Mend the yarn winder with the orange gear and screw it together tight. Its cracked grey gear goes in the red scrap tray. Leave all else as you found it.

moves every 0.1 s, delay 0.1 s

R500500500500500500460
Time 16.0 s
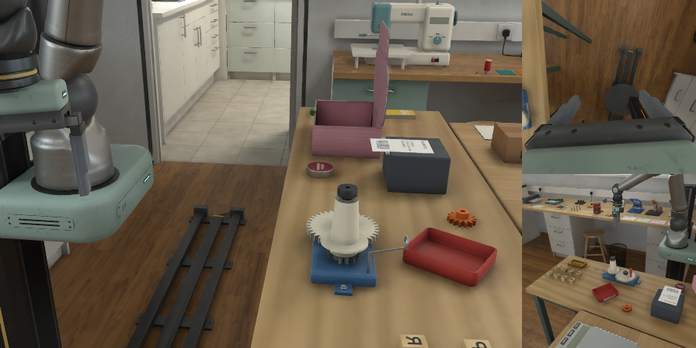C522 R431564396506600496401505487110e433469481

R506497502500500500460e504500503
R517494505500499501460e510502509
R530491509500497501476e520505514
R539488511500495501500e531509518
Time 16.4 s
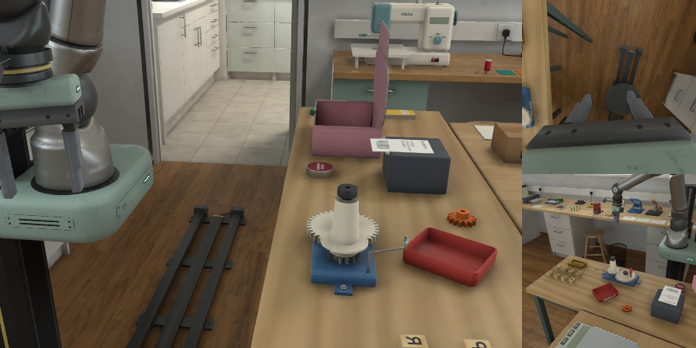C522 R438561398505600496401504485046e438470485

R545487513500491501500e538513520
R548489514501488501500e540517519
R548490513501486501500e531514517
R548492513501484501500
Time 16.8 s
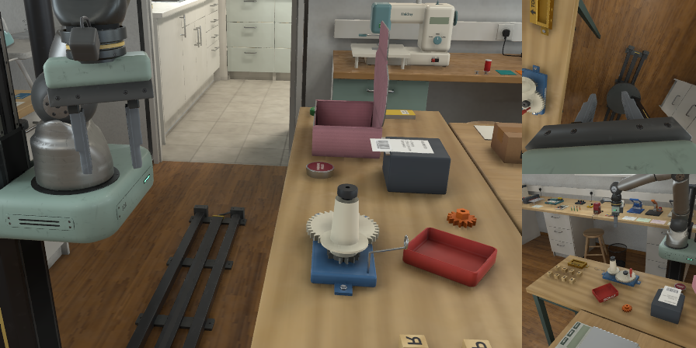C522 R456557403504600497404503471046e451475492

R547492514501483501500
R547493514501484501500
R548494514501484501500
R548495513500484500500
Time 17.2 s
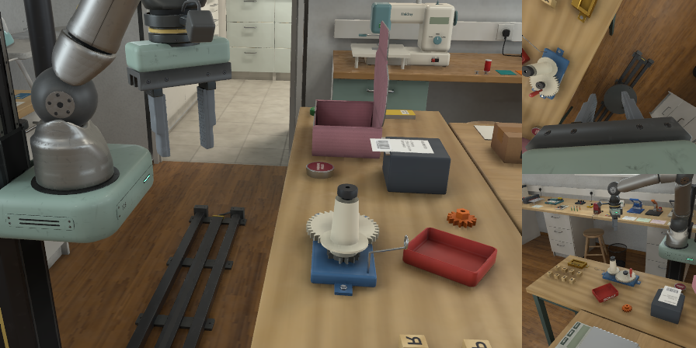C522 R477553409502600499415501448046e456478496

R548496513500484500500
R548497514501483501500
R548498514501484501500
R548499514500485500500
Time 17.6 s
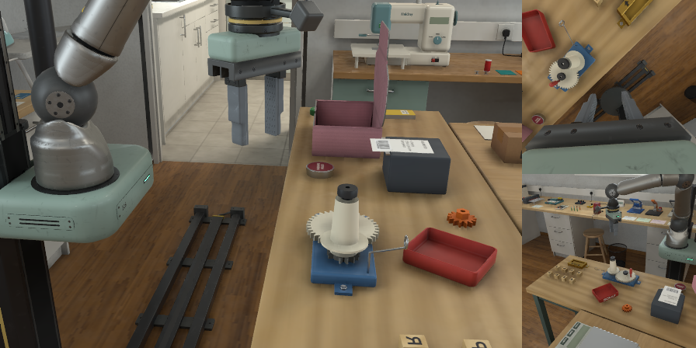C522 R499551415501600500431500428046e461481497

R547502513500486500500
R545505513501489500500
R539508511500493500500
R532510510500496500500
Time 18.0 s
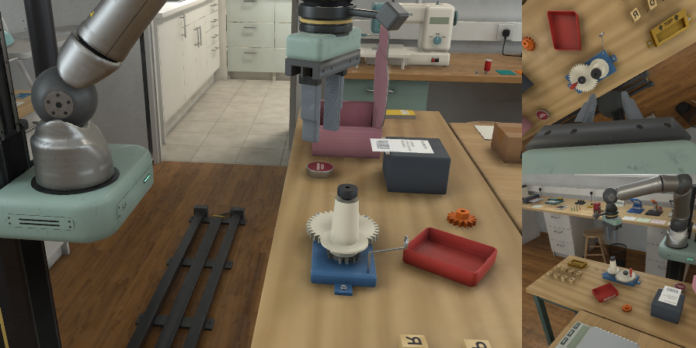C522 R521553421500600500446500416046e471489496

R524510507500498500500
R515509503
R507506502
R503503501
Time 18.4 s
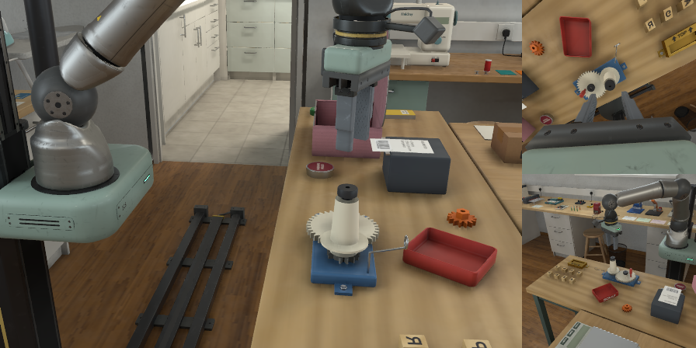C522 R528557423499600500448500415046e475492496

hold
hold
R499501500500501500500
R498509499500505500500
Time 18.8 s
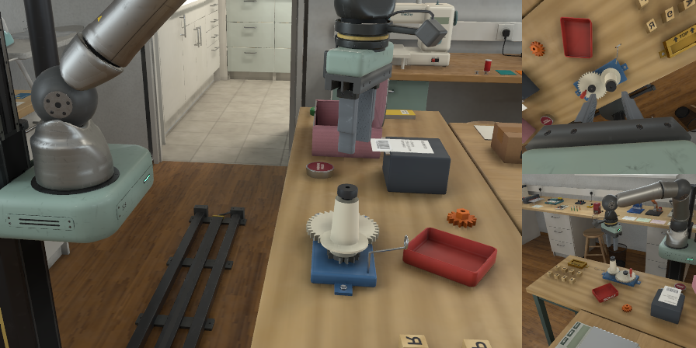C522 R528557423500600500447500415046e475493496

R498517499500511500500
R498523499500518500500
R497525499500522500500
R498524499500518500500
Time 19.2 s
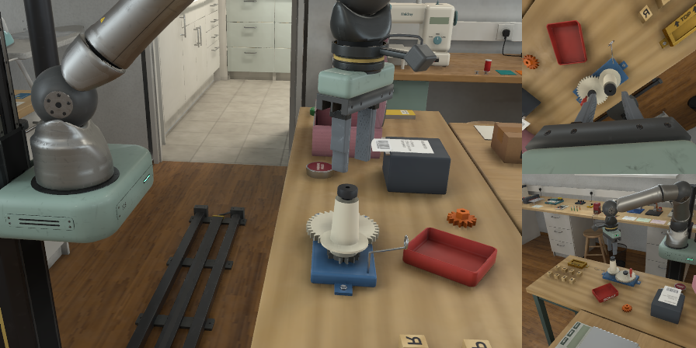C522 R527567423500600500428500431046e478496497

R499522499500513500500e509511505
R499518500500507500500
R500512500
R500506500
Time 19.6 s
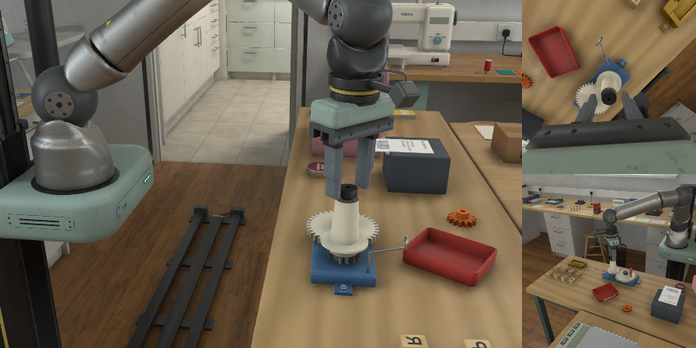C522 R527574423500600500420500440046e481499499

hold
hold
hold
R500499500500482500460
R500499500499464500460
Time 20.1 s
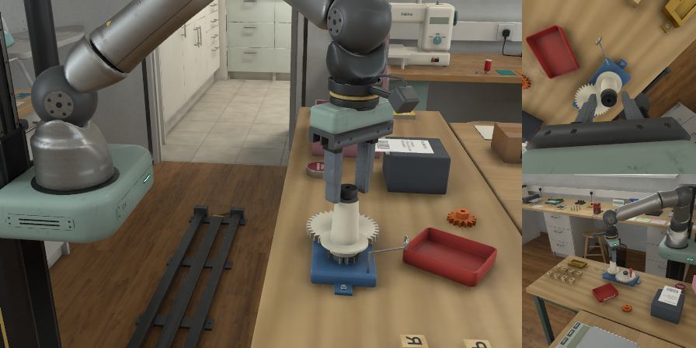C522 R527575423500600500420500440046e481500499

R500500499499454500462
R500500500500448500500
R500500500500445500500
R500500500500445500500
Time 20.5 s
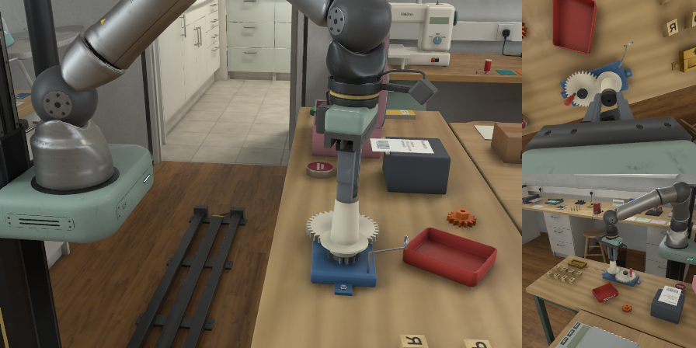C522 R527575423500600500474500404027e477495495

R500500500500445500500
R500500500500445500500e491492490
R500500500500446500500
R500500500500446500500
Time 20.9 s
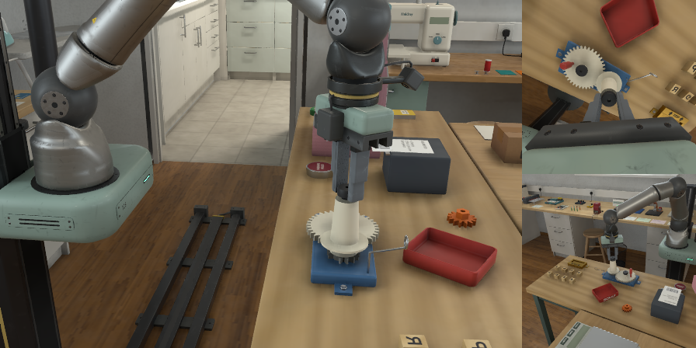C522 R527575423500600500555500416027e472490490

R500500500500445500500
R500500500500445500500
R500500500500446500500
R500500500500446500500
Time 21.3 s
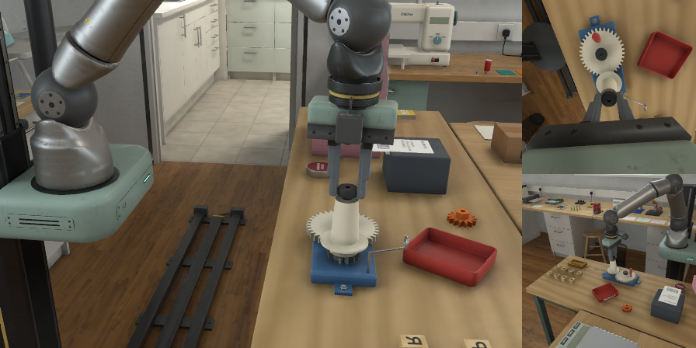C522 R527575423500600500600500495027e466486483

R500500500500445500500
R500500500500445500500
R500500500500446500500
R500500500500446500500
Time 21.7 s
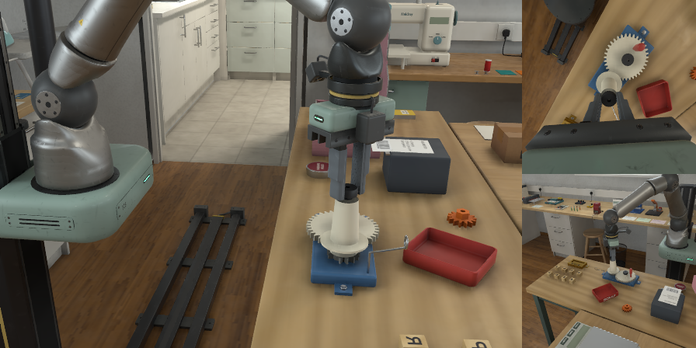C522 R527575423500600500577500563027e463485479

R500500500500446500500e494498492
R500500500500446500500
R500500500500445500500
R500500500500445500500
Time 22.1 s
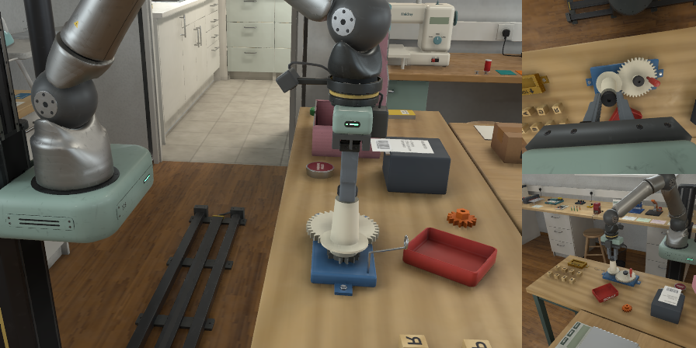C522 R527575423500600500495500600027e460484474

R500500500500445500500
R500500500500445500500
R500499500500446500500
R500499500500446500500
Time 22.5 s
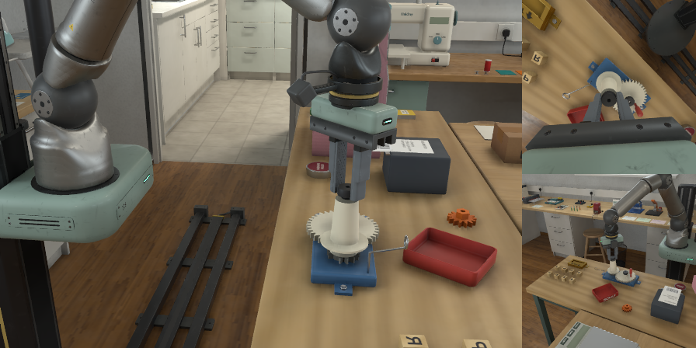C522 R527575423500600500429500570027e457483470

R500499500500445500500
R500499500500445500500
R500499500500446500500
R500499500500446500500
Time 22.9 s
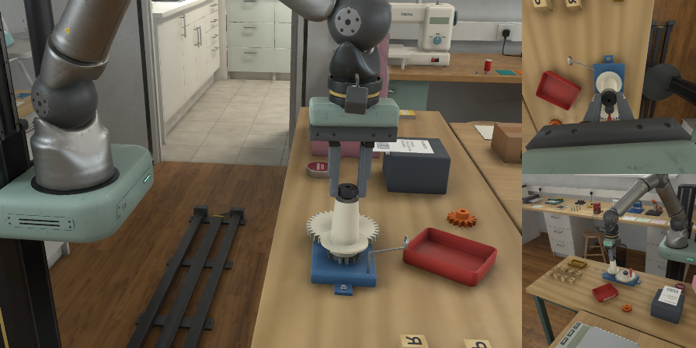C522 R527575423500600500401500484027e453483464

R500499500500446500500
R500499500500449500500e496501493
R500499500500468500500
hold
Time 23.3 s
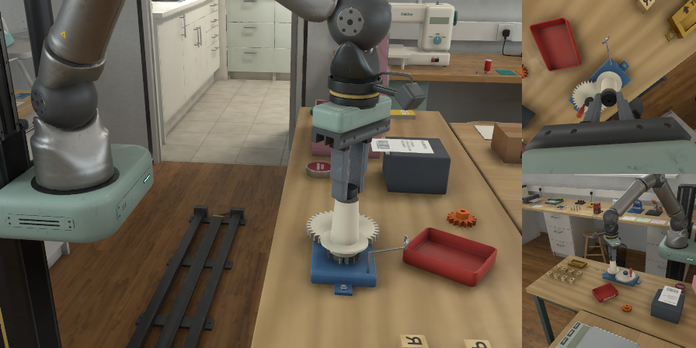C522 R527575423500600500435500424027e452484461

hold
R500499500500500500500
hold
R500499500500503500510
R500499500500518500507
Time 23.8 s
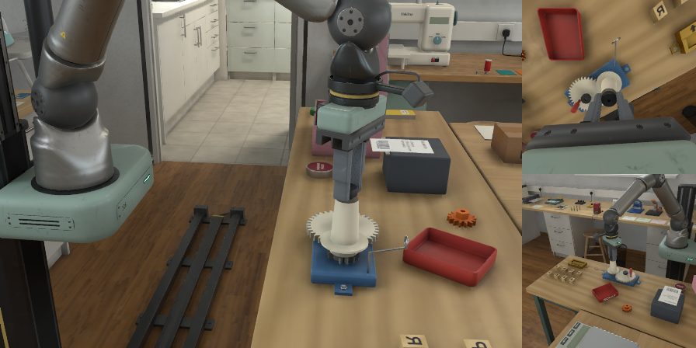C522 R527575423500600500442500418029e452484461

R500500500500534500500
R500501500500545500500
R500501500500552500500
R500500500500554500500
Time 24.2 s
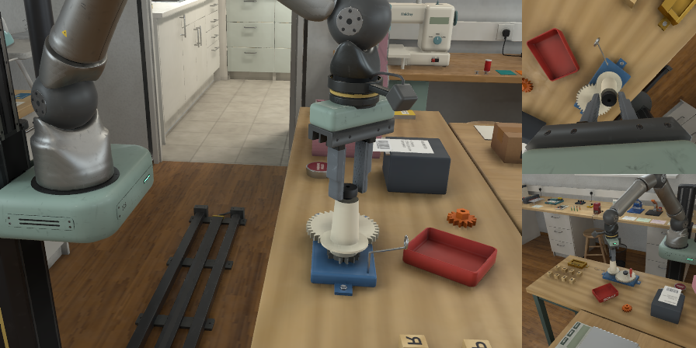C522 R527574423500600500413500452034e453483463

R500500500500554500500
R500500500500555500500
R500500501500555500500
R500500501500554500500
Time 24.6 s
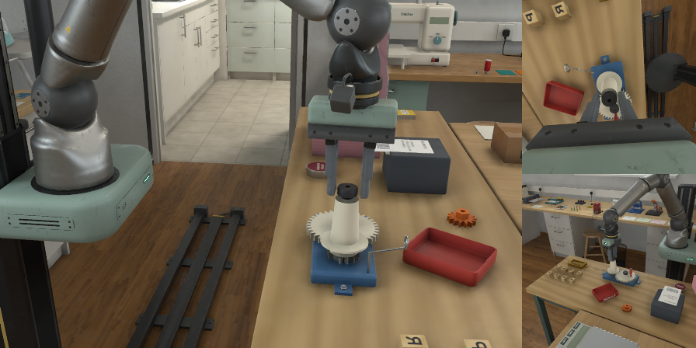C522 R527575423500600500405500533034e456483468

R500500500500554500500
R500500500500555500500
R500500500500555500500
R499500500501554500500
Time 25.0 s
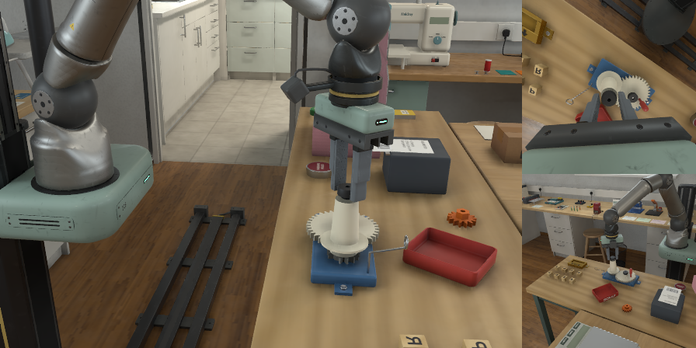C522 R527574423500600500461501592034e458483472

R500500500501554500500e509503512
R500500500500555500500
R501500500500555500500
R500500499500554500500
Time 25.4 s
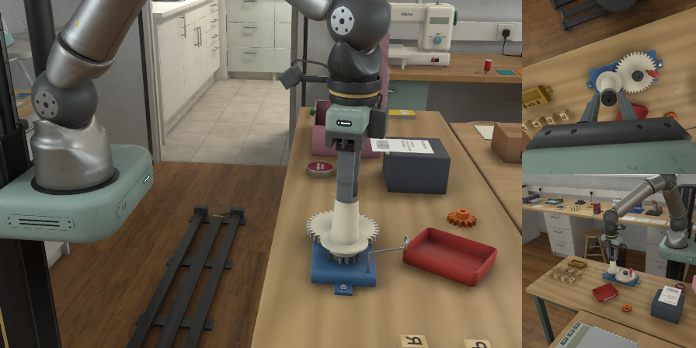C522 R527574423500600500552500585034e463485478

R500500500500554500500
R500500501500554500500
R500500500500554500500
R500500500500555500500
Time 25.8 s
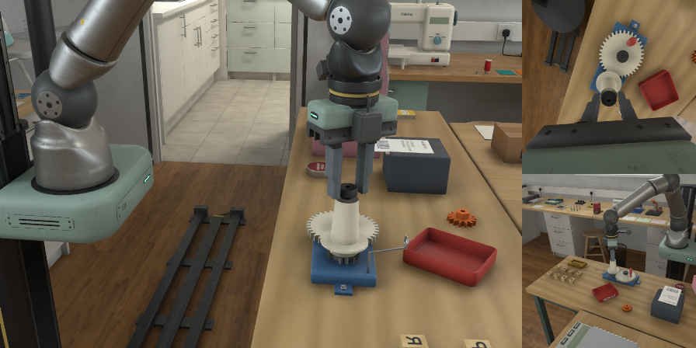C522 R527574423500600500596500529034e465486482

R500500500500555500500
R500500500500555500500e511507513
R500500500500554500500
R500501500500554500500
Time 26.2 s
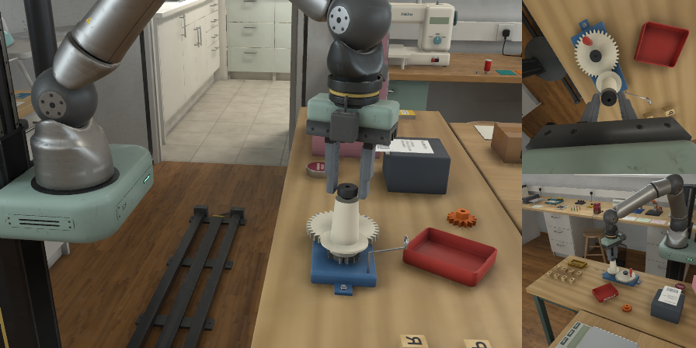C522 R527574423500600500585500448034e469488487

R500500499500555500500
R500500500500554500500
R500500500500554500500
R500500500500555500500e512512513
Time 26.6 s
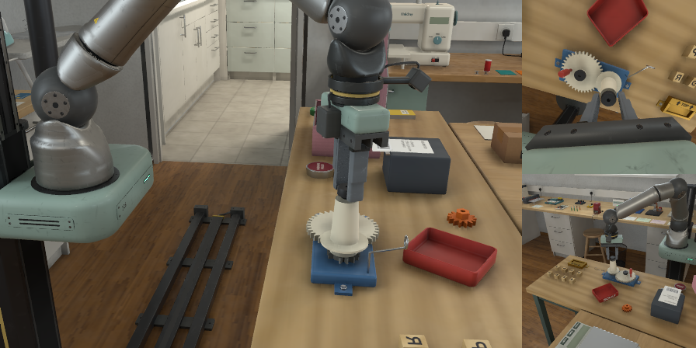C522 R527574423500600500519500402034e474492492

R500500500500555500500
R500501501500554500500
R500500500500550500500
R500500500500531500500
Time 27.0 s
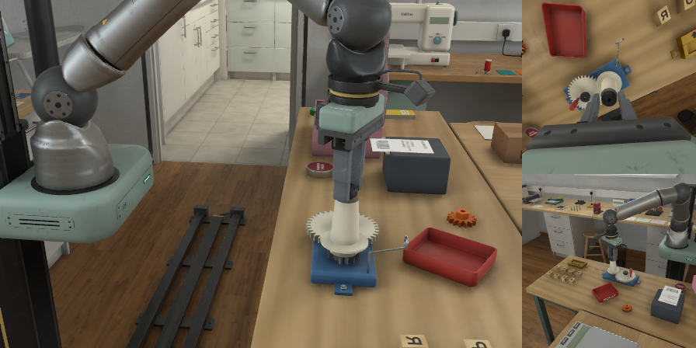C522 R527575423500600500432500426034e480498498

R500500500500511500500
hold
hold
R500500500499482500466
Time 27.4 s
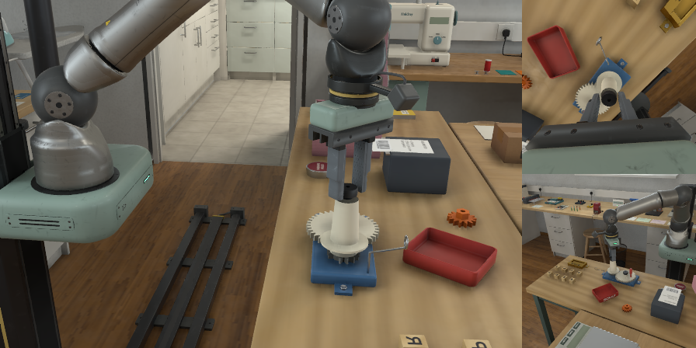C522 R527574423500600500420500440034e480499498

R500500499499464500500
R500500500500453500500e492491492
R500500500500448500500
R500500500500446500500
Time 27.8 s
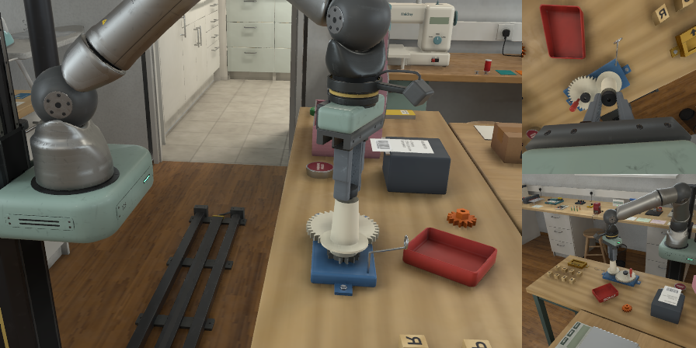C522 R527575423500600500464500407026e477495495

R500500500500445500500
R500500500500445500500
R500500500500445500500
R500500500500446500500
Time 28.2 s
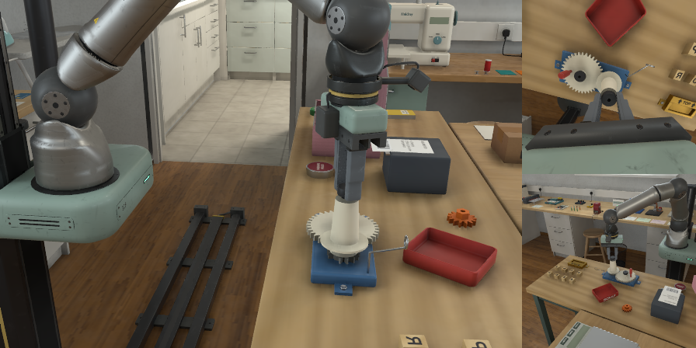C522 R527574423500600500536500407026e473491491

R500500500500446500500
R500500500500445500500
R500500500500445500500
R500500500500446500500e493495492
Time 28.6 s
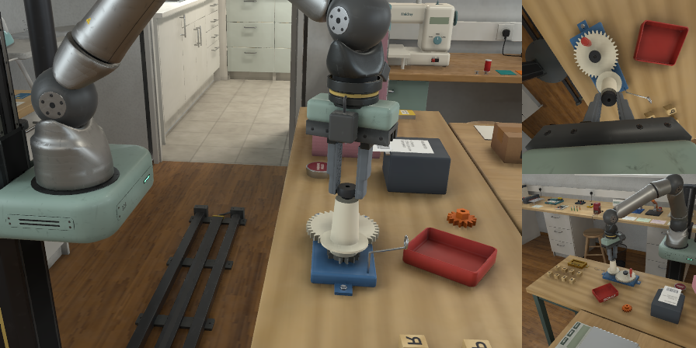C522 R527574423500600500593500464026e468488485

R500500500500446500500
R500500500500445500500
R500500500500445500500
R500500500500446500500
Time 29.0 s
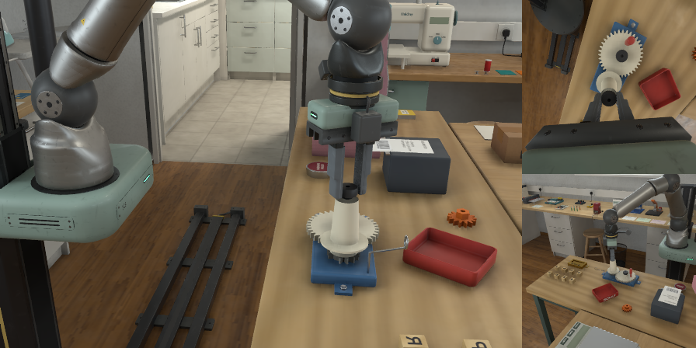C522 R527574423500600500584500555026e464485480

R500500500500446500500
R500500500500445500500
R500500500500445500500
R500500500500446500500
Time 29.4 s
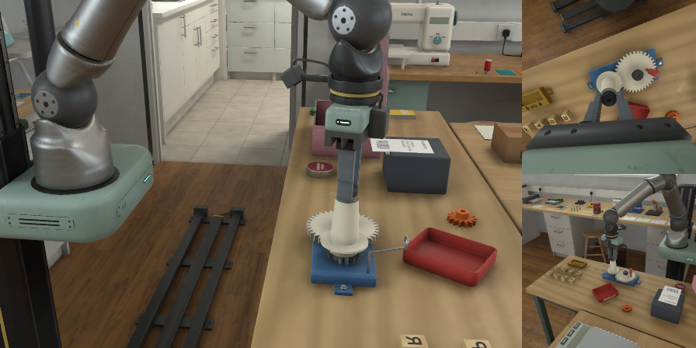C522 R527574423500600500526500597026e461484476

R500500500500446500500
R500500500500445500500
R500500500500445500500
R500500500500446500500
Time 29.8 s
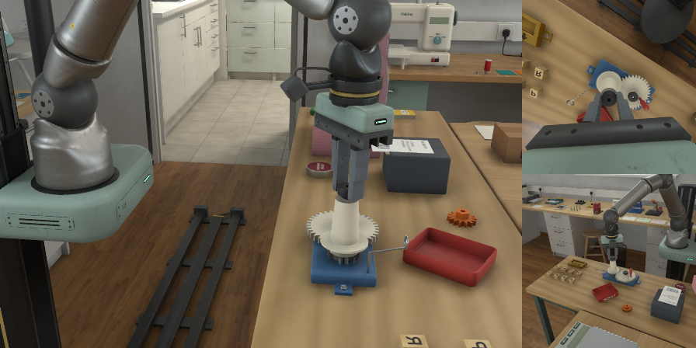C522 R527574423500600500445500584026e458483471

R500500500500446500500
R500500500500446500500e495500492
R500500499500446500500
R500500499500445500500
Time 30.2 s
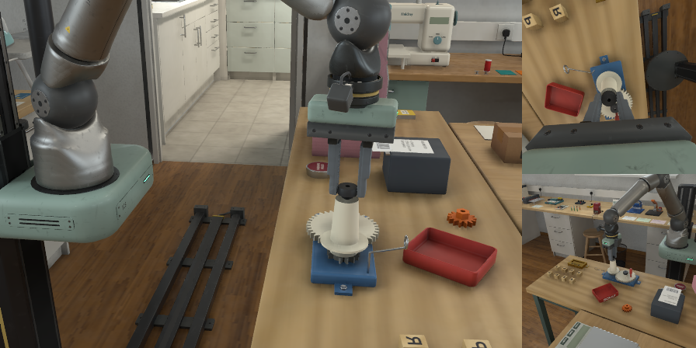C522 R527574423500600500401500516026e455483467

R500500500500445500500
R500500500500445500500
R500500500500449500500
R500500500500469500500
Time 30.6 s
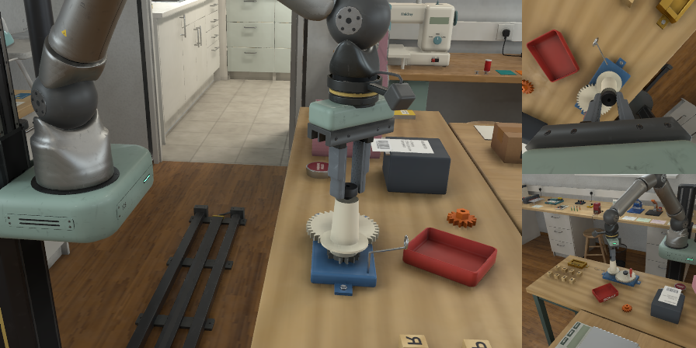C522 R527574423500600500429500430026e451483461

R500500500500490500500
hold
hold
R500500500500517500510
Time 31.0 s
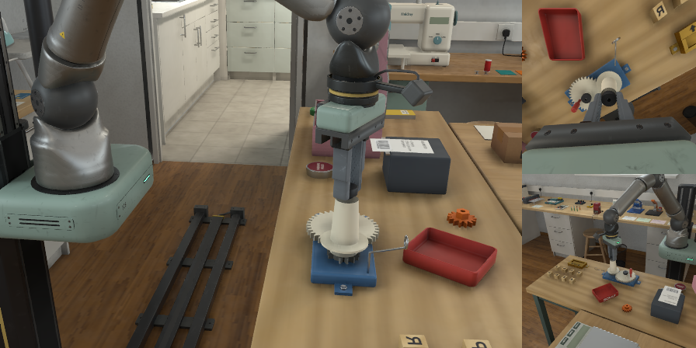C522 R527574423500600500443500418026e451484460

R500500500500536500508
R500500500500547501500
R500500500500552501500
R500501500499554500500
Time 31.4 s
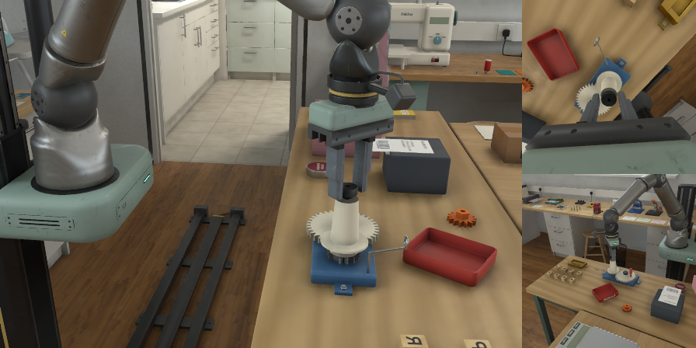C522 R527574423500600500412500452034e453483463

R500500500499554500500
R500500500500555500500
R500500500500555500500e508501513
R500500500500554500500
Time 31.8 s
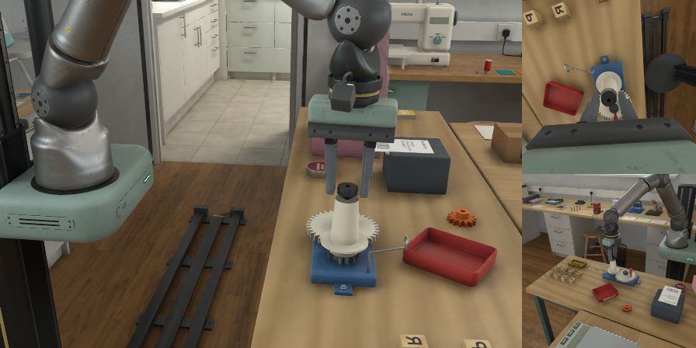C522 R527574423500600500406500533034e455483467

R501500500500554500500
R500500499500555500500
R500500500500555500500
R500500501500554500500
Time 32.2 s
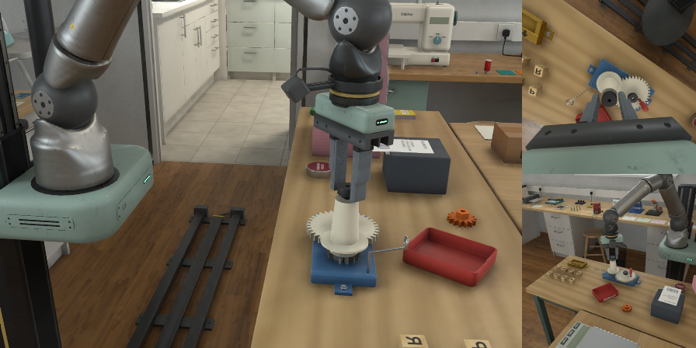C522 R527574423500600500461500592034e459484472

R500500500500554500500
R500500500500554500500
R500500500500555500500
R500500500500555500500
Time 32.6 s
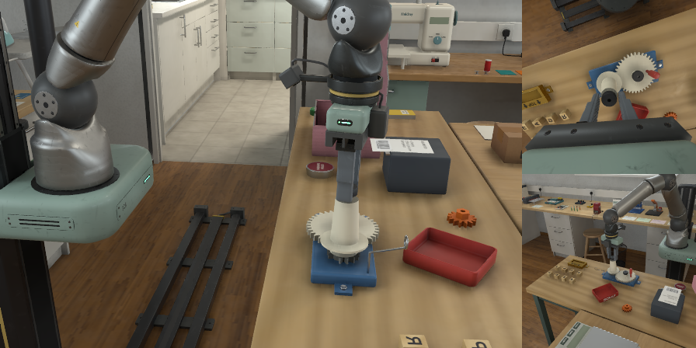C522 R527574423500600500542500591034e462484477

R500500500500554500500e510504514
R500500500500554500500
R500500500500555500500
R500500500500555500500
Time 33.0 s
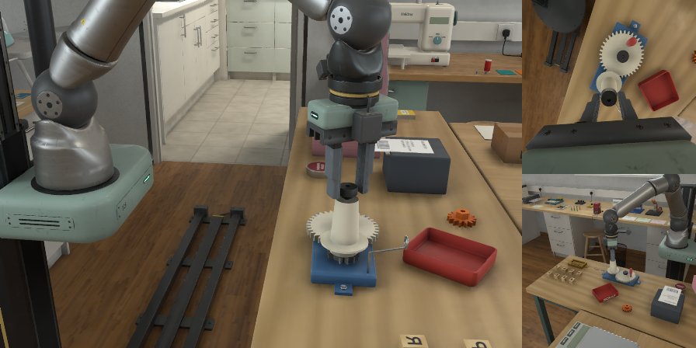C522 R527574423500600500598500519034e467487483

R500501500500554500500
R500500500500554500500
R500500500500554500500
R500500500499554500500
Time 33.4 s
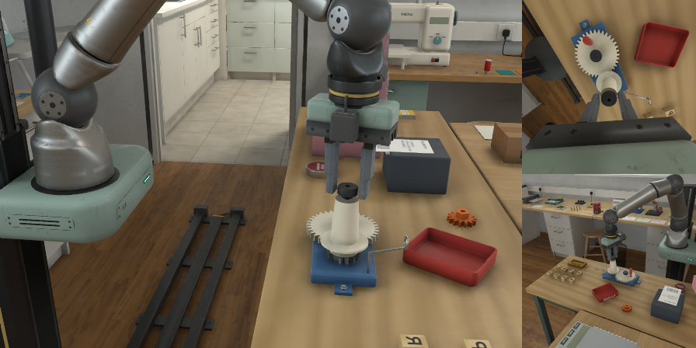C522 R527574423500600500586500448034e469488487

R500500500500555500500
R500500500500555500500
R500500500500554500500e513512514
R500500500500554500500
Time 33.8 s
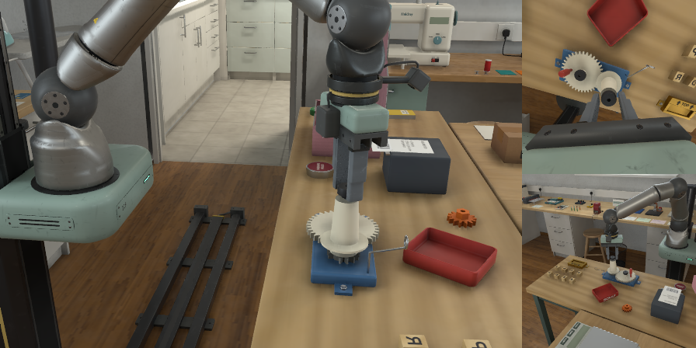C522 R527574423500600500509500400034e475493494

R500501500500555500500
R500500500500554500500
R500500500500550500500
R500500500500531500500
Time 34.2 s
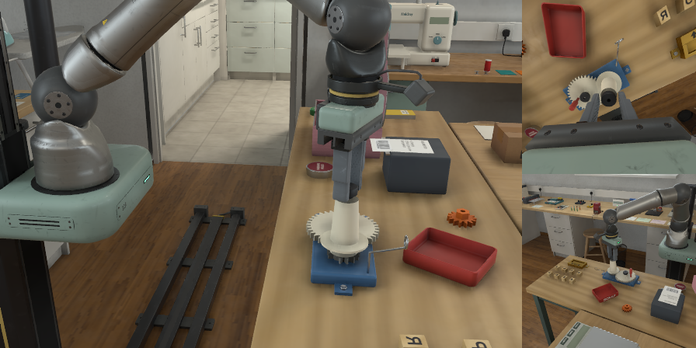C522 R527574423500600500440500420034e479497497

R500500500500511500500
hold
hold
R500501500500482500466
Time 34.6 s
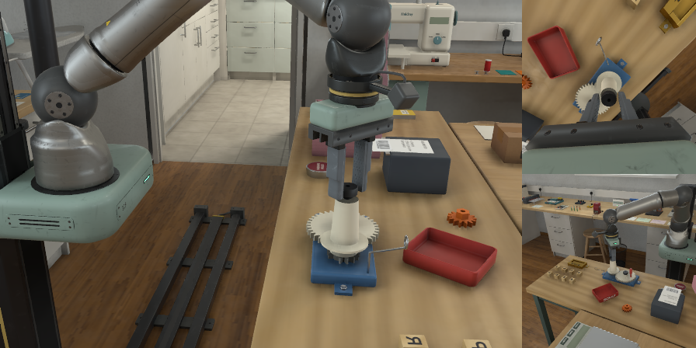C522 R527574423500600500420500440034e481499499

R500500500500463500500
R500499499500453500500
R500499500500448500500
R500499500500446500500
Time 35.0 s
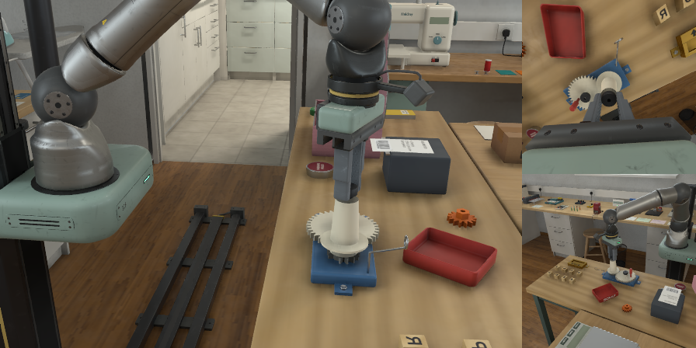C522 R527574423500600500465500406027e476494495

R500500500500446500500
R500500500500445500500e491492491
R500500500500445500500
R500500500500446500500
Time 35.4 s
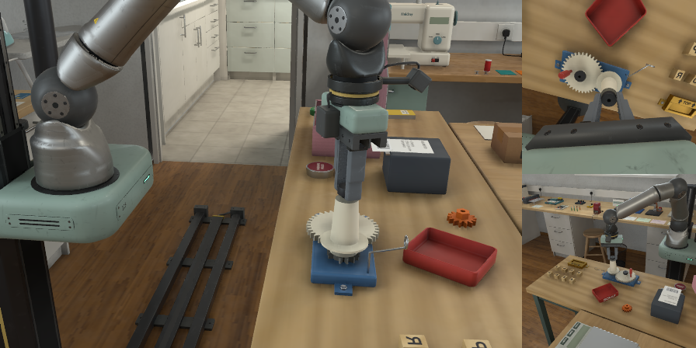C522 R527574423500600500546500411027e472490490

R500500500500446500500
R500500500500445500500
R500500500500445500500
R500500500500446500500
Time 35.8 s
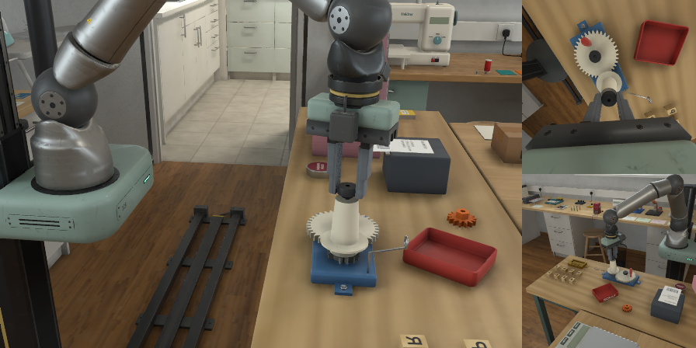C522 R527574423500600500593500464027e469488486

R500500500500446500500
R500500500500446500500
R500500500500445500500
R500500500500445500500
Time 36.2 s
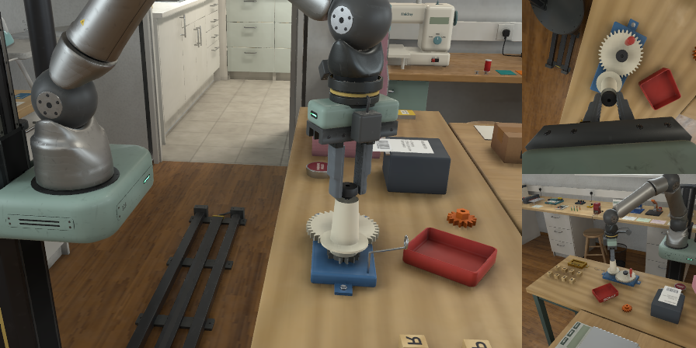C522 R527574423500600500589500545027e464485481

R500500500500446500500
R500500500500446500500
R500500500500445500500e495498492
R500500500500445500500
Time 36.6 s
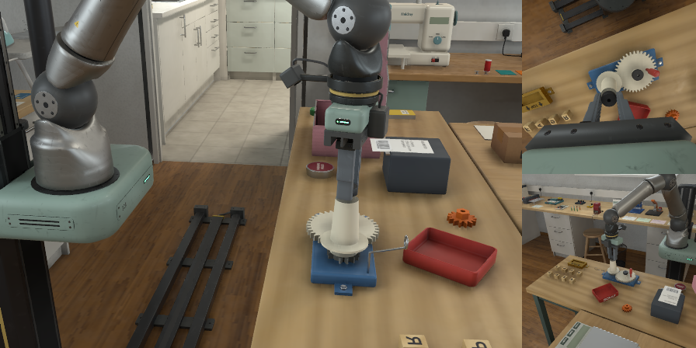C522 R527574423500600499526501597027e461484476

R500500500500446501500
R500500500500446501500
R500500500500445500500
R500500500501445500500
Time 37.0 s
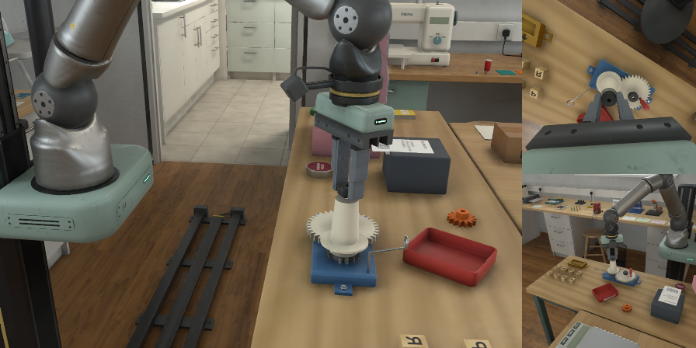C522 R527574423500600499437500578027e457483470

R500500500500446500500
R500500500500446500500
R500500500500445501500
R500500500500445500500
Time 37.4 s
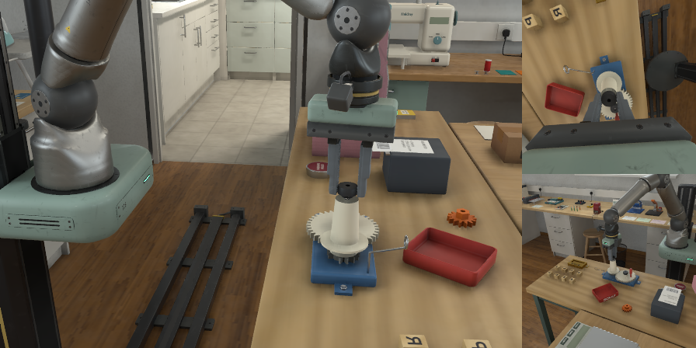C522 R527574423500600500401500516027e455483467

R500500500500445500500
R500500500500446501500
R500500500500450501500
R500500500500468500500
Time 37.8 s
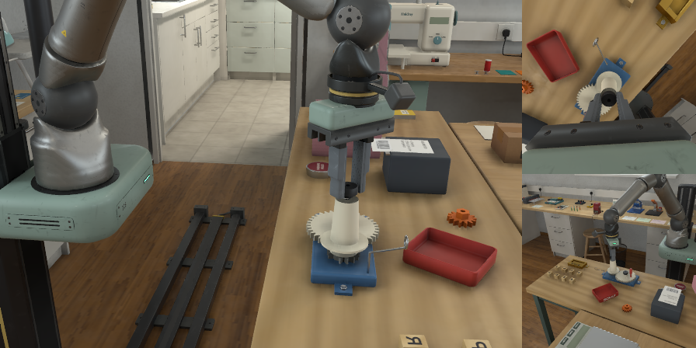C522 R527574423500600500429500430027e451484461

R500500500500489500500
hold
hold
R500500500500518500510
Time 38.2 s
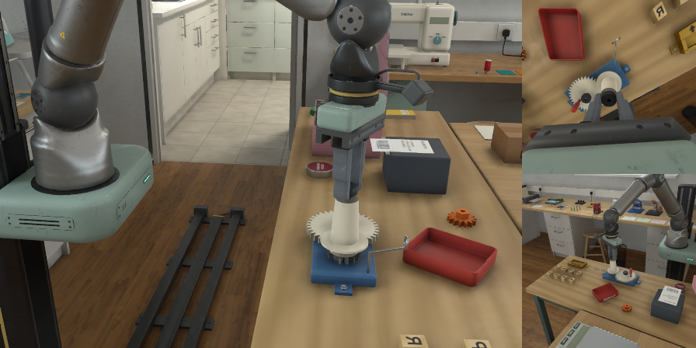C522 R527574423500600500443500418027e451484460

R500500500500537500507
R500500500500547500500
R500500500500551500500e509499513
R500500500500554500500
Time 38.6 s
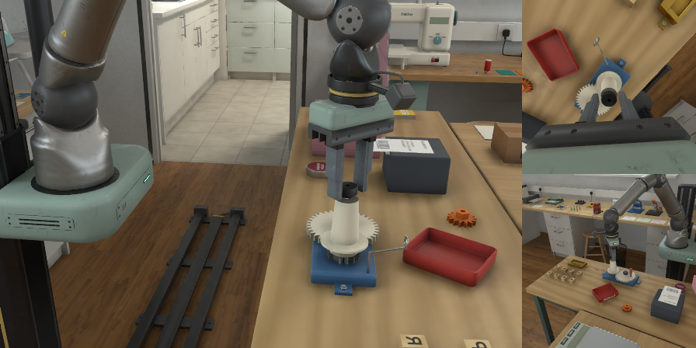C522 R527574423500600500408500461037e453483464

R501500500500555500500
R500500499500554500500
R500500500500554501500
R500500501500555501500
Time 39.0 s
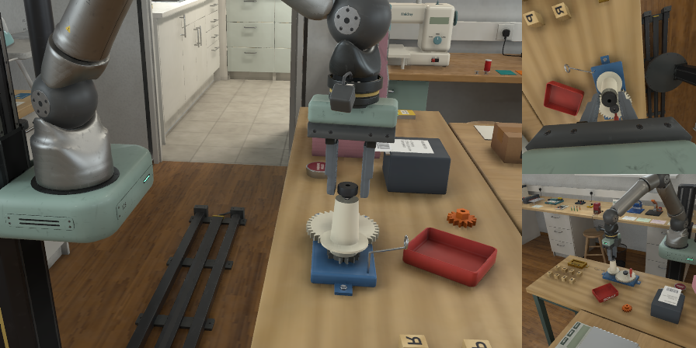C522 R527574423500600500405500533034e456483468

R500500500500555500500
R500500500500554500500
R500500500500554500500
R500500500499554500500
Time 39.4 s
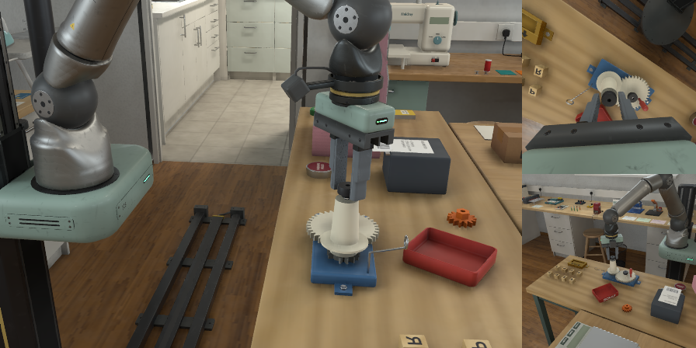C522 R527574423500600500471500596034e459484473

R500500500500554500500
R500500500500555500500
R500500500500555500500
R500500500500554500500
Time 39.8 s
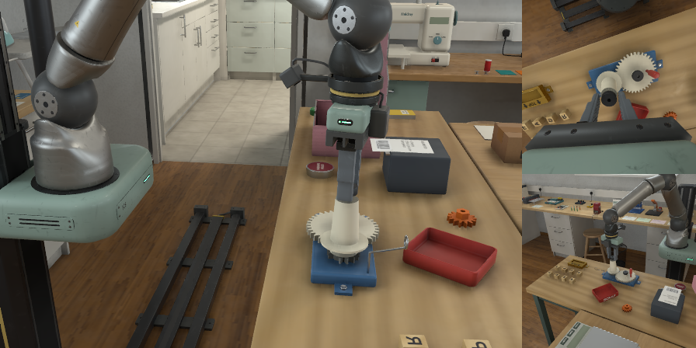C522 R527574423500600500543500590034e462484477

R500500500500554500500e510505513
R500500500500554500500
R500500501500554500500
R500500499500555500500
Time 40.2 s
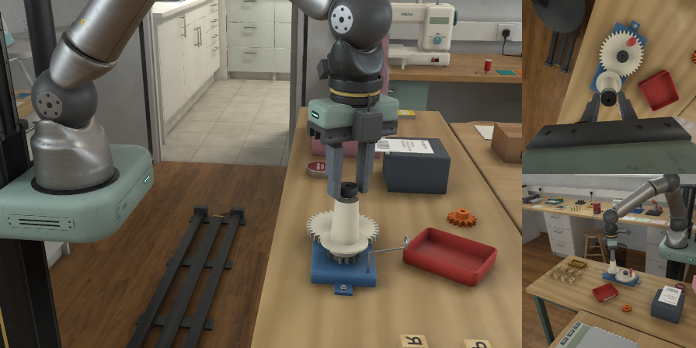C522 R527574423500600500596500529034e466486482

R500501500500555500500
R500500500500554500500
R499500500500554500500
R500500500499555500500
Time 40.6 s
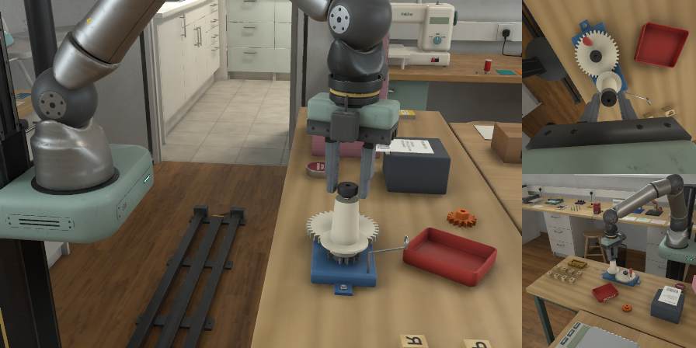C522 R527574423500600500586500449034e469488487

R500500500500555500500
R500500500500554500500e513511513
R500500499500554500500
R500500501500554500500
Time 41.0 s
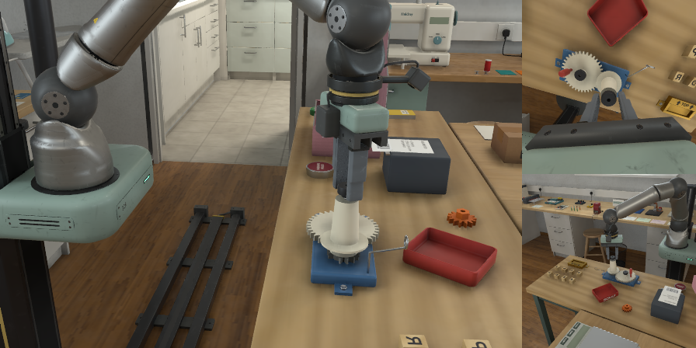C522 R527574422500600500519500402034e474492492

R500500500500555500500
R500501500500555500500
R500501500500550500500
R500500500500531500500
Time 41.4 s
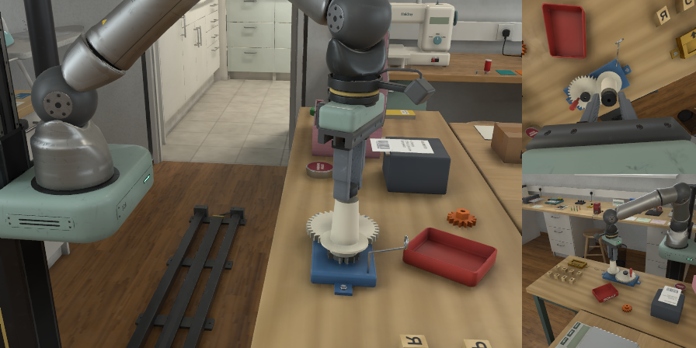C522 R527574423500600500439500420034e479497497

hold
hold
R500500500500500501500
hold
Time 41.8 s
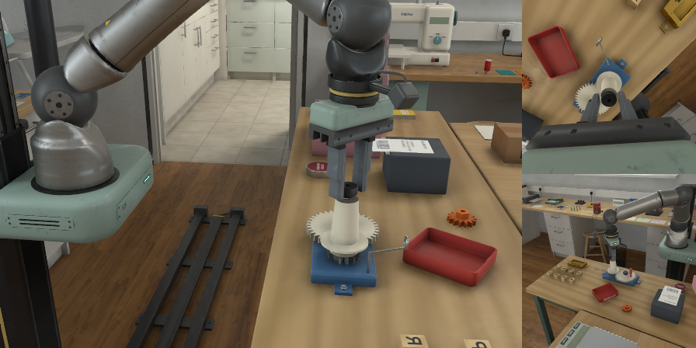C522 R527574423500600500420500440034e480499498

R500500500500500500500
R500500500500497500466
R500500500500482500500
R500500500500466499500e494493496
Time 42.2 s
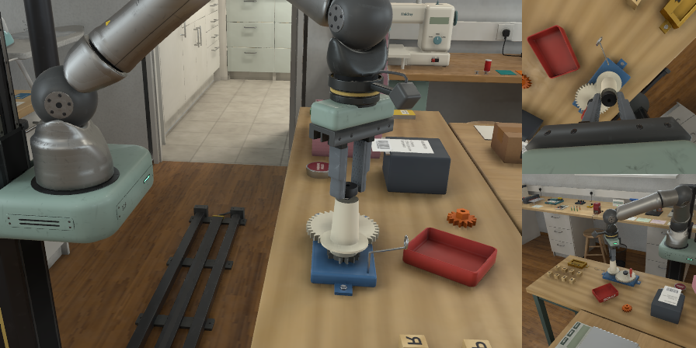C522 R527574423500600500421500439026e480499498

R500500500500454499500
R500500500500448500500
R500500500500446500500
R500500500500446500500
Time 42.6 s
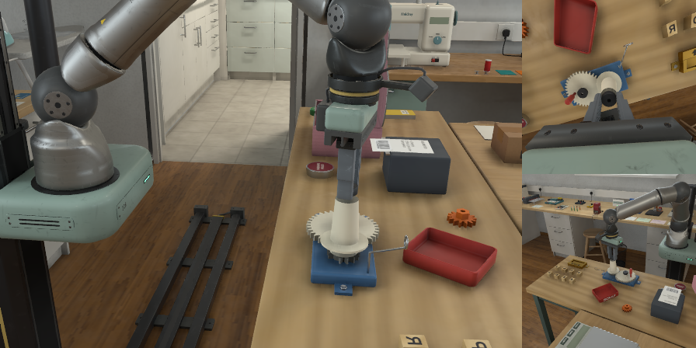C522 R527574423500600500474500403026e477495495

R500500500500446500500
R500500500500445500500
R500500500500445500500
R500500500500446500500
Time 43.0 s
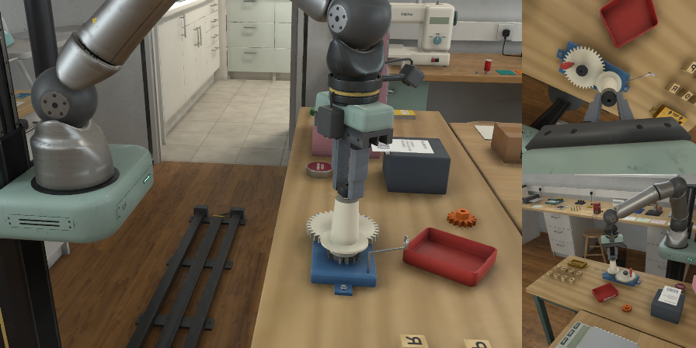C522 R527574423500600500554500416026e472490490

R500500500500446500500
R500500500500445500500
R500500499500445500500
R500500499500446500500e494496491
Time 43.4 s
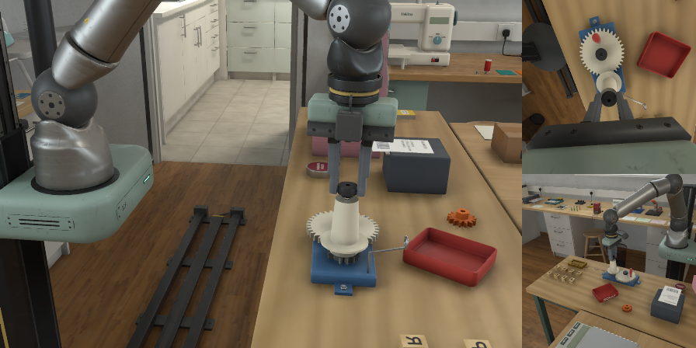C522 R527574423500600500599500484026e467487484

R500500499500446500500
R500500500500445500500
R500500500500445500500
R500500500500446500500
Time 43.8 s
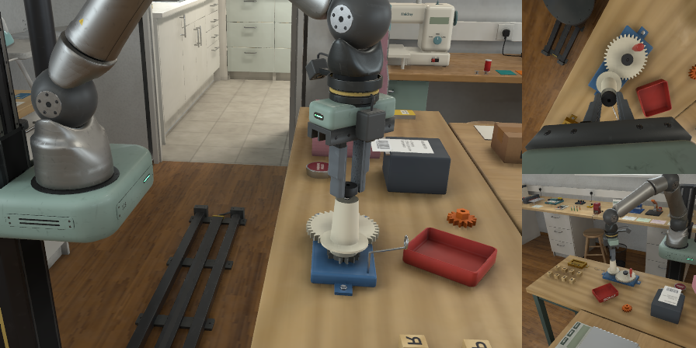C522 R527574423500600500578500563026e464485480

R500500500500446500500
R500500500500445500500
R500500500500445500500
R500500500500446500500
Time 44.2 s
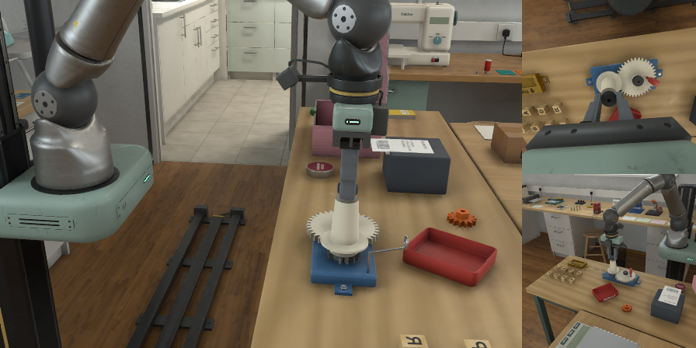C522 R527574423500600500505500600026e460484475

R500500500500446500500
R500500500500445500500
R500500500500445500500
R500500500500446500500
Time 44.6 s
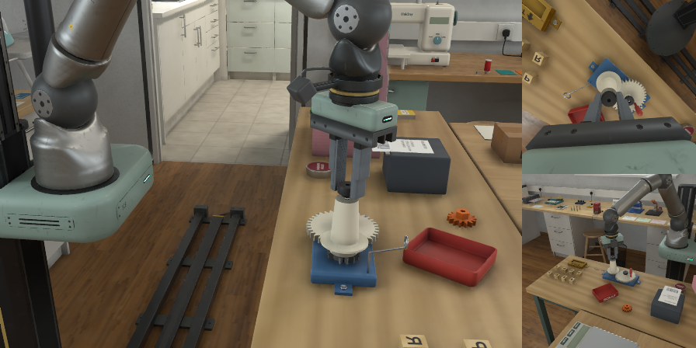C522 R527574423500600500429500571026e457483470

R500500500500446500500
R500500500500445500500
R500500500500445500500e495501493
R500499500500445500500
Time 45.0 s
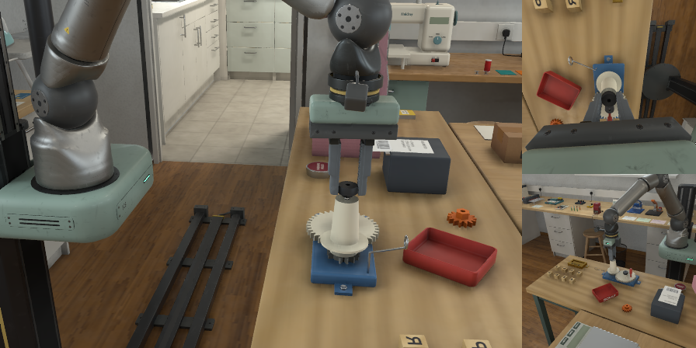C522 R527574423500600500400500495026e454483465

R500498500500446500500
R500498500500450500500
R500500500500469500500
R500500500500489500500
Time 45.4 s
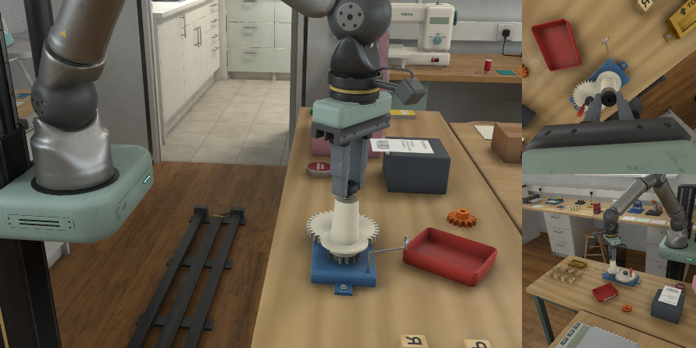C522 R527573423500600499435500424026e451483462

hold
hold
R502491498501502500500
R505481495501505500500
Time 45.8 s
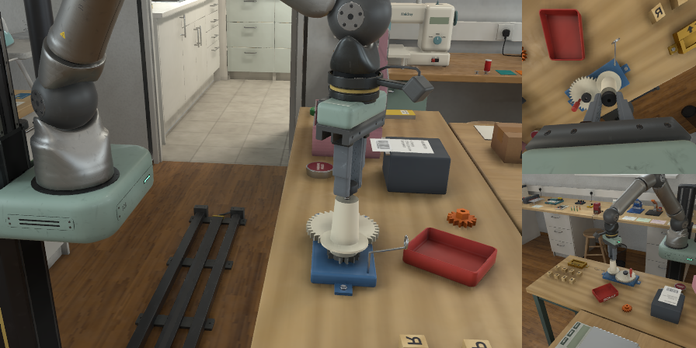C522 R527573423500600499443500418026e451483461

R512480486500517500500
R519485479500531500500
R521492478500540500500
R519497480500545500500
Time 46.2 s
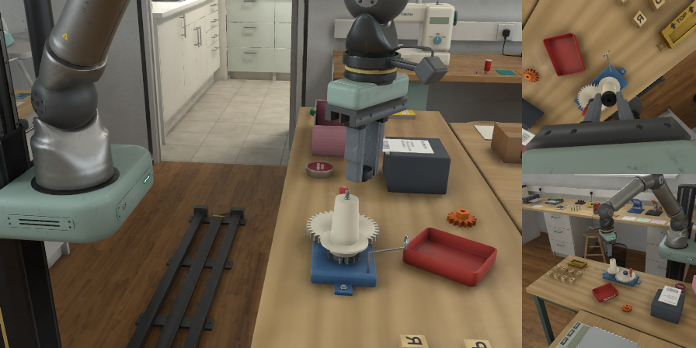C522 R532565417500600500423500436026e455487460

R517501483499547500500
R515504484499547500500
R514505485500547500500
R514507485500547500500
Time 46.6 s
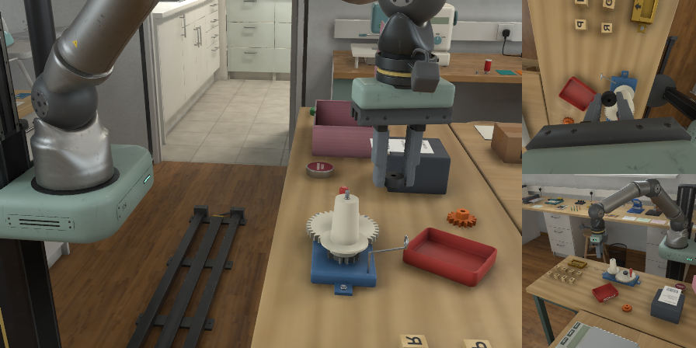C522 R541566408500600500400500510026e466497457

R514510486500547500500
R513512487500547500500
R512514487500547500500
R511515488500548500500
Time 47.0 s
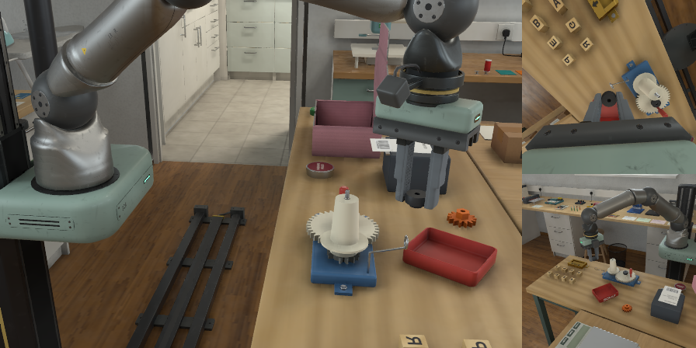C522 R546569403500600500426500567026e472505455

R510516489500548500500
R509518490500547500500
R508519492500547500500
R507519493500547500500
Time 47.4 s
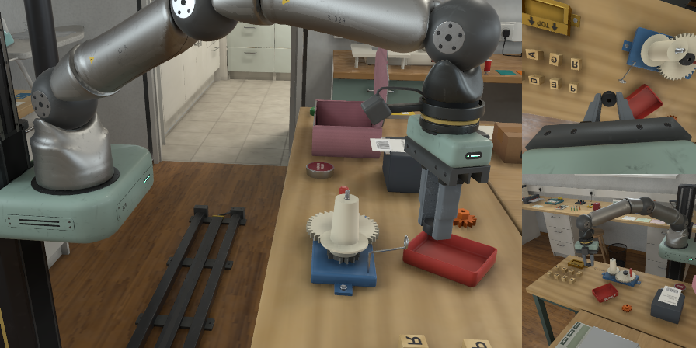C522 R551578397500600501498499600026e480518452

R506520494500547500500
R505522495500547500500
R505526495499546500500
R504530496500543500500
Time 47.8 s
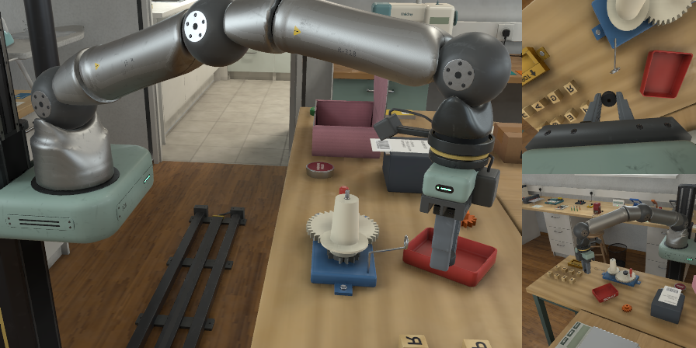C522 R553586395500600500558500582026e482524451

R503531497500532500500
R501529498500520500500
R501523500500509499500
R500515500500503500500
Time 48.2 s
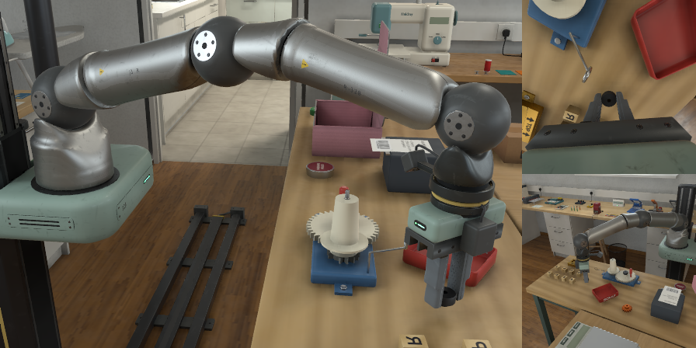C522 R554599394500600500590500544026e485531450

R500507500
hold
hold
R499501500500500500534
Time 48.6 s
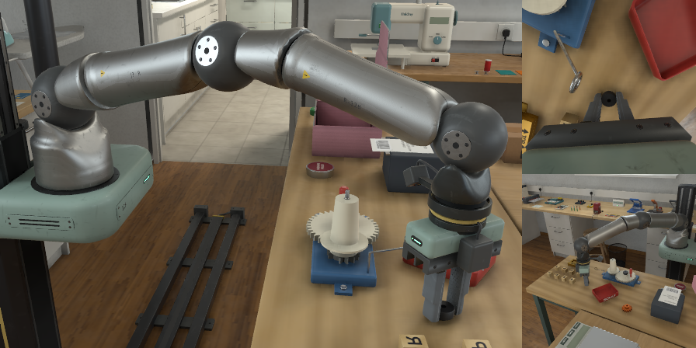C522 R554603394500600500591500541026e485532450

hold
hold
hold
R501493500
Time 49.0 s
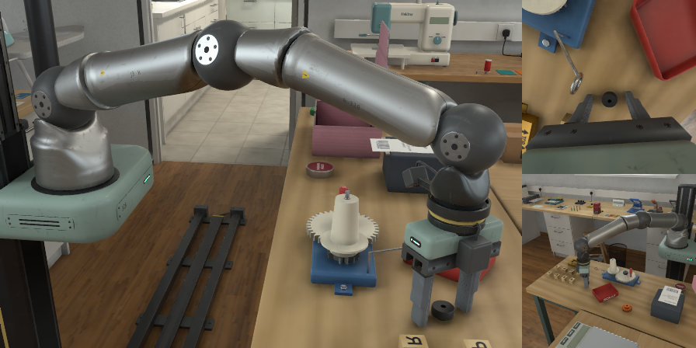C522 R554603394500600500591500541060e485532451

R501480500
R499467502500505500500
R498456504500511500500
R498451508501518500500
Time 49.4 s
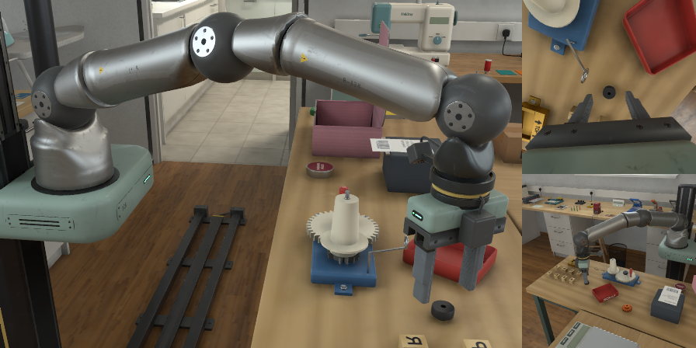C522 R554593394500600500593500536060e484529451

R497450511503527501500
R494451514505534501500
R489453516507538500500
R482458519510540498500e485456517
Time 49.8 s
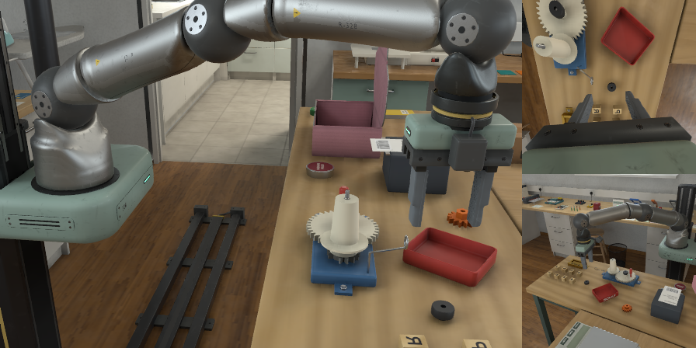C522 R552571399501600505600500493060e482522452

R477465521512541496500e478445525
R473474522512540494500e469442528
R470485522512538491500e462443530
R469495521512536488500e459449530
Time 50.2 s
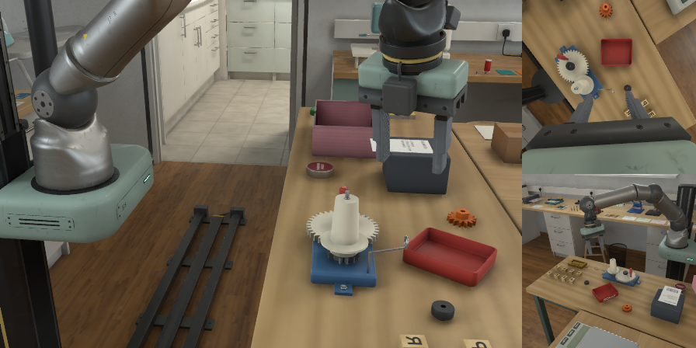C522 R542557409516597518577499436060e472500462

R470506521512534486500e456455528
R472516520511533484500
R477527518508533482500
R483536516506531481500
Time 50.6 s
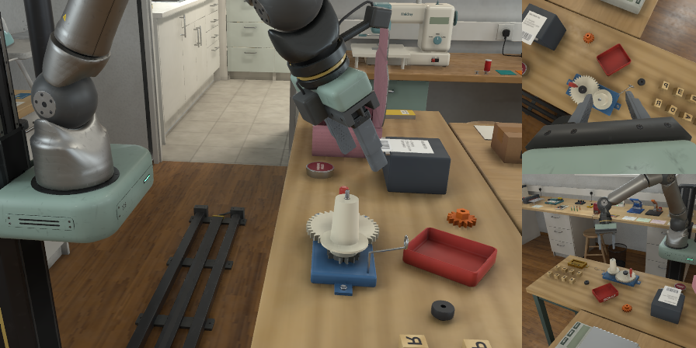C522 R529560418549585517534499406060e453479474

R492542512504525484500
R500544507502519488500
R507539504500512493500
R510530501500506497500
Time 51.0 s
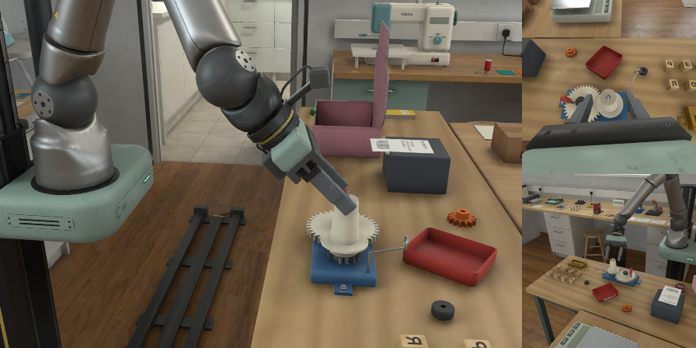C522 R528580423570571499498500400060e446476475

R510521500
R507513499
R503505500
hold
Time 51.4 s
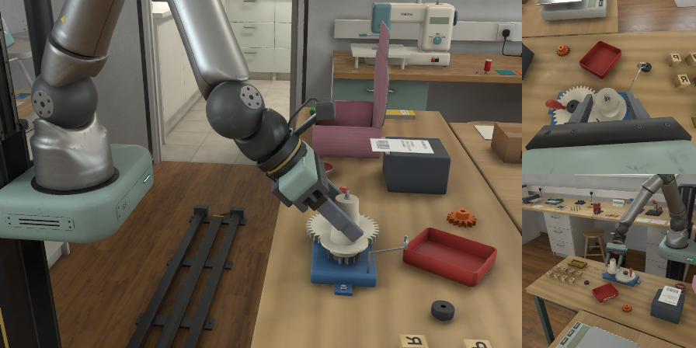C522 R531587423571571498496500400060e451479473

hold
R500500500500500500460
R501500500500500500460
R500500500500500500460
R500500500500500500464
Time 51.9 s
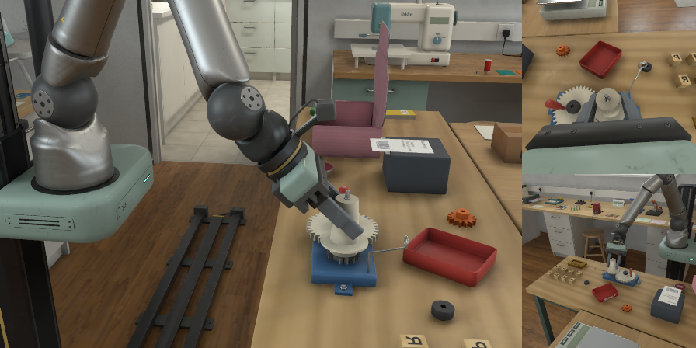C522 R531587423571571498496500400036e451479473

hold
hold
R500497500
R500487500
R500476500
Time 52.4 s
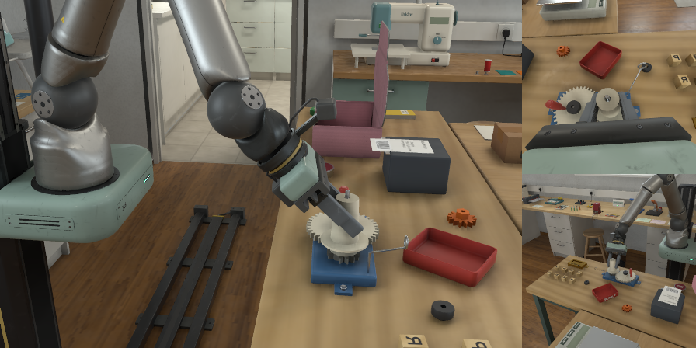C522 R531584422571571498496500400035e450478473

R500469500
R500466501
R500465501
R500466499
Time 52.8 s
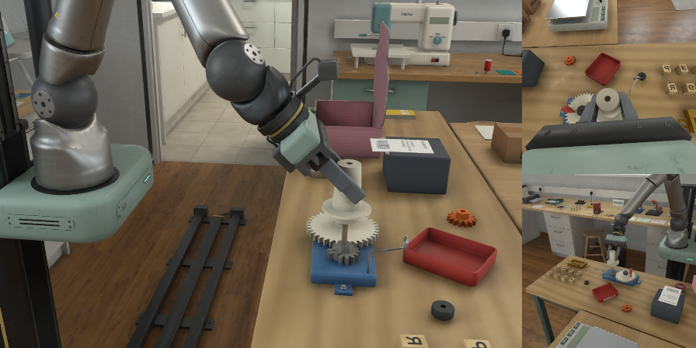C522 R531572423571571498496500400035e444474477

R500472498
R500481495
R500494486
R499507477
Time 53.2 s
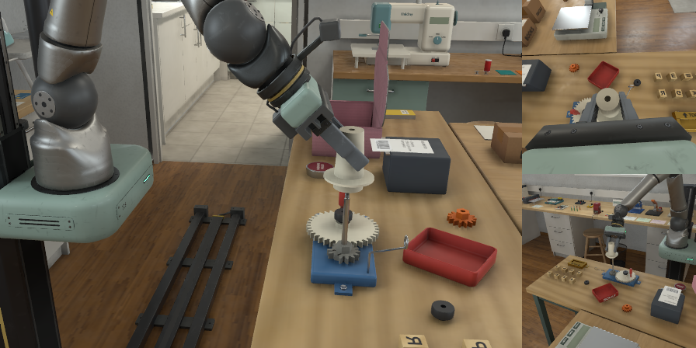C522 R531561421571571498497500400035e439471480

R499519468
R499527463
R499533463
R498535465499500499500e525523472
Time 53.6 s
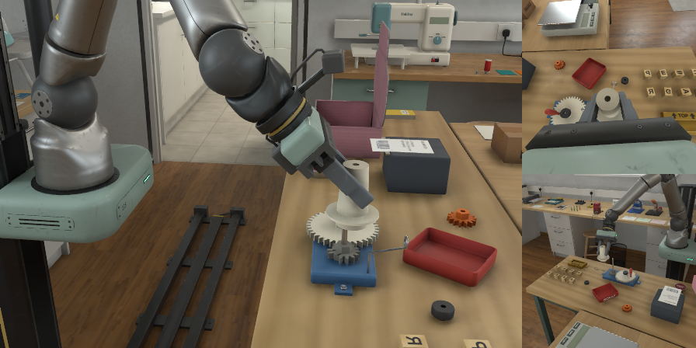C522 R530570406571571498497500400035e447477472

R498536468
R499535472
R499531479
R499526487
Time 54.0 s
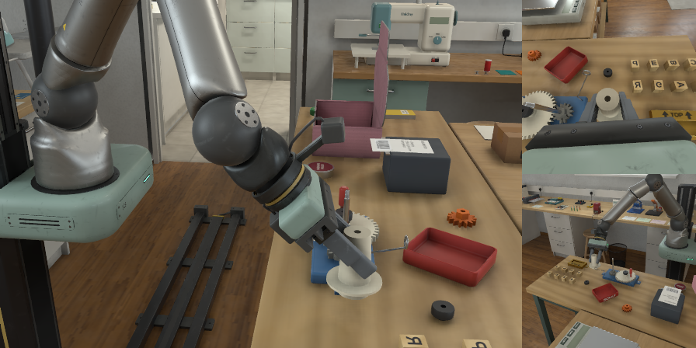C522 R530586393571570498497500400035e456487460

R499520494
R499513498
R500506500
hold
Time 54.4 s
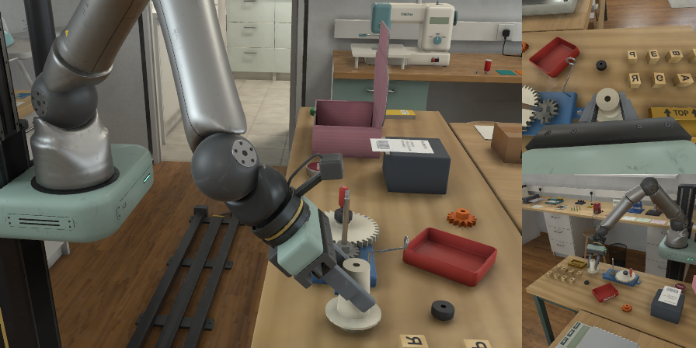C522 R529594391571570497497500400035e459493454

hold
R500501500500500500512
hold
hold
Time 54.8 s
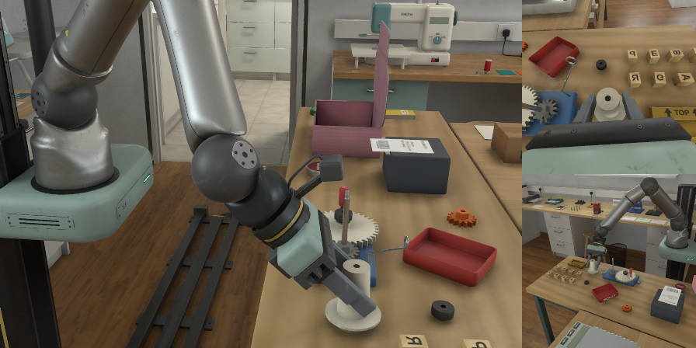C522 R529594391571570497497500400047e460493454

hold
R499497500
R493487501
R487476502500499501500
R481465505
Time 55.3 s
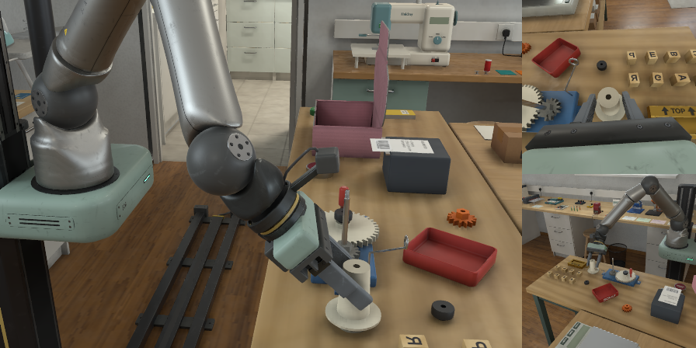C522 R527590391571570498497500400047e458491455

R478460509500498501500
R478460518501496501500
R482467526501496502500
R491482534500496502500
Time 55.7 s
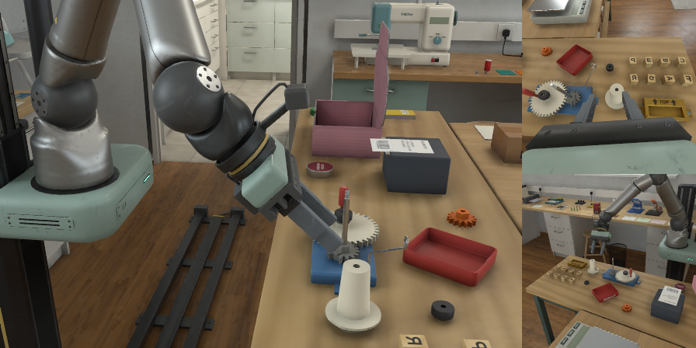C522 R518573397570571501501500400047e449481463

R499498538500496502500
R508515540500496502500
R513526538500496501500
R518534531500496501500
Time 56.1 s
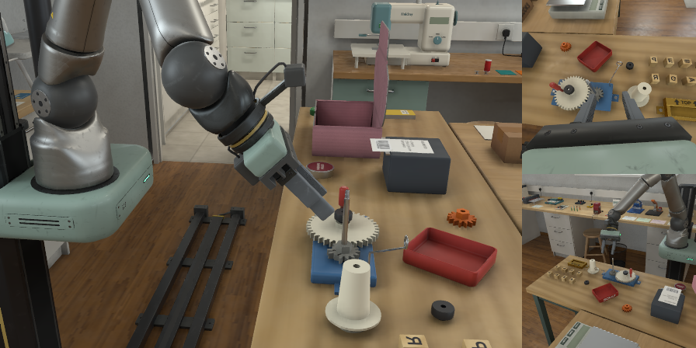C522 R519575414568573504506500400047e443475472

R519537523500497501500
R517534514
R514528507500499501500
R510520503
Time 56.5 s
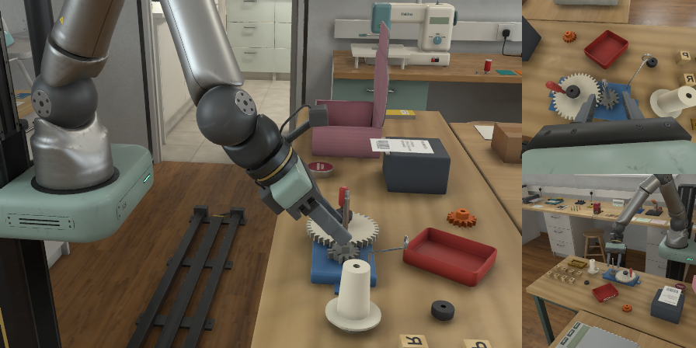C522 R527591422567574507510500401047e453481469

R506513502
R502506500
hold
R500500500
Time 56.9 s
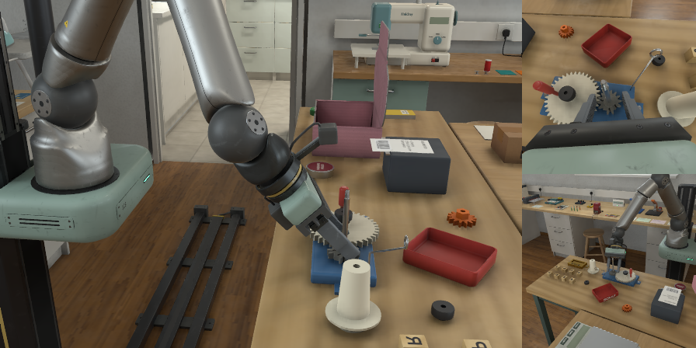C522 R529595423567574507510500401047e456483467

hold
R500500500500500500460
R500500500500500500460
R500500500500500500460
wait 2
R500500500500500500479
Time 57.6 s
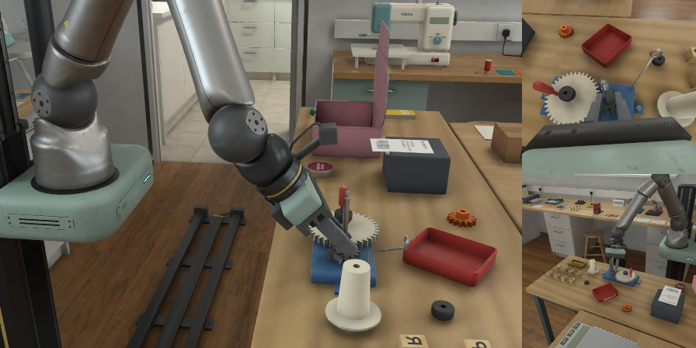C522 R529595423567574507510500401019e456483467

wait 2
R500497500
R500487500
R500476500
R500468500
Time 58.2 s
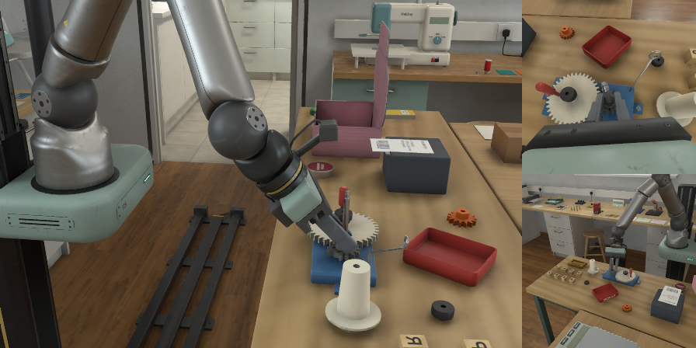C522 R529591423567574507510500401019e453481470

R500464500
R500463500
R500464500
R501469500
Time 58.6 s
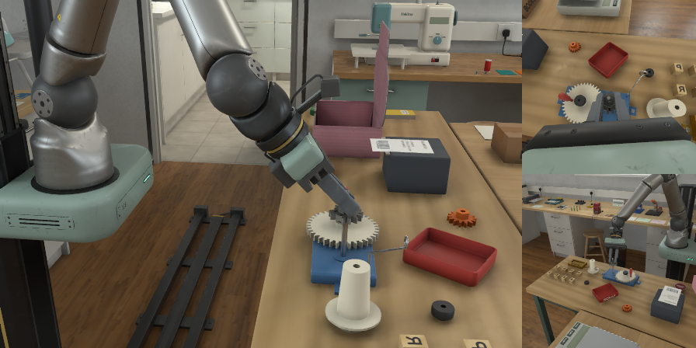C522 R529575423567574507510500401019e445475475

R505475500
R515486501
R527498502500499500500
R538510502500497500500
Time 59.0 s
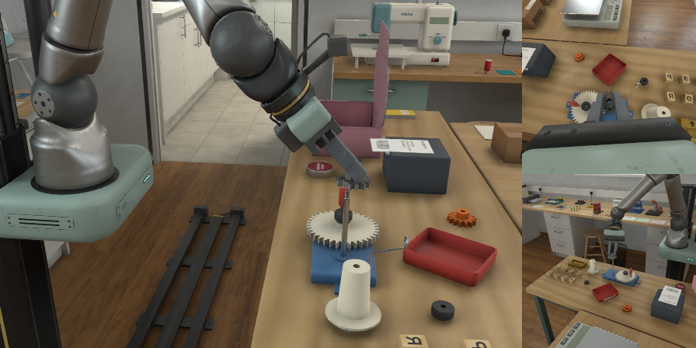C522 R532566423567574507510500401019e444474477

R545517503500495499500e536522492
R547522503500495499500
R545524504500495499500
R542526503500495499500
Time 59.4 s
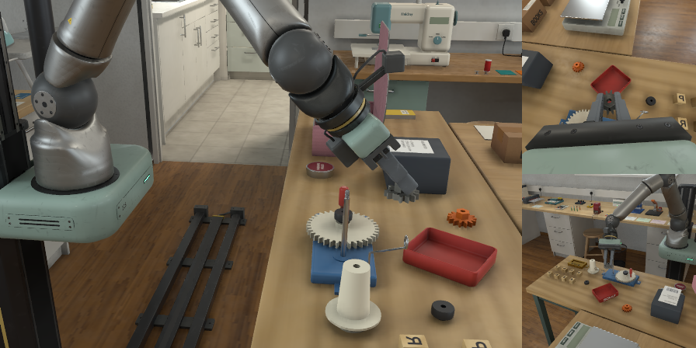C522 R550573424566574511517500401019e458483474

R538527502500496499500
R531525502500497500500
R522522502
R513518501500499499500
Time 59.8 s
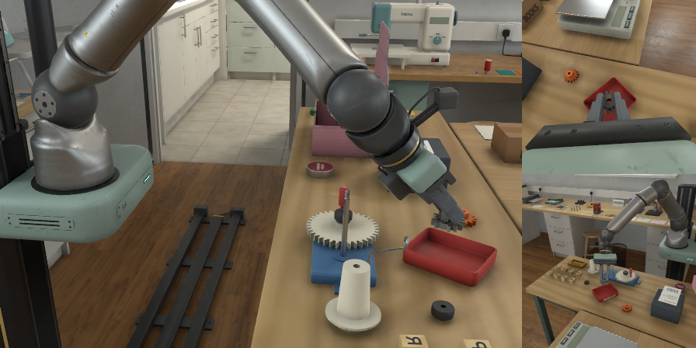C522 R568586426565574516524501403019e473497469

R506512500
R502505499
hold
hold
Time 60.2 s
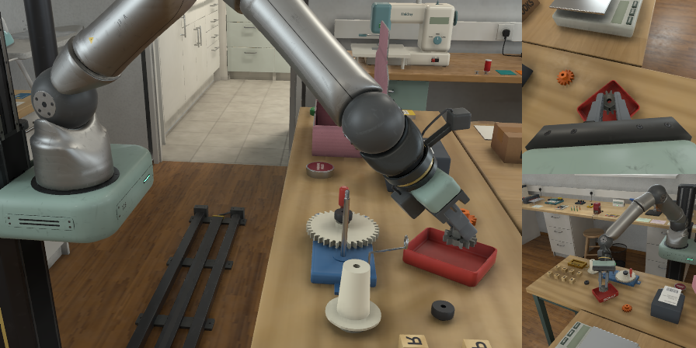C522 R571590426566574517524500403019e475500467

R499511500
R500522500
R500522500
R499514500499501500500
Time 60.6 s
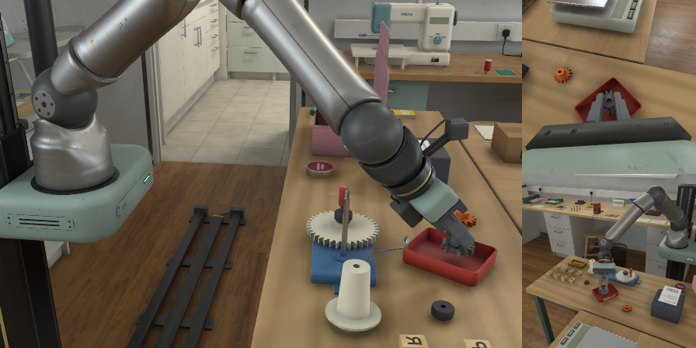C522 R571595426565574517524500403019e476502466

R499507500
hold
R500501500
hold
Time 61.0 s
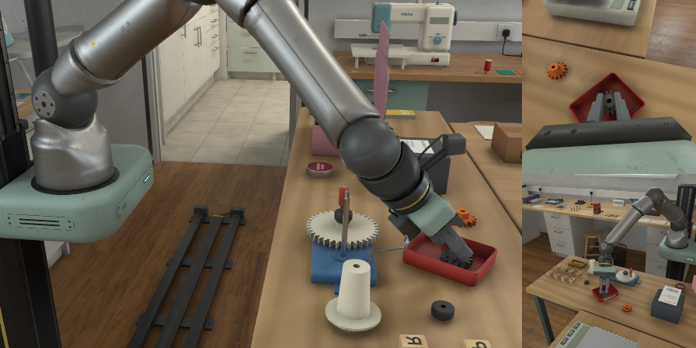C522 R571599426566574516524500403019e477503465

R500501500500499500517
hold
hold
hold
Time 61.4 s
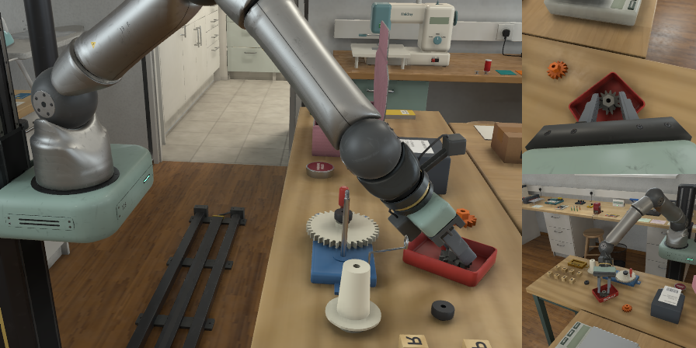C522 R571599426565574516524500403036e477503465

R500499501
R498492502
R496484506500501500500
R498481518500502499500
R503482531501502498500
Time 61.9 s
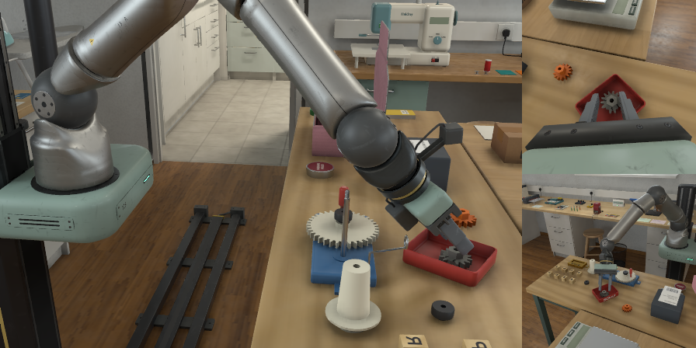C522 R570594428566574515523500403036e475501467

R508485540501502497500
R511489542501503497500
R513495543501504497500
R513499539500503497500
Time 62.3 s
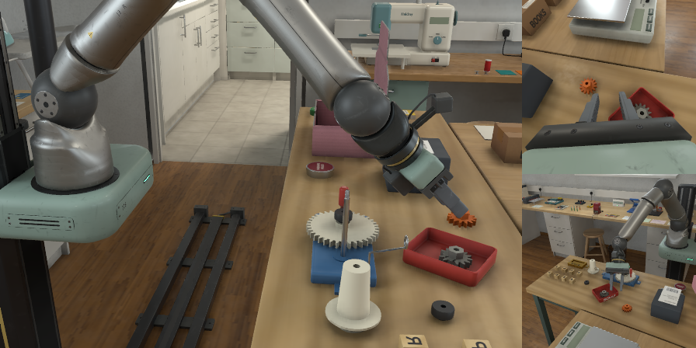C522 R573588445570570514519500402036e472493475

R513503532500502498500e504500515
R512506525
R510508515500501499500
R507507507
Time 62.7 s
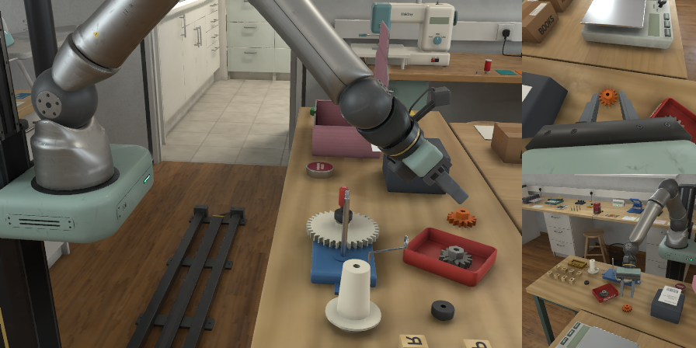C522 R579591459572568511516500401036e473493481

hold
R501502501
hold
hold
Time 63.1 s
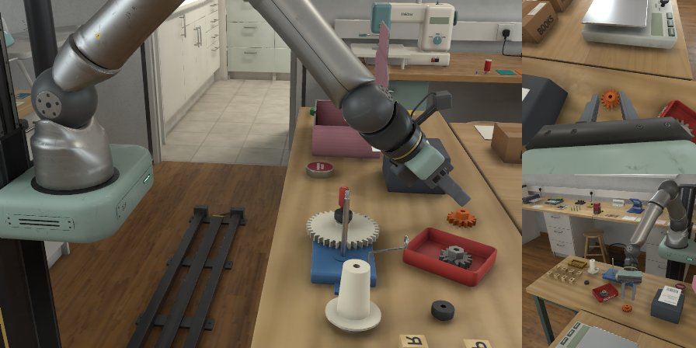C522 R580592459572568511516500401036e474494481

R505509500
R510518500
R511519501
R507513501
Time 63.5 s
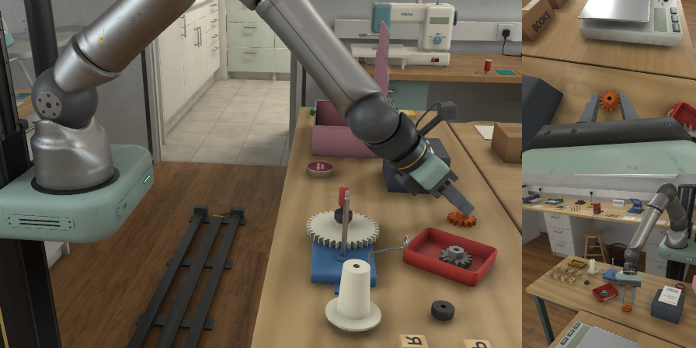C522 R583597460572568511516500401036e477497480

R503507500
hold
R500500500501500500500
hold
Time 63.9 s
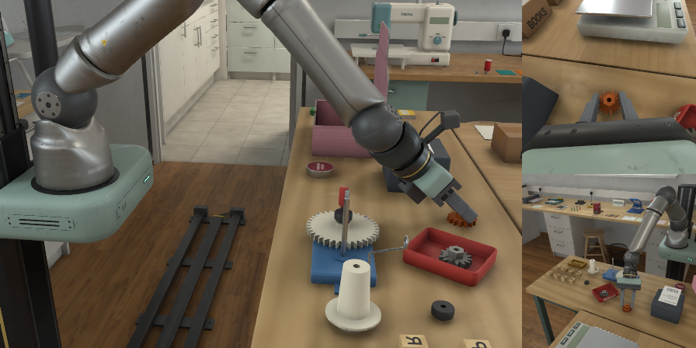C522 R584600460572568512516500401036e479500480

hold
R500500500500500500464
hold
hold
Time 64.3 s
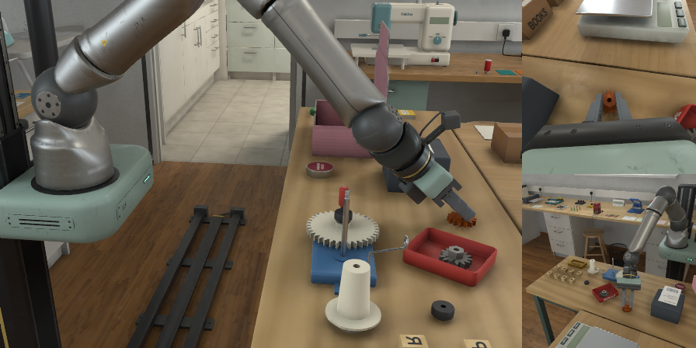C522 R585600460572568512516501401019e479500480

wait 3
R500498499
R497490498
R493481496
R483475489499502500500
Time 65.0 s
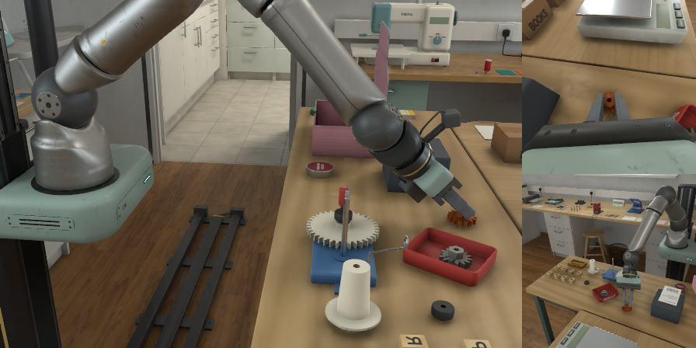C522 R584598459572568512516501401019e478499480

R474473482500504500500
R468472478500505500500
R466474477500507500500
R464476477500508500500
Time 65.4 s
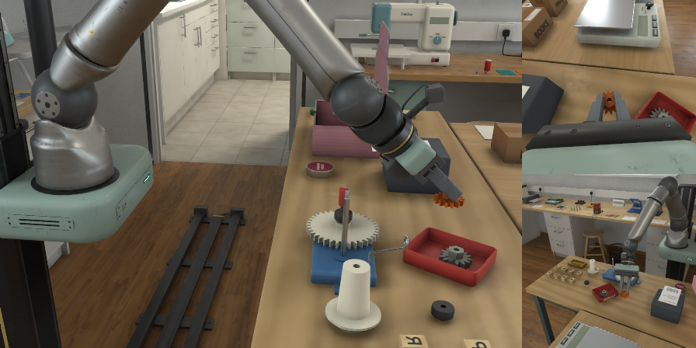C522 R574586452573568508511500401019e469489480

R463477475500509501500
R464478475500509501500
R463479475500509500500
R462480475500508500500
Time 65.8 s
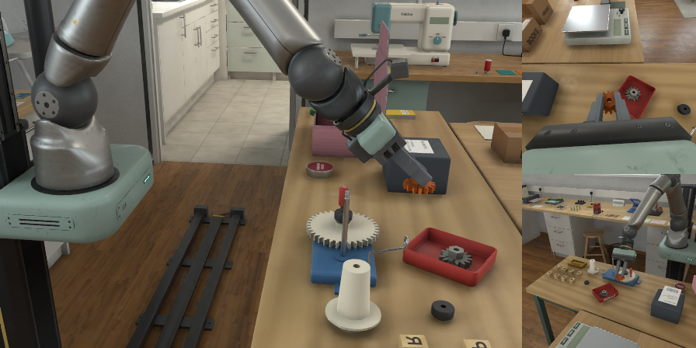C522 R557576442573568498497500400019e455479481

R462482474500508500500
R464484475500508500500
R465486476500506501500
R469491480500504501500
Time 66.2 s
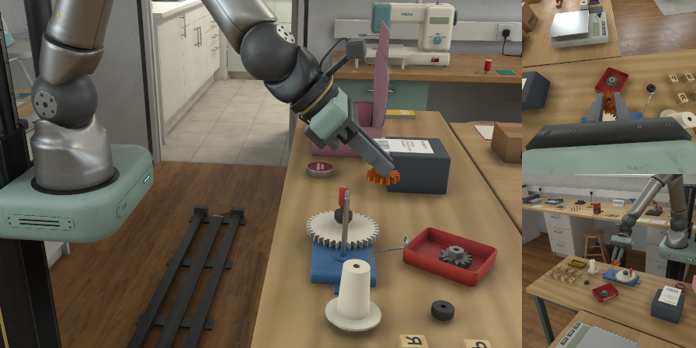C522 R539567429572568488483500401019e440471482

R475496483
R484501489500501500500
R491504494
R497504498
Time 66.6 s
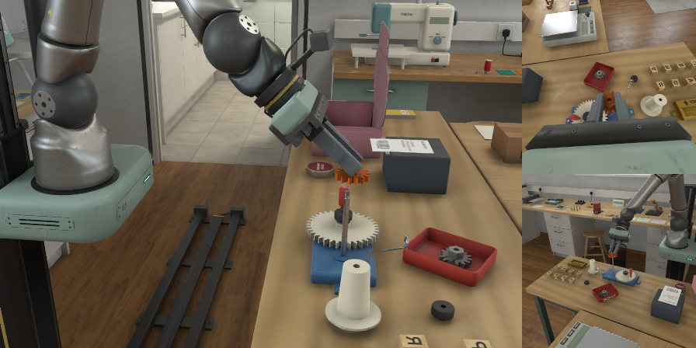C522 R529565423572568486481500402019e436470482

hold
hold
hold
R500504500
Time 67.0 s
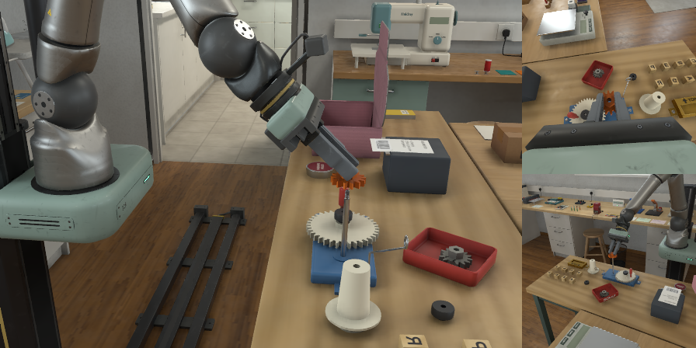C522 R529566422572568486480500402019e436470482

R500508500
R500511499
R500511499
R500510500
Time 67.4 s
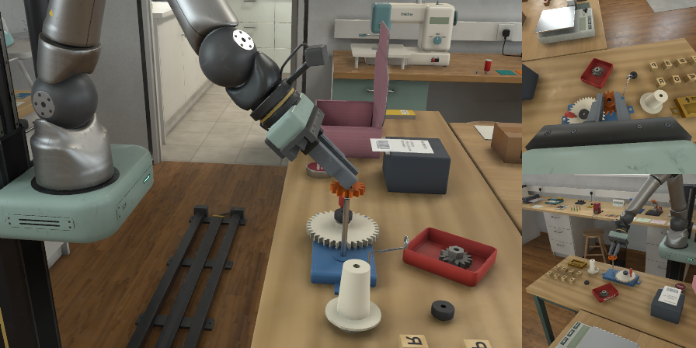C522 R529570422572568486480500402019e438471481

R500509501
R500505500
hold
R500500500
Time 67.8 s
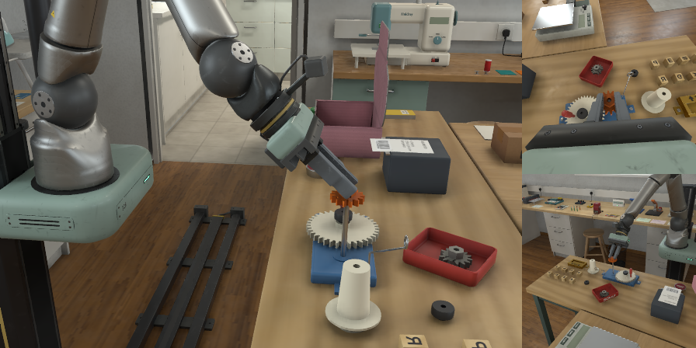C522 R529573422572568486481500402019e440472479

hold
R500502500
R500510500
R500520500
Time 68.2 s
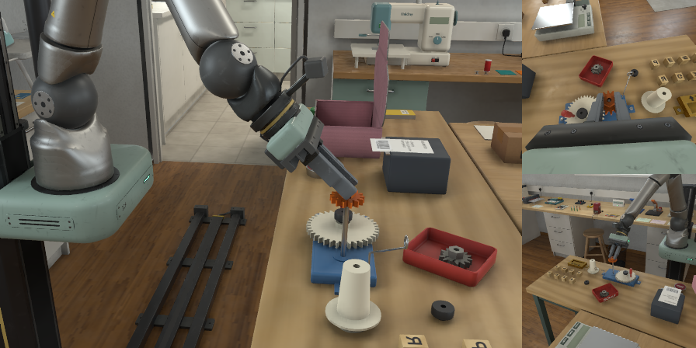C522 R529575422572568486480500402019e441473479

R500530500
R500535500
R500533500
R500526500
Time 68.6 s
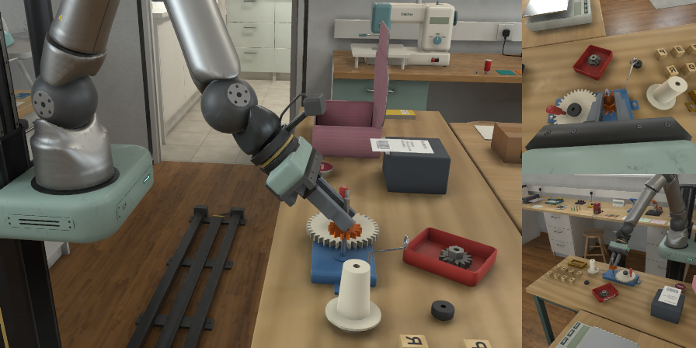C522 R529587422572568486480500402019e448476476

R500519499
R500513500
R500507500
hold
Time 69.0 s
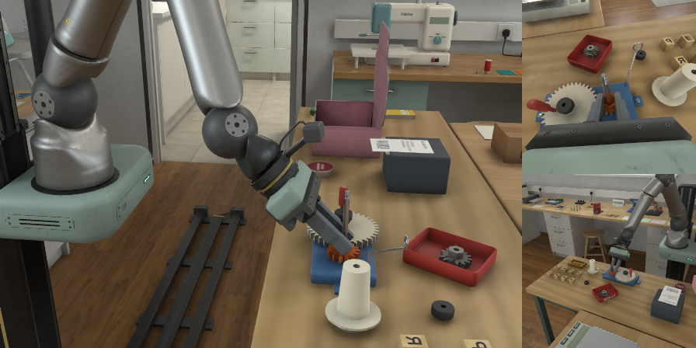C522 R529595422572568486480500402019e455481473

hold
R500500500500500500540
R500500500500500500540
R500500500500500500530
hold
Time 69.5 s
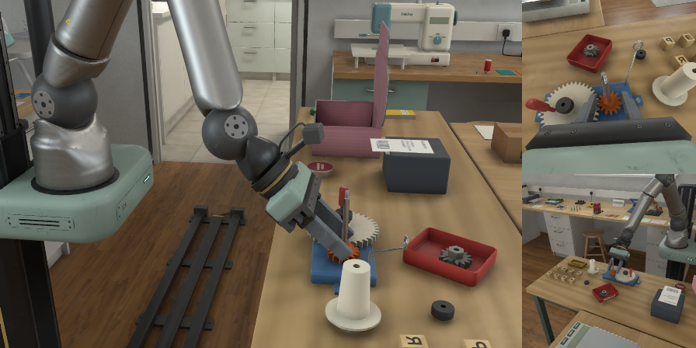C522 R529595422572568486480500402059e455481473

R497495500
R492485501
R486475499500497500500
R482467495500493500500
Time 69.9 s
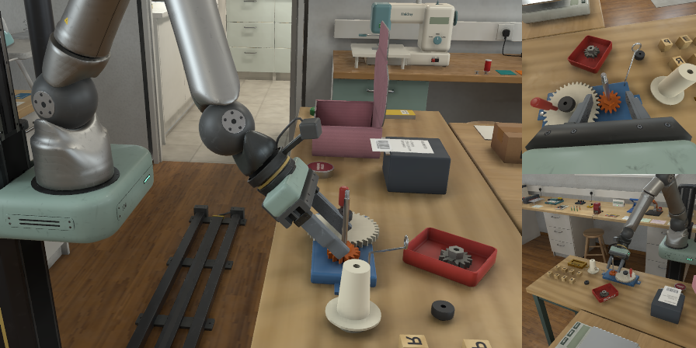C522 R526590423572568486481500402060e449477474

R482466486500490501500
R485470475500488501500e487496495
R491479465500487501500
R497490460500487502500
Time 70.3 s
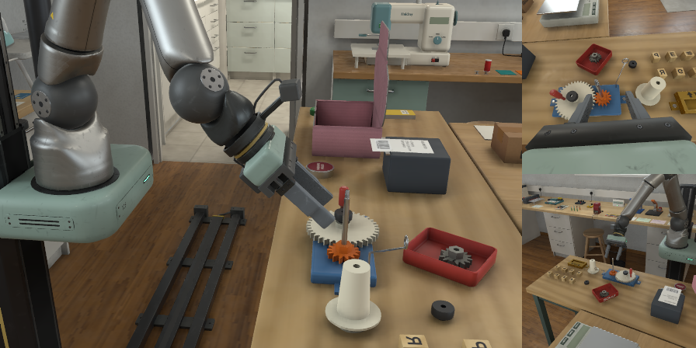C522 R520577416573568495494500400060e442474473

R501499458500488502500
R505507461500488501500
R508512467500491500500
R509514475500495500500
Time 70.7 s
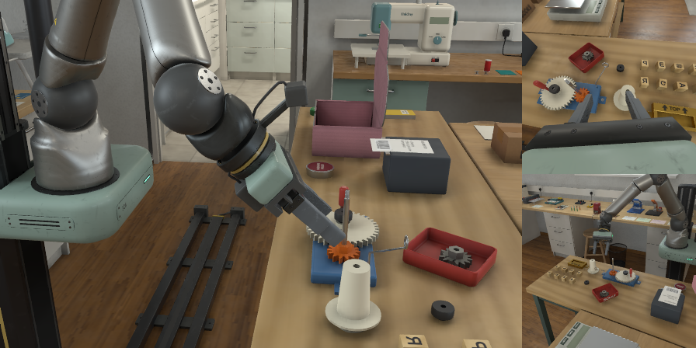C522 R520576399570570509513500401060e449483461

R508513484500497500500
R507511491
R505507497
R502503499
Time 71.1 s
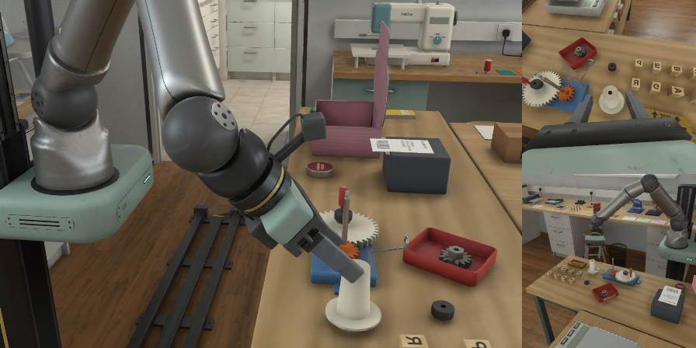C522 R523582391569571514519500402060e454490452

R500501500
R500500500
hold
hold
R505509501500497500500
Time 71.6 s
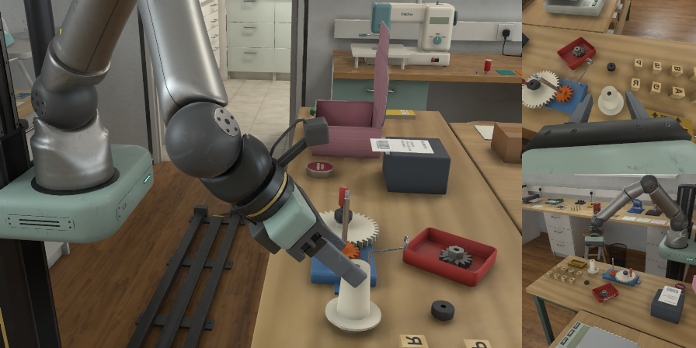C522 R524583390570570514519500402060e455491452

R509518502500494500500
R511522502500493500500
R510519502500494500500
R508515502500496500500
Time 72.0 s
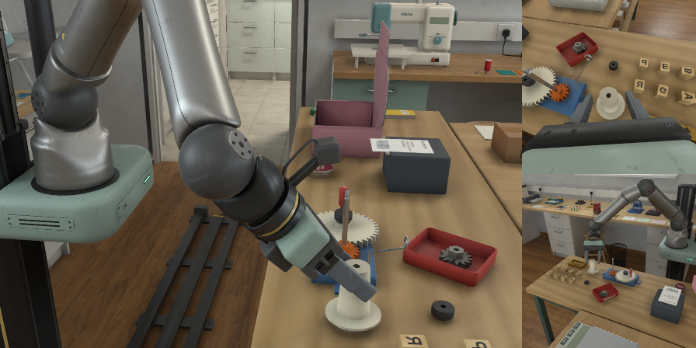C522 R527589391569570519526500403060e458496449

R506510502
hold
hold
R500500500
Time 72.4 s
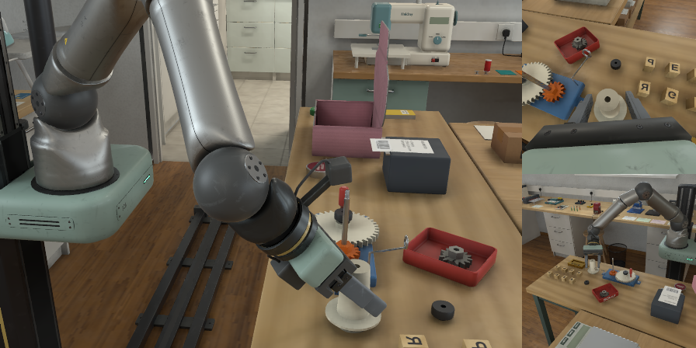C522 R529594392568570521530500404060e460499447

hold
R500500500500500500460
R500500500500500500460
R500500500500500500460
R500500500500500500465
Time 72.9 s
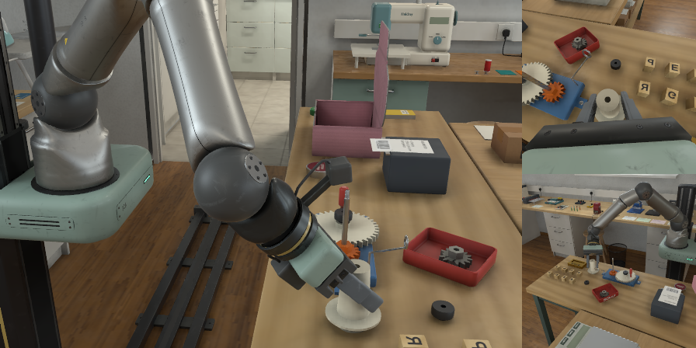C522 R529594392568570521529500404035e460499447

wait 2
R500498501
R500488503
R500475507500502500500
R500464516500505500500
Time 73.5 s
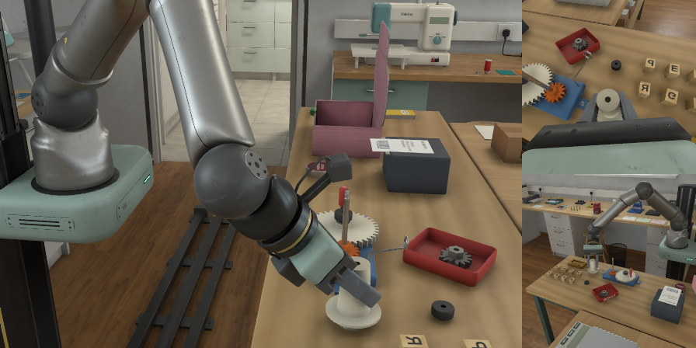C522 R530591392568570521529500404035e460498448

R501459525500508500500
R502459532500511500500
R502462534500512500500
R501465534500512500500
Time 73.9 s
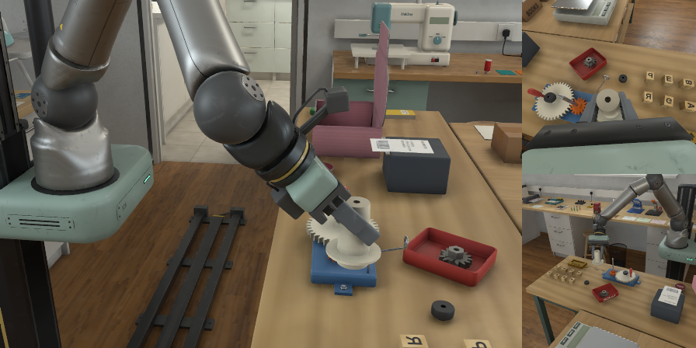C522 R530573404570570511515500401035e450480466

R501468534500511501500
R502475532500508501500
R502483526500505500500
R501494518
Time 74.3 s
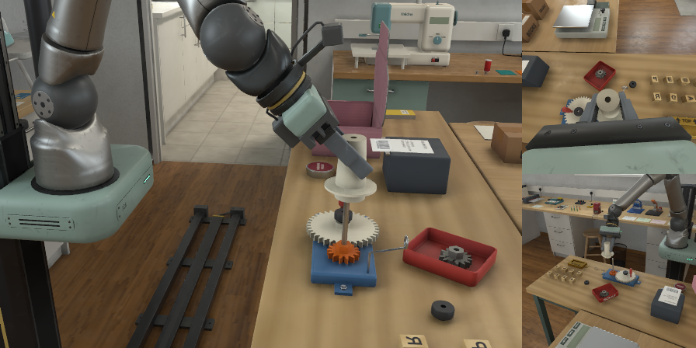C522 R531561417571571501501500400035e441473478

R500502511
R500504505
hold
hold
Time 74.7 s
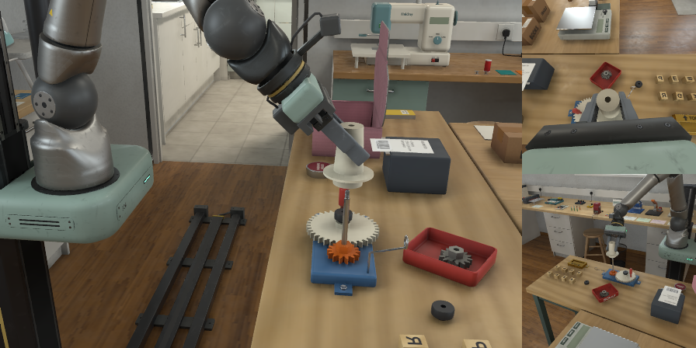C522 R531560423571570500500500400035e438471481

hold
R501504499
R501509499
R500513499
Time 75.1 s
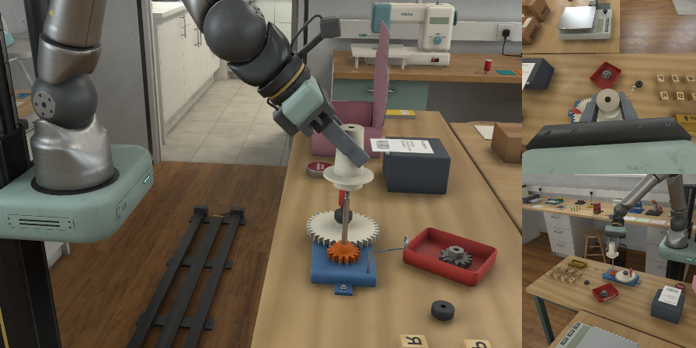C522 R531561423571570500500500400035e439471481

R500515500
R500522500500501500500
R500529500
R500531500
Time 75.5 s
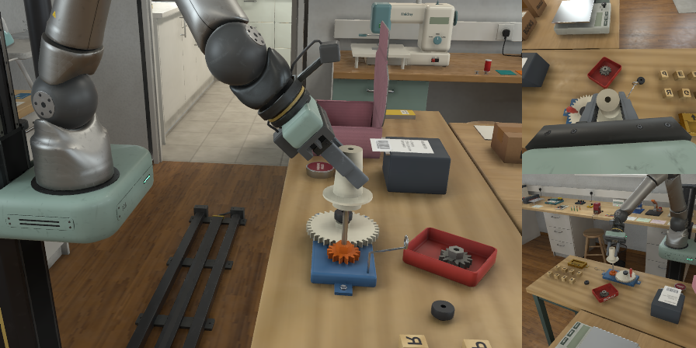C522 R531570423571570499499500400035e442473478

R500529500
R500523500e515508494
R500517499500499500500
R500511500500497500500
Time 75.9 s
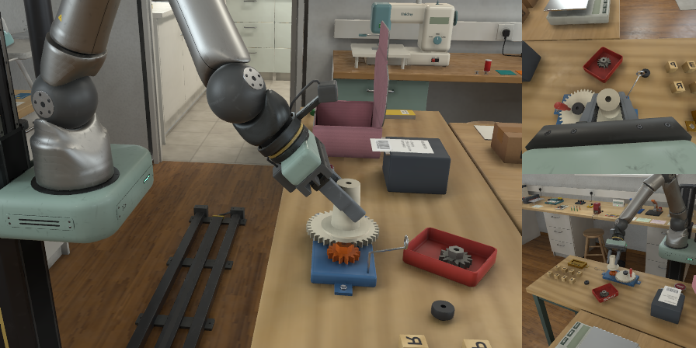C522 R531581423571570499499500400035e448477474

R500506500500496500500
R500503499500502500500
R500501498500508500500
R501501499500502500500
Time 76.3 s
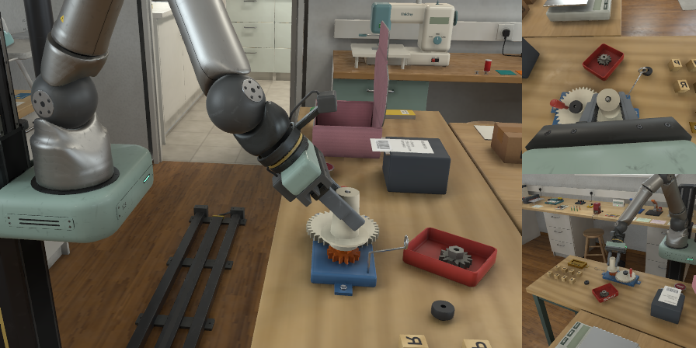C522 R531584423571570499499500400035e451478473

R500500501500493500500
R500500500500496500500
R500500499500502500500
R500501499500503500500
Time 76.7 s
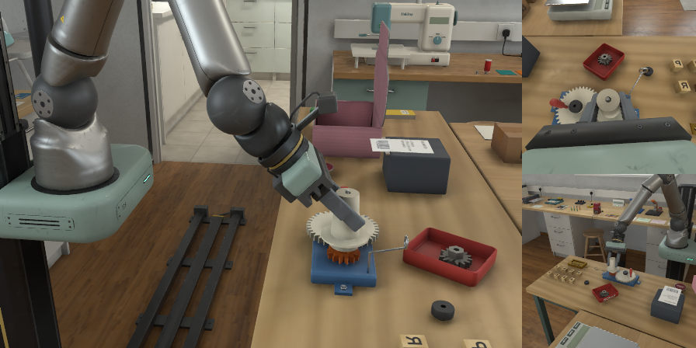C522 R531584423571570501501500400035e451479473

R500502499
hold
hold
hold
R500504500
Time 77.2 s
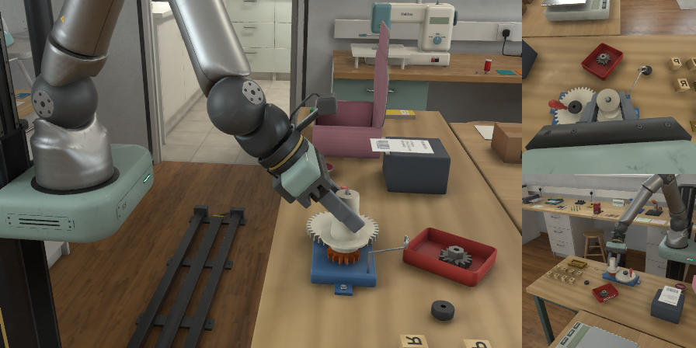C522 R531585423571570499499500400035e451478473

R500507500
R500506500
hold
hold
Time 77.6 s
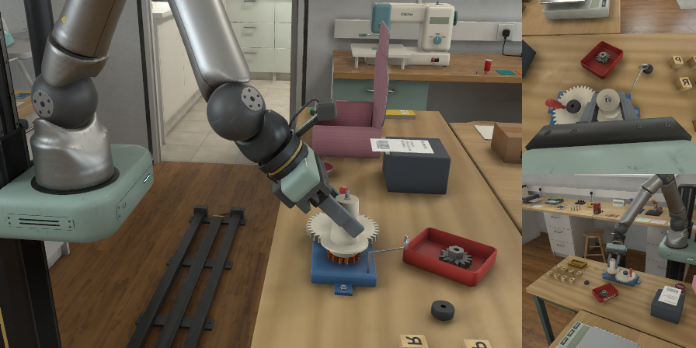C522 R531586423571570499499500400035e452479472

R500501499500500500513
hold
hold
hold
R499498501
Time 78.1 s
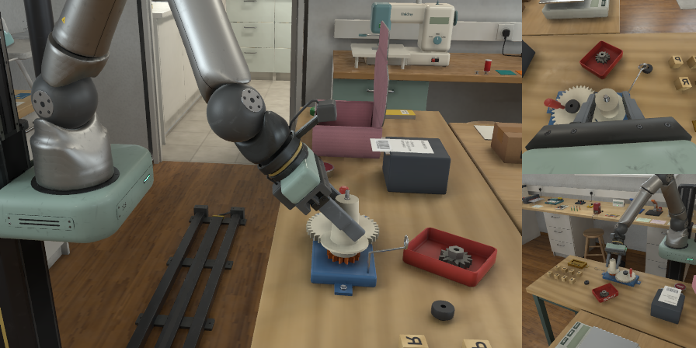C522 R531587422571570499499500400048e452479472

R495489500500499501500
R490478499500496503500
R488467497500489507500e488491511
R488462494499482513500
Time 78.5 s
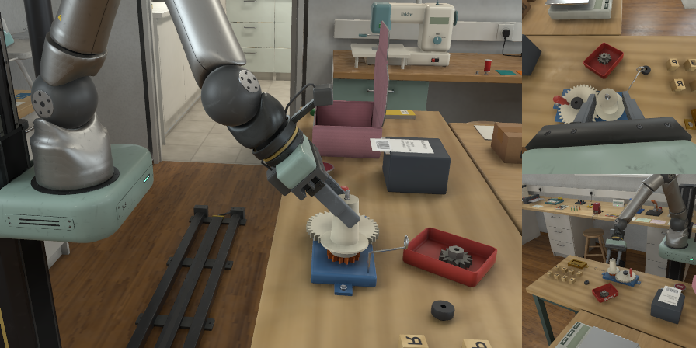C522 R528580422569573503504500400048e448477474

R494463489496474518500
R501467482493468520500
R511478477491465520500
R520488475489463518500
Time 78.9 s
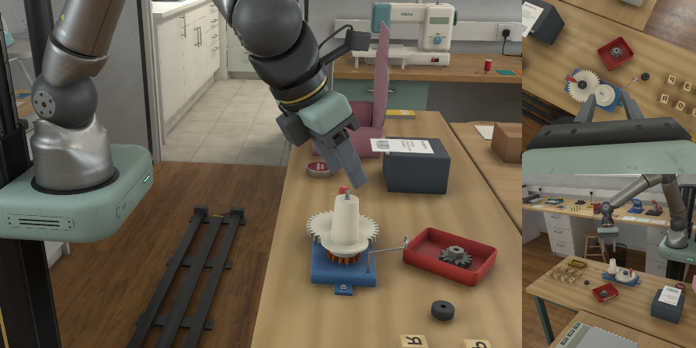C522 R528563415537591521551499414048e455482472

R526500475488462515500
R529509476487462512500
R530517478487461508500
R529522480488460506500
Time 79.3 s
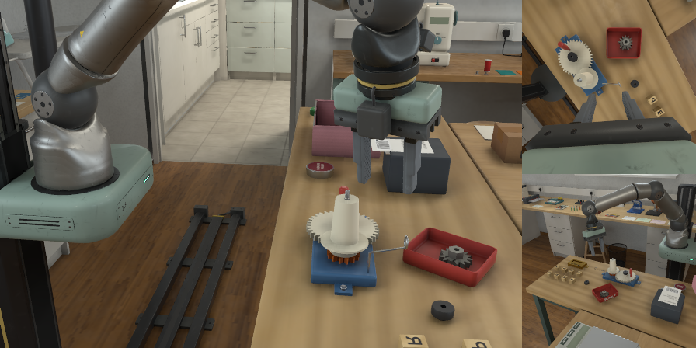C522 R538565405510598516587500450048e469496463

R527526481489460503500
R525530483491460500500
R522534486494462499500
R519538488496466499500
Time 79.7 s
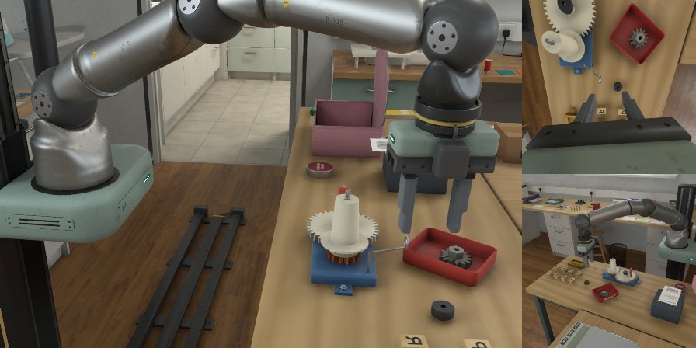C522 R549577397500600504600500509048e480516455

R514536491497476499500
R508531495499486499500
R504523497500493499500
R502516499500497500500
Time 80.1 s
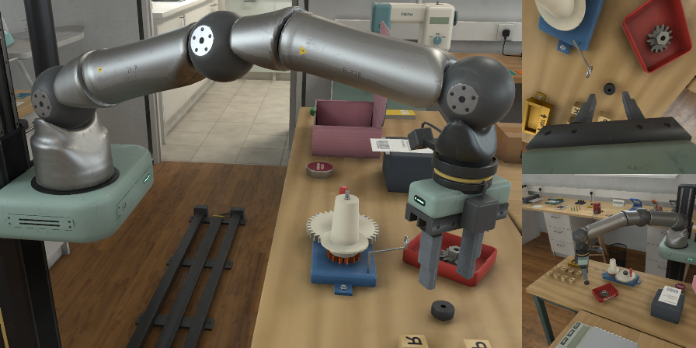C522 R554592394500600501591500541048e484529450

R500508500
R500503500
hold
hold
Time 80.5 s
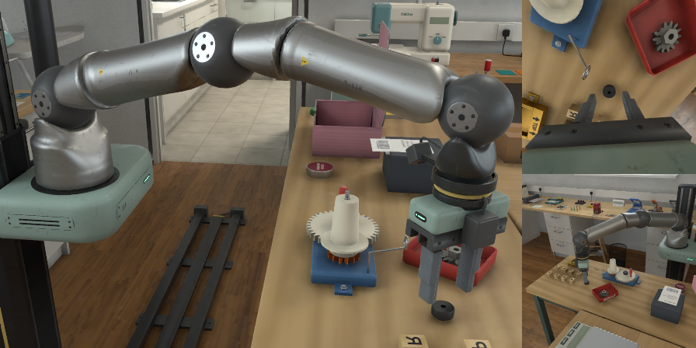C522 R554595393500600500591500542048e484531450

R500509501500500499494
R500519501
R500519501
R500514500
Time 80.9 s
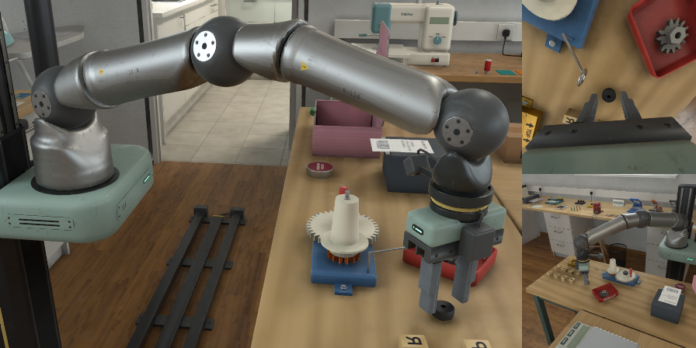C522 R554601394500600500591499542042e485531450

R500507500
hold
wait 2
R500500500499500500460
R500500500499500500460
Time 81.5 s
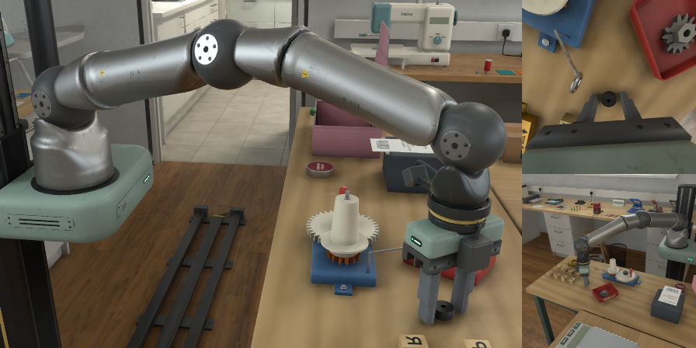C522 R555603394500600500591499542042e485532450

R500500500500500500466
hold
hold
hold
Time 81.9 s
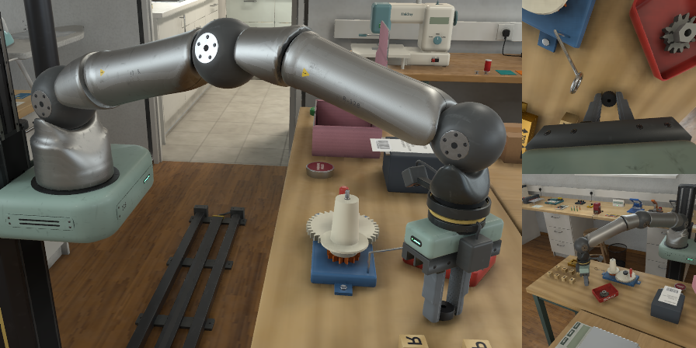C522 R554603394500600500591500542026e485531451

R500492500500499500500
R500480500500496500500
R499469502500484500500
R497463503500467501500
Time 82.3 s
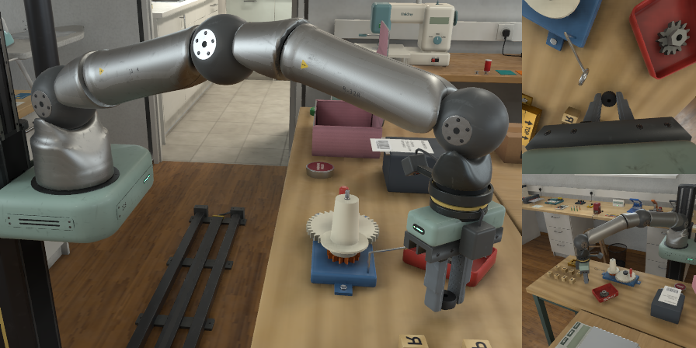C522 R554595394501600500585499552026e484528451

R495464504500456501500
R495471505500452500500
R495477506500451500500
R494479506500450500500
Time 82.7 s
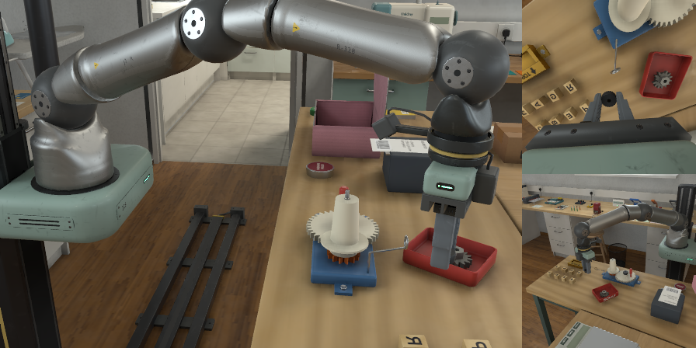C522 R553583396500600500539500592026e481522451

R492480507500450501500e493481506
R491480509500451501500
R491482511500451500500
R489483511500451500500
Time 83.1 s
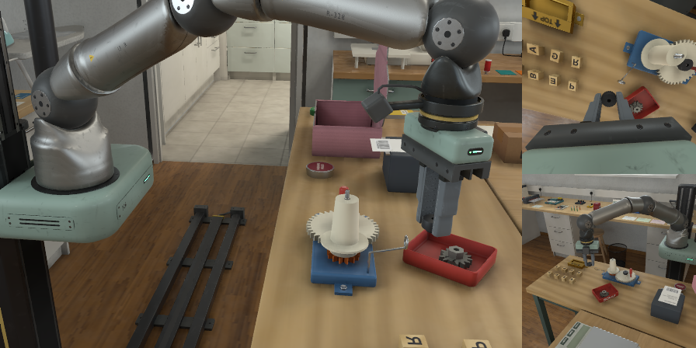C522 R549574400500600500465500594026e478513453

R488484512500450500500
R488487513500450500500
R487489515500451500500
R486491516500451501500
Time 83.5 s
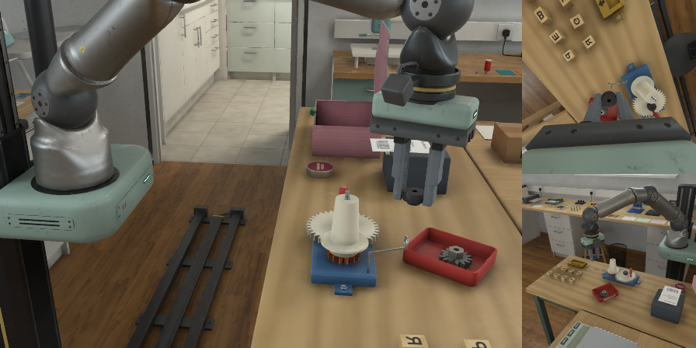C522 R543567406500600500406500535026e468499456

R485493516500450500500
R485495516501451500500
R483497517501452500500
R482501519500452500500
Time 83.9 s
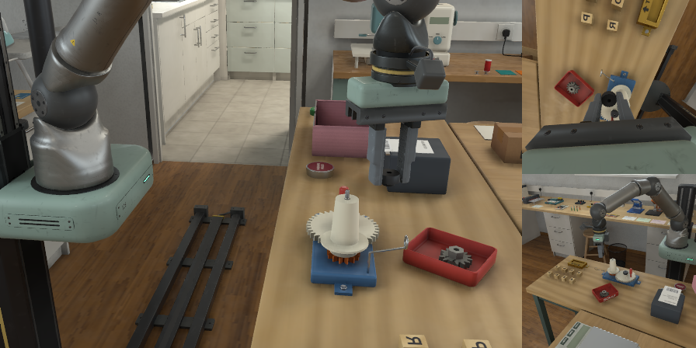C522 R537565412500600500405500470026e461492458

R481505520500457500500
R482509520500466500500
R485512516500477500500
R491512510500489500500
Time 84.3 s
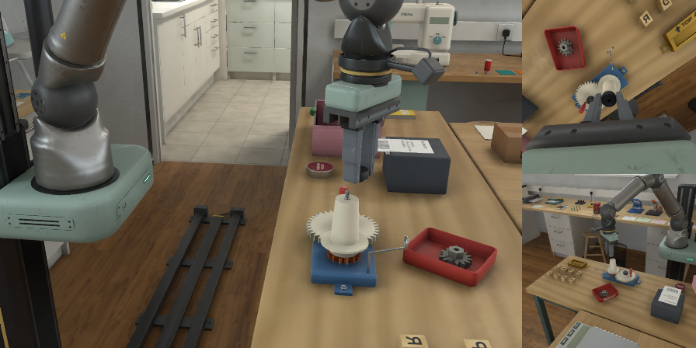C522 R529568421500600500437500422026e452484460

R496509504
R499504501500499501500
hold
hold
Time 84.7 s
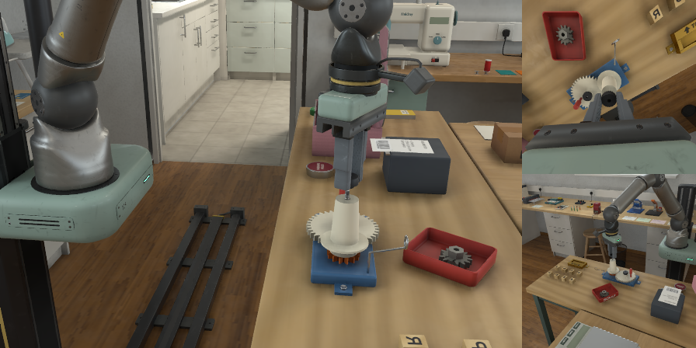C522 R527571423500600499443499418026e450483461

hold
R500501500
R500502500
R500503500501500499500
R500504500
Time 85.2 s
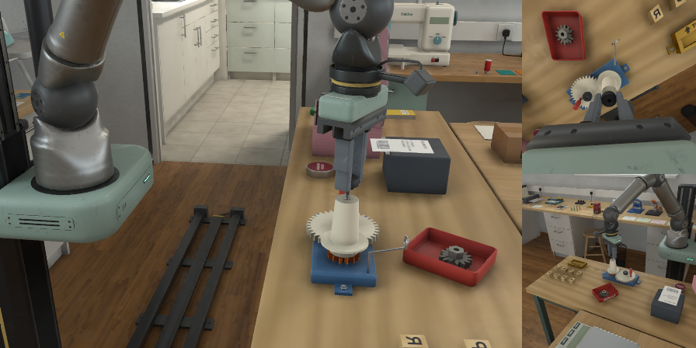C522 R527571423500600500443500418026e451483460

R499504500
R500504500
R500505500
R500504500
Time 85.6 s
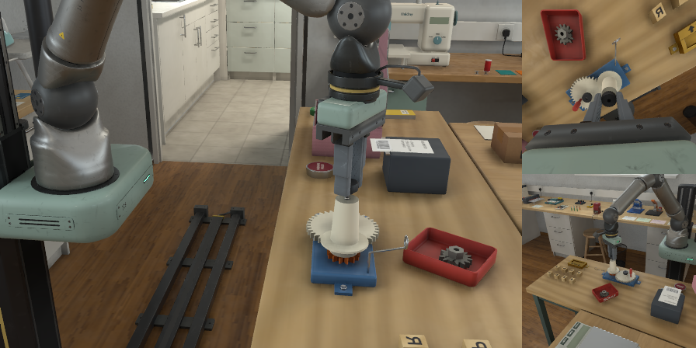C522 R527574423500600500443500418026e451484460

R500503500
hold
hold
R500501500500518500500
R500501500500537500500
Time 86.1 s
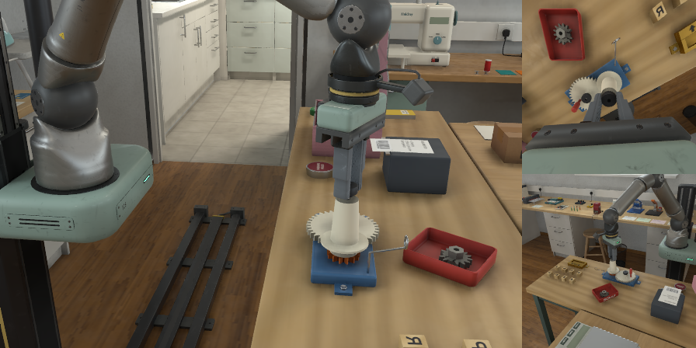C522 R527574423500600500443500418026e451484460

R500501500500547500500
R500501500500552500500
R500501500500554500500e509499514
R500501500500555500500
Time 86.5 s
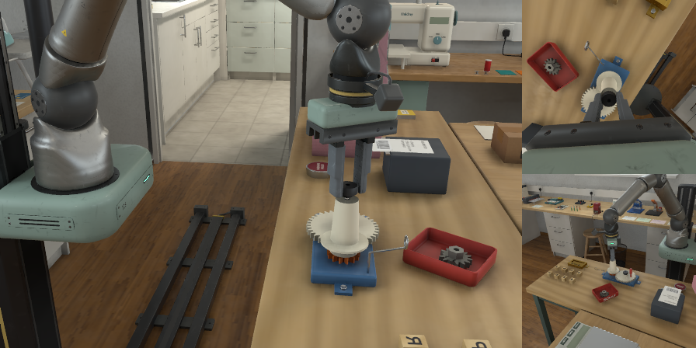C522 R527574423500600500404500471026e453483463

R500501500500555500500
R500501500500554500500
R501501500500555500500
R501501500500555500500
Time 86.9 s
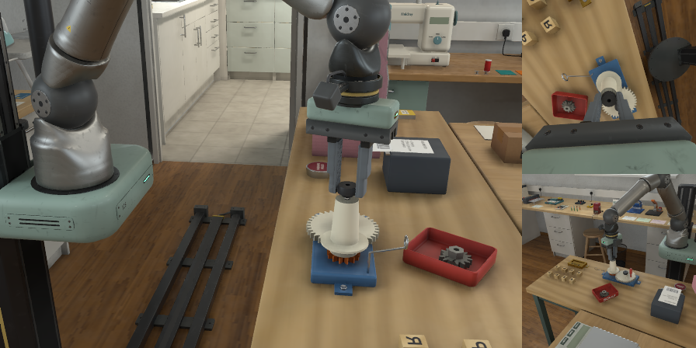C522 R527574423500600500414500552026e456483469

R501501500500554500500
R501501500500554500500
R501501500500555500500
R501501500500555500500
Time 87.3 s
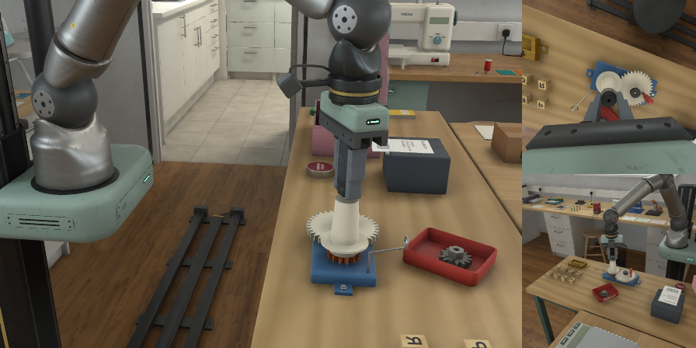C522 R527574423500600500481500598026e459483473

R501501500500555500500
R501501500500555500500
R501501500500554500500
R501501500500554500500
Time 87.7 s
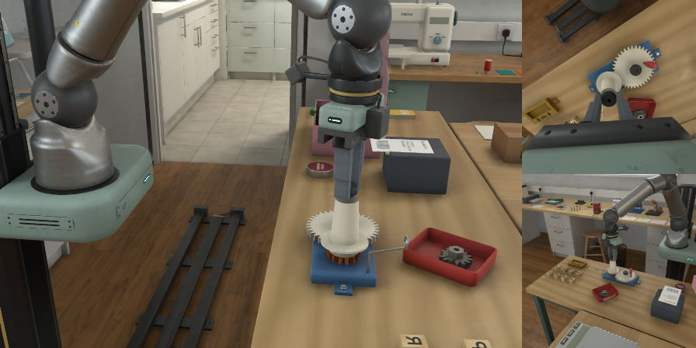C522 R527574423500600500561500579026e462484478

R501501500500555500500
R501501500500555500500e510505514
R501501500500555499500
R500501500500555499500
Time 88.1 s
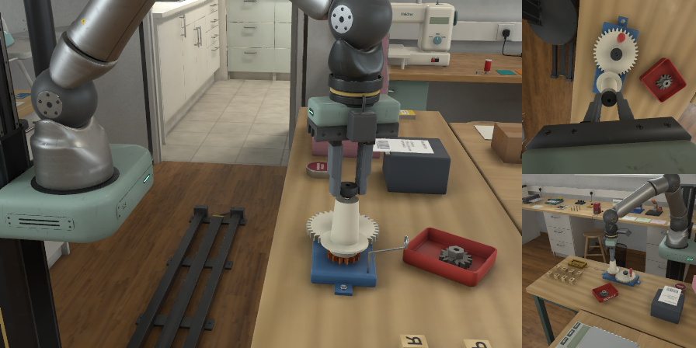C522 R527574423500600500600500498026e467487484

R500501500500554500500
R500501500500554500500
R500501500500555500500
R500501500500555500500
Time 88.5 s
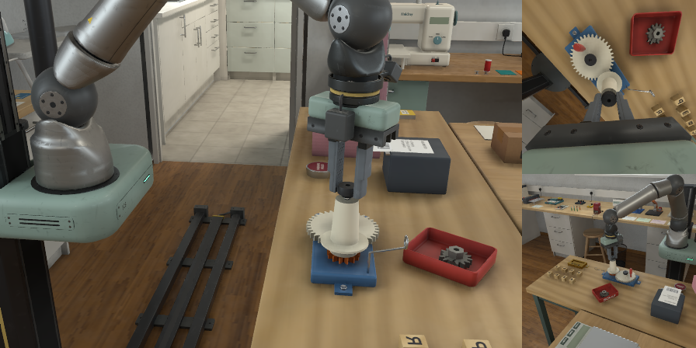C522 R527574423500600500573500432026e470489488

R500501500499554500500e512511514
R500501500500555500500
R500501500500555500500
R500501500499554500500
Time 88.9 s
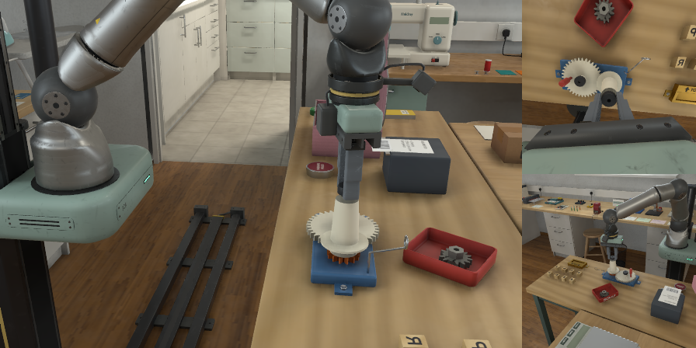C522 R527574423500600501487501401026e476494494

R500501500500554500500
R500501500500551500500
R500501500499532501500
hold
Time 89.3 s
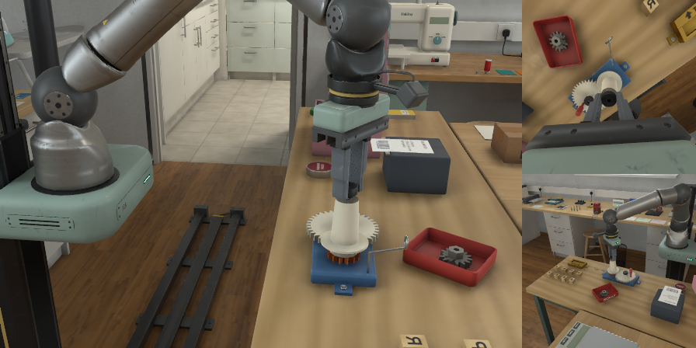C522 R527574423500600500422500437026e480498498

R500501500500501500500
hold
R500501500500497500510
R500501500500482501508
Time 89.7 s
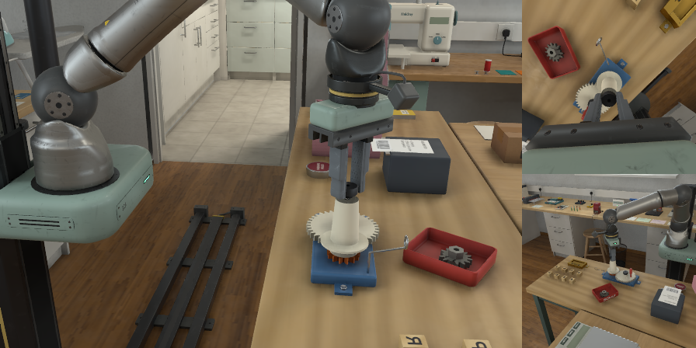C522 R527574423500600500420500440026e480498498

R500501500500466501500
R500499500500455500500e493491493
R500499500500448500500
R500500500500446500500
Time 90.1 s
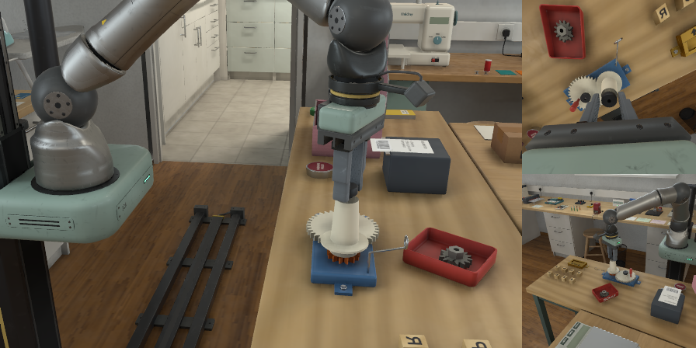C522 R527574423500600500454500411034e478496496

R499500499500446500500
R500500500500446499500
R500500501501445500500
R500499500500445500500
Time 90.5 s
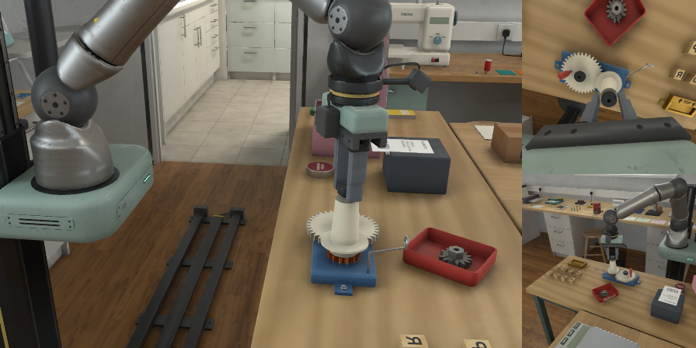C522 R527575423500600500545500411034e472490489

R500499500500445500500
R500500500500446500500
R500500499500446500500
R500500500500446500500
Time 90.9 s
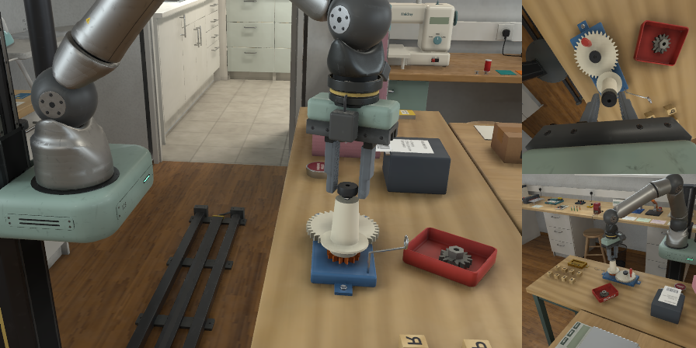C522 R527574423500600500593500464034e468487485

R500500500500445500500e494497491
R500500500500445500500
R500500500500446500500
R500500500500446500500
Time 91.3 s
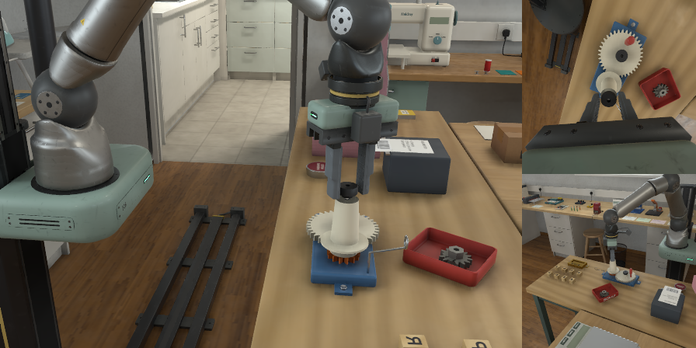C522 R527574423500600500589500546034e464485481

R500500500500445501500
R500500500500446501500
R500500500501446500500
R500500500501446500500
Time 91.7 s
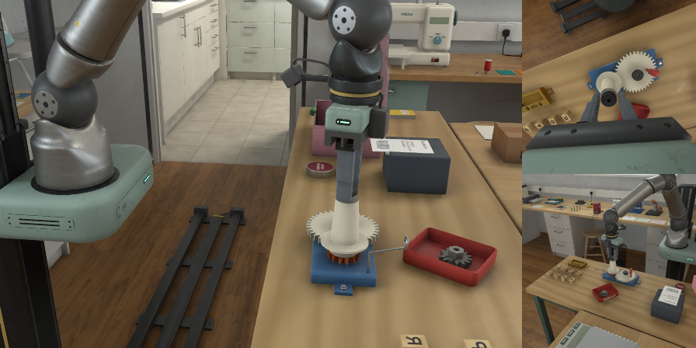C522 R527574423499600500526501597034e461484476

R500499500500445500500
R500500500500445500500
R500500500500446500500
R500500500500446500500
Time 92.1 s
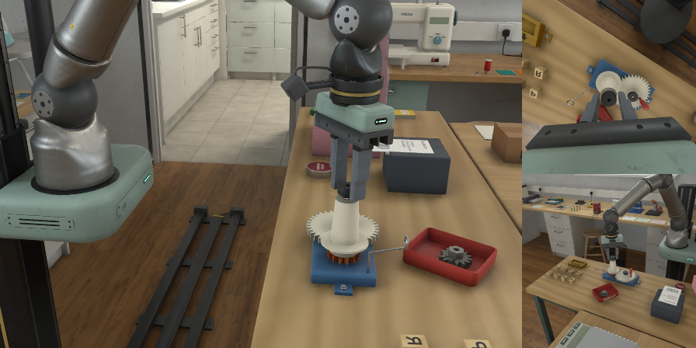C522 R527574423499600500437500578034e457483470

R500500500500445500500
R500500500500445500500
R500500500500446500500
R500500500501446500500
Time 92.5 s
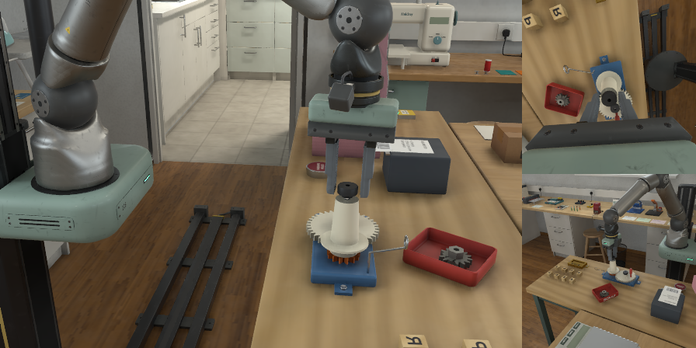C522 R527574423500600500401500516034e455483466

R500500500501446500500e495501492
R500500500500445500500
R500500500500449500500
R500500499500469500500
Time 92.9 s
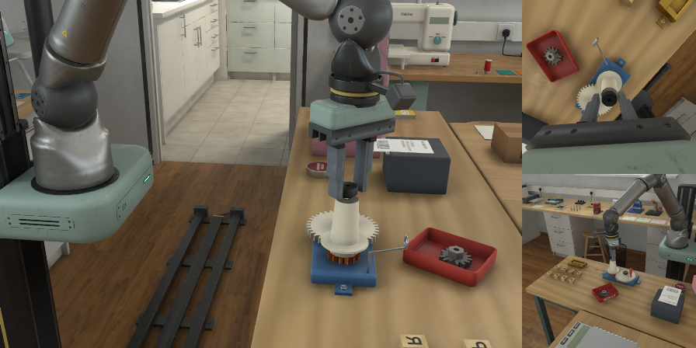C522 R527574423500600500422499437034e452484462

R500500500
hold
R500500500501500500500
hold
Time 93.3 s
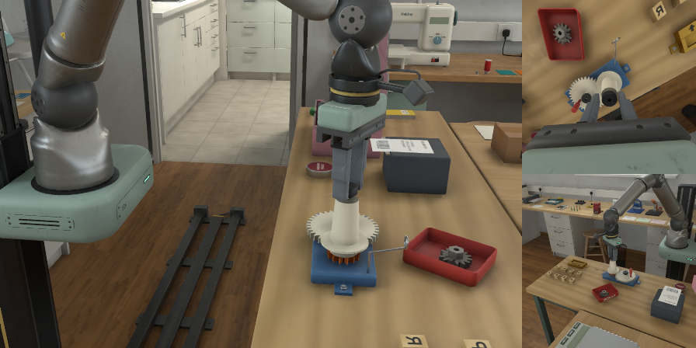C522 R527574423500600500442499418034e451484460

hold
R500500500499518500466
R500500500499536499500
R500500500500546499500
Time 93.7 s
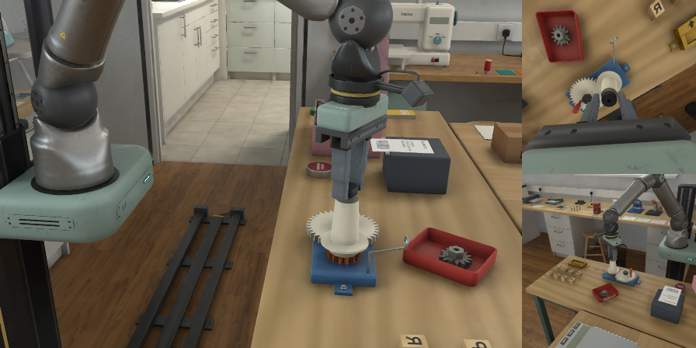C522 R527574423500600500428500431027e452484462

R500500500500552500500
R500500500500554500500
R500500501500555500500
R500500501500555500500
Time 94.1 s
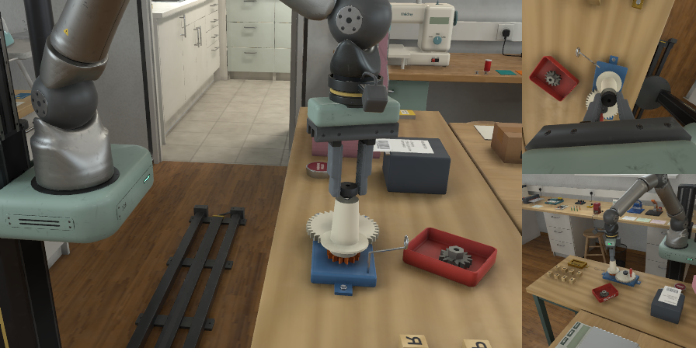C522 R527574423500600500400500491027e454483465

R500500501500554500500
R500500500500554500500
R501500500500554500500
R501500500500555499500
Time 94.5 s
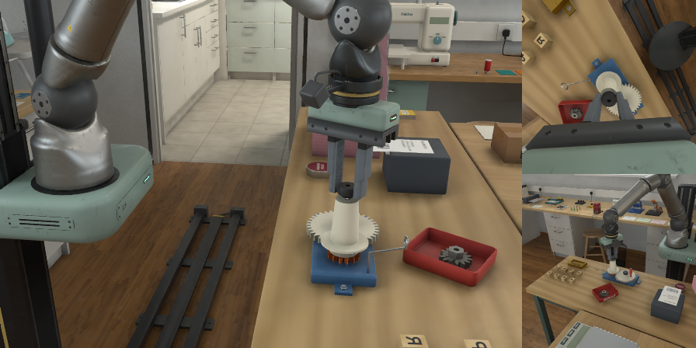C522 R527574423500600500427500568027e457483469

R501500500500555499500
R501500500500554500500
R501500500500554500500e509502514
R501500500500555500500
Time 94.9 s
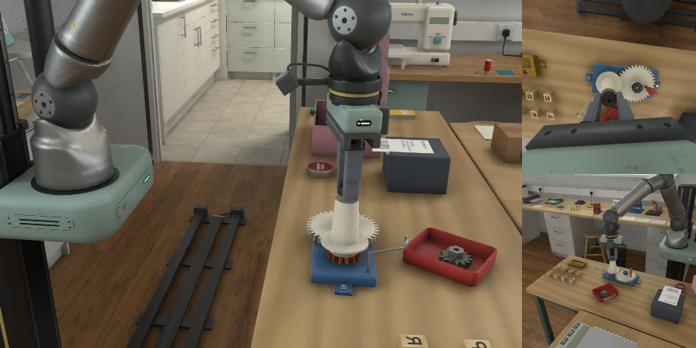C522 R527574423500600500502500600027e460484474

R501500500499555500500
R501500500499554500500
R501500500500554500500
R501500500500555500500
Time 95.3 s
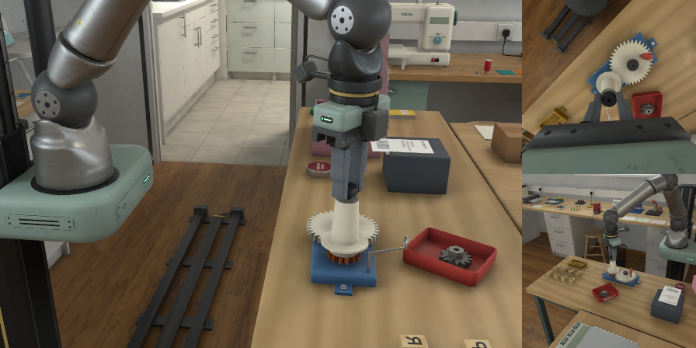C522 R527574423500600500576500565027e463485479

R500500500499555500500
R500500500500555500500
R500500500500554500500
R500500500500554500500
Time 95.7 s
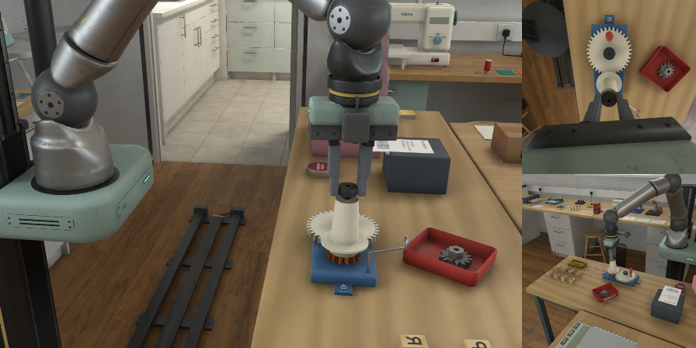C522 R527574423500600500599500487027e467487484

R500500500500555500500
R500500500500555500500e512509514
R500500500500554500500
R500500500500554500500
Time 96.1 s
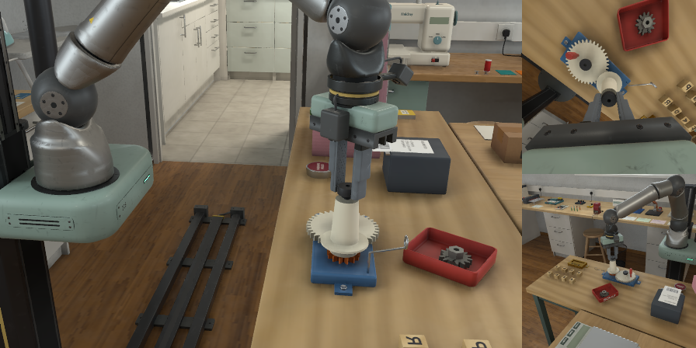C522 R527574423500600500557500418027e471490489

R500500500500554500500
R500500500500555500500
R500500500500555500500
R500500500500554500500
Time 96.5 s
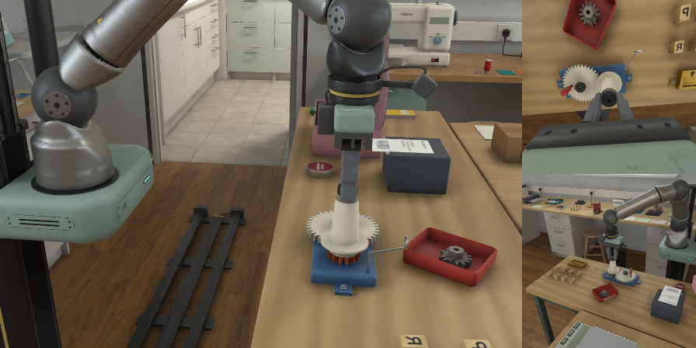C522 R527574423500600500467500406027e477495496

R500500500500550500500
R500500500500531500500
R500500500500511500500
hold
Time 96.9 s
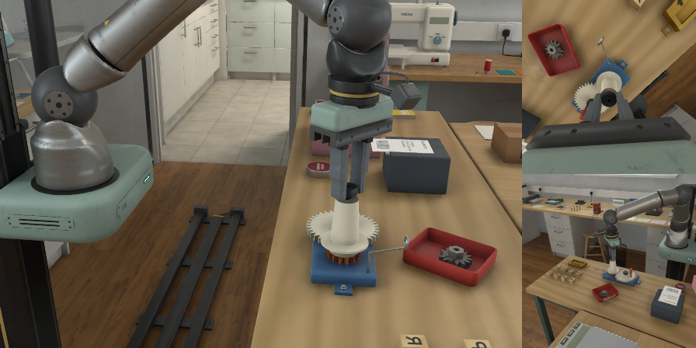C522 R527574423500600500421500439027e480498498

hold
R500500501500482500510e498498498
R500500501500464500507
R500500500501453500500
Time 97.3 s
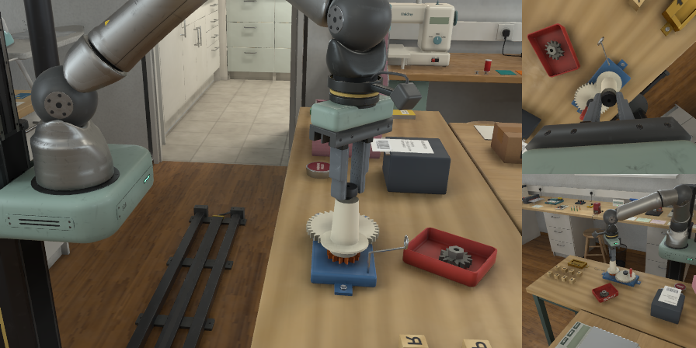C522 R527574423500600500427500432034e480498498

R499500499501448500500
R500500499500446500500
R500500501500446500500
R500500500500446500500
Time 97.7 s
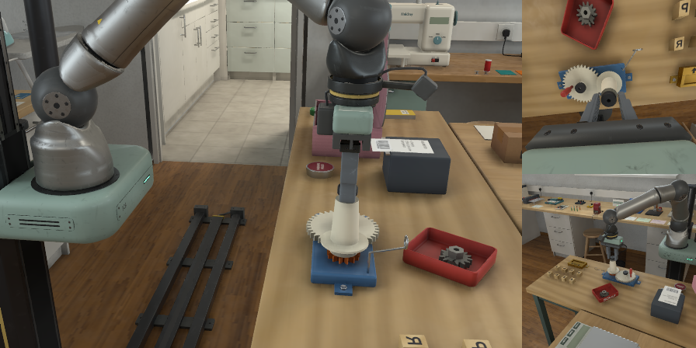C522 R527575423500600500495500400034e475493493

R500499500500445500500
R500499500500445500500
R500500500500446500500e492493490
R500500500500446500500
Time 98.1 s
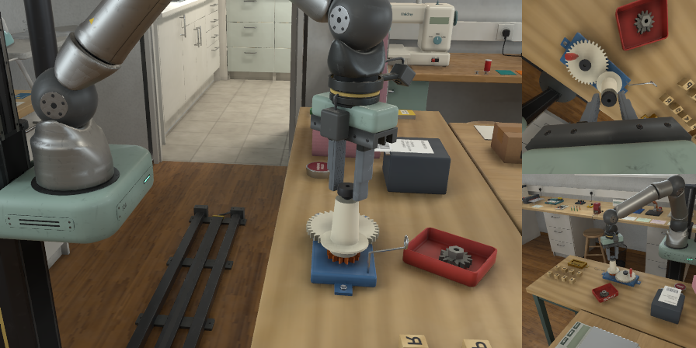C522 R527574423500600500571500429034e470489488

R500500500500446500500
R499500500501445500500
R500500500500445500500
R500500499500446500500
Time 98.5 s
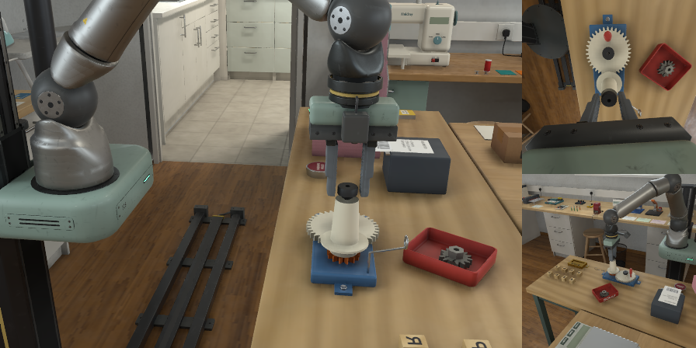C522 R527574423500600500600500505034e466486483

R500500500500446500500
R500500500500446500500
R500500500500445500500
R500500500500445500500
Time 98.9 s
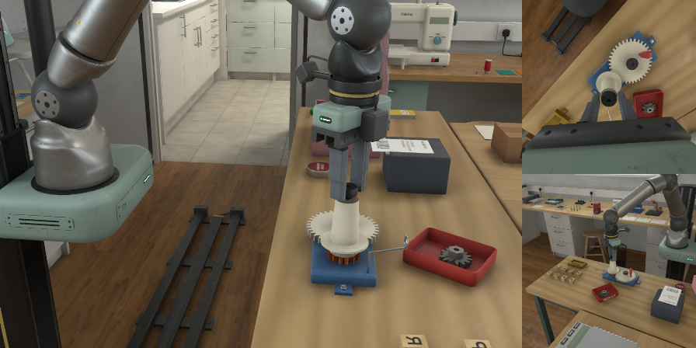C522 R527574423500600500555500584034e461484476

R500500500500446500500e495499492
R500500500500446500500
R500500500500445500500
R500500500500445500500
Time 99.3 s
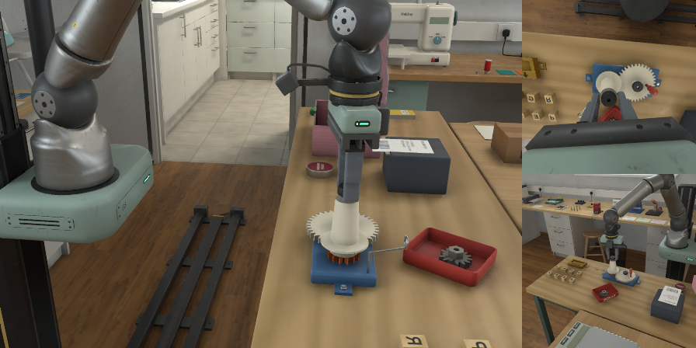C522 R527575423500600500484500599034e459484473

R500500500500446500500
R500500500500446500500
R500500500500445500500
R500500500500445500500
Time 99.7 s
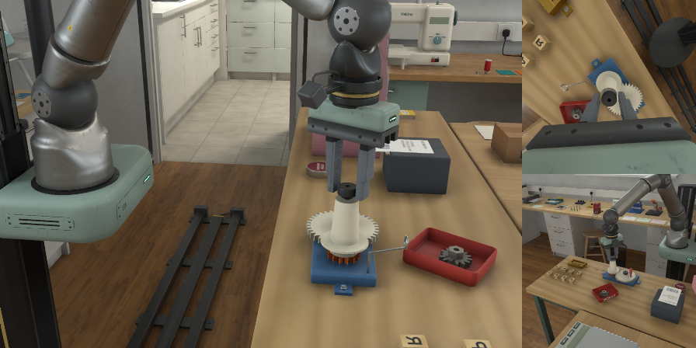C522 R527574423500600500411500545034e455483467

R500500500500446500500
R500500500500446500500
R500500500500446500500
R500500500500446500500
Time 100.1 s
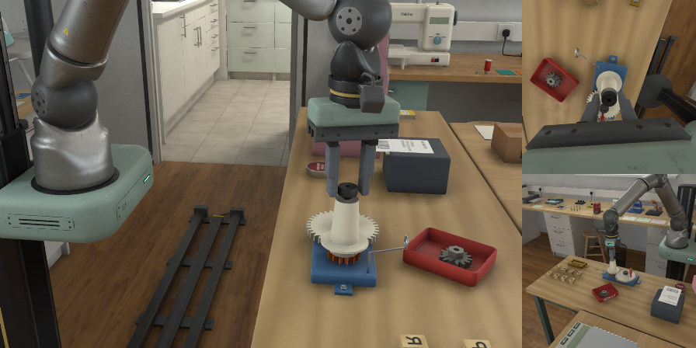C522 R527574423500600500403500474034e453483464

R500500500500449500500
R500500500500468500500
hold
R500500500
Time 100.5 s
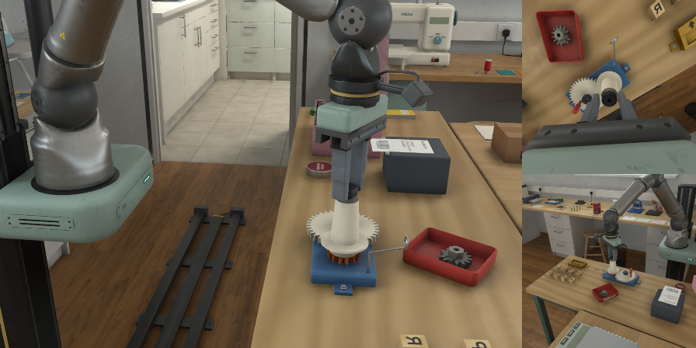C522 R527574423500600500442500419034e451484460

hold
R500500500500503500466
R500500500500518500500
R500500500500534499500
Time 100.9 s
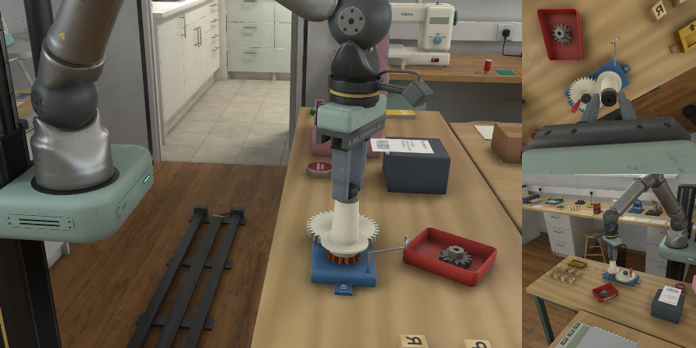C522 R527574423500600500441500419032e451484460

R500500500500546500500
R500500500500552500500e508499513
R500500500500554500500
R500500500500555500500
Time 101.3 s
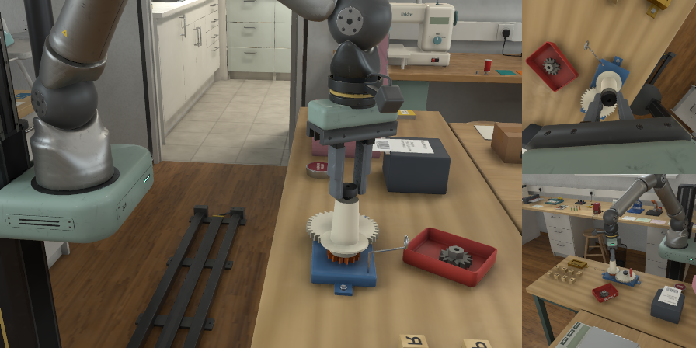C522 R527574423500600500404500471026e453483464

R500500500500554500500
R500500500500554500500
R500500500500555500500
R500500500500555500500
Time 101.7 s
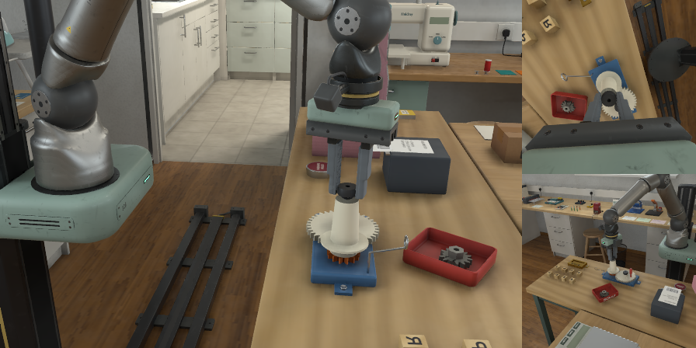C522 R527574423500600500414500552026e456483468

R500500500500554500500
R500500500500554500500
R500500500500555500500
R500500500500555500500
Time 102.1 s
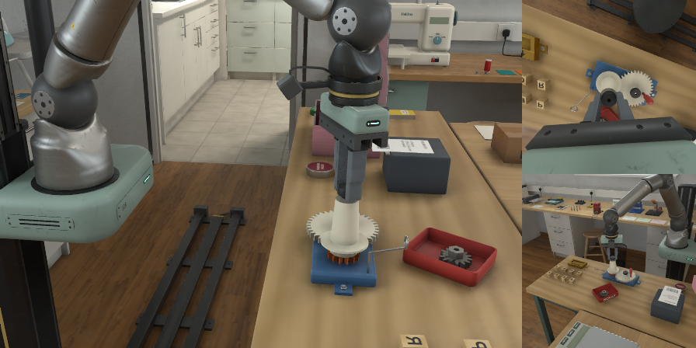C522 R527575423500600500481500598026e459484473

R500500500500554500500
R500500500500554500500e510503513
R500500500500555500500
R500500500500555500500
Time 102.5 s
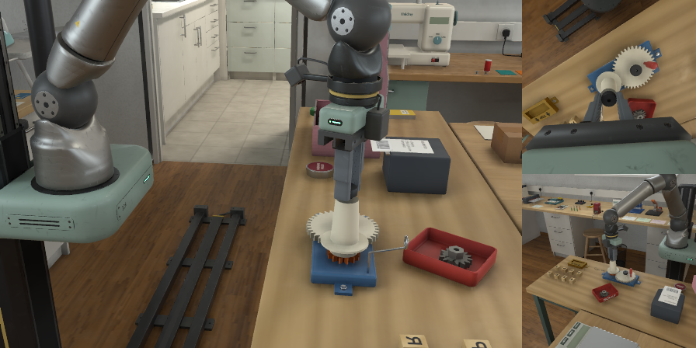C522 R527575423500600500568500573026e463485479

R500500500500554500500
R500500500500554500500
R500500500500555500500
R500500500500555500500
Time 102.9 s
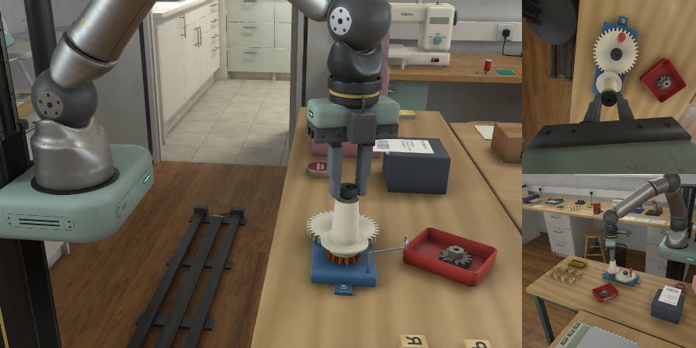C522 R527575423500600500600500509026e466486483

R500500500500554500500
R500500500500554500500
R500500500500555500500
R500500500500555500500e512510513
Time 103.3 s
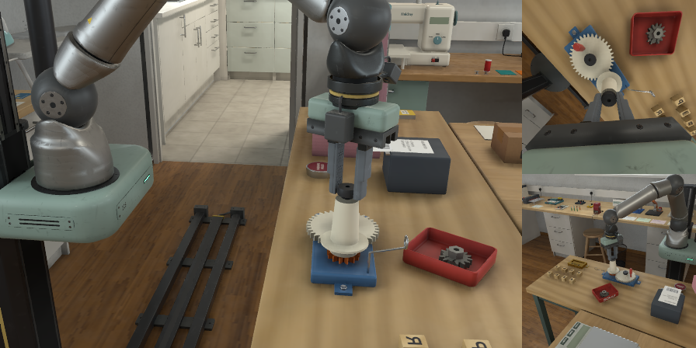C522 R527575423500600500573500432026e470489487

R500500500500554500500
R500500500500554500500
R500500500500555500500
R500500500500555500500
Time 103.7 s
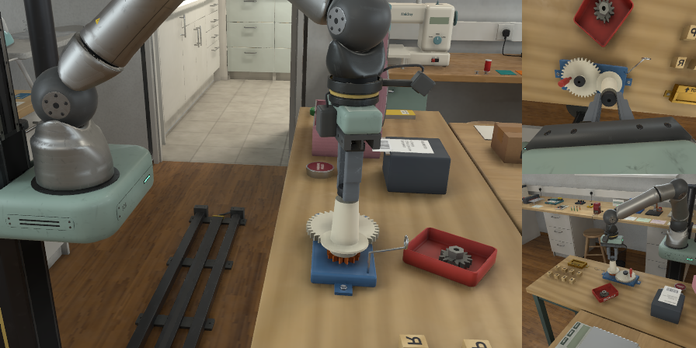C522 R527575423500600500488500401026e476494494

R500500500500554500500
R500500500500550500500
R500500500500531500500
R500500500500511500500
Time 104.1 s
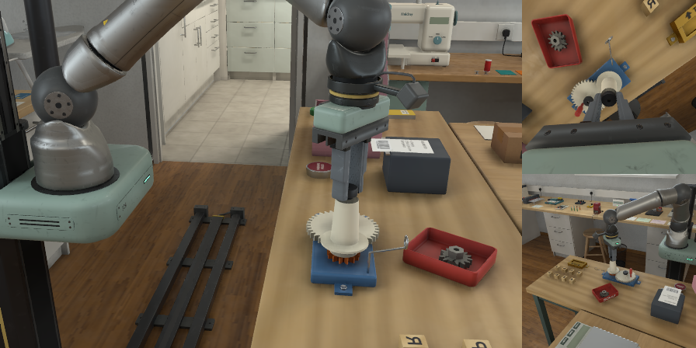C522 R527575423500600500426500433026e479498498

hold
hold
R500500500500482500510e499498498
R500500500500464500508
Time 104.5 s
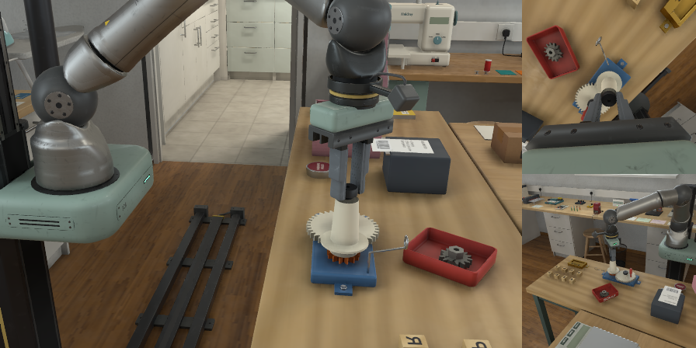C522 R527575423500600500420500440026e480498498

R500500500500453500500
R500500499500448500500
R500500500500446500500
R500500500500446500500
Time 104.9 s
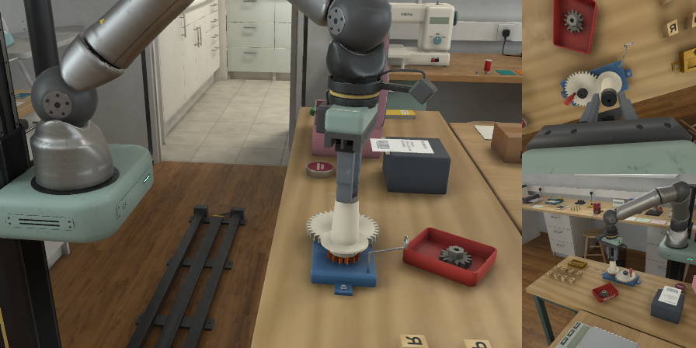C522 R527575423500600500474500403034e476494494

R500500500500446500500
R500500500500445500500
R500500500501445500500
R500499500501446500500
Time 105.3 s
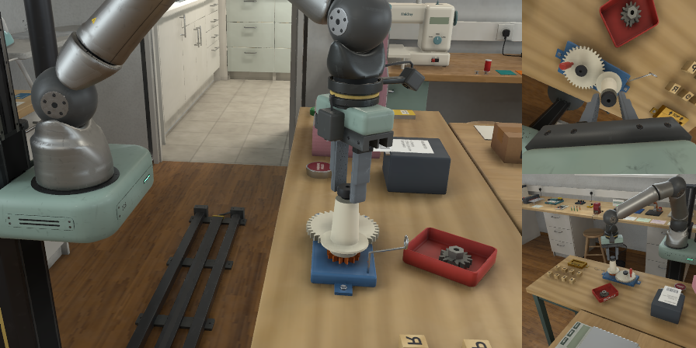C522 R527575423500600500563500422034e470489487

R500500500500446500500e492494491
R500500500500445500500
R500500500500445500500
R500499499500446499500
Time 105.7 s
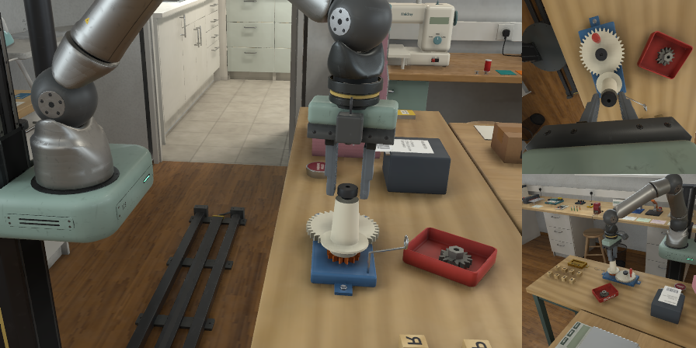C522 R527575423500600500599500485034e468487484

R500500500500446500500
R500501500500446500500
R500500500500446500500
R499499500500445500500
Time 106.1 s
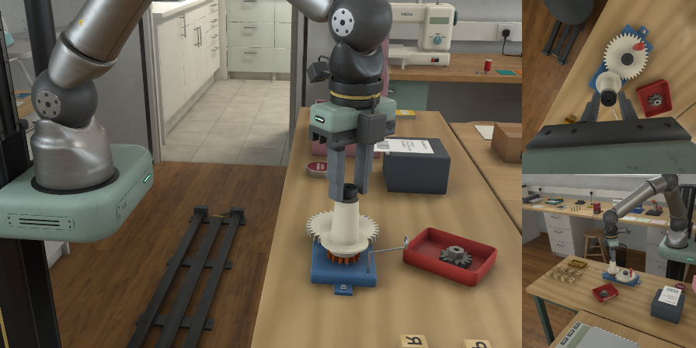C522 R527575423500600500578500563034e463485479

R500500500500445500500
R500500500500446500500
R500500500500446500500
R500500500500446500500
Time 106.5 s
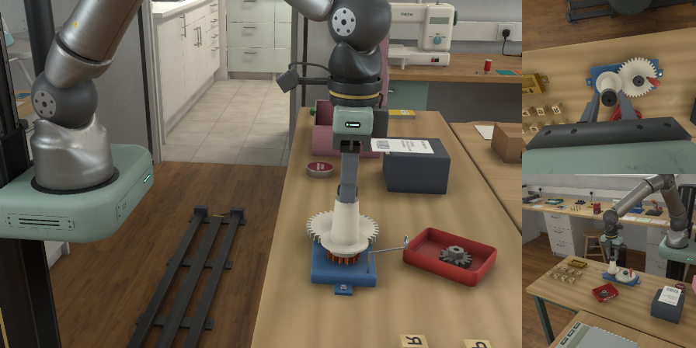C522 R527575423500600500505500600034e460484474

R500500500500445500500e494499493
R500500500500445500500
R500500500500446500500
R500500500500446500500
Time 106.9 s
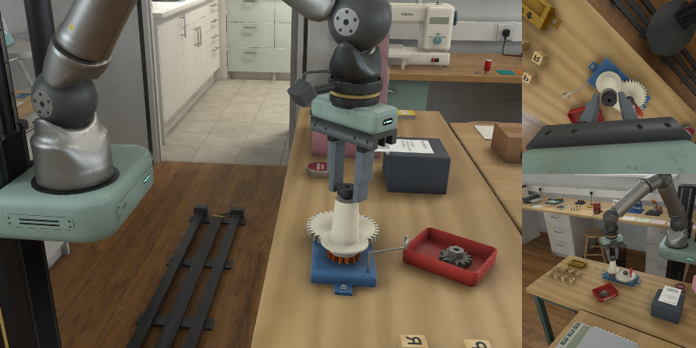C522 R527575423500600500429500570034e457483470

R500500500500446500500
R500500500500446500500
R500500500500445500500
R500501500501445500500
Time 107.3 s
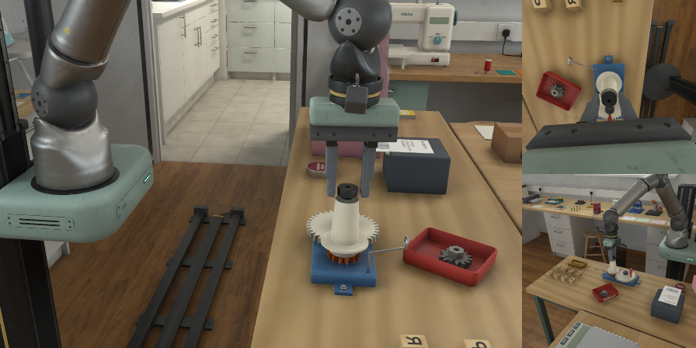C522 R527575423500600500400500495034e454483465

R500501500501446500500
R500500500500450499500
R500499500500469499500
R500499500500489500500
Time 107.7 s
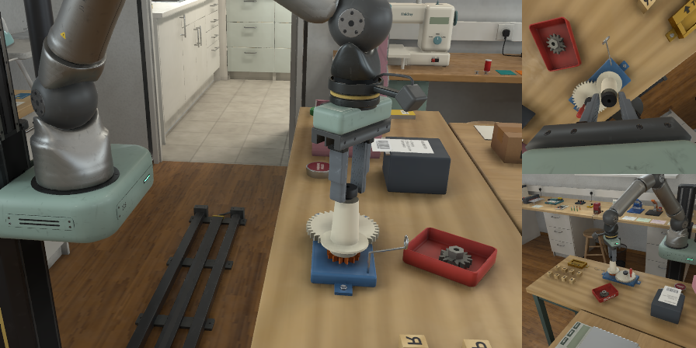C522 R527575423500600500435500424034e451484460

hold
hold
R500500500500518500466
R500500500500537500500
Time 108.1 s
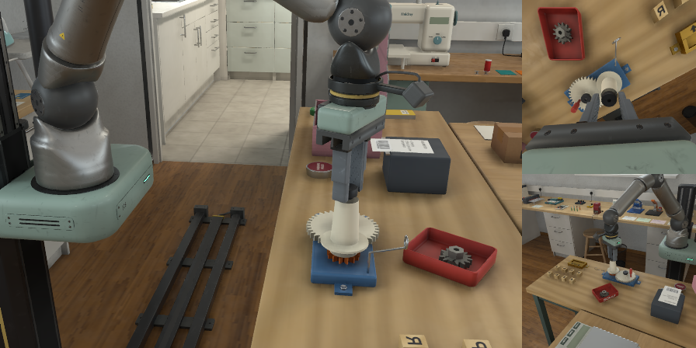C522 R527575423500600500440500420032e451484460

R500500500500547500500
R500500500500552500500
R500500500500554500500
R500500500500555500500
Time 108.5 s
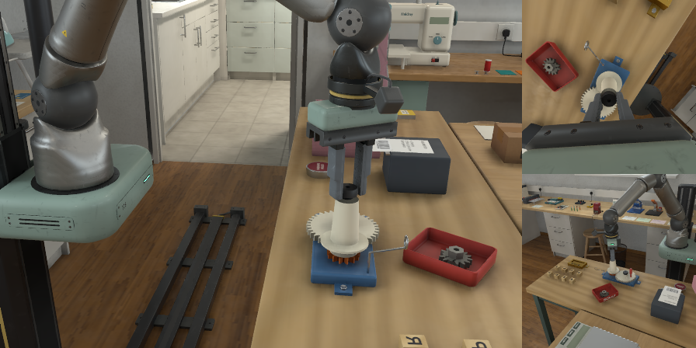C522 R527575423500600500402500481026e454483464

R500500500500555500500e508500514
R500500500500555500500
R500500500500554500500
R500500500500554500500
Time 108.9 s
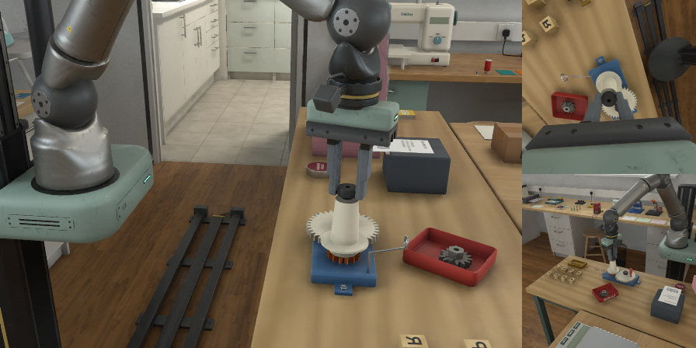C522 R527575423500600500415500552026e456483469

R500500500500555500500
R500500500500555500500
R500500500500554500500
R501500500500554500500
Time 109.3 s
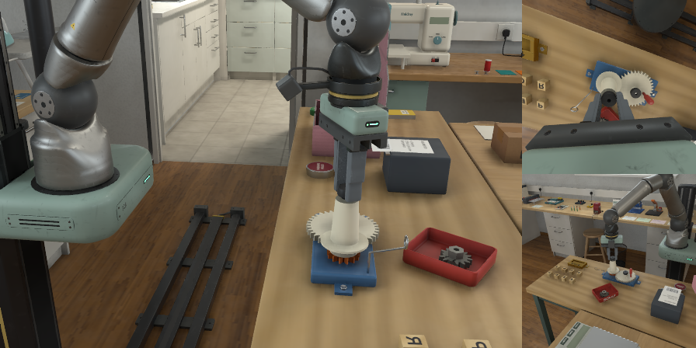C522 R527575423500600500481500598026e459484473

R501500500500555500500
R500500500500555500500
R500500500500555500500
R500500500500554500500
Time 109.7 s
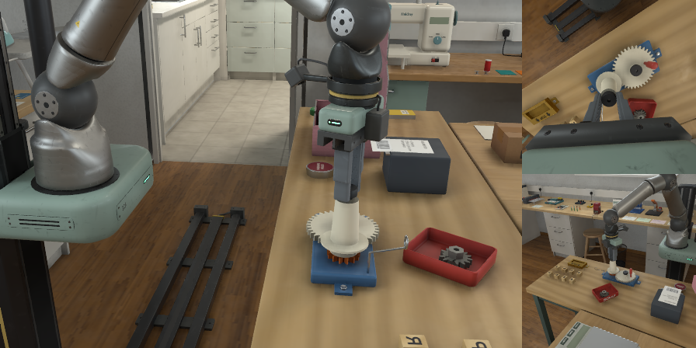C522 R527575423500600500561500580026e462485478

R500500499500554500500
R500500499500555500500e511505513
R500500499500555500500
R500500500500554500500
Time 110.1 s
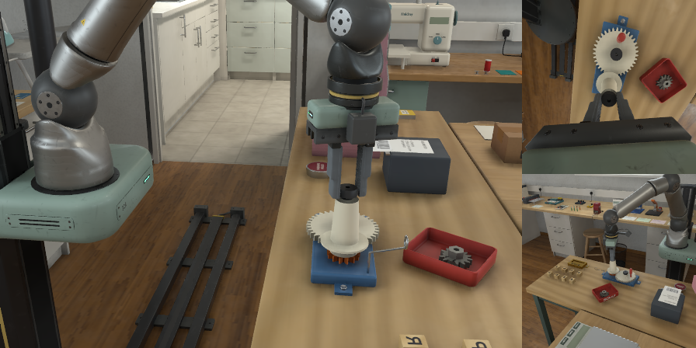C522 R527575423500600500600500508026e466486483

R500500499500554500500
R500500499500555500500
R500500499500555500500
R500500500500554500500
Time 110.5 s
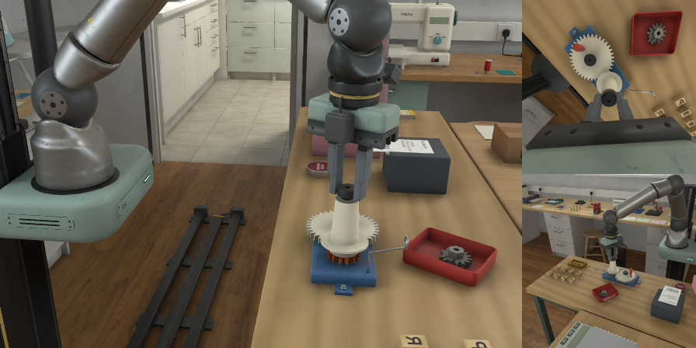C522 R527575423500600500573500431026e470489488

R500500500500554500500
R500500500500555500500e512511514
R500500500500555500500
R500500500500555501500
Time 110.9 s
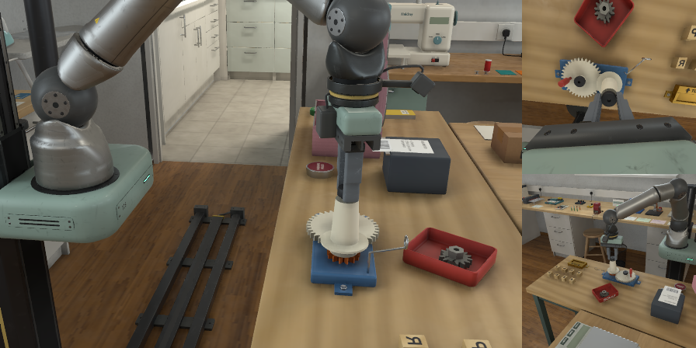C522 R527575423501600501498501400026e475493493

R499500500500556501500
R500500500500552500500
R500500500500532500500
hold
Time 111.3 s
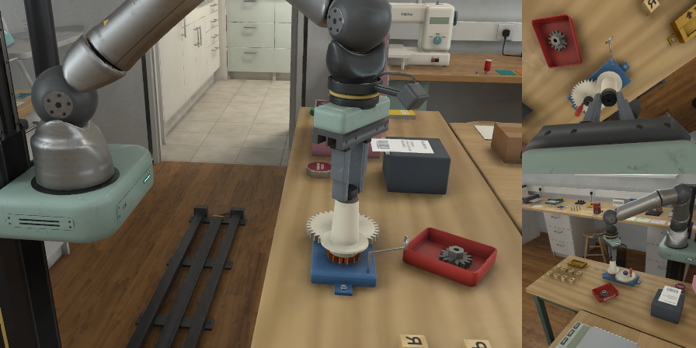C522 R527575423500600500427500432028e480498497

hold
hold
R500501500500501500533
hold
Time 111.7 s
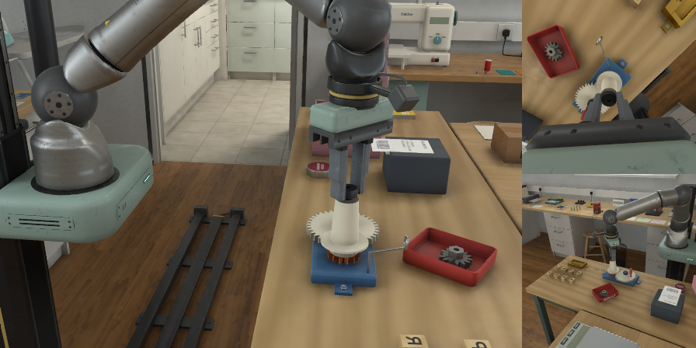C522 R527575423500600500420500440031e480498498

hold
hold
R500494500
R500483500499499500500
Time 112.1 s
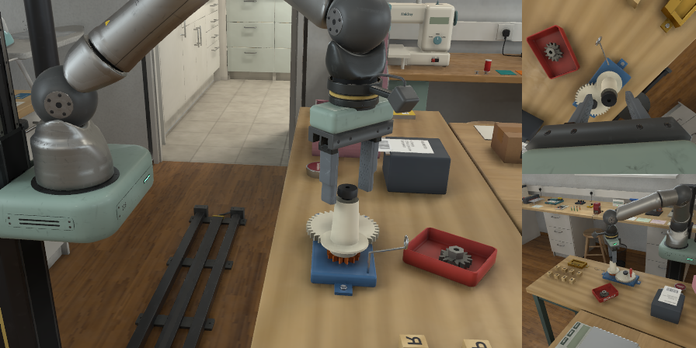C522 R527575423500600500420500440060e480498498

R499477500497496498500
R498480501496491496500
R497485501495488495500
R497488501494486494500
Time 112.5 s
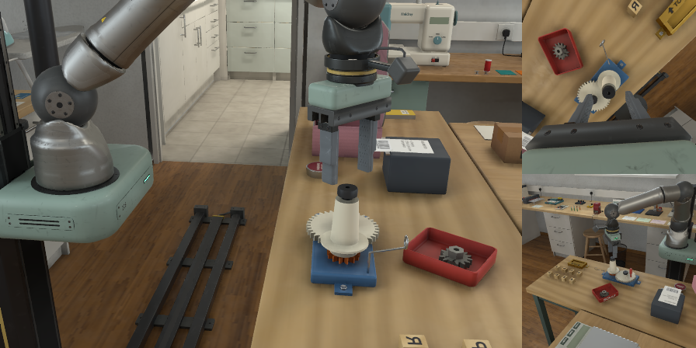C522 R527567423503600497424500435060e476494500

R497489502494486494500
R497490503494486493500e481484510
R496491503494485493500
R495491504495485493500
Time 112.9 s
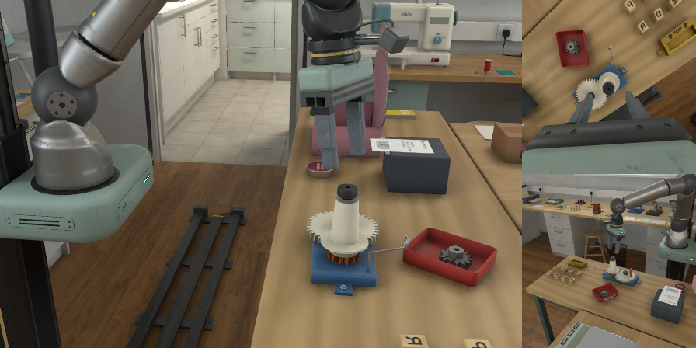C522 R525562424515598490440500420060e468486504

R495492504496486492500
R496493504496486492500
R495493505496486492500
R494493505497486491500
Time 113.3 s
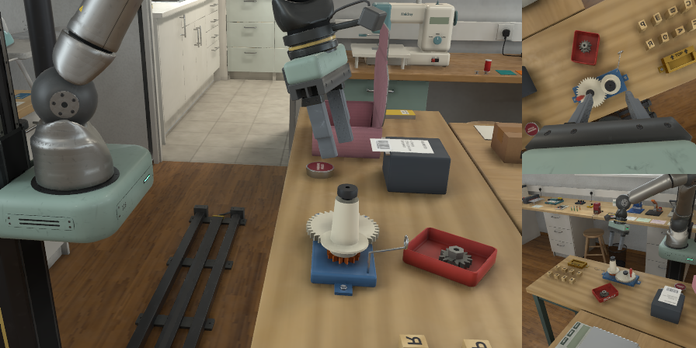C522 R523559426529595487460500409060e456478504

R494494506498485491500
R494495507498485491500
R494495507498486491500
R492495507499487492500
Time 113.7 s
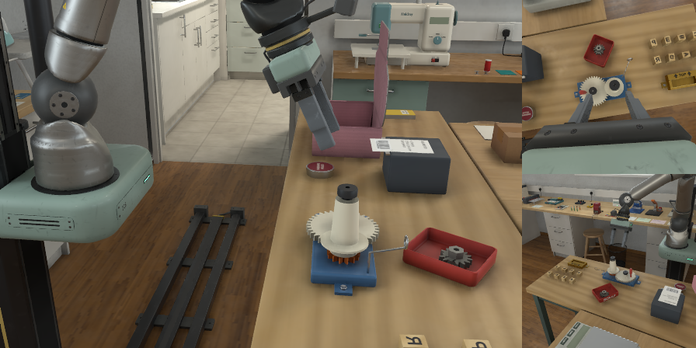C522 R521556428544589492481500402060e443471500

R492496507500488493500
R492497508500489493500
R491497507500492495500
R491498507500495497500
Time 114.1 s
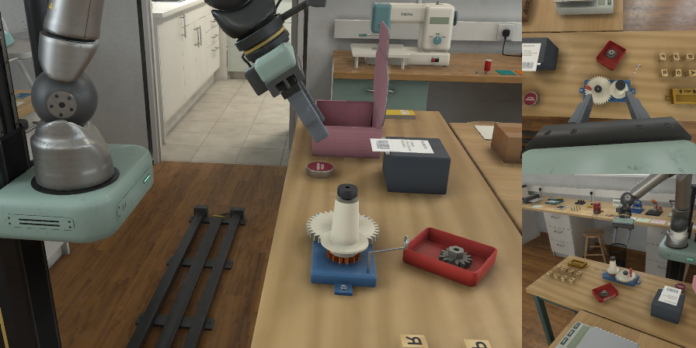C522 R517554432556583501501500400060e430467494

R493500505
hold
hold
R500500500
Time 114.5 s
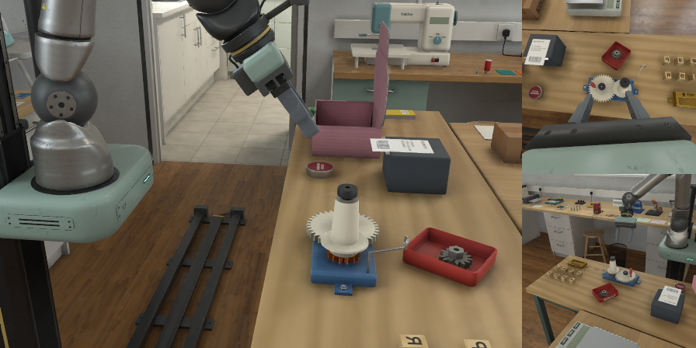C522 R515554434557582502504500400060e427466494

hold
hold
hold
hold
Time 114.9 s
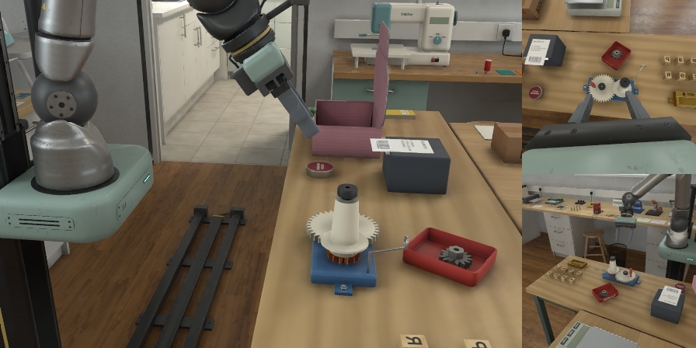C522 R515554434557582502504500400060e427466494

hold
hold
hold
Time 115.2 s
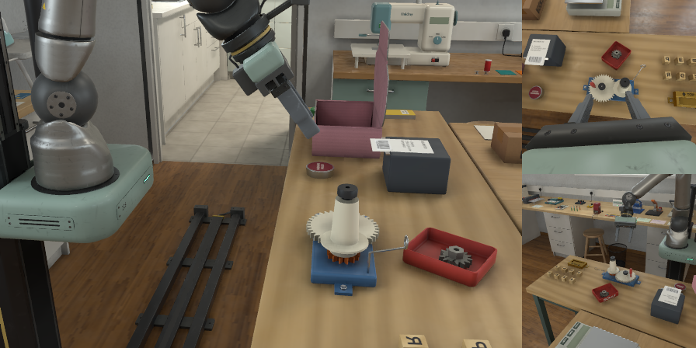C522 R515554434557582502504500400060e428466494

hold
hold
hold
hold
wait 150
done
